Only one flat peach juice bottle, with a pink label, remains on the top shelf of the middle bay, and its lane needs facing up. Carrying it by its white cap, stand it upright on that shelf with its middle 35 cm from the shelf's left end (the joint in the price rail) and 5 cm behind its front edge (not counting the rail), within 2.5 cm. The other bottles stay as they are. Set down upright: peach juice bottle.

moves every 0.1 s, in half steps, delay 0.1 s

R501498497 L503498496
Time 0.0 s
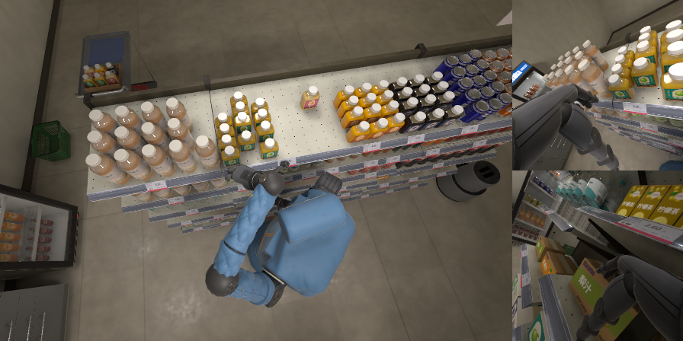C570 R516926351455588516428454552096t517487622i529606624m506607625r482607621e593830338 L493704315500600500583500444096t517513622i529394623m506393625r482393621e478679235

hold
Re492498515
Re488496527
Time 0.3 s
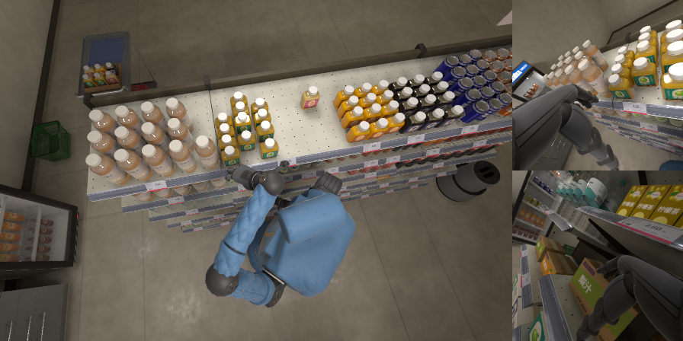C570 R516926351455588516428454552096t517487622i529606624m506607625r482607621e593830338 L493704315500600500583500444096t517513622i529394623m506393625r482393621e478679235

Re485496526
Re483496523
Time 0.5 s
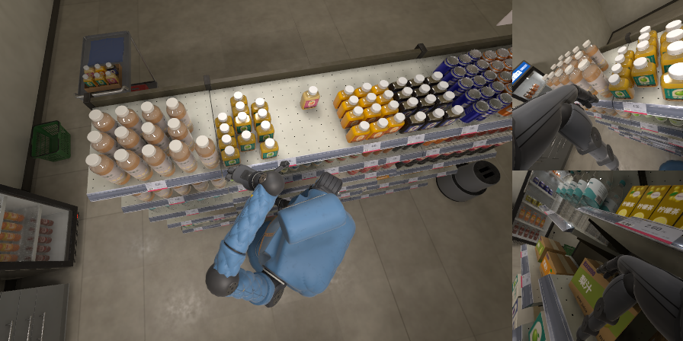C570 R516926351455588516428454552096t517487622i529606623m506607625r482607621e591830341 L493704315500600500583500444096t517513622i529394623m506393625r482393621e478679235

Re483496523
Re482496521
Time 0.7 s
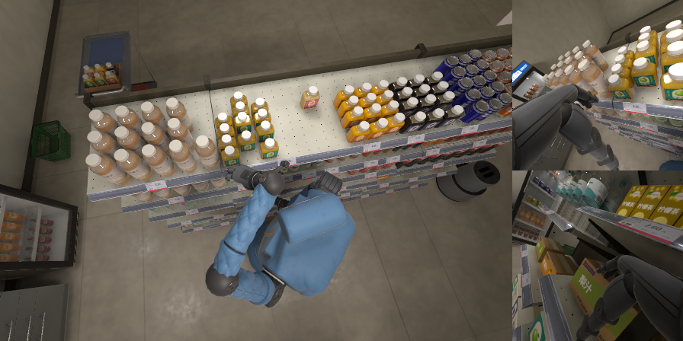C570 R515926351455588516428454552096t517487622i529606623m506607625r482607621e590829344 L493704315500600500583500444096t517513622i529394623m506393625r482393621e478679235

R500498500
hold
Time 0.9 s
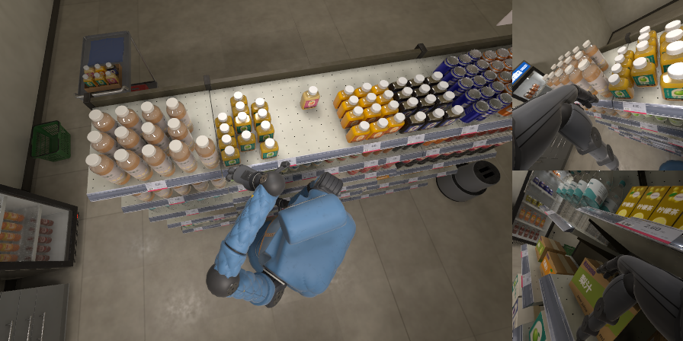C570 R516926350455588516428453552096t517487622i529606623m506607625r482607621e589829345 L494704315500600500583500444096t517513622i529394623m506393625r482393621e478679235

R501500497
hold
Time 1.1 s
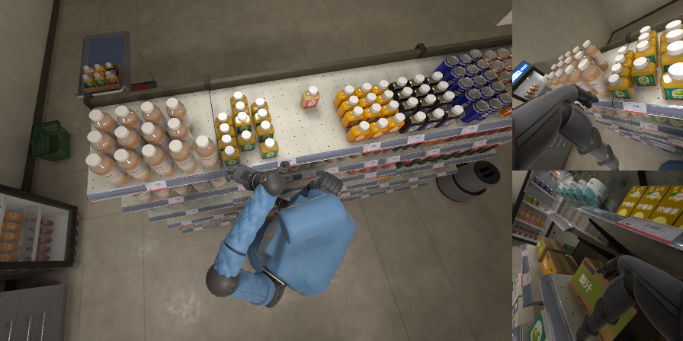C570 R516927350455588516428454552096t517487622i529606623m506607625r482607621e589829345 L493704315500600500583500444096t517513622i529394623m506393625r482393621e478679235

hold
R498498496
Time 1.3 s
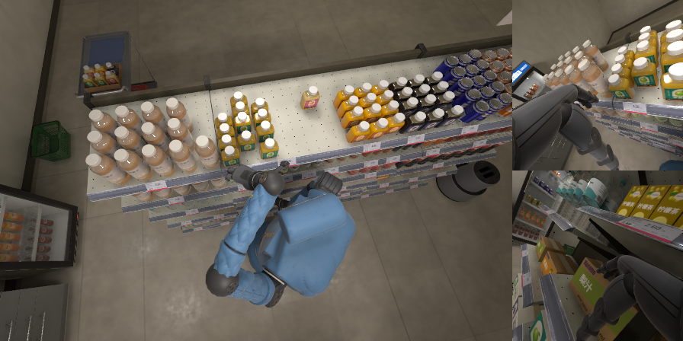C570 R516927350455588516428454552096t517487622i529606623m506607625r482607621e589829344 L493704315500600500583500444096t517513622i529394623m506393625r482393621e478679235

R487504489499498498500
R475510479
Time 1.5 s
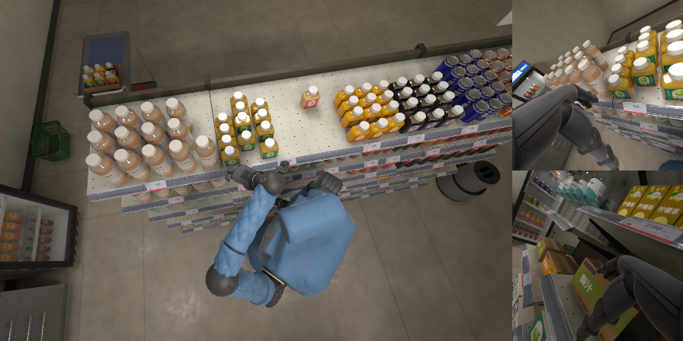C570 R516927350455588516428454552096t517487622i529606623m506607625r482607621e589829344 L493704315500600500583500444096t517513622i529394623m506393625r482393621e478679235

R466514466498496496500
R461516457500494496500
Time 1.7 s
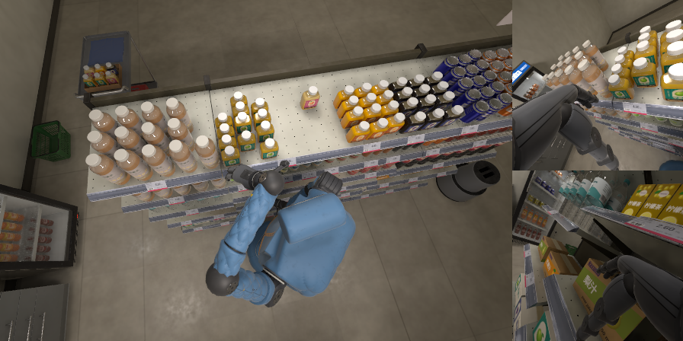C570 R512929347456588515427455551096t517487622i529606623m506607625r482607621e585830342 L493704315500600500583500444096t517513622i529394623m506393625r482393621e478679235

R454516452499490494500
R448516446495486491500
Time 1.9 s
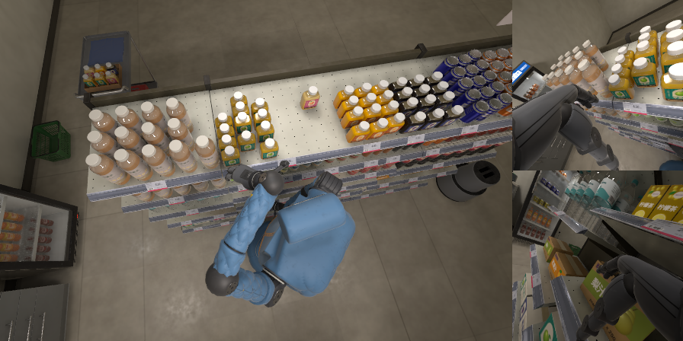C570 R508931342457589513425456549096t517487622i529606623m506607625r482607621e580831338 L493704315500600500583500444096t517513622i529394623m506393625r482393621e478679235

R444510444494482489500
R448504442494480489500
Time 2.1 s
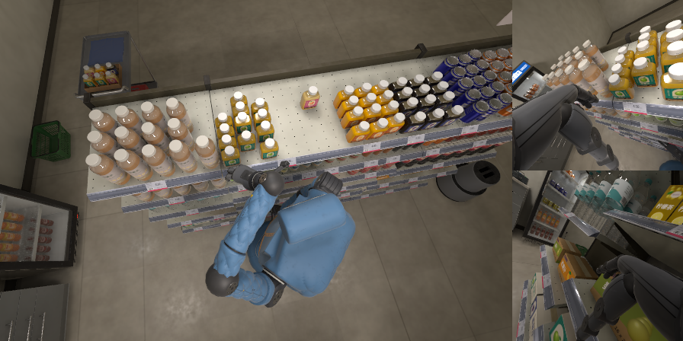C570 R501933336459591509420460545096t517487622i529606623m506607625r482607621e573831334 L493704315500600500583500444096t517513622i529394623m506393625r482393621e478679235

R458500448493482492500
R469498460494486494500
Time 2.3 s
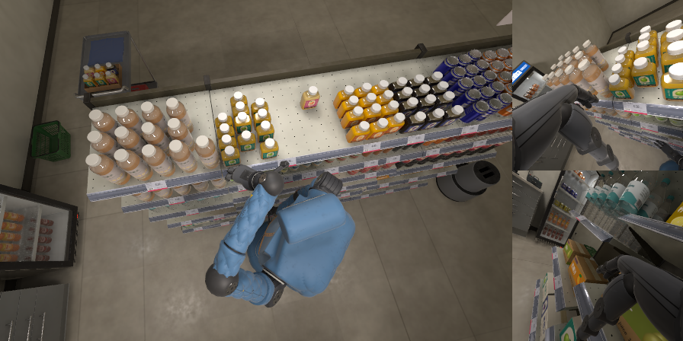C570 R496933330462593504416464540096t517487622i529606623m506607625r482607621e568830332 L493704315500600500583500444096t517513622i529394623m506393625r482393621e478679235

R486498478496492497500
R495496491
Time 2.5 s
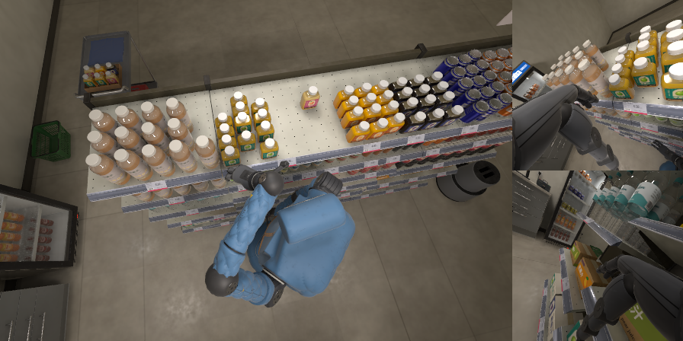C570 R493933326464593500413467537096t517487622i529606623m506607625r482607621e566830330 L493704315500600500583500444096t517513622i529394623m506393625r482393621e478679235

hold
hold
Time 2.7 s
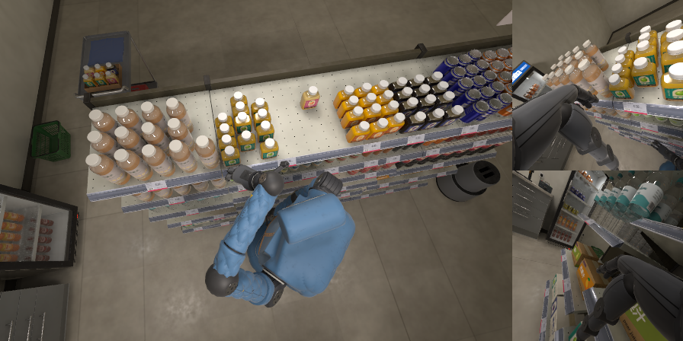C570 R493933326464593500413466536096t517487622i529606623m506607625r482607621e565830330 L493704315500600500583500444096t517513622i529394623m506393625r482393621e478679235

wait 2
R502496499
R504496498
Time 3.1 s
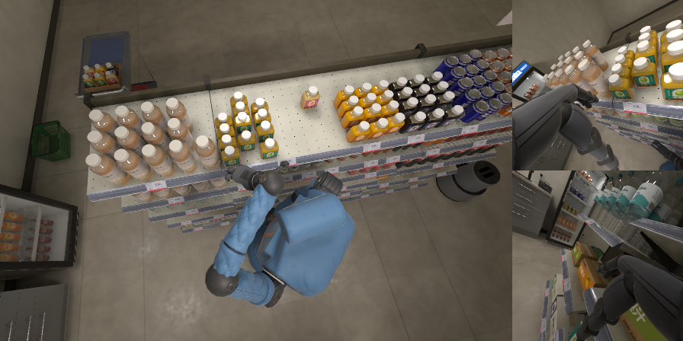C570 R493933326464593500413466536096t517487622i529606623m506607625r482607621e565830330 L493704315500600500583500444096t517513622i529394623m506393625r482393621e478679235

R504496498
hold
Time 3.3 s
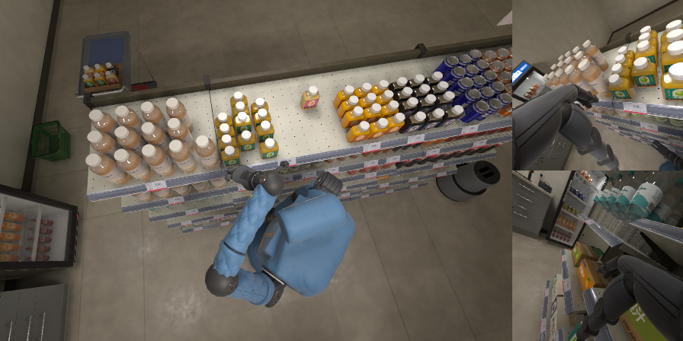C570 R493933326464593500413466536096t517487622i529606623m506607625r482607621e566830331 L493704315500600500583500444096t517513622i529394623m506393625r482393621e478679235

hold
R490494482499494498500t500502501i500498501m500497500r500497500 L488494486
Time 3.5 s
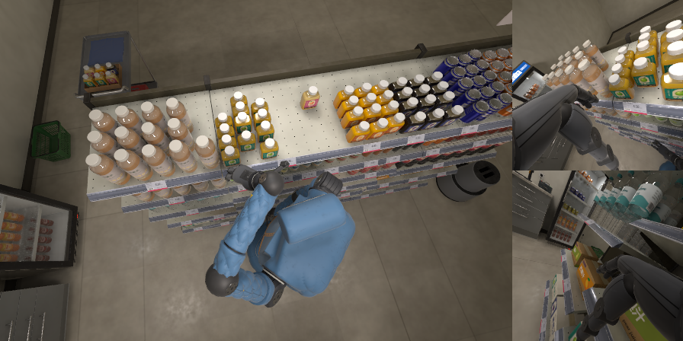C570 R493933326464593500413466536096t517487622i529606623m506607625r482607621e566830331 L493704315500600500583500444096t517513622i529394623m506393625r482393621e478679235

R475490463496488497500t500508502i499492501m500492500r501492500 L470490473
R461482444495484498500t500511501i499489501m500488500r501488500 L453486460
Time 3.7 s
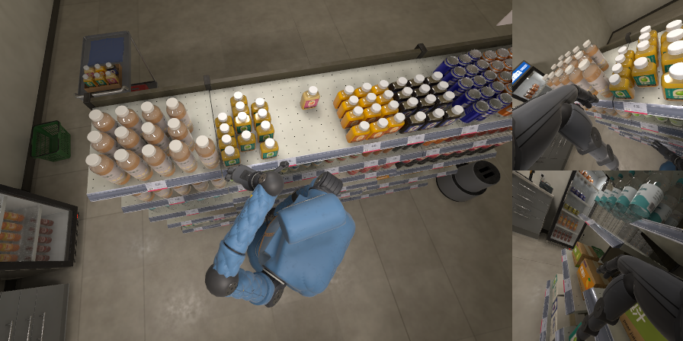C570 R492933324464593499412467535096t517488622i529606624m506606625r482606621e566830331 L492704314500600500583500444096t517513622i529394623m506393625r482393621e478680234

R448474430495482498500t500511501i499489500m500488500r501488500 L442484452
R439460429497484499500t500512500i499489500m500488500r501488500 L437482448
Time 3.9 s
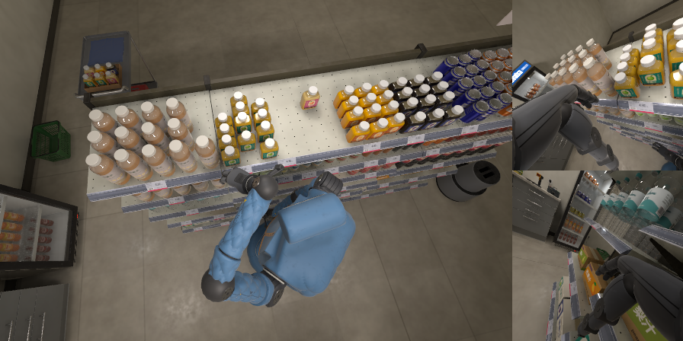C570 R488931319465594495410468531087t517495624i528598625m506599625r483599621e564829330 L487703311500600500583500444096t517513622i529394623m506393625r482393621e474681230

R431448435498488501500t500503500i500499500m500499500r501494500 L437482448e471516450
R431440440500492504500t500509500i500495500m500498500r500495500e471492497 L438482449e475516450
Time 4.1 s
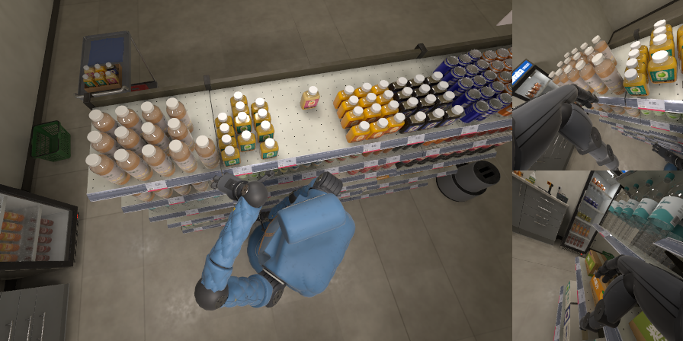C570 R481927311466594491408469525074t517501624i528591625m506592625r483591621e561829329 L480701305500600500583500444096t517513622i529394623m506393625r482393621e470683225

R434434442502494508500t500502500i500498500m500498500r500498500e463488504 L439482451
R439430447504496507500t500504500i500496500m500495500r500497500e468488504 L439482451
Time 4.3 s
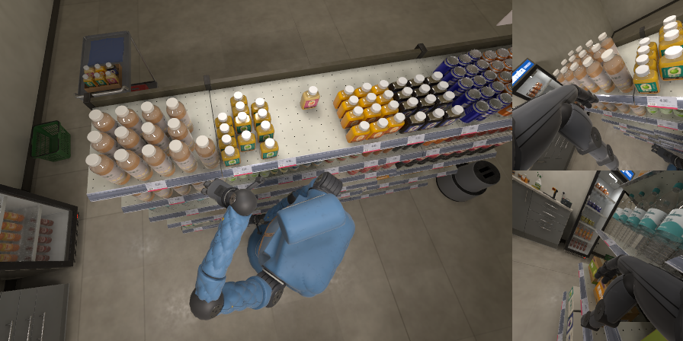C570 R473921304465593490408468522071t517504624i528590625m506592625r484588621e559828328 L472699299500600500583500444096t517513622i529394623m506393625r482393621e467684219

R439426451503498505500t500502500i500497500m500495500e471488502 L437482450
R441420455505498504500t500508500i500495500m500498500e470488503 L438482449
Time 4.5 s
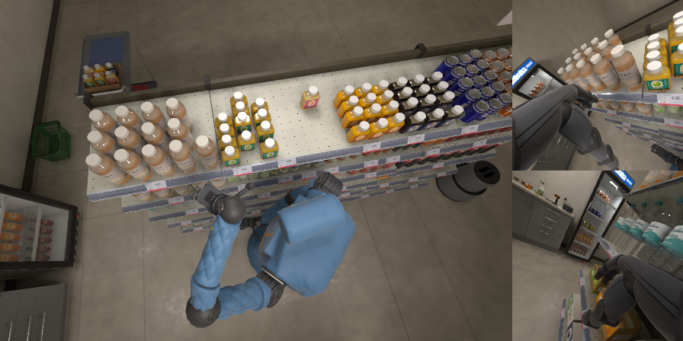C570 R466913298463592491409465521065t517507624i527587625m506589625r484586621e555827329 L465698294500600500583500444096t517513622i529394623m506393625r482393621e465686214

R443416458506500506500t501518499i499490500m500496500e468486499 L439482451
R444416464505500504500t500502500i500498500m500498500e467484498 L439480451
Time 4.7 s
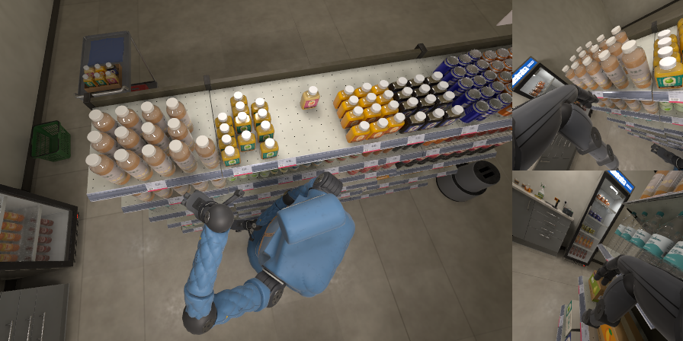C570 R459905293461592492409463519060t517509624i527585625m506586625r484585621e552825329 L458696288500600500583500444096t517513622i529394623m506393625r482393621e463689210

R443414467505500504500t500494500i500503500m500499500e456478503 L439480451
R444410471504498503500t499490500e451474506 L439482451
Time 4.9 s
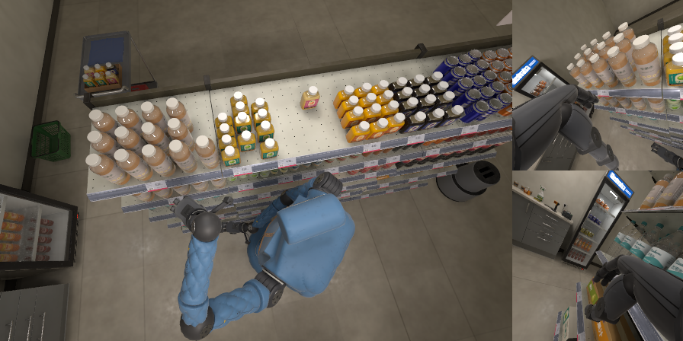C570 R452896289460591494410462519047t518519624i527580625m506584625r484585621e548824329 L450694283500600500583500444096t517513622i529394623m506393625r482393621e461691206

R447408474504498503500e449470507 L440482453
R450404475504500503500e447466508 L440480453
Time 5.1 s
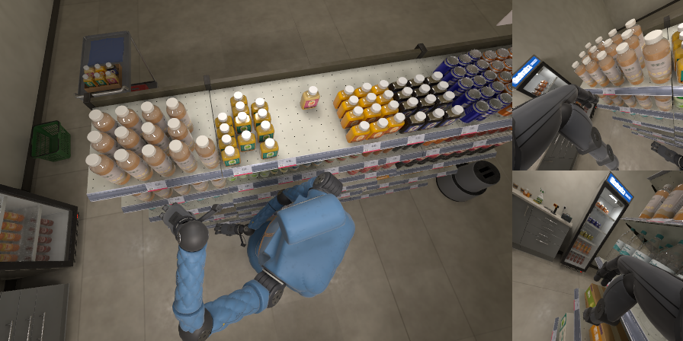C570 R446886286459591495410460518057t517511624i527584625m506585625r484585621e543821330 L443692277500600500583500444096t517513622i529394623m506393625r482393621e459693203

R454404477504500503500e450468504 L440480453
R460400476505498504500e459470500 L440482453
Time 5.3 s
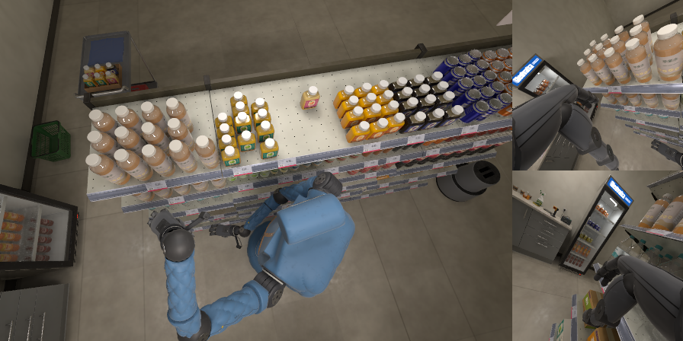C570 R440876283458591496410459517059t517509624i527585625m506585625r484585621e537817331 L436690272501600500583500444096t517513622i529394623m506393625r482393621e459694201

R465398478505498504500e465470499 L440482453
R471396477506498506500e466470496 L442482452
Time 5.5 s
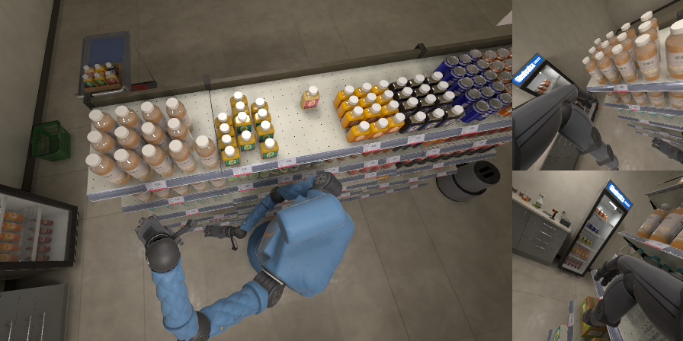C570 R435866280457590498411458516059t517509624i527585625m506585625r484585621e533814331 L428689267501600500583500444096t517513622i529394623m506393625r482393621e458696200

R476396477507498508500e467472498 L442482452
R482394476505498509500e462464502 L443482454
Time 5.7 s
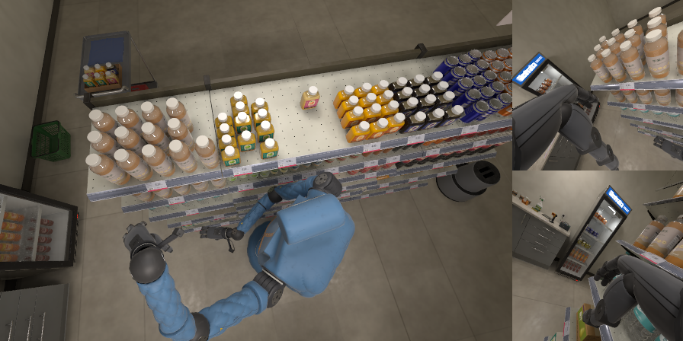C570 R431854278455589499411456514059t517509624i527585625m506585625r484585621e529811331 L421687261501600500583500444096t517513622i529394623m506393625r482393621e457696199

R489394476505500509500e457456505 L448482458
R496392475506500511500e463458499 L460486469
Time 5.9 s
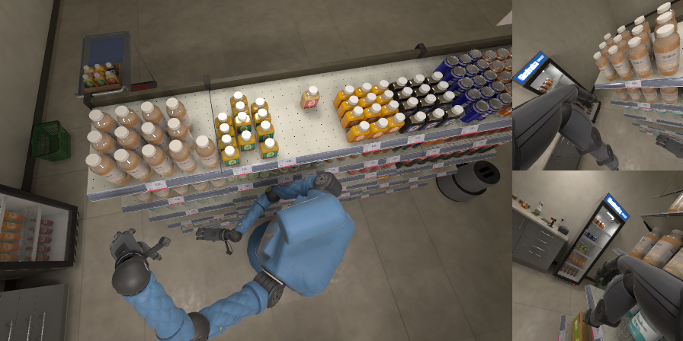C570 R428843275453588501413453513059t517509624i527585625m506585625r484585621e525807331 L414685256501600500583499444096t517513622i529394623m506393625r482393621e457696200

R499394473506498511500e471466493 L476490481
R502398474506498511500e472466490 L493492490
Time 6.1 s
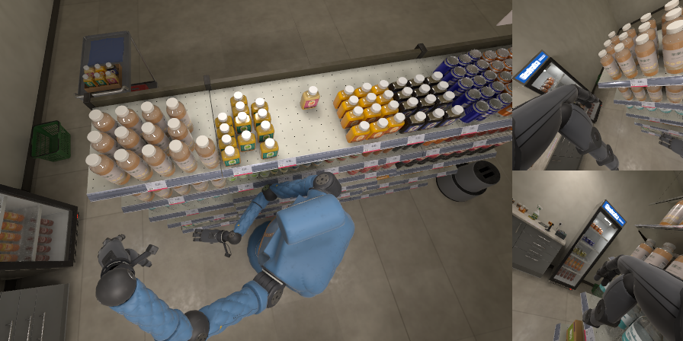C570 R427831272449586503415449512059t517509624i527585625m506585625r484585621e521803331 L409684252501600500583499444096t517513622i529394623m506393625r482393621e457696201

R505408475506500511500e465454494
R505428479505500509500e470458496
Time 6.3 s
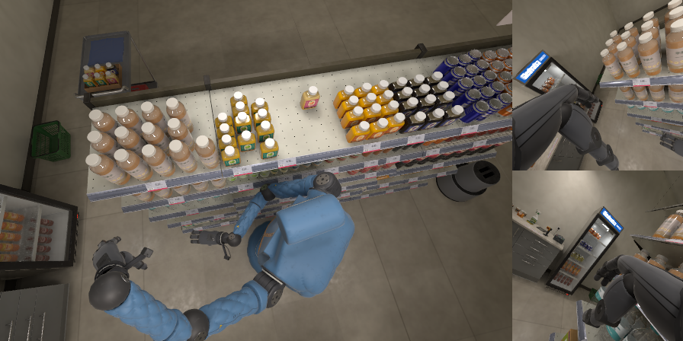C570 R427820269446584504417446510059t517509624i527585625m506585625r484585621e519799330 L407683251501600500583500444096t517513622i529394623m506393625r482393621e457696201

R506450485504500507500e483474493
R504474495
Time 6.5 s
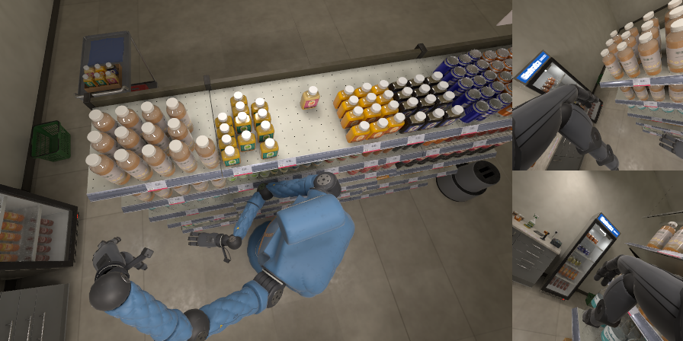C570 R427812267443582506419443509060t517509624i527585625m506585625r484585621e515794330 L407683251500600500583500444096t517513622i529394623m506393625r482393621e458696202

R504490498
hold
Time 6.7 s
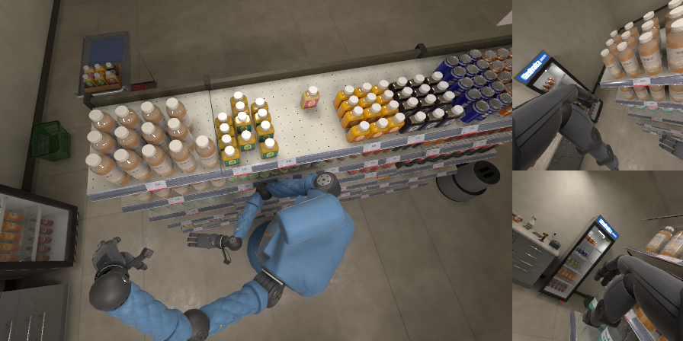C570 R427809266442581506419442508060t517509624i527585625m506585625r484585621e514793330 L407683251500600500583500444096t517513622i529394623m506393625r482393621e458696202

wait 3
R505496502 L507496501
L510494501
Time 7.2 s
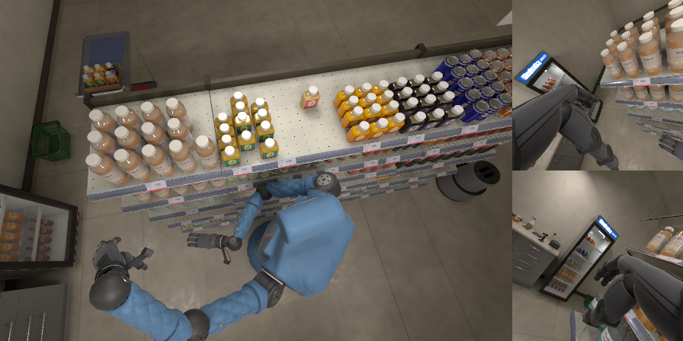C570 R427809266442581506419442508060t517509624i527585625m506585625r484585621e514793329 L407683251500600500583500444096t517513622i529394623m506393625r482393621e457696201

hold
hold
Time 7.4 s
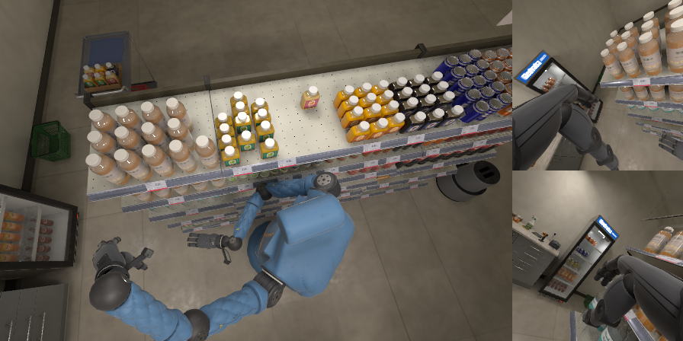C570 R427809266442581506419442508060t517509624i527585625m506585625r484585621e514793330 L408683251500600500583500444096t517513622i529394623m506393625r482393621e458695201

hold
hold
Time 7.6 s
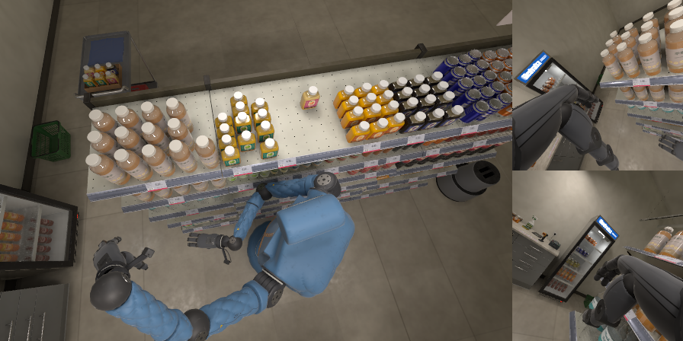C570 R427809266442581506419442509060t517509624i527585625m506585625r484585621e514793330 L408683251500600500583500444096t517513622i529394623m506393625r482393621e458695201

L505498502
R505496502 L505500502
L505502502e493510504
L505504502e490516507
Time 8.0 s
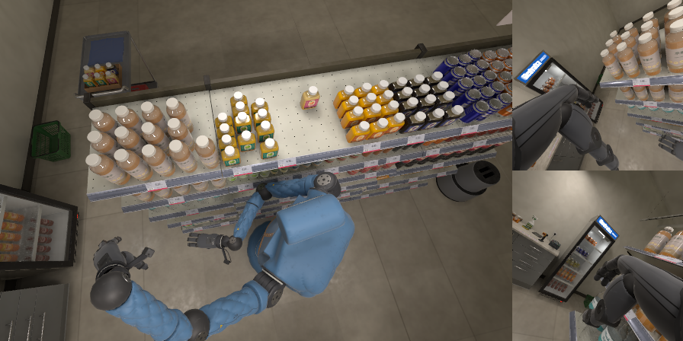C570 R427809266442581506419442508060t517509624i527585625m506585625r484585621e514793330 L408683251500600500583500444096t517513622i529394623m506393625r482393621e458696201

Re497506499 L505508502e491518509
Re496508500 L504510500e493518508
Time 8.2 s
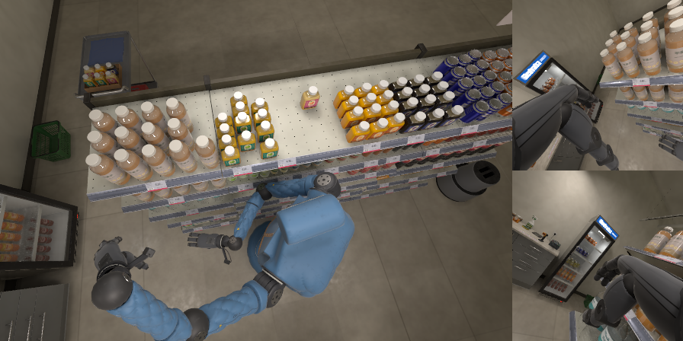C570 R428809266442581506419442509060t517509624i527585625m506585625r484585621e514794330 L408684251500600500583500444096t517513622i529394623m506393625r482393621e457697202

Re496508500 L504512500e494520506
Re496510500 L507516501e494522506
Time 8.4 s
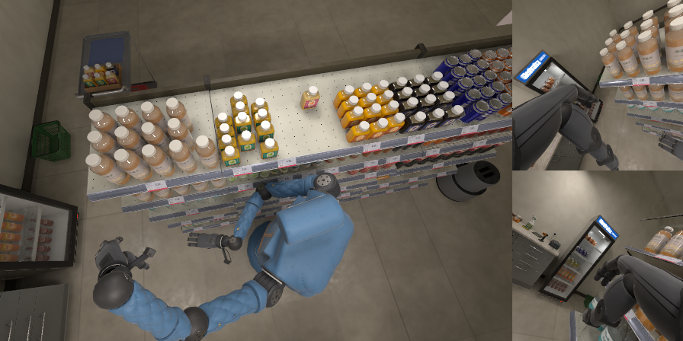C570 R427809266442581506419442509060t517509624i527585625m506585625r484585621e514795330 L408685251500600500583500444096t517513622i529394623m506393625r482393621e456699203

Re495512498 L507518501e492526507
Re495514498 L505520502e493528508
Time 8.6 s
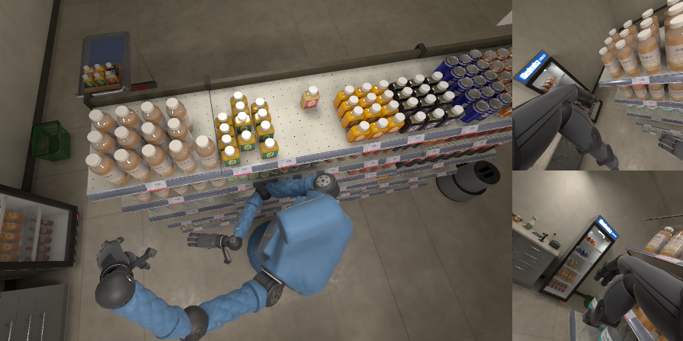C570 R427809266442581506419442508060t517509624i527585625m506585625r484585621e513796330 L408687251500600500583500444096t517513622i529394623m506393625r482393621e455702203

R503494501e493514499 L504522503e493530508
Re493514499 L505524502e495532507
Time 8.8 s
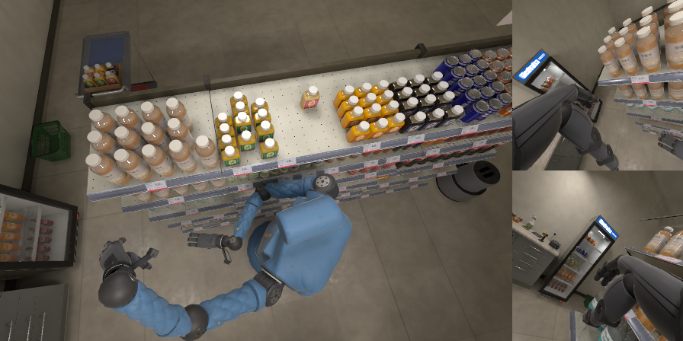C570 R428809266442581506419442509060t517509624i527585625m506585625r484585621e513797330 L408690251500600500583500444096t517513622i529394623m506393625r482393621e455705203

Re493516499 L505526502e495534507
Re493518499 L505528502e495536507
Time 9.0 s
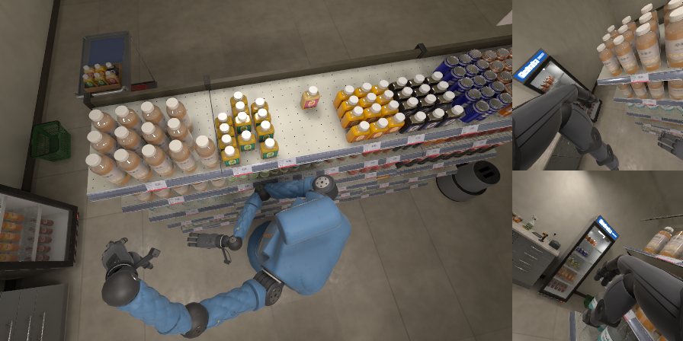C570 R427809266442581506419442508060t517509624i527585625m506585625r484585621e512799330 L408693251500600500583500444096t517513622i529394623m506393625r482393621e454708204

Re492518498 L505530502e495538507
Re490520499 L504532500e495540507
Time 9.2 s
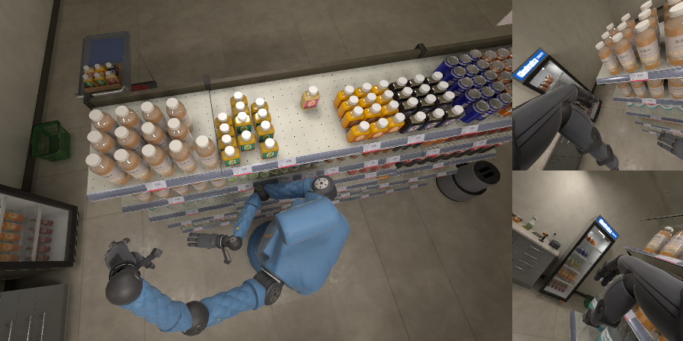C570 R427809266442581506419442508060t517509624i527585625m506585625r484585621e511801330 L408696251500600500583500444096t517513622i529394623m506393625r482393621e454712204

Re490520499 L505534502e495542507
Re492520498 L505536502e496542505
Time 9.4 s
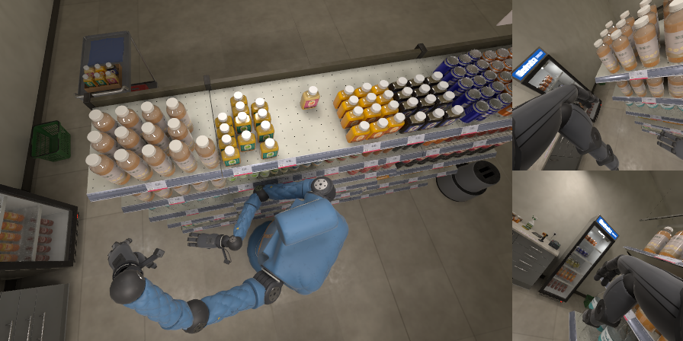C570 R427809266442581506419442509060t517509624i527585625m506585625r484585621e510803330 L408700251500600500583500444096t517513622i529394623m506393625r482393621e453716205

Re491520496 L505538502e496542502
Re491522496 L504538500e496542502
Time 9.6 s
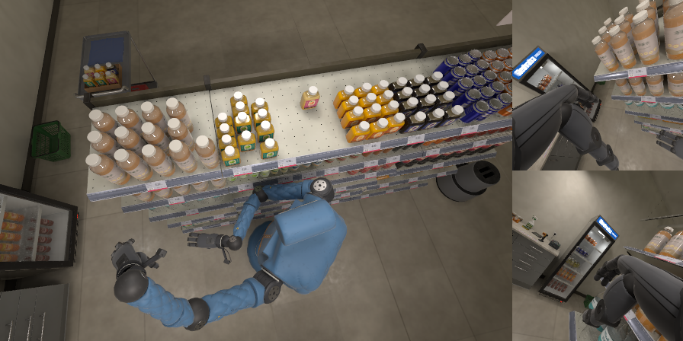C570 R427809266442581506419442509060t517509624i527585625m506585625r484585621e509806330 L408705251500600500583500444096t517513622i529394623m506393625r482393621e453721205

Re489520497 L504540500e496544500
Re486508503 L505540502e497544499
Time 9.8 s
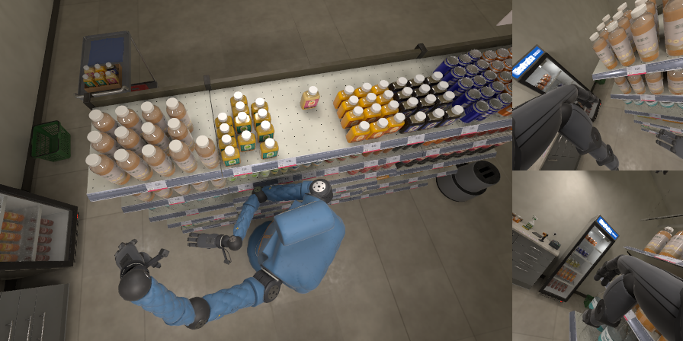C570 R427809266442581506419442508060t517509624i527585625m506585625r484585621e508808329 L408709251500600500583500444096t517513622i529394623m506393625r482393621e452726205

Re482494510 L505542502e497544499
Re482488512 L505542502e497546499
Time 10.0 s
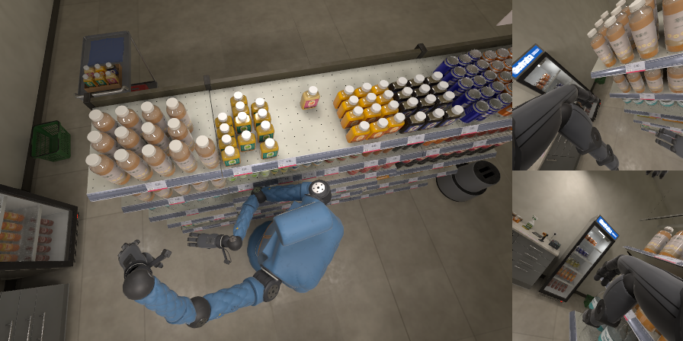C570 R427809266442581506419442509060t517509624i527585625m506585625r484585621e507809329 L408714251500600500583500444096t517513622i529394623m506393625r482393621e452731205

Re483486511 L504542500e497546499
Re485486510 L504542500e496546497
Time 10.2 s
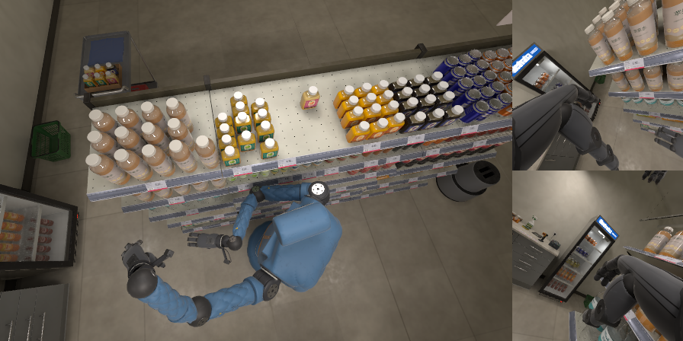C570 R427809266442581506419442509060t517509624i527585625m506585625r484585621e505808331 L408719251500600500583500444096t517513622i529394623m506393625r482393621e452736205

Re487486509 L505544502e494546497
Re490486507 L505542502e495544498
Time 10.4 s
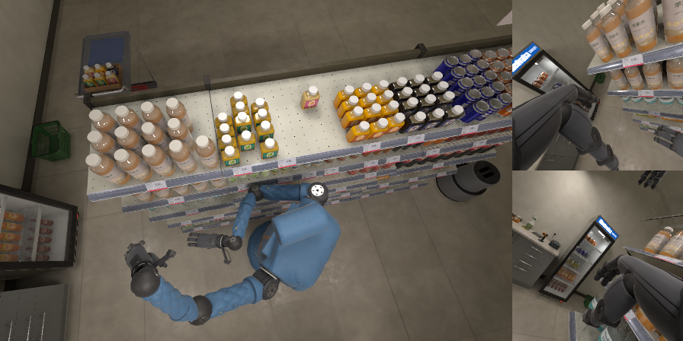C570 R427809266442581506419442508060t517509624i527585625m506585625r484585621e503806332 L408724251500600500583500444096t517513622i529394623m506393625r482393621e451741204

Re492490507 L505538502e498540501
Re494492506 L505538502e498542501
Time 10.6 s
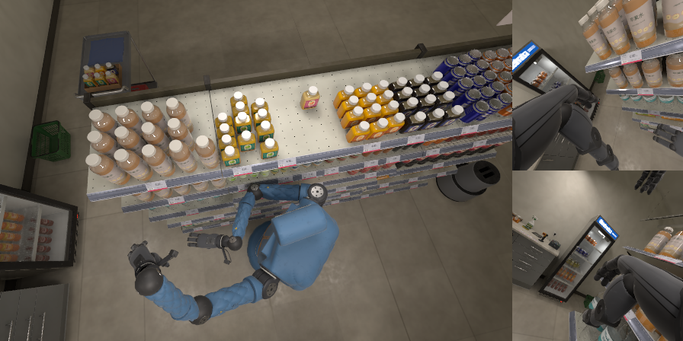C570 R427809266442581506419442508060t517509624i527585625m506585625r484585621e502805333 L408730251500600500583500444096t517513622i529394623m506393625r482393621e451746204

Re495494503 L504540500e496542502
Re496496502 L504540500e496544500
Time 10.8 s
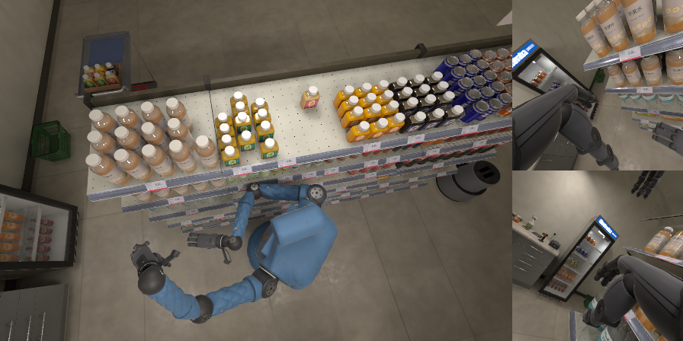C570 R427809266442581506419442508060t517509624i527585625m506585625r484585621e501804333 L408734251500600500583500444096t517513622i529394623m506393625r482393621e451750204

Re496496502 L504540500e496542500
Re498498501 L505540502e496542500
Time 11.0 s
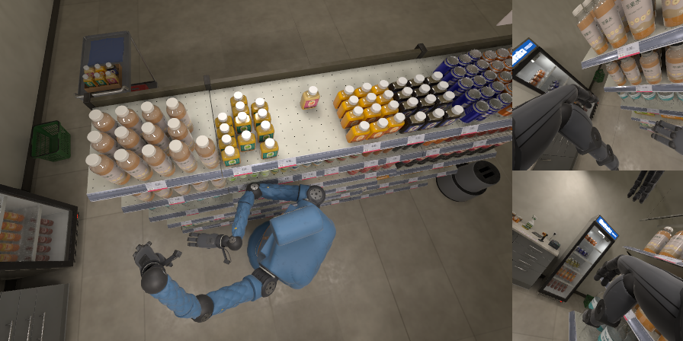C570 R427809266442581506419442509060t517509624i527585625m506585625r484585621e501803334 L408739251500600500583500444096t517513622i529394623m506393625r482393621e450755203

Re498500501 L505538502e496540502
Re500500500 L504536500e496540502
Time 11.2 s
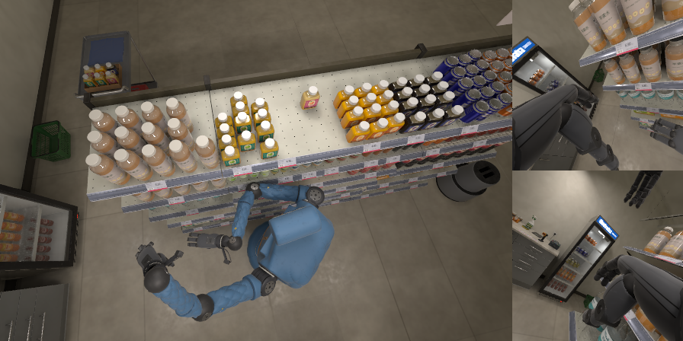C570 R427809266442581506419442508060t517509624i527585625m506585625r484585621e500803334 L408744251500600500583500444096t517513622i529394623m506393625r482393621e450760203

Re500502500 L504538500e496540502
Re502504499 L504538503e496540502
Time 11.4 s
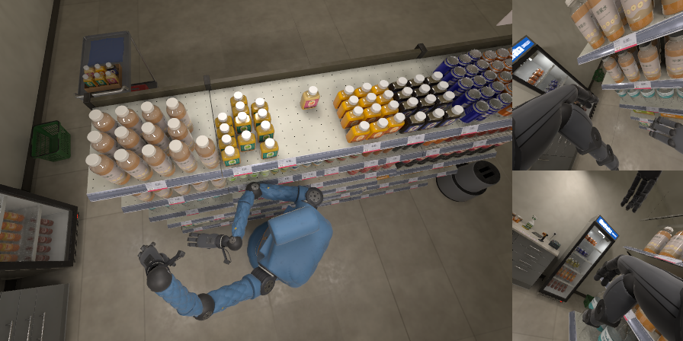C570 R427809266442581506419442508060t517509624i527585625m506585625r484585621e500803334 L408748251500600500583500444096t517513622i529394623m506393625r482393621e450764203

Re502504499 L504536503e496538502
Re502504499 L505532502e496538502
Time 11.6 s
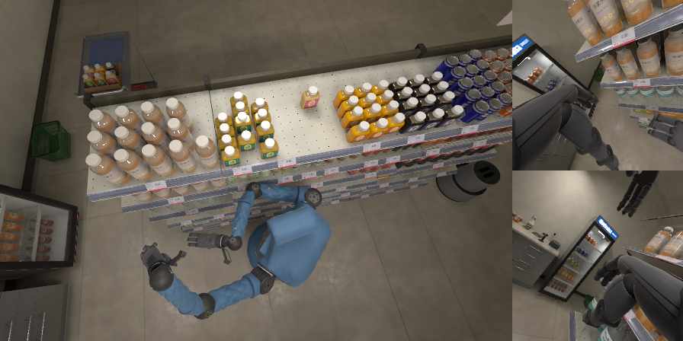C570 R427809266442581506419442508060t517509624i527585625m506585625r484585621e500803334 L408753251500600500583500444096t517513622i529394623m506393625r482393621e450769203

Re502506499 L504532500e497536504
Re504508498 L504530500e498536505
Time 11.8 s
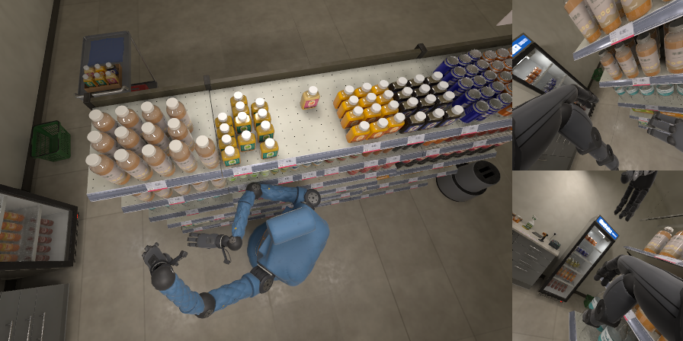C570 R427809266442581506419442508060t517509624i527585625m506585625r484585621e501803334 L408757251500600500583500444096t517513622i529394623m506393625r482393621e449773203

Re504508498 L505528502e497532504
R504498500e504506498 L505526502e496530500
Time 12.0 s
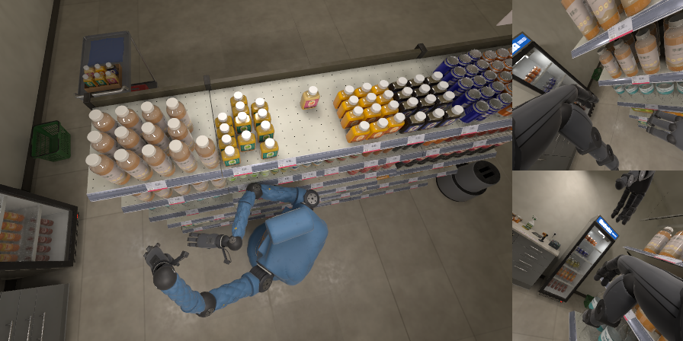C570 R427809266442581506419442508060t517509624i527585625m506585625r484585621e501804333 L407760251500600500583500444096t517513622i529394623m506393625r482393621e449777203

Re504504498 L504524500e495528498
Re502506499 L504522500e496526500
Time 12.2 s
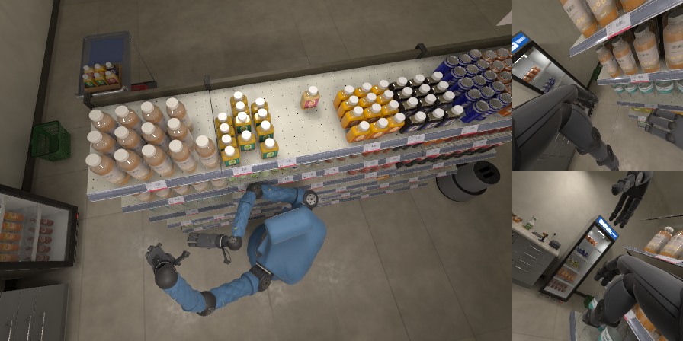C570 R427809266442581506419442508060t517509624i527585625m506585625r484585621e501805333 L408764251500600500583500444096t517513622i529394623m506393625r482393621e449780203

Re502506499 L504520500e497522499
Re502504499 L505518502e497520499
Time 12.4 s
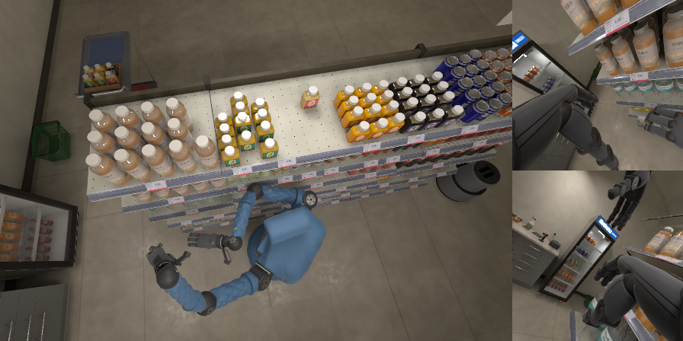C570 R428809266442581506419442508060t517509624i527585625m506585625r484585621e502805333 L408766251500600500583500444096t517513622i529394623m506393625r482393621e449783203

Re502504499 L505516502e496518500
Re502506499 L504512500e496516502
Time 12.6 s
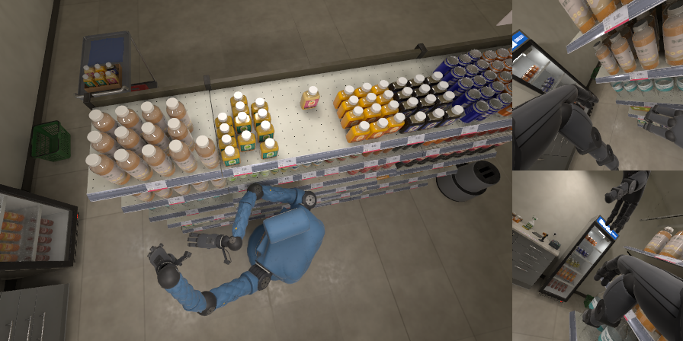C570 R427809266442581506419442508060t517509624i527585625m506585625r484585621e502805332 L408769251500600500583500444096t517513622i529394623m506393625r482393621e449785203

L504510500e498514501
R503500501 L504508500e498510501
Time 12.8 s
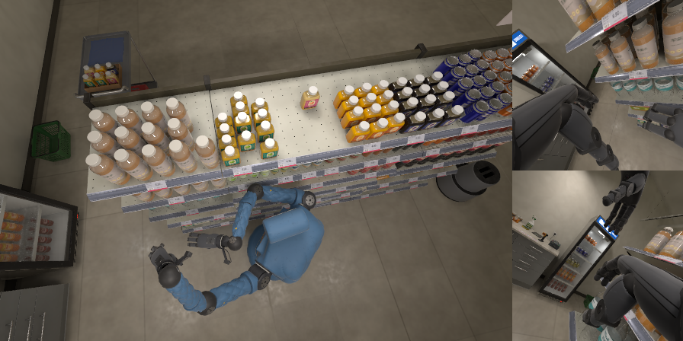C570 R427809266442581506419442508060t517509624i527585625m506585625r484585621e502805332 L408770251500600500583500444096t517513622i529394623m506393625r482393621e448787202

L504504500
hold
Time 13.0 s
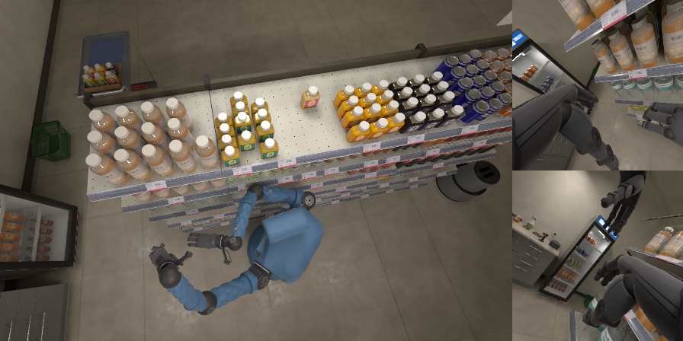C570 R427809266442581506419442508060t517509624i527585625m506585625r484585621e502806332 L408771251500600500583500444096t517513622i529394623m506393625r482393621e448788202

hold
hold
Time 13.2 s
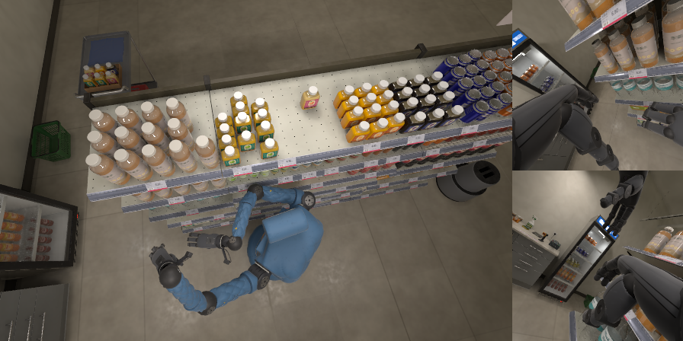C570 R427809266442581506419442508060t517509624i527585625m506585625r484585621e502806332 L408772251500600500583500444096t517513622i529394623m506393625r482393621e448788202

hold
R512484500e511478499
R523466497500502500500e524454494
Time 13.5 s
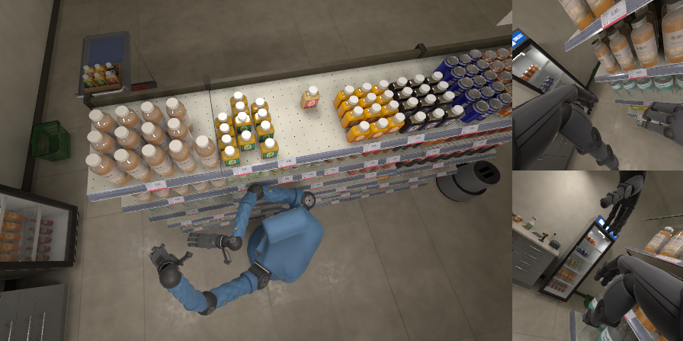C570 R427809266442581506419442508060t517509624i527585625m506585625r484585621e502806332 L408772251500600500583500444096t517513622i529394623m506393625r482393621e448788202

R535448497504504500500e534440488
R543434499e543430488
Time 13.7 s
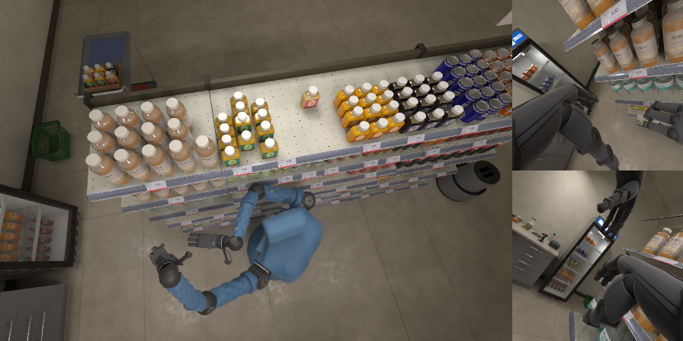C570 R429806266442581507419442509060t517509624i527585625m506585625r484585621e505801332 L408772251500600500583500444096t517513622i529394623m506393625r482393621e448788202

R547424502504504498500e556424486
R549420506505504497500e565422481
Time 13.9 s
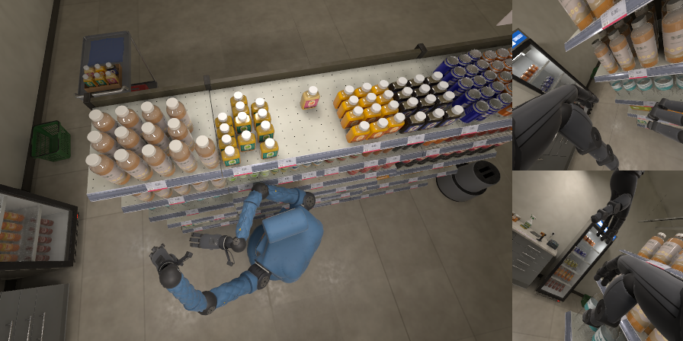C570 R433799265442581509419441509060t517509624i527585625m506585625r484585621e510793330 L408772251500600500583500444096t517513622i529394623m506393625r482393621e448788202

R550418509505504497500e570428482
R552418513505504497500e574436480
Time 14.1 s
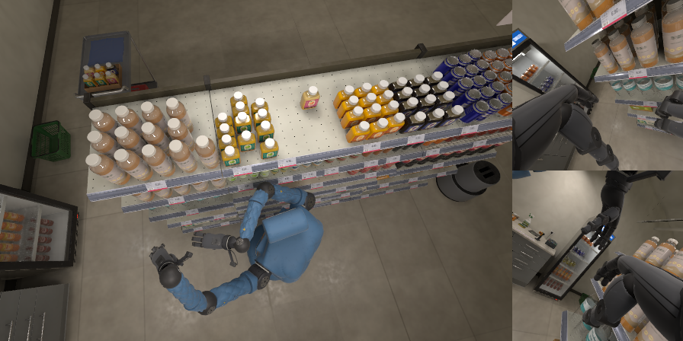C570 R438790266443582512419442509060t517509624i527585625m506585625r484585621e517785329 L408772251500600500583500444096t517513622i529394623m506393625r482393621e448788202

R552418515505504497500e574444478
R549418519504506498500e572452477
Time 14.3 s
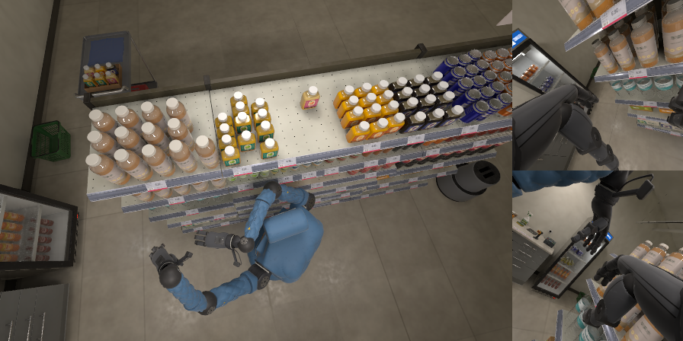C570 R444782267444582514418443509060t517509624i527585625m506585625r484585621e526777327 L408772251500600500583500444096t517513622i529394623m506393625r482393621e448788202

R547422520504504500500e563462477
R545430519504504500500e552472479
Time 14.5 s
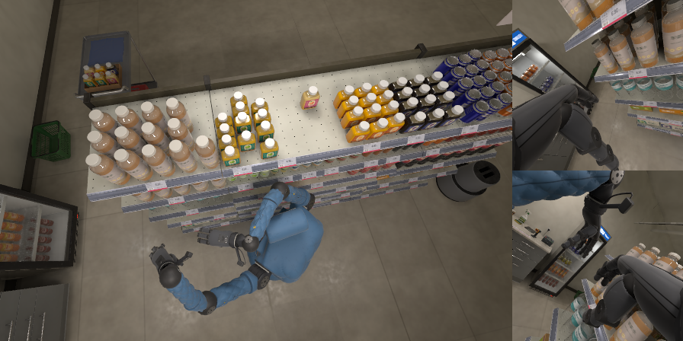C570 R449773269445582517418444510060t517509624i527585625m506585625r484585621e534771324 L408772251500600500583500444096t517513622i529394623m506393625r482393621e448788202

R535444515504504498500e533484482
R527458512e517494489
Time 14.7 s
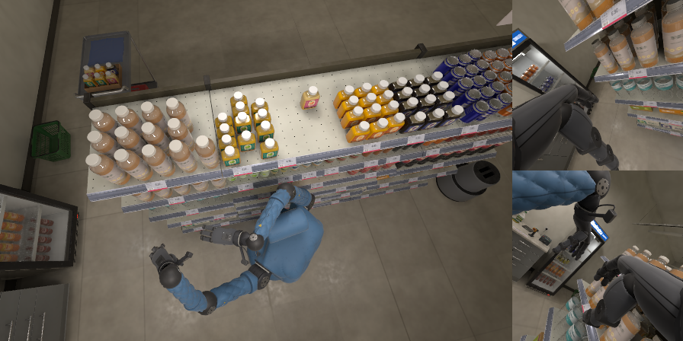C570 R453765271446582519418444510060t517509624i527585625m506585625r484585621e540768322 L408772251500600500583500444096t517513622i529394623m506393625r482393621e448788202

R515478508e504500495
hold
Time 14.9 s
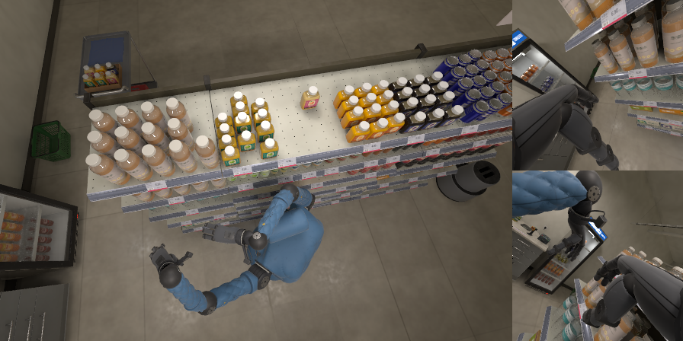C570 R456761272447582520418444510060t517509624i527585625m506585625r484585621e542767320 L408772251500600500583500444096t517513622i529394623m506393625r482393621e448788202

hold
hold
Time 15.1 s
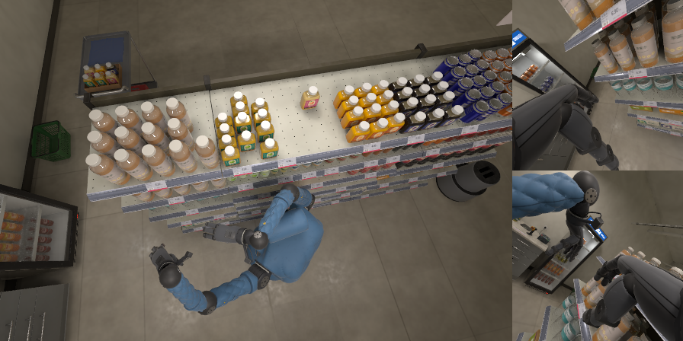C570 R457760273447582520418444510060t517509624i527585625m506585625r484585621e543767320 L408772251500600500583500444096t517513622i529394623m506393625r482393621e448788202

hold
R504494500 L504494500
R505488502e489496501 L504488500e500492500
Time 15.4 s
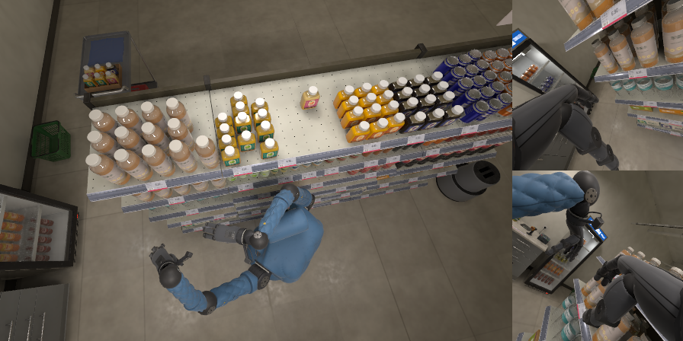C570 R457760273447582520418444510060t517509624i527585625m506585625r484585621e543767320 L408772251500600500583500444096t517513622i529394623m506393625r482393621e448788202

R505480502e484490504 L507480501e500484500
R505474502501500502500e484484504 L507474501e500478500
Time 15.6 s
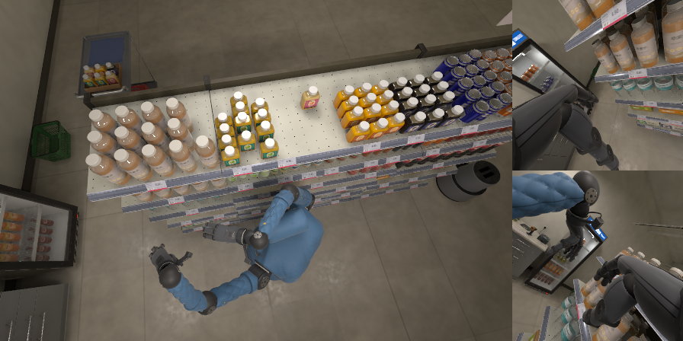C570 R457759273447582520418444510060t517509624i527585625m506585625r484585621e542767320 L408771251500600500583500444096t517513622i529394623m506393625r482393621e449787203

R504470500e487480500 L505470502e501472502
R504464500e487474498 L504464500e503466501
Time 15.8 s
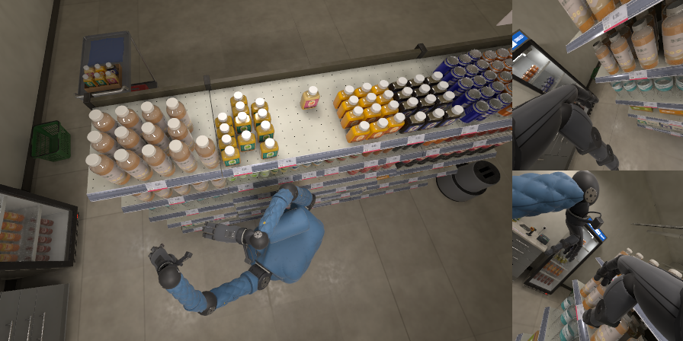C570 R457756273446582520418444510060t517509624i527585625m506585625r484585621e541765321 L408768251500600500583500444096t517513622i529394623m506393625r482393621e449785203

R504458500e489470497 L504456500e503462505
R504452500e490468494 L505450502e505456509
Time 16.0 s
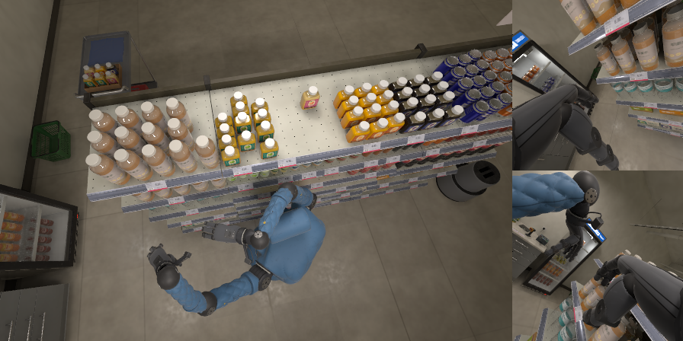C570 R457752273446582520418444510060t517509624i527585625m506585625r484585621e540762321 L408764250500600500583500444096t517513622i529394623m506393625r482393621e449781203

R505448502e490468490 L504446503e507452512
R505452502e492468493 L503450501e505456509
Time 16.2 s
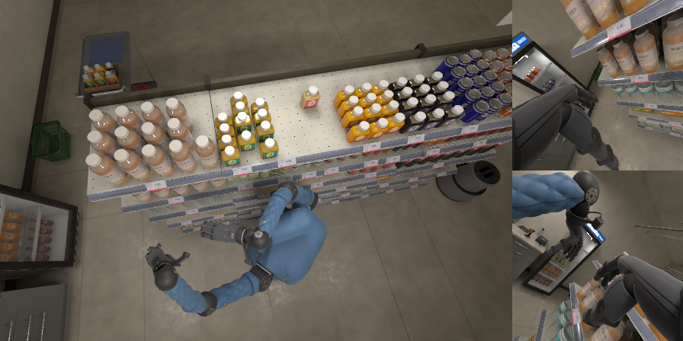C570 R457747272446582520418444510060t517509624i527585625m506585625r484585621e539758320 L409759250500600500583500444096t517513622i529394623m506393625r482393621e450776204

R503458501500500500500e494466497 L503458501e501462502
R503458501e494466497 L504458500e501462502
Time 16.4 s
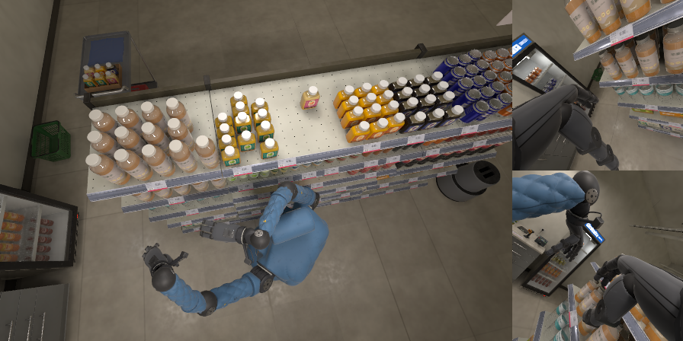C570 R457742272446582520418444510060t517509624i527585625m506585625r484585621e538755320 L408754250500600500583500444096t517513622i529394623m506393625r482393621e451771205

R504458500e494466497 L504456500e501460502
R505458502e495464498 L505456502e501460502
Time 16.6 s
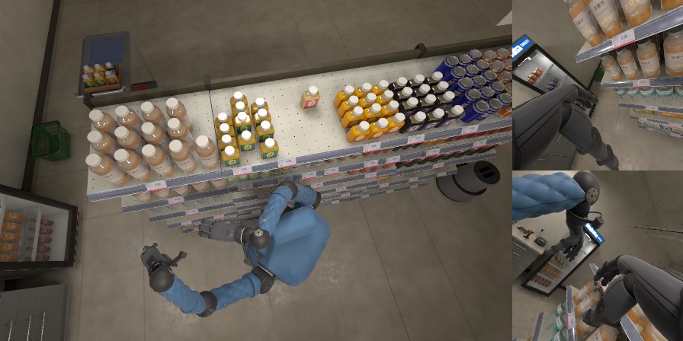C570 R457737272447582520418444510060t517509624i527585625m506585625r484585621e538751319 L408749250500600500583500444096t517513622i529394623m506393625r482393621e451766205

R504456503e496464497 L505456502e501460502
R505454502e495464496 L504456503e502460504
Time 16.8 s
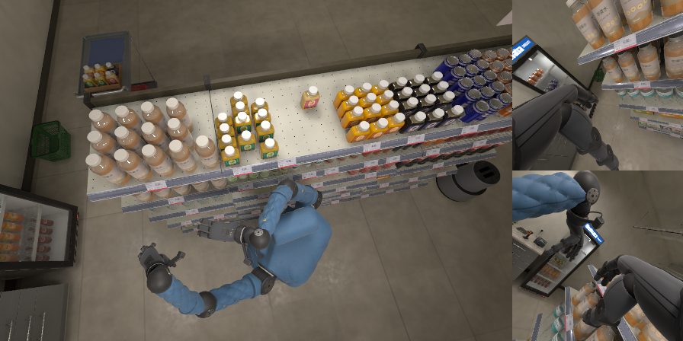C570 R457733272447582521418444510060t517509624i527585625m506585625r484585621e537746319 L408745250500600500583500444096t517513622i529394623m506393625r482393621e452762205

R504456500e495464496 L503456501e502458504
R504458503e495464498 L503456501e501460502
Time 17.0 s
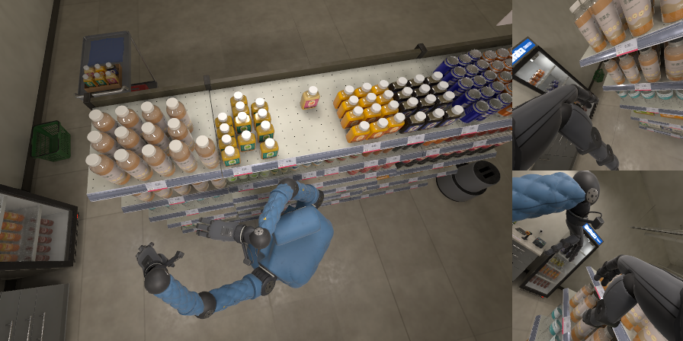C570 R457728272447582520418444510060t517509624i527585625m506585625r484585621e537742319 L408740250500600500583500444096t517513622i529394623m506393625r482393621e452757206

R504456503e496464497 L505456502e502460504
R504456503e495466496 L505456502e502460504
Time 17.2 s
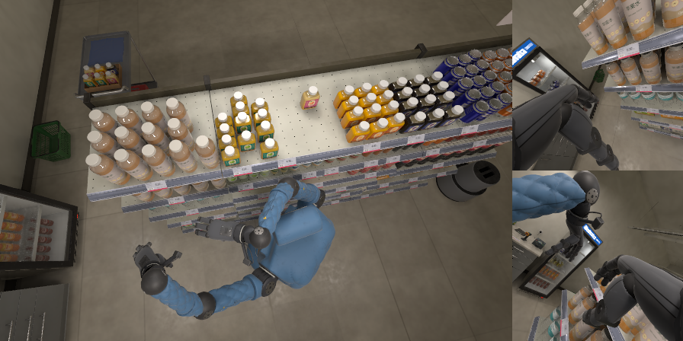C570 R457724272447582521418444510060t517509624i527585625m506585625r484585621e537738319 L408736250500600500583500444096t517513622i529394623m506393625r482393621e452752206

R505458502e494466497 L505458502e501462502
R504460500e495466498 L504458503e500462500
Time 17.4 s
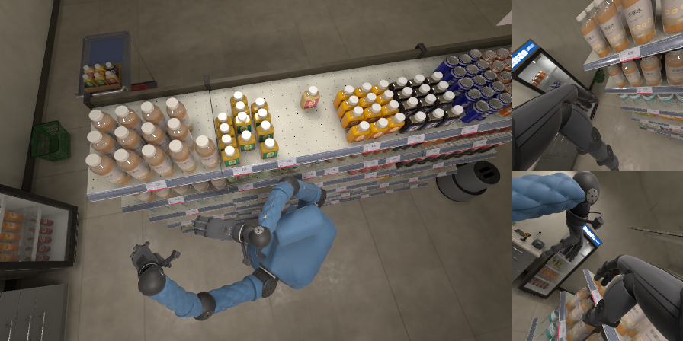C570 R457719273447582520418444510060t517509624i527585625m506585625r484585621e537734319 L408731250500600500583500444096t517513622i529394623m506393625r482393621e453748206

R504458500e495464496 L503456501e501460502
R504456503e496464497 L503456501e502460504
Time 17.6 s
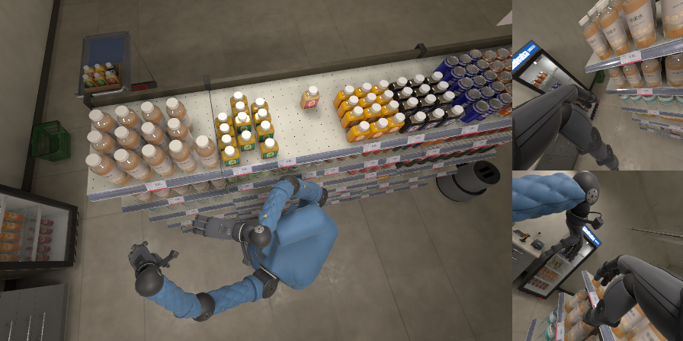C570 R457715273447582520418444510060t517509624i527585625m506585625r484585621e536730319 L408727251500600500583500444096t517513622i529394623m506393625r482393621e453744206

R504458503e496464497 L505458502e501462502
R504460500e496466497 L505458502e500462500
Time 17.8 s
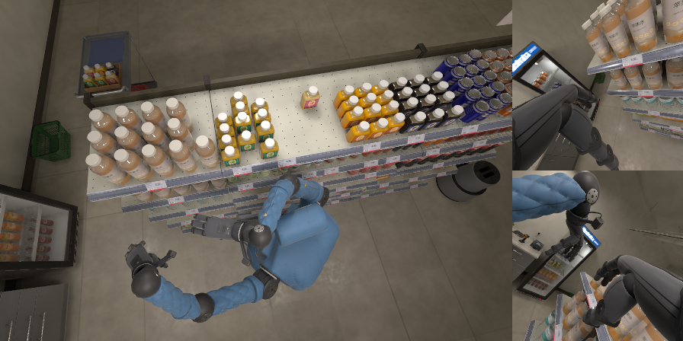C570 R457710273447582520418444510060t517509624i527585625m506585625r484585621e536726319 L408722250500600500583500444096t517513622i529394623m506393625r482393621e453739207

R504460500e494466497 L504458500e500462500
R505460502e495466498 L504458500e498462501
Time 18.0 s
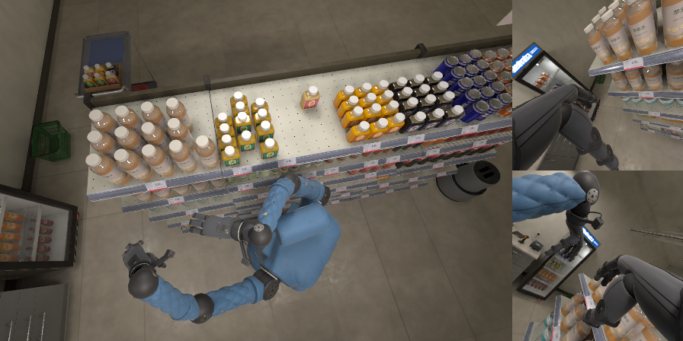C570 R457706273447582520418444510060t517509624i527585625m506585625r484585621e536722318 L408718251500600500583500444096t517513622i529394623m506393625r482393621e453735207

R505460502e495464498 L504460503e498462501
R505456502e495464496 L504456503e499460503
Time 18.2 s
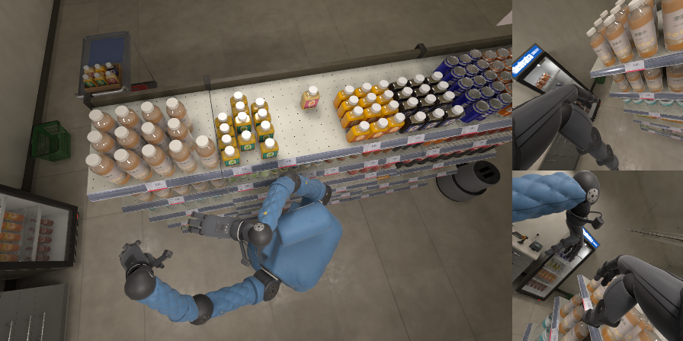C570 R457702273447582520418444510060t517509624i527585625m506585625r484585621e535718318 L408713250500600500583500444096t517513622i529394623m506393625r482393621e453730207

R504456503e495464496 L505456502e499460503
R504460503e495464498 L505460502e499462498
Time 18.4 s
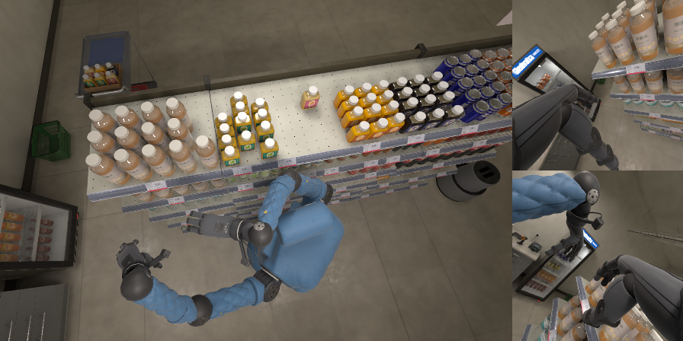C570 R457697273447582520418444510060t517509624i527585625m506585625r484585621e535714318 L408709251500600500583500444096t517513622i529394623m506393625r482393621e453726207

R505458502e495466498 L504458500e500462500
R505456502e495466496 L504454500e502458504
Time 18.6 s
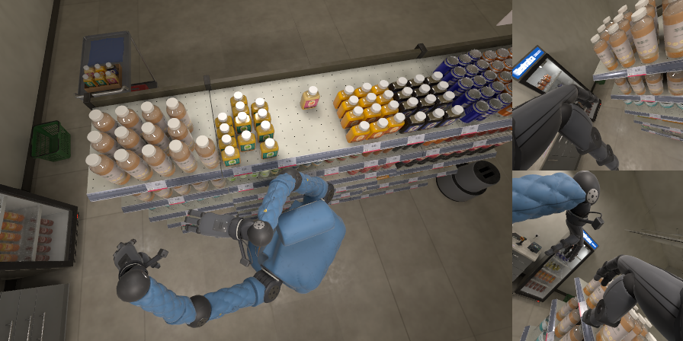C570 R456693273447582520418444510060t517509624i527585625m506585625r484585621e535710318 L408705251500600500583500444096t517513622i529394623m506393625r482393621e453721207

R505458502e495466496 L505458502e499462503
R504460500e495466496 L505458502e498462501
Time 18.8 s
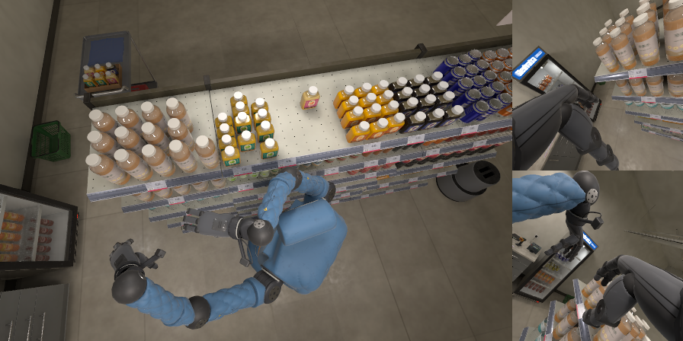C570 R456688273447582520418444510060t517509624i527585625m506585625r484585621e534706318 L408700251500600500583500444096t517513622i529394623m506393625r482393621e454717207

R504460500e494466497 L505458502e498462501
R505460502e495466498 L505458502e498462501
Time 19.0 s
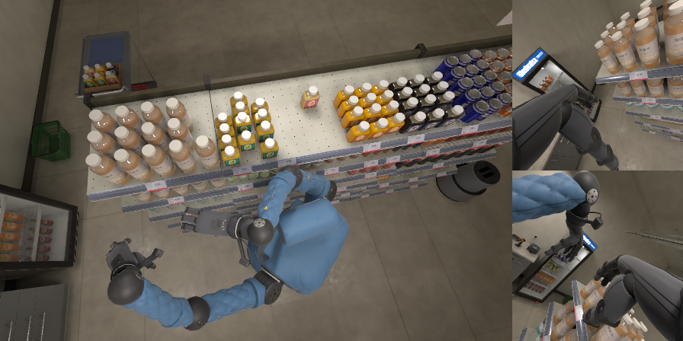C570 R456684273447582520418444510060t517509624i527585625m506585625r484585621e534702318 L408696251500600500583500444096t517513622i529394623m506393625r482393621e454713207

R505462502e495466498 L505460502e497464499
R505460502e494466497 L505460502e499462498
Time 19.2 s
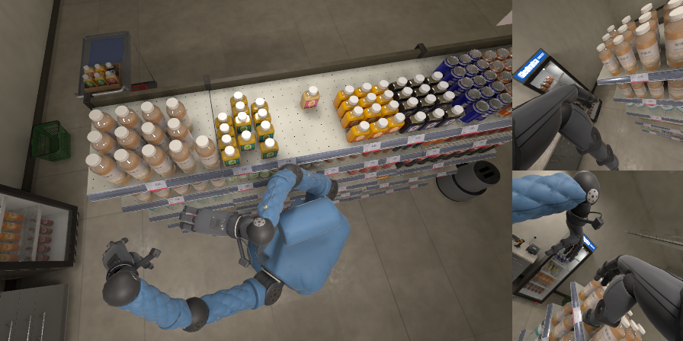C570 R456680273447582520418444510060t517509624i527585625m506585625r484585621e533698318 L408692251500600500583500444096t517513622i529394623m506393625r482393621e454708207

R505458502e494466497 L505460502e500462500
R505458502e495466496 L504458500e499462503
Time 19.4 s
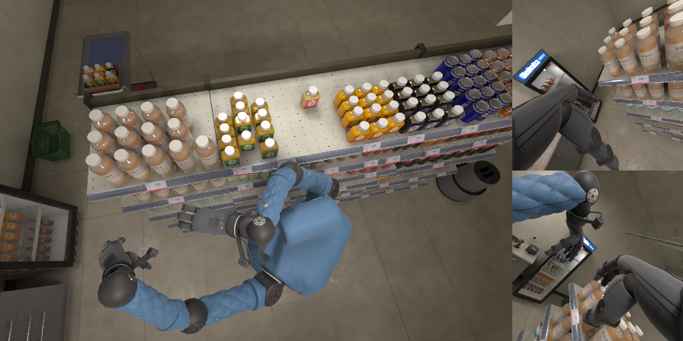C570 R456676273447582521418444510060t517509624i527585625m506585625r484585621e533694318 L408688251500600500583500444096t517513622i529394623m506393625r482393621e454704207

R505460502e494468497 L504458500e499462503
R505460502e493468495 L505460502e498462501
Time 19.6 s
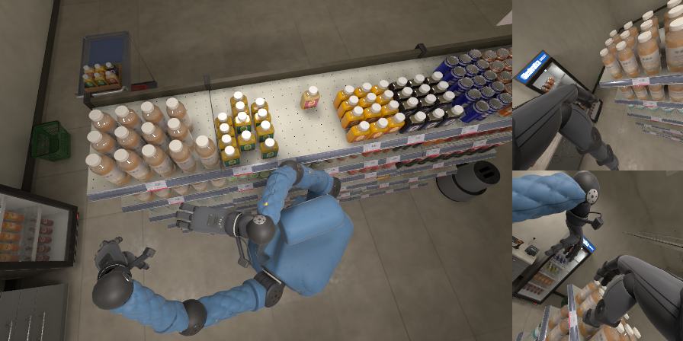C570 R456671273447582520418444510060t517509624i527585625m506585625r484585621e532690318 L408683251500600500583500444096t517513622i529394623m506393625r482393621e454700207

R505460502e491468496 L505460502e497464499
R505464502e489468501 L505464502e495466496
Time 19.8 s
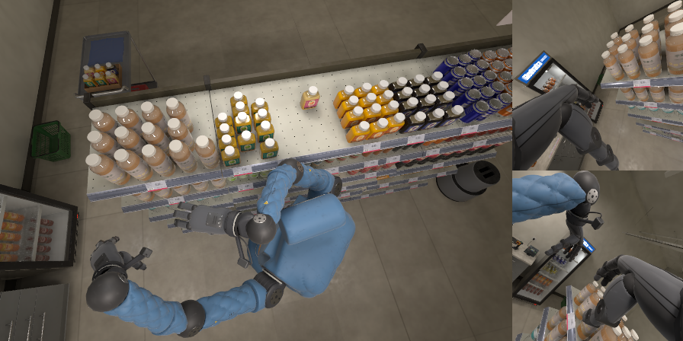C570 R456667273447582520418444510060t517509624i527585625m506585625r484585621e532687318 L408679251500600500583500444096t517513622i529394623m506393625r482393621e454696207

R504472500e487470505 L505470502e493472490
R505478502e489480501 L504478500e494478494
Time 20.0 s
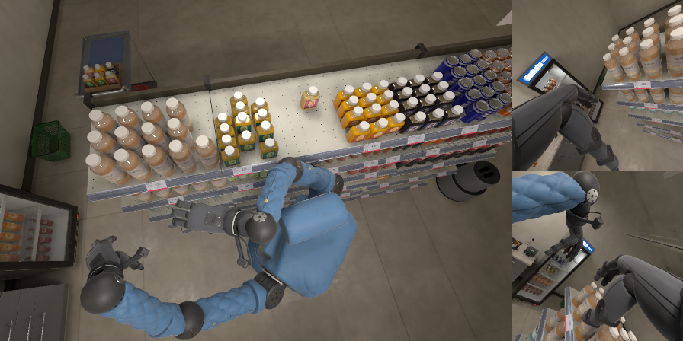C570 R456663273447582520418444510060t517509624i527585625m506585625r484585621e531683318 L408675251500600500583500444096t517513622i529394623m506393625r482393621e453692207

R505484502e491492496 L504482500e500486500
R505490502e493500492 Le500492504
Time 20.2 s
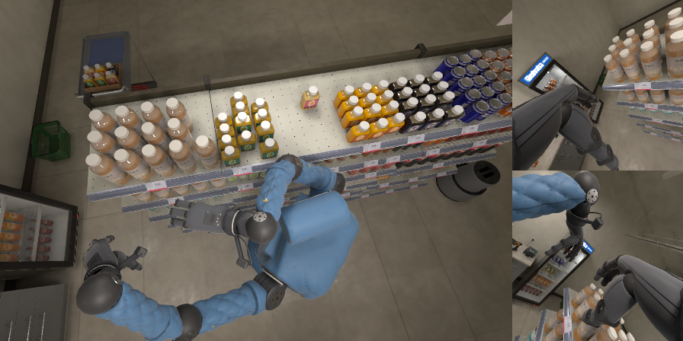C570 R456661273447582520418444510060t517509624i527585625m506585625r484585621e529681319 L408673251500600500583500444096t517513622i529394623m506393625r482393621e453689206

Re495502496
hold
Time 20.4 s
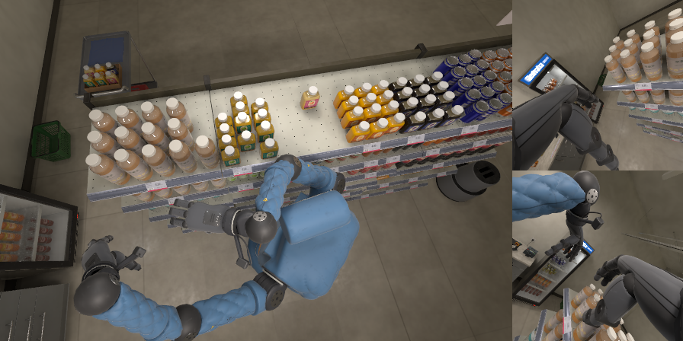C570 R456660273447582520418444510060t517509624i527585625m506585625r484585621e529681318 L408672251500600500583500444096t517513622i529394623m506393625r482393621e453689206

hold
R513484511508506502500e515486494
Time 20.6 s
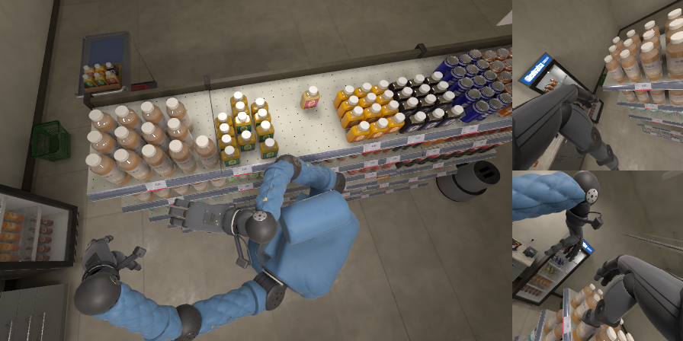C570 R456660273447582520418444510060t517509624i527585625m506585625r484585621e529681319 L408672251500600500583500444096t517513622i529394623m506393625r482393621e453689206

R522468524518510504500e532472492
R534452538528516505500e550462491
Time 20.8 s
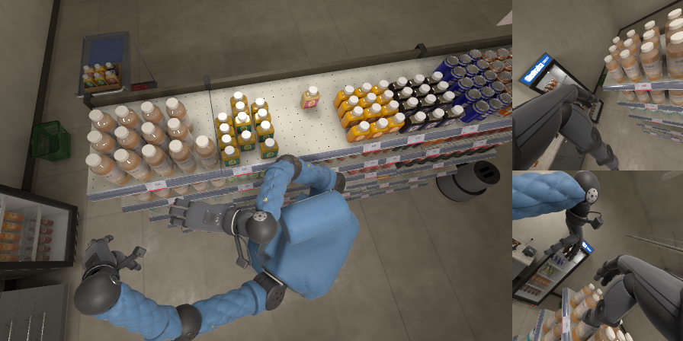C570 R457659274447581523418443510060t517509624i527585625m506585625r484585621e530680318 L408672251500600500583500444096t517513622i529394623m506393625r482393621e453689206

R546440550535520506500e563456486
R558426560543520504500e574454485
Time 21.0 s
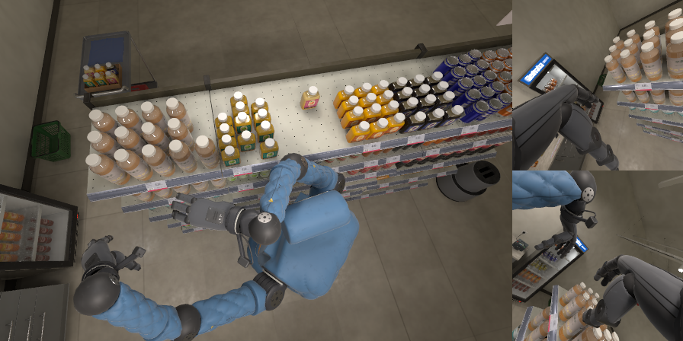C570 R459654278447577535420441509060t517509624i527585625m506585625r484585621e535675317 L408672251500600500583500444096t517513622i529394623m506393625r482393621e453689206

R565420565548520501500e580458484 L505496502
R568416566550518500500e579464482
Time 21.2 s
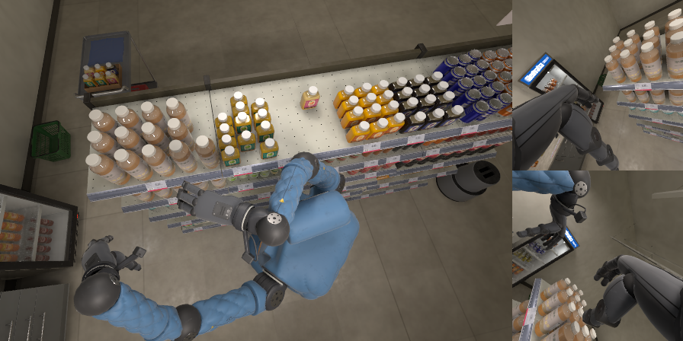C570 R465647285449570551421439505060t517509624i527585625m506585625r484585621e543670316 L408672251500600500583500444096t517513622i529394623m506393625r482393621e453689206

R569416565548518497500e564474488
R570418562549516494500e546482498
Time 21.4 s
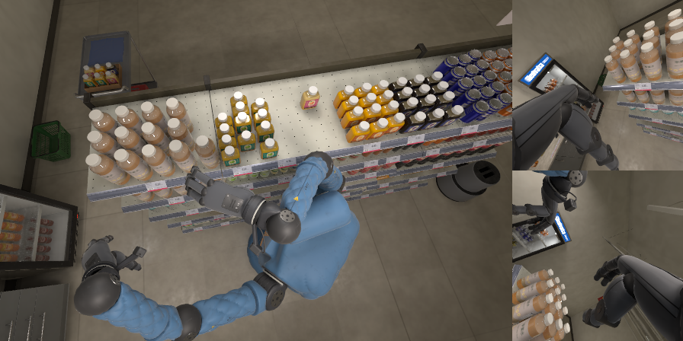C570 R472637293453558566421438499060t517509624i527585625m506585625r484585621e552666315 L408672251500600500583500444096t517513622i529394623m506393625r482393621e453689206

R569418560551514493500e539486509
R569416560550514491500e533488514
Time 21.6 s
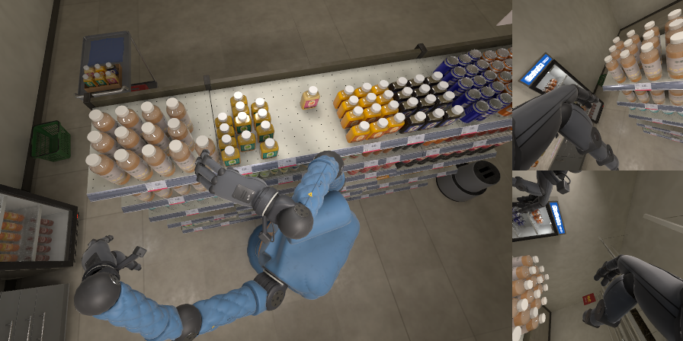C570 R480628300459546579420441493060t517509624i527585625m506585625r484585621e558664314 L408672251500600500583500444096t517513622i529394623m506393625r482393621e453688206

R571416559551512488500e525490521
R573416558550512487500e520494528
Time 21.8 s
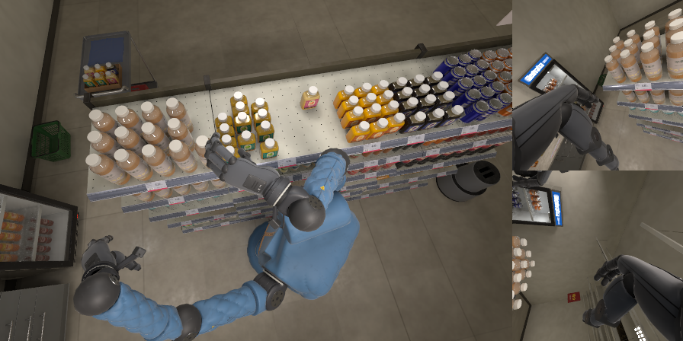C570 R487618307465531588417446486060t517509624i527585625m506585625r484585621e562662316 L408672251500600500583500444096t517513622i529394623m506393625r482393621e453688206

R573416558550512487500e520494528
R573416558550512487500e522494531
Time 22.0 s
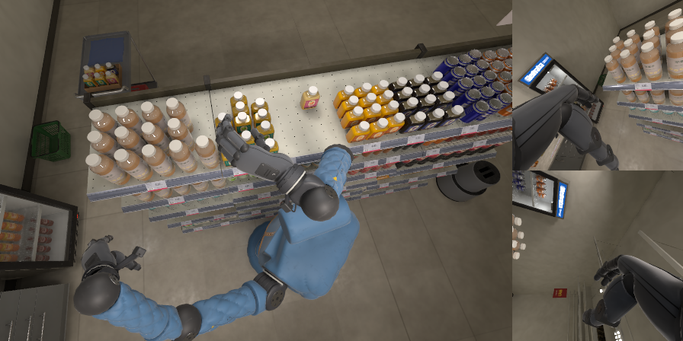C570 R494609313470515594414453480060t517509624i527585625m506585625r484585621e564661319 L408672251500600500583500444096t517513622i529394623m506393625r482393621e453689206

R574418557551514486500e515498535
R576418556551514486500e509500538
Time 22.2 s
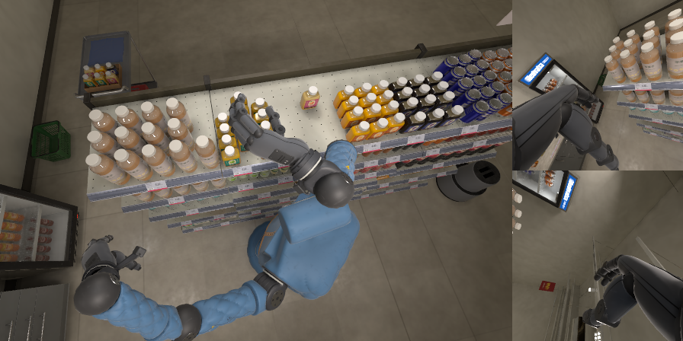C570 R502599320474499597411462476060t517509624i527585625m506585625r484585621e567661322 L408672251500600500583500444096t517513622i529394623m506393625r482393621e453689206

R577420558551514486500e518498538
R583422560550516487500e533496535
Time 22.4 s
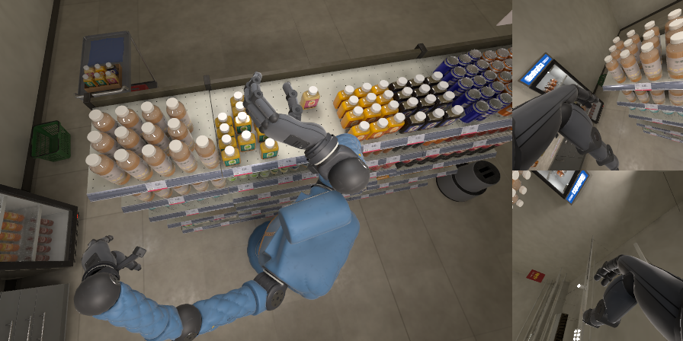C570 R510589326478482596408472474060t517509624i527585625m506585625r484585621e568660327 L408672251500600500583500444096t517513622i529394623m506393625r482393621e453689206

R590426560549520485500e537496530
R598434558545524482500e534498529
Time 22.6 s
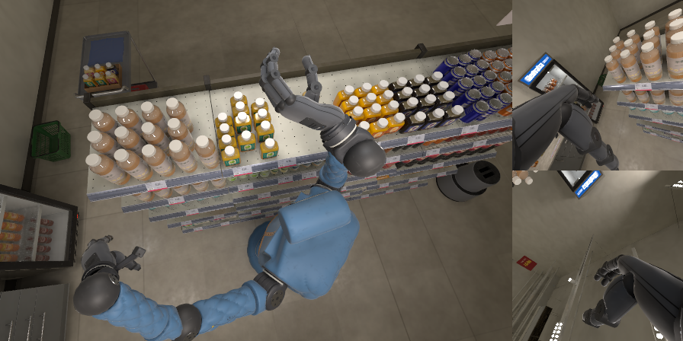C570 R518580332482465592405482475060t517509624i527585625m506585625r484585621e572660330 L408672251500600500583500444096t517513622i529394623m506393625r482393621e453689206

R601444557541526483500e528500530
R606460556532532480500e522502527
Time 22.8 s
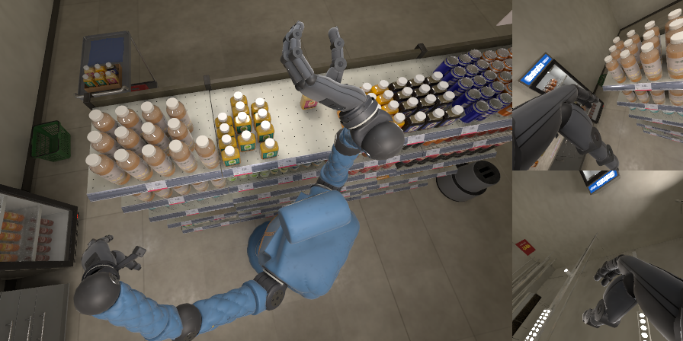C570 R529573339487451586402493481060t517509624i527585625m506585625r484585621e576660333 L408672251500600500583500444096t517513622i529394623m506393625r482393621e453688206

R610480556521538480500e518502520
R614502550507542480500e512502509
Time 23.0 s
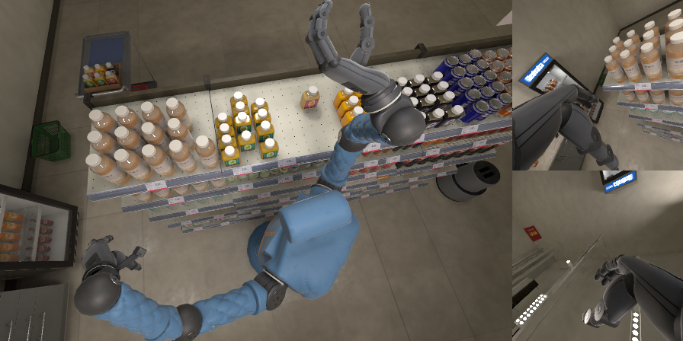C570 R540568345492441580400502492060t517509624i527585625m506585625r484585621e579660336 L408672251500600500583500444096t517513622i529394623m506393625r482393621e452689206

R614520543493544483500e506502499
R614536534480542488500e500500488
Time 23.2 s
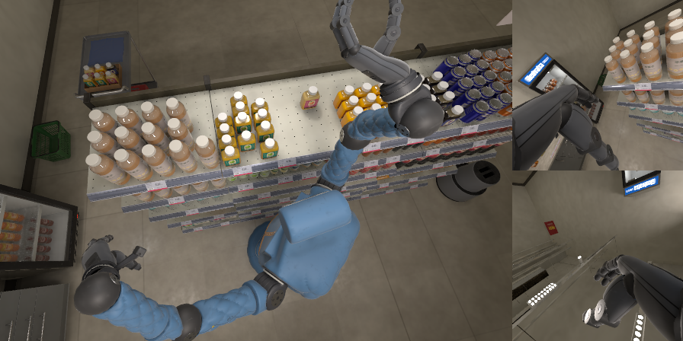C570 R552567350500438578401509507060t517509624i527585625m506585625r484585621e580660338 L408672251500600500583500444096t517513622i529394623m506393625r482393621e452689206

R613546527472540495500e494498481
R605552525466538500500e491498475
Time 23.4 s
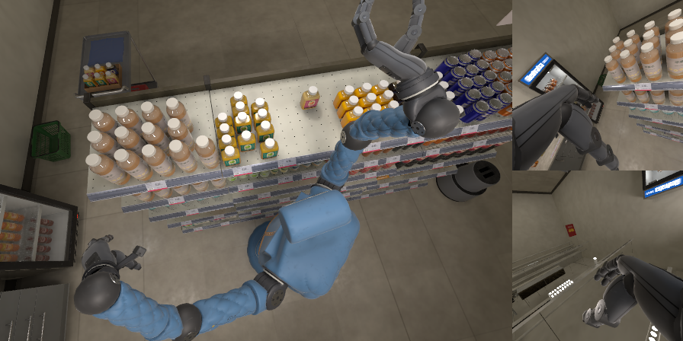C570 R565571355509443581404515522060t517509624i527585625m506585625r484585621e581660337 L408672251500600500583500444096t517513622i529394623m506393625r482393621e453689206

R597556527460534506500e489496472
R586562533457526510500e492496477
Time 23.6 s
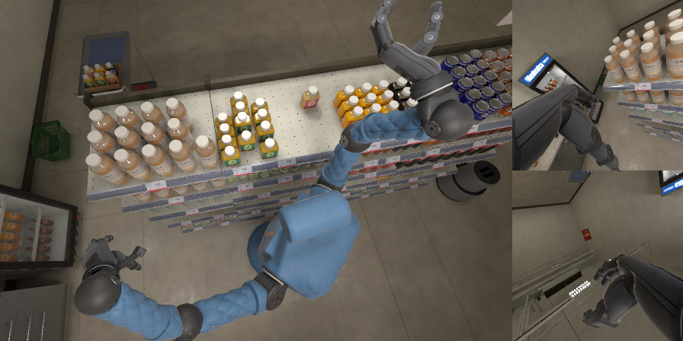C570 R577577358521452585408519533060t517509624i527585625m506585625r484585621e580660335 L408672251500600500583500444096t517513622i529394623m506393625r482393621e453689206

R577564538456520515500e493498483
R561562544458514516500e496500493
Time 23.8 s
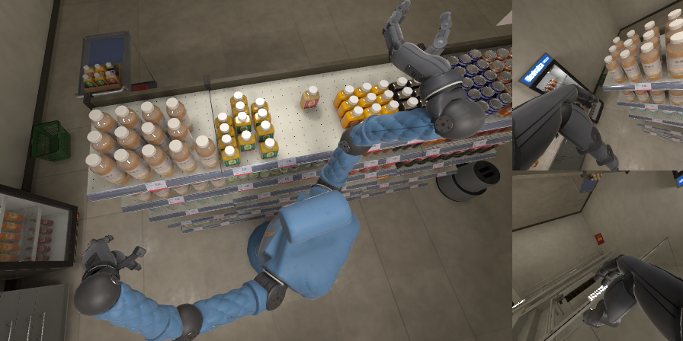C570 R587584362530466589410522539060t517509624i527585625m506585625r484585621e580660333 L408672251500600500583500444096t517513622i529394623m506393625r482393621e453689206

R538556550463506516500e494500501
R525554555466502516500e489502501
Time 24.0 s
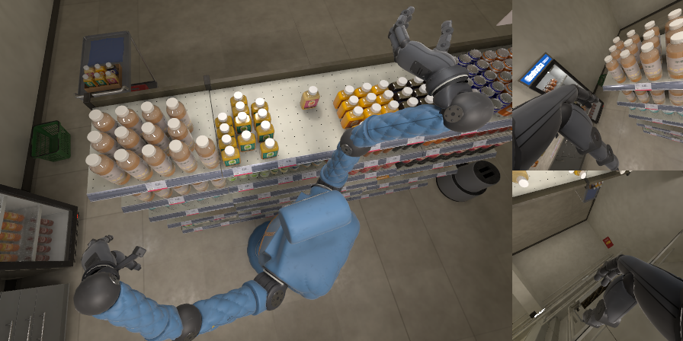C570 R594592367536482591411523540060t517509624i527585625m506585625r484585621e579659332 L408672251500600500583500444096t517513622i529394623m506393625r482393621e453688206

R514556559466498516500e486502503
R501560568466492516500e482502510
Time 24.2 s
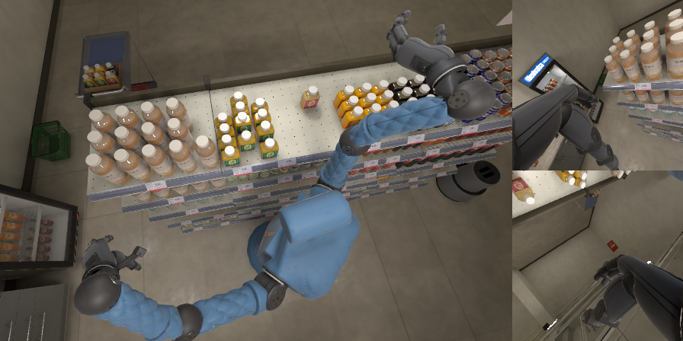C570 R596598373537496593410523537060t517509624i527585625m506585625r484585621e578660333 L408672251500600500583500444096t517513622i529394623m506393625r482393621e453689206

R490564578465486515500e482502517
R478570585465480515500e482504521
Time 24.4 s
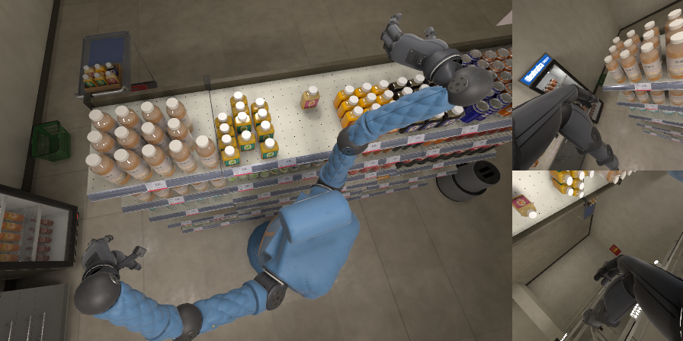C570 R596605381534510593408522531060t517509624i527585625m506585625r484585621e576660334 L408672251500600500583500444096t517513622i529394623m506393625r482393621e453689206

R470574587465476515500e487506526
R464578585464474513500e488506527
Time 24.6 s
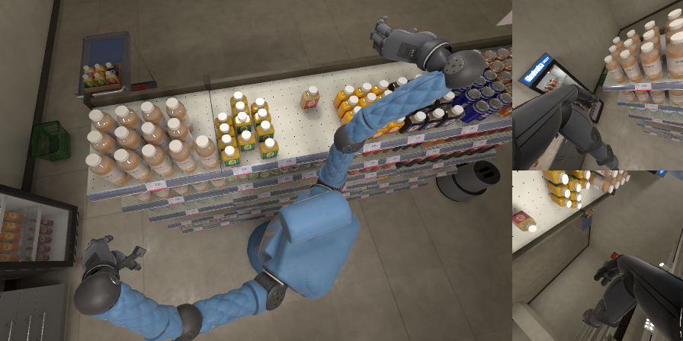C570 R593614390526524594404520521060t517509624i527585625m506585625r484585621e574660336 L408672251500600500583500444096t517513622i529394623m506393625r482393621e453689206

R462578580466474512500e492506527
R461576571469474510500e494506526
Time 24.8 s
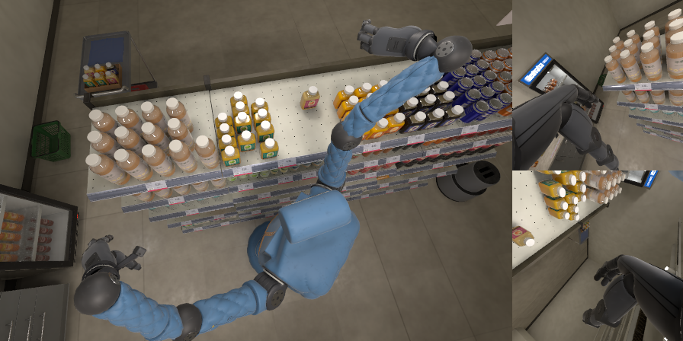C570 R589623400515538591402518509060t517509624i527585625m506585625r484585621e573661339 L408672251500600500583500444096t517513622i529394623m506393625r482393621e453689206

R466570559473474508500e498506526
R474558544478478505500e501504522
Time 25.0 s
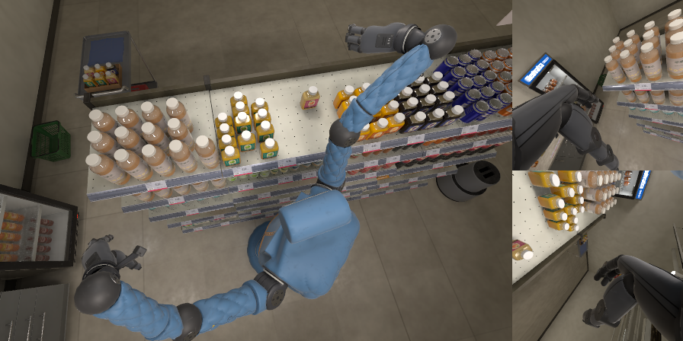C570 R583632408505549587401515497060t517509624i527585625m506585625r484585621e572662342 L408672251500600500583500444096t517513622i529394623m506393625r482393621e453689206

R483542527484486504500e502504517
R493518513492494502500e502502508
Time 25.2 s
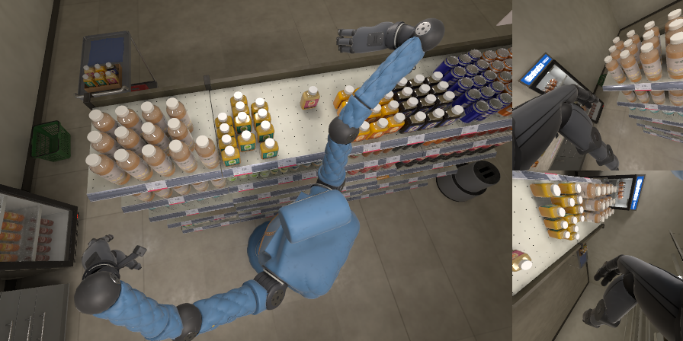C570 R580639413496556582401512488060t517509624i527585625m506585625r484585621e572662344 L408672251500600500583500444096t517513622i529394623m506393625r482393621e453688206

R500502500
hold
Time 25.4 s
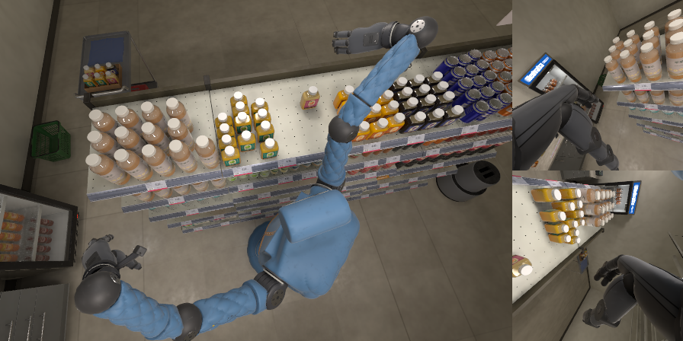C570 R578642415494559580402511485060t517509624i527585625m506585625r484585621e573663345 L408672251500600500583500444096t517513622i529394623m506393625r482393621e453689206

hold
hold
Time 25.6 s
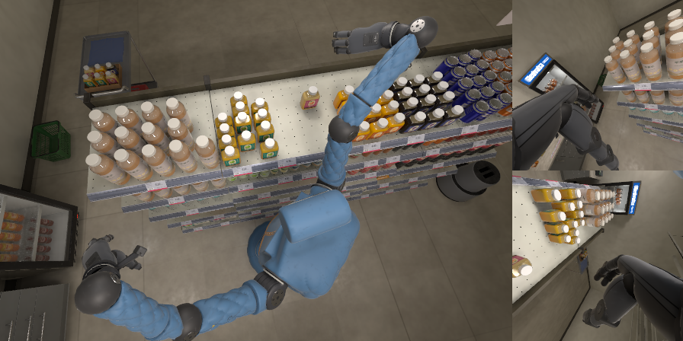C570 R578642415494559580402511485060t517509624i527585625m506585625r484585621e573662345 L408672251500600500583500444096t517513622i529394623m506393625r482393621e453689206

R498512508494496501500
R493528520489490501500e505504513
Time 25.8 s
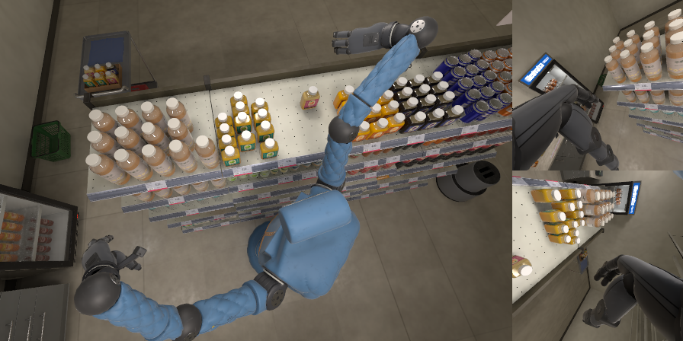C570 R578642415494559580402511485060t517509624i527585625m506585625r484585621e573662345 L408672251500600500583500444096t517513622i529394623m506393625r482393621e453689206

R485546531483486502500e506504515
R481562536479482503500e507506521
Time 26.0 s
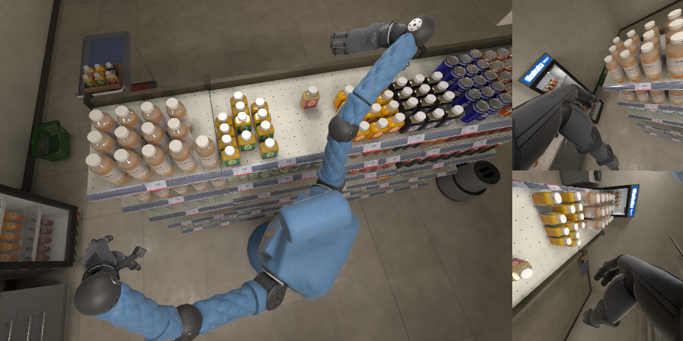C570 R577645417491563577402510481060t517509624i527585625m506585625r484585621e573663347 L408672251500600500583500444096t517513622i529394623m506393625r482393621e453689206

R480576538474480503500e510510531
R478586539470478500500e516512537
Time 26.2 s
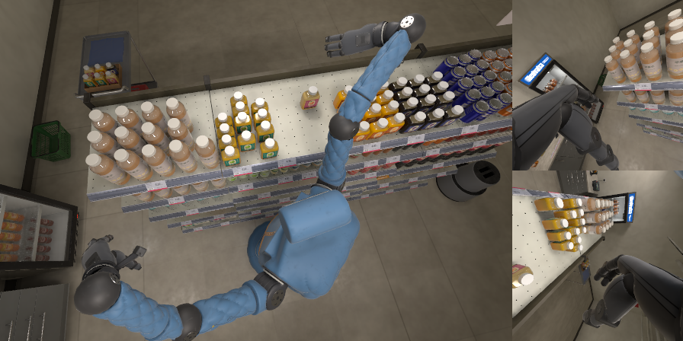C570 R574653420485568571404507474060t517509624i527585625m506585625r484585621e574663349 L408672251500600500583500444096t517513622i529394623m506393625r482393621e453689206

R480592538468478499500e519514540
R484596534467478498500e521516543
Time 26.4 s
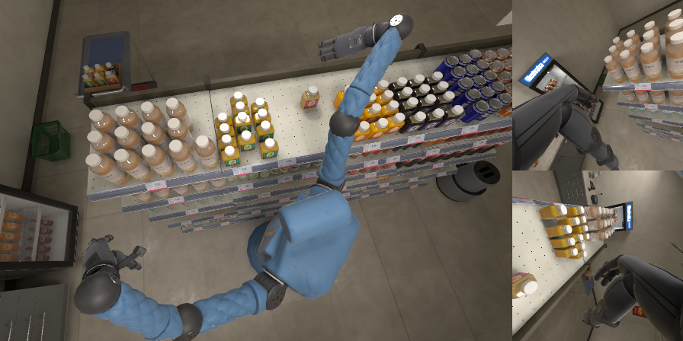C570 R571662425480576562406503465060t517509624i527585625m506585625r484585621e575665353 L408672251500600500583500444096t517513622i529394623m506393625r482393621e453689206

R490598528466480496500e521520548
R493598524465482494500e523524551
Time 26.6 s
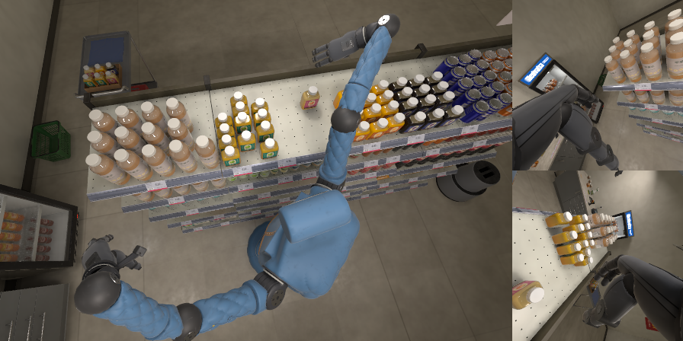C570 R568674428476583550410499457060t517509624i527585625m506585625r484585621e578666357 L408672251500600500583500444096t517513622i529394623m506393625r482393621e453689206

R497600520465482490500e526528552
R501600515466484487500e529532553
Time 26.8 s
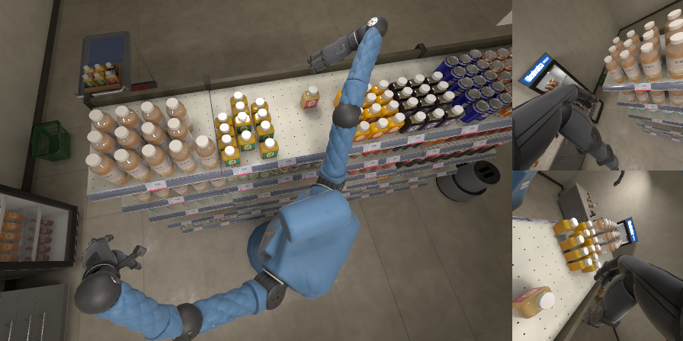C570 R567685431475590536413495451060t517509624i527585625m506585625r484585621e580669363 L408672251500600500583500444096t517513622i529394623m506393625r482393621e453689206

R507588510467488486500e528532548
R512574505470490487500e528532544
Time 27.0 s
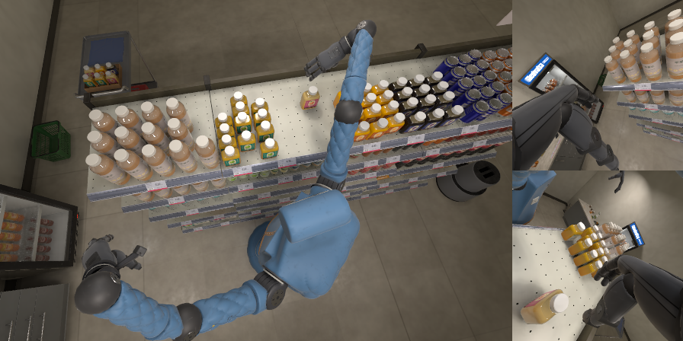C570 R567697433477595522416493447060t517509624i527585625m506585625r484585621e583672368 L408672251500600500583500444096t517513622i529394623m506393625r482393621e453689206

R512556500478492489500e524526535
R510538497485494492500e517520523
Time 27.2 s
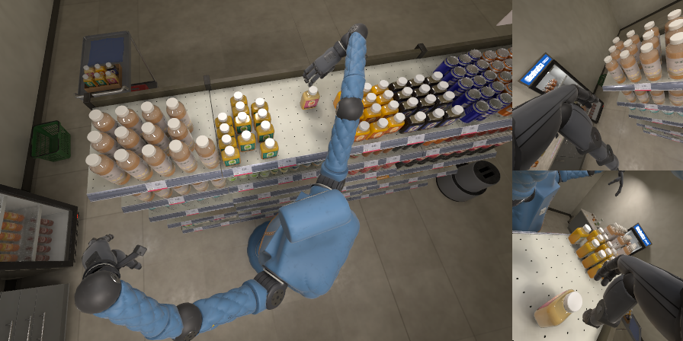C570 R568706433482598510418491444060t517509624i527585625m506585625r484585621e587676373 L408672251500600500583500444096t517513622i529394623m506393625r482393621e453688206

R506516494e509512513
R503502496e503504505
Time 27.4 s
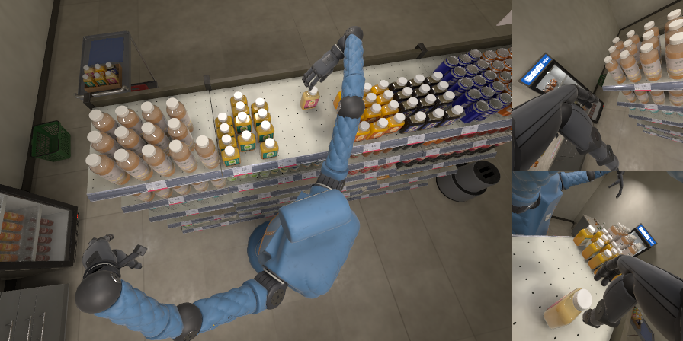C570 R569711433485599503419490443060t517509624i527585625m506585625r484585621e589678376 L408672252500600500583500444096t517513622i529394623m506393625r482393621e453689206

Re499502503
hold
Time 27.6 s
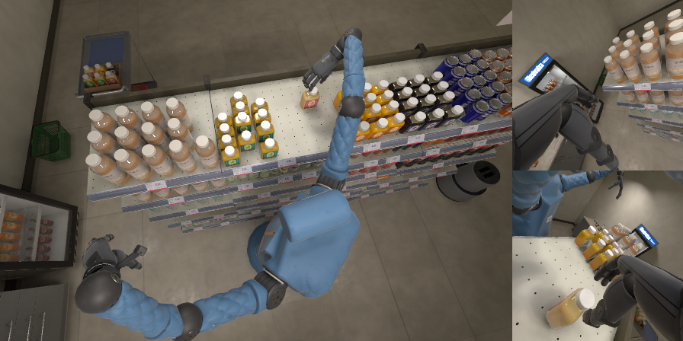C570 R570711433485599503419489443060t517509624i527585625m506585625r484585621e589678376 L408672251500600500583500444096t517513622i529394623m506393625r482393621e453689206

R502502495
R501518493499500498500
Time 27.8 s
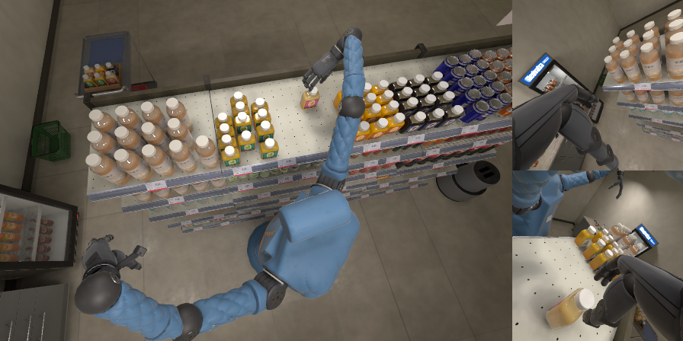C570 R569711433485599503419489443060t517509624i527585625m506585625r484585621e590678376 L408672251500600500583500444096t517513622i529394623m506393625r482393621e453689206

R501534493e477494495
R501534493e473496496
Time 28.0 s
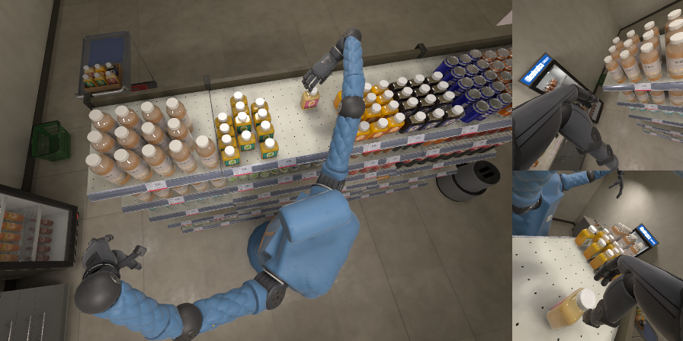C570 R569713433486599502419490443060t517509624i527585625m506585625r484585621e589678375 L408672251500600500583500444096t517513622i529394623m506393625r482393621e453689206

R500524496e479498500
R501514497e485502501
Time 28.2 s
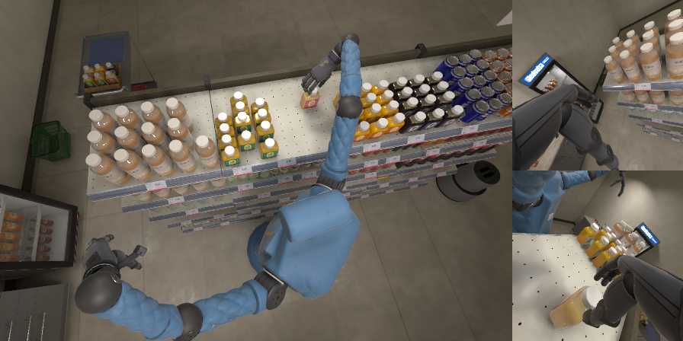C570 R569717432486599502419490443060t517509624i527585625m506585625r484585621e586677375 L408672251500600500583500444096t517513622i529394623m506393625r482393621e453689206

R504508498e486502503
R505504497e492502502
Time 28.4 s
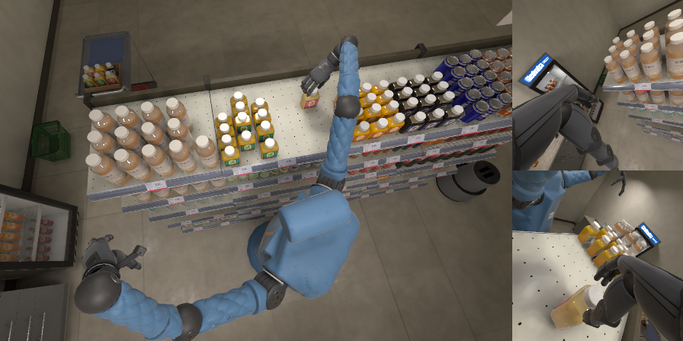C570 R569719432486599502419490443060t517509624i527585625m506585625r484585621e585677375 L408672251500600500583500444096t517513622i529394623m506393625r482393621e453689206

R503500496e496502500
hold
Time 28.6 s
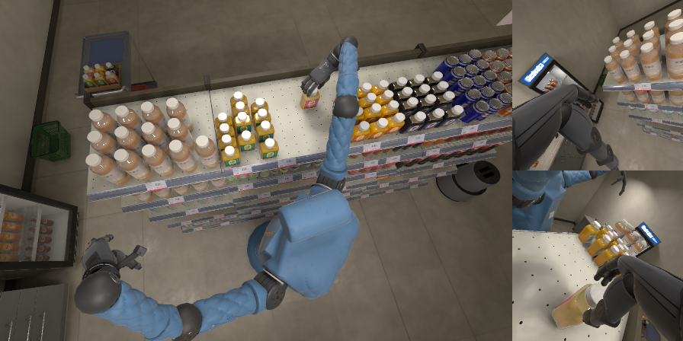C570 R569720432486599502419490443060t517509624i527585625m506585625r484585621e584677375 L408672251500600500583500444096t517513622i529394623m506393625r482393621e453688206

hold
hold
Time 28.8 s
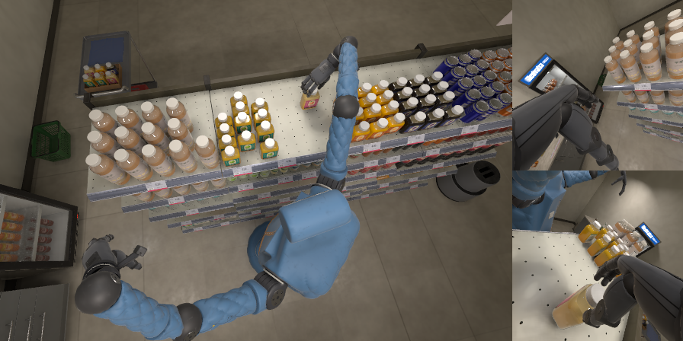C570 R569720432486599502419490443060t517509624i527585625m506585625r484585621e584677375 L408672251500600500583500444096t517513622i529394623m506393625r482393621e453689206

hold
R500496496
R499496494
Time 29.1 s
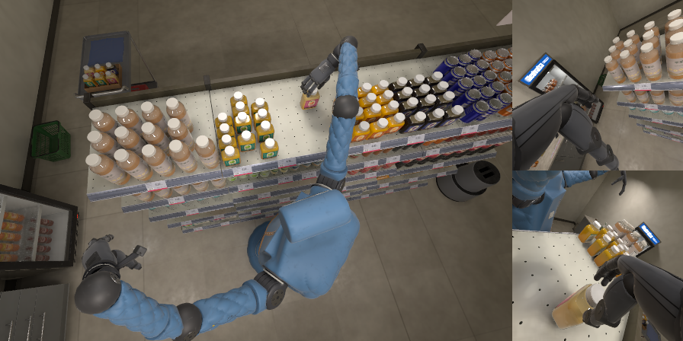C570 R569720432486599502419490443060t517509624i527585625m506585625r484585621e584677375 L408672251500600500583500444096t517513622i529394623m506393625r482393621e453689206

hold
R503498496
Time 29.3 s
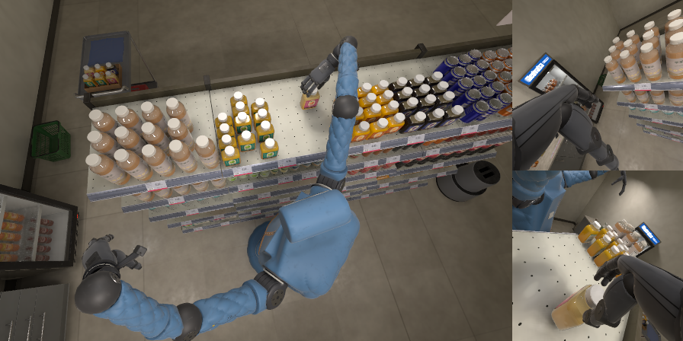C570 R569720432486599502419490443060t517509624i527585625m506585625r484585621e583677375 L408672251500600500583500444096t517513622i529394623m506393625r482393621e453689206

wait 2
Rt500506500i500495500m500494500r500495500
Rt500512500i499489500m500489500r501489500
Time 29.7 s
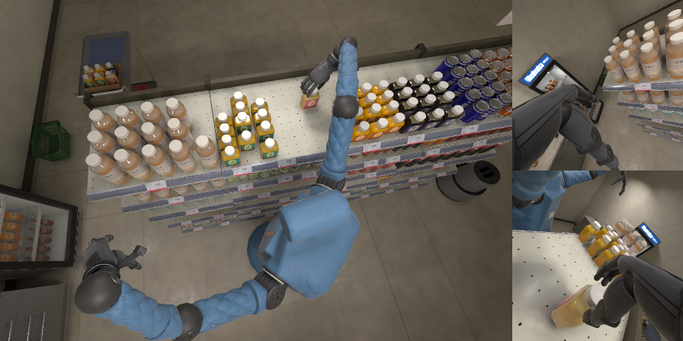C570 R569720432486599502419490443060t517509624i527585625m506585625r484585621e583677375 L408672251500600500583500444096t517513622i529394623m506393625r482393621e453689206

Rt500512500i499488500m500488500r501488500
Rt500511500i499488500m500488500r501488500
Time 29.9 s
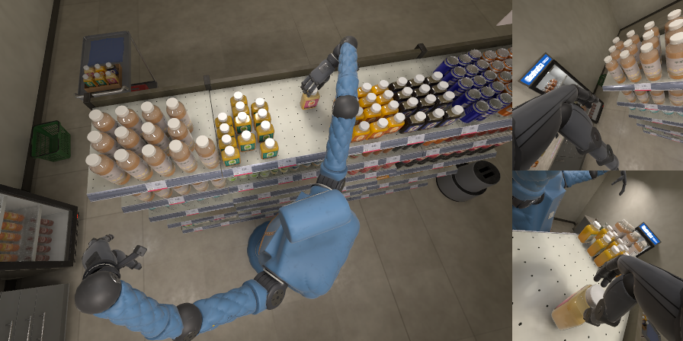C570 R569720432486599502419490443049t517514624i527580625m506579625r484580621e583677375 L408672251500600500583500444096t517513622i529394623m506393625r482393621e453689206

Rt500502500i499494500m500495500r500495500
Rt500496500i499494500m500500499r500495500
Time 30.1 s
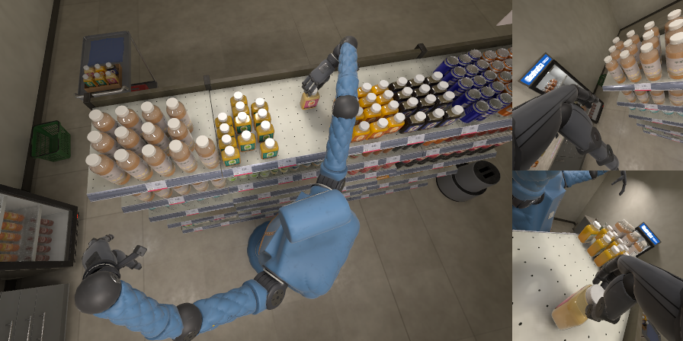C570 R569720432486599502419490443037t517519624i526572625m506572625r485573621e583677375 L408672251500600500583500444096t517513622i529394623m506393625r482393621e453689206

Rt501505499i500497499m500497499r500495500
Rt501516497i499493498m500495498
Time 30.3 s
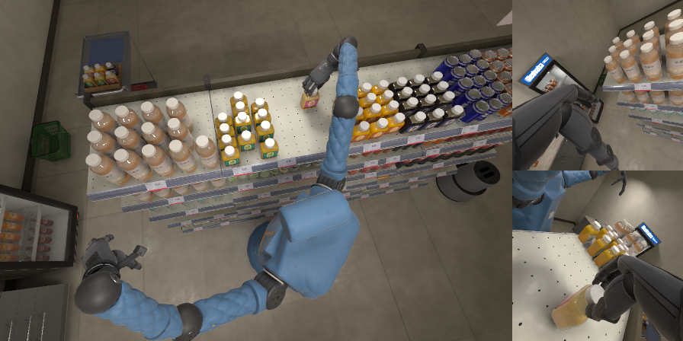C570 R569720432486599502419490443037t517518624i526570625m506572625r485570621e583677375 L408672251500600500583500444096t517513622i529394623m506393625r482393621e453689206

Rt502521496i499492498m500494499
Ri499492498
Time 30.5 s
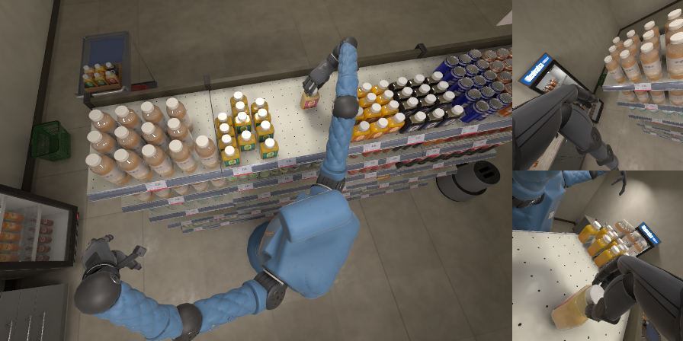C570 R569720432486599502419490443035t517519624i526569625m506571625r486566621e583677375 L408672251500600500583500444096t517513622i529394623m506393625r482393621e453689206

R503492496i499490498m500492499r500498500
R500486496t501518496m500492498
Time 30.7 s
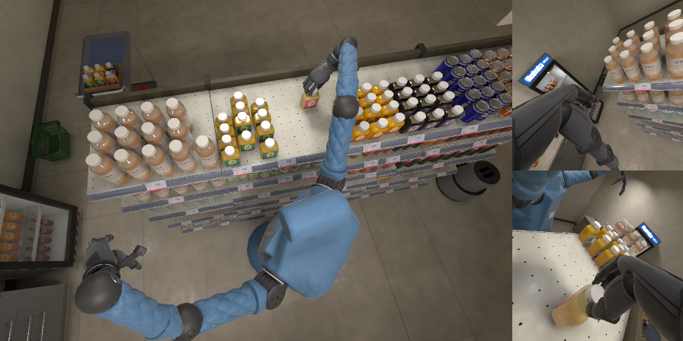C570 R569720432486599502419490443033t517521624i526569625m506572625r486565621e583677375 L408672251500600500583500444096t517513622i529394623m506393625r482393621e453689206

R500476496t501519495i499489497m500491497
R502466495t502522494i499487496m500491497
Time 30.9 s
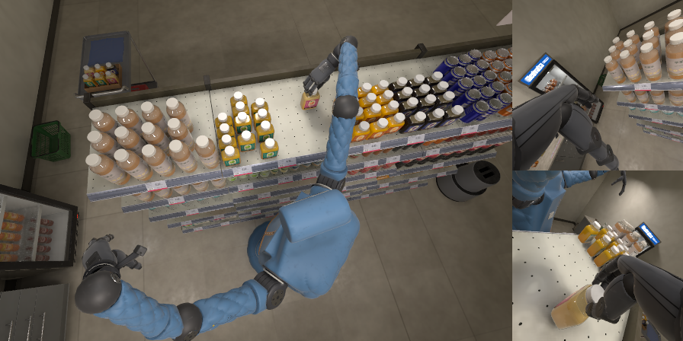C570 R569720432486599502419490443033t517521624i526569625m506572625r486564621e583677375 L408672251500600500583500444096t517513622i529394623m506393625r482393621e453689206

R503468494t502525493i499486496m500490497
Rt502526493
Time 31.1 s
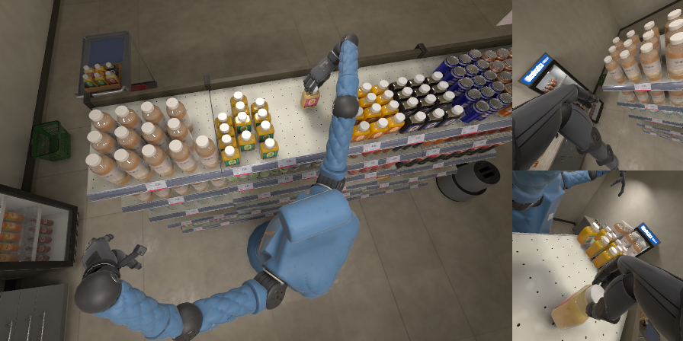C570 R569717432486599502419490443033t517521623i525569625m506571625r486564621e584677375 L408672252500600500583500444096t517513622i529394623m506393625r482393621e453689206

R503492496
hold
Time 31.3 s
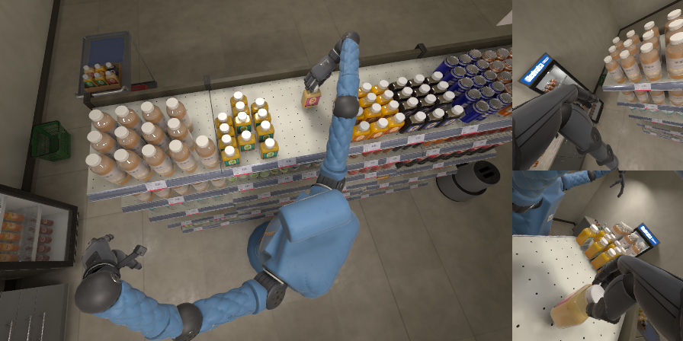C570 R569715432486599502419490443033t516521623i525569625m506571625r486564621e584677375 L408672251500600500583500444096t517513622i529394623m506393625r482393621e453689206

hold
R496494480
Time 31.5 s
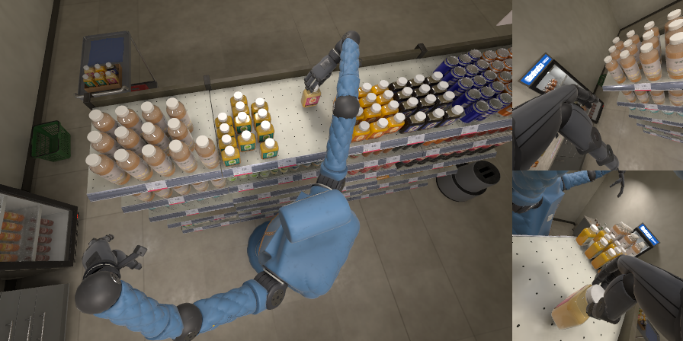C570 R569715432486599502419490443033t516521623i525569625m506571625r486564621e584677375 L408672251500600500583500444096t517513622i529394623m506393625r482393621e453689206

R488492461
R479484441
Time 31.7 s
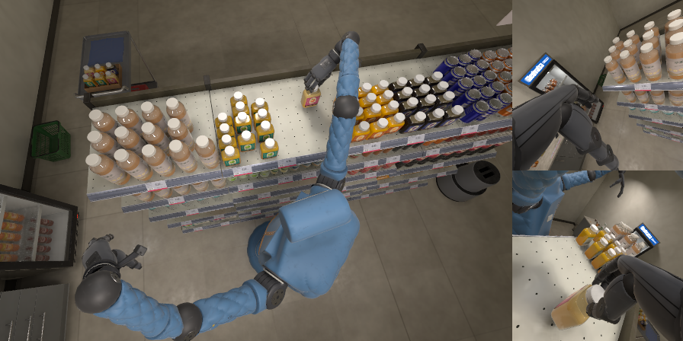C570 R569715431486599502419490443033t516521623i525569625m506571625r486564621e583676374 L408672252500600500583500444096t517513622i529394623m506393625r482393621e453689206

R475480425e481458431
R469482414e479456420
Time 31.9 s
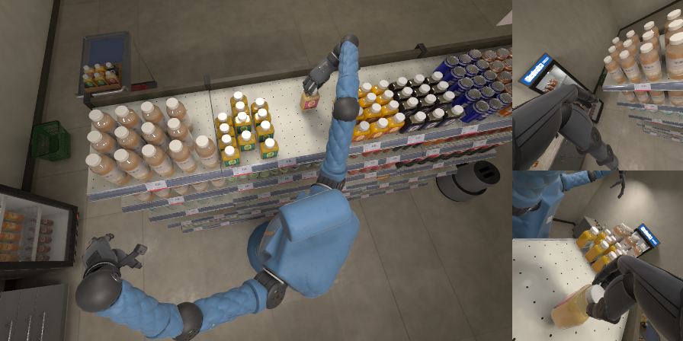C570 R566714426486599502419490443033t516521623i525569625m506571625r486564621e581672368 L408672252500600500583500444096t517513622i529394623m506393625r482393621e453689206

R466486409e472462415
R466490407500502500500e469470410
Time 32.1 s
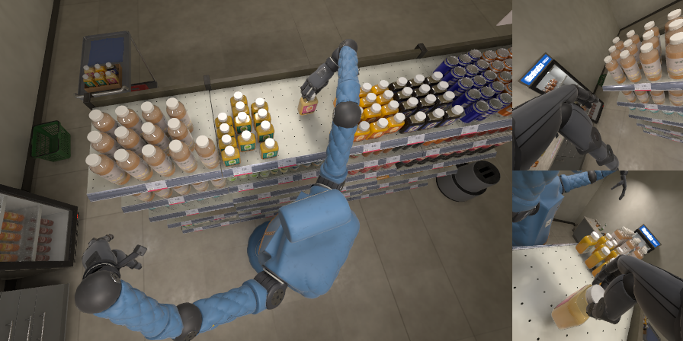C570 R563713417486599503419490443033t516521623i525569625m506571625r486564621e579667359 L408672251500600500583500444096t517513622i529394623m506393625r482393621e453688206

R467492406500504500500
R468494408498504501500
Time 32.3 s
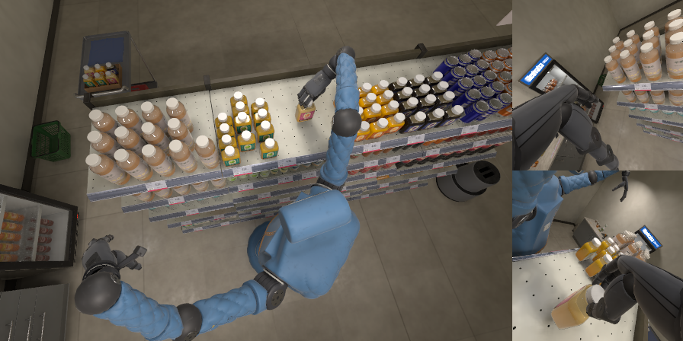C570 R559712407486599503418490443033t516521623i525569625m506571625r486564621e575663349 L408672251500600500583500444096t517513622i529394623m506393625r482393621e453689206

R469496410498504501500e453492414
R467498411498504501500t504525493e443500415
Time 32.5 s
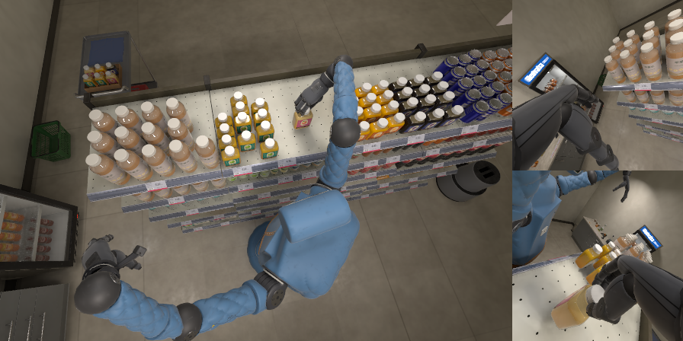C570 R555712397486599503417490445033t516521623i525569625m506571625r486564621e572661338 L408672251500600500583500444096t517513622i529394623m506393625r482393621e453689206

R468502412500504500500e444508419
R474512427e454512432
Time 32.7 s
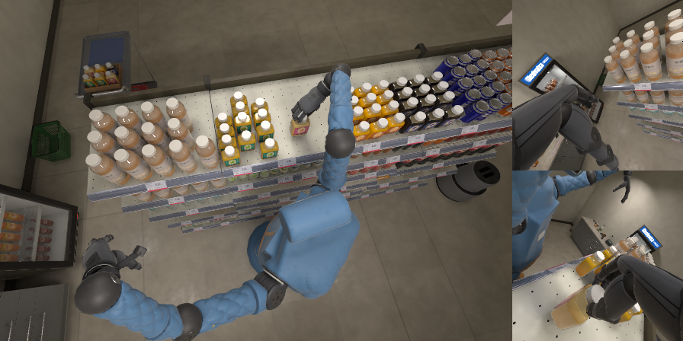C570 R551712387486599503416490446033t516521623i525569625m506571625r486564621e566661329 L408672251500600500583500444096t517513622i529394623m506393625r482393621e453688206

R483520443e466512450
R492522464498500501500
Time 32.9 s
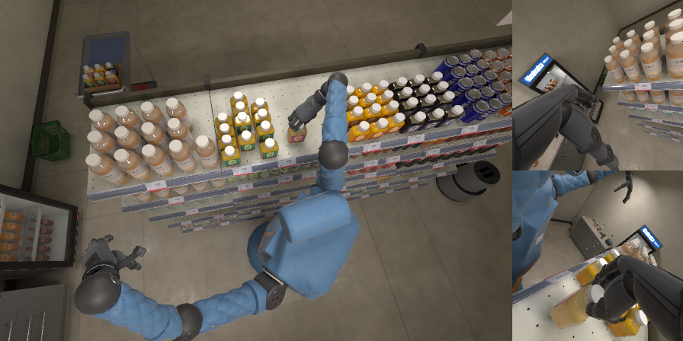C570 R547714378486599504416490447032t517521623i525569625m506571625r486564621e560662320 L408672251500600500583500444096t517513622i529394623m506393625r482393621e453689206

R496522480
R501518490
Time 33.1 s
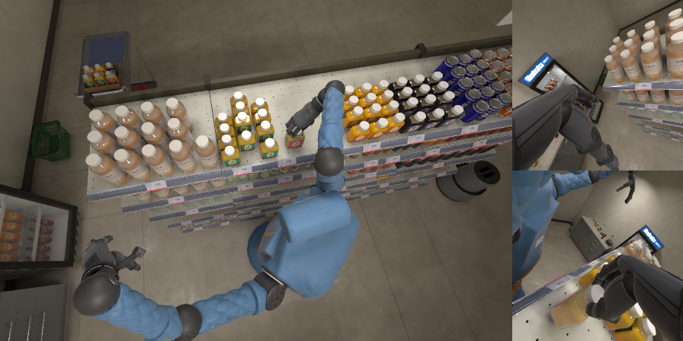C570 R546717374486599504416490447032t517521623i525569625m506571625r486564621e558663316 L408672251500600500583500444096t517513622i529394623m506393625r482393621e453689206

R503514496
R504506498
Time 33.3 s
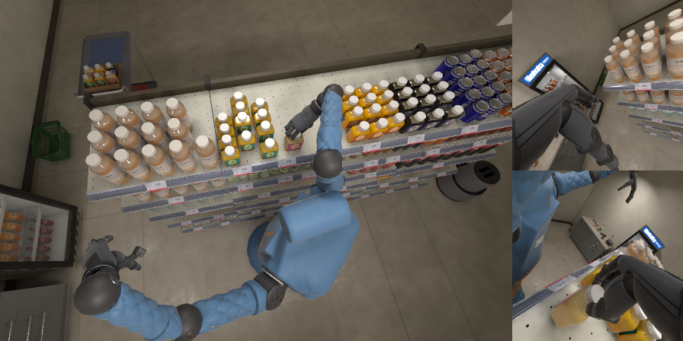C570 R545719372486599503416490447032t517521623i525569625m506571625r486564621e557664315 L408672251500600500583500444096t517513622i529394623m506393625r482393621e453689206

hold
hold
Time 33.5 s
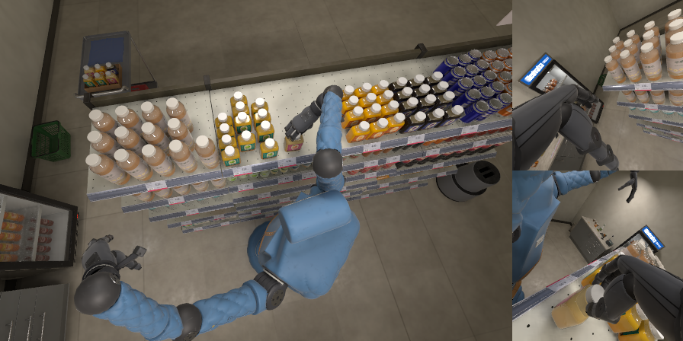C570 R545720372486599503416490447032t517521623i526569625m506571625r486564621e557664315 L408672251500600500583500444096t517513622i529394623m506393625r482393621e453689206

hold
R503496501
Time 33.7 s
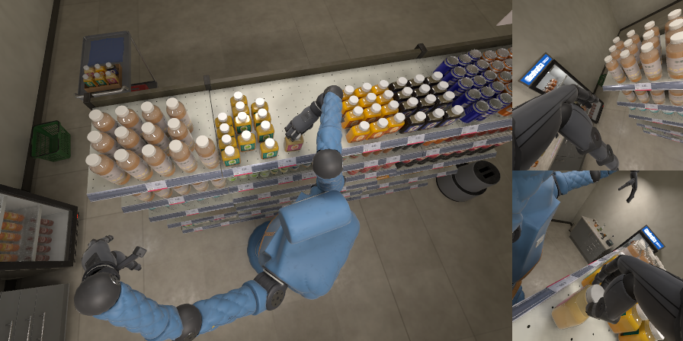C570 R545720372486599503416490447032t517521623i526569625m506571625r486564621e557664315 L408672251500600500583500444096t517513622i529394623m506393625r482393621e453689206

hold
hold
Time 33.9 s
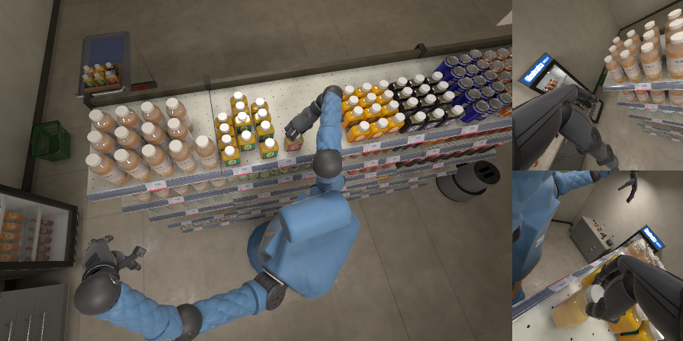C570 R545720372486599503416490447032t517521623i526569625m506571625r486564621e557664315 L408672251500600500583500444096t517513622i529394623m506393625r482393621e453689206

hold
hold
R504500500t501517497i499491498m500493498
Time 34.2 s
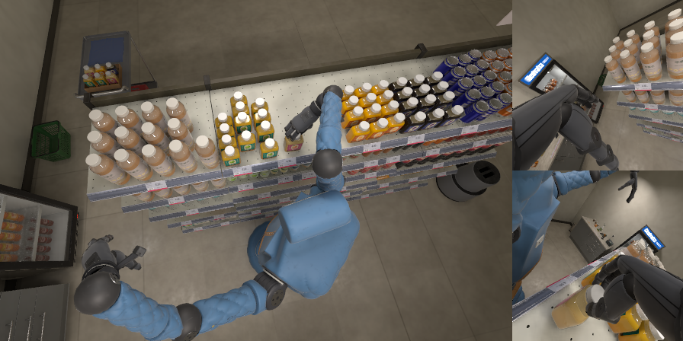C570 R545720372486599503416490447032t517521623i526569625m506571625r486564621e557664315 L408672251500600500583500444096t517513622i529394623m506393625r482393621e453689206

Rt500504500i500498500m500498500
Rt500499500i500501500m500501500r500501500
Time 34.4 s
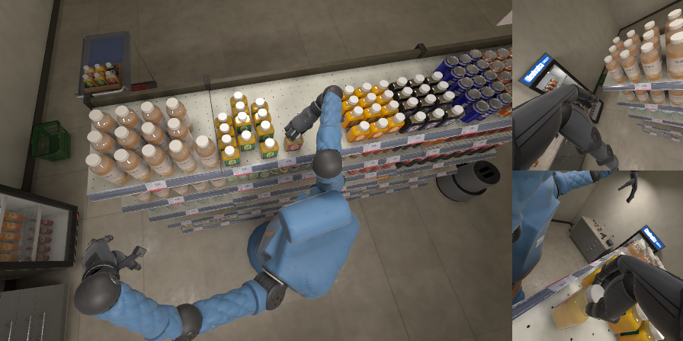C570 R545720372486599503416490447033t517521624i526569625m506571625r486564621e557664315 L408672251500600500583500444096t517513622i529394623m506393625r482393621e453689206

Rt500499500i500501500m500502500r500502500
Rt500499500i500502500m500502500r500503500
Rt500498500i500502500m500503500r500503500
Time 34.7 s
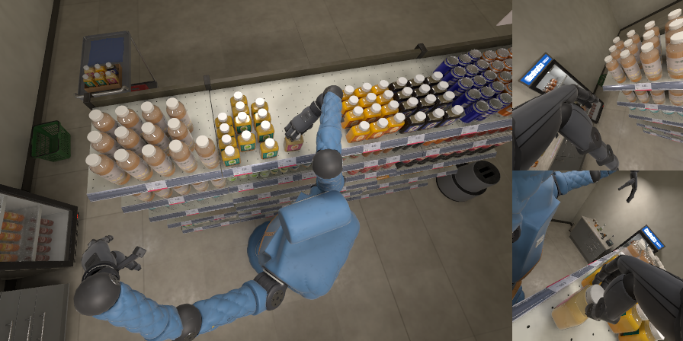C570 R545720372486599503416490447037t517519624i526571625m506573625r486565621e557664315 L408672251500600500583500444096t517513622i529394623m506393625r482393621e453689206

Rt500494500i501508500m500506500r499509500
R504498500t500491499i501514499m500509499r499513500
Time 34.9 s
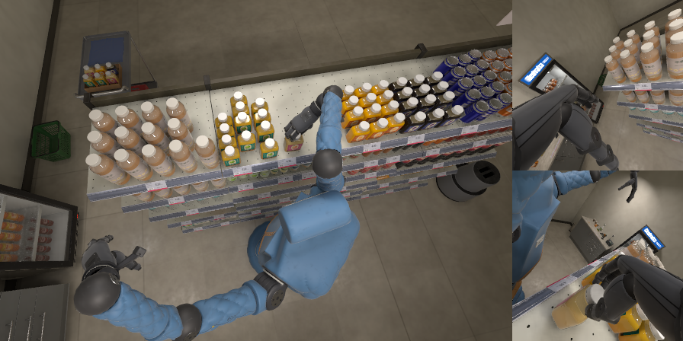C570 R545720372486599503416490447039t517518624i526572625m506575625r486567621e557664315 L408672251500600500583500444096t517513622i529394623m506393625r482393621e453689206

Ri501510499
Rt500497500i500504500r499510500
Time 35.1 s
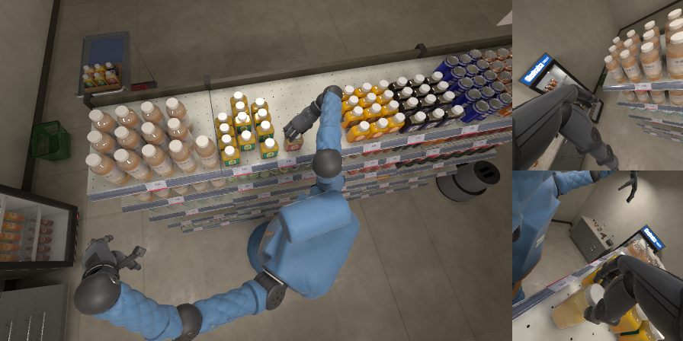C570 R545720372486599503416490447053t517512623i527582625m506581625r485576621e557664315 L408672251500600500583500444096t517513622i529394623m506393625r482393621e453689206

hold
hold
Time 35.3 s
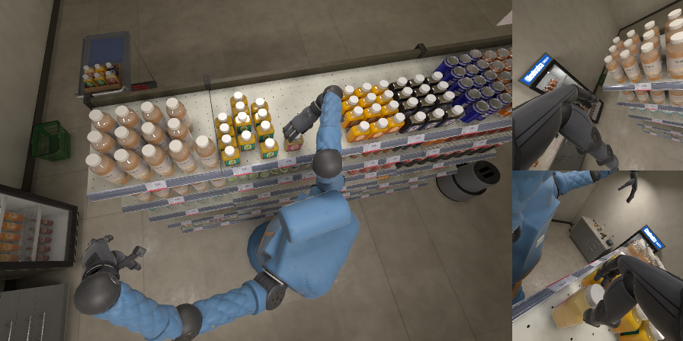C570 R545720372486599503416490447057t517510623i527583625m506583624r484581621e557664315 L408672251500600500583500444096t517513622i529394623m506393625r482393621e453689206

R504494500
R503478501
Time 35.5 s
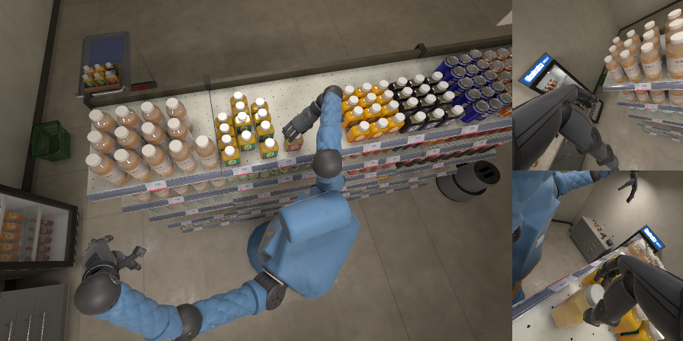C570 R545720372486599503416490447056t517510624i527583625m506583624r484583621e557664315 L408672251500600500583500444096t517513622i529394623m506393625r482393621e453689206

R505458504
R509438509
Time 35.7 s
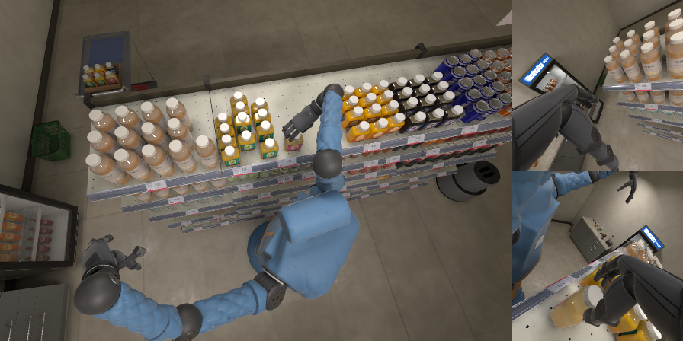C570 R545717372486599503416490447056t517511624i527583625m506583624r484583621e557664315 L408672251500600500583500444096t517513622i529394623m506393625r482393621e453689206

R516430521503500501500e507496517
R526436540504500500500e513492536
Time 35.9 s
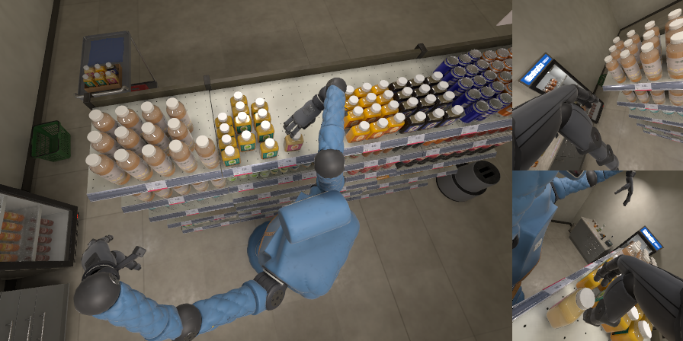C570 R546710374486599504416490447056t517511624i527583625m506583624r484583621e558663315 L408672251500600500583500444096t517513622i529394623m506393625r482393621e453689206

R532450555504500498500e526488552
R538464566504500498500e534490559
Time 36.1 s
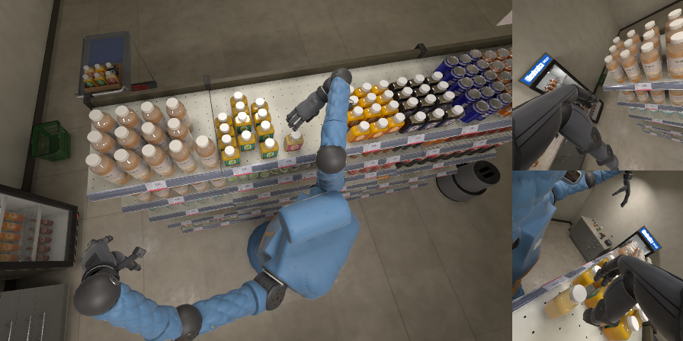C570 R549703379486599506416491447056t517511624i527583625m506583624r484583621e560663319 L408672251500600500583500444096t517513622i529394623m506393625r482393621e453689206

R537476564504500500500e536494558
R532484551e528496548
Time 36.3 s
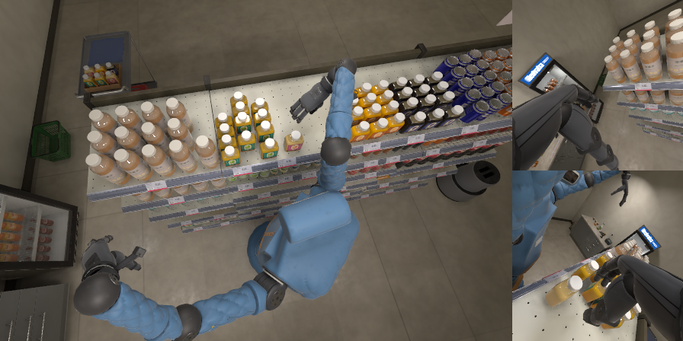C570 R552700386487599507416493447056t517511624i527583625m506583624r484583621e564661325 L408672251500600500583500444096t517513622i529394623m506393625r482393621e453689206

R523488533e520498532
R512494514e511500517
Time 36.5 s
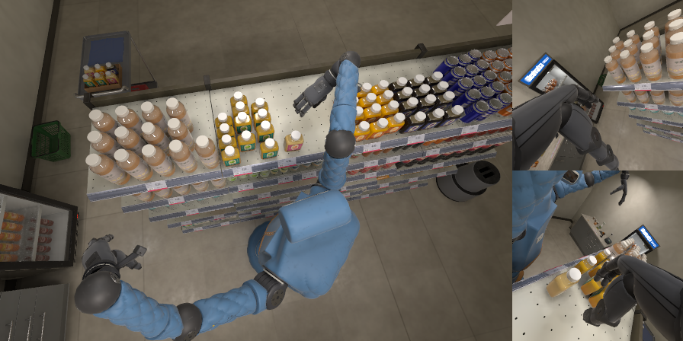C570 R555699391487599507416493447056t517511624i527583625m506583624r484583621e567661331 L408672251500600500583500444096t517513622i529394623m506393625r482393621e453689206

hold
hold
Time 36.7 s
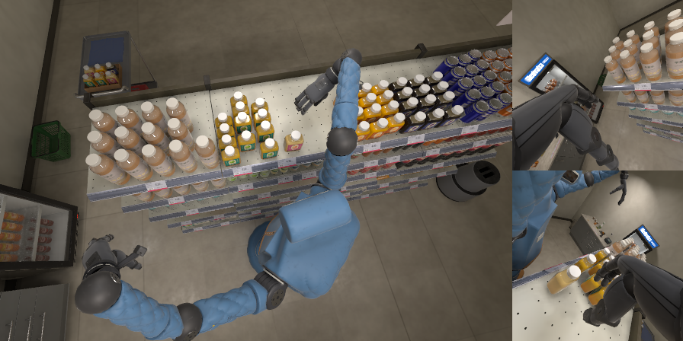C570 R556698393487599507416493447056t517511624i527583625m506583624r484583621e569661333 L408672251500600500583500444096t517513622i529394623m506393625r482393621e453689206

hold
hold
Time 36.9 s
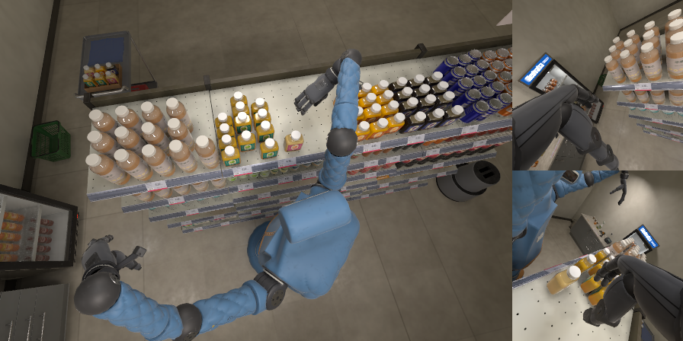C570 R556698392487599508416493447056t517511624i527583625m506583624r484583621e569661333 L408672251500600500583500444096t517513622i529394623m506393625r482393621e453689206

hold
hold
hold
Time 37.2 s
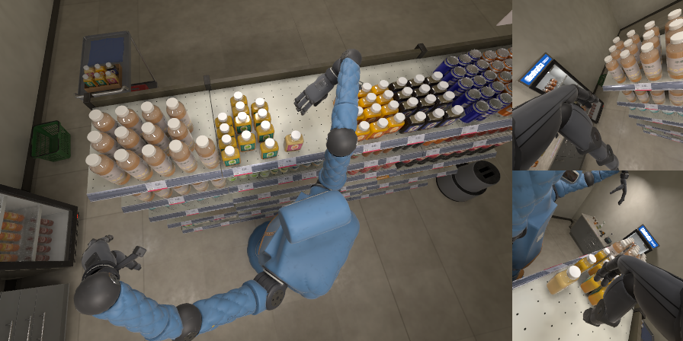C570 R556698392487599508416493447056t517511624i527583625m506583624r484583621e569661333 L408672251500600500583500444096t517513622i529394623m506393625r482393621e453689206

hold
hold
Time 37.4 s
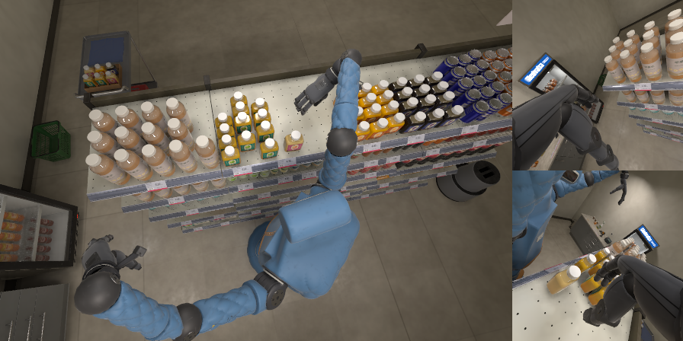C570 R556698392487599508416493447056t517511624i527583625m506583624r484583621e569661333 L408672251500600500583500444096t517513622i529394623m506393625r482393621e453689206

hold
hold
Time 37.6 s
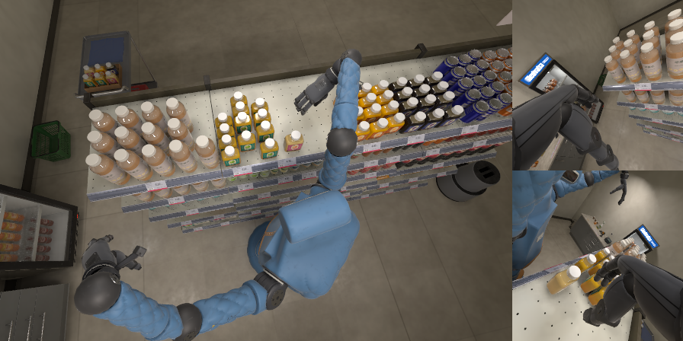C570 R556698392487599508416493447056t517511624i527583625m506583624r484583621e569661333 L408672251500600500583500444096t517513622i529394623m506393625r482393621e453689206

hold
hold
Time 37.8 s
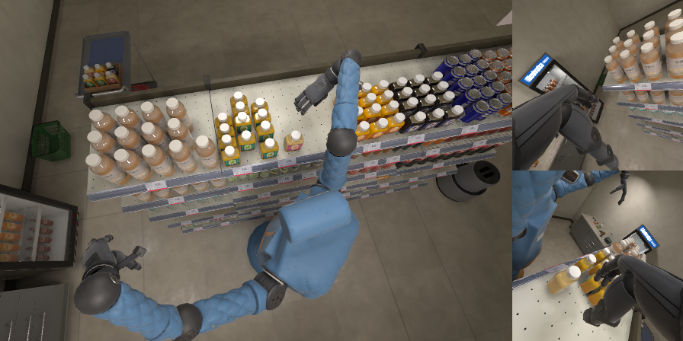C570 R556698392487599508416493447056t517511624i527583625m506583624r484583621e569661333 L408672251500600500583500444096t517513622i529394623m506393625r482393621e453689206

hold
hold
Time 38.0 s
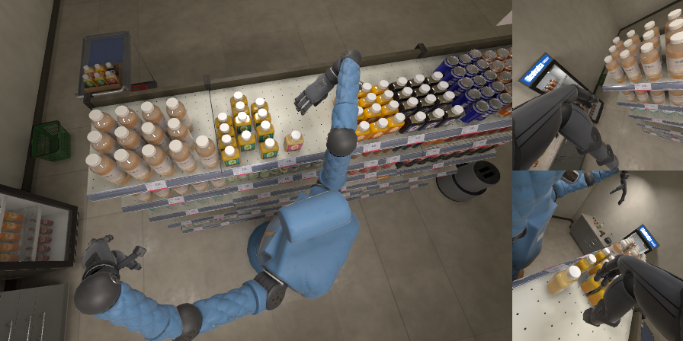C570 R556698392487599508416493447056t517511624i527583625m506583624r484583621e569661333 L408672251500600500583500444096t517513622i529394623m506393625r482393621e453689206

done
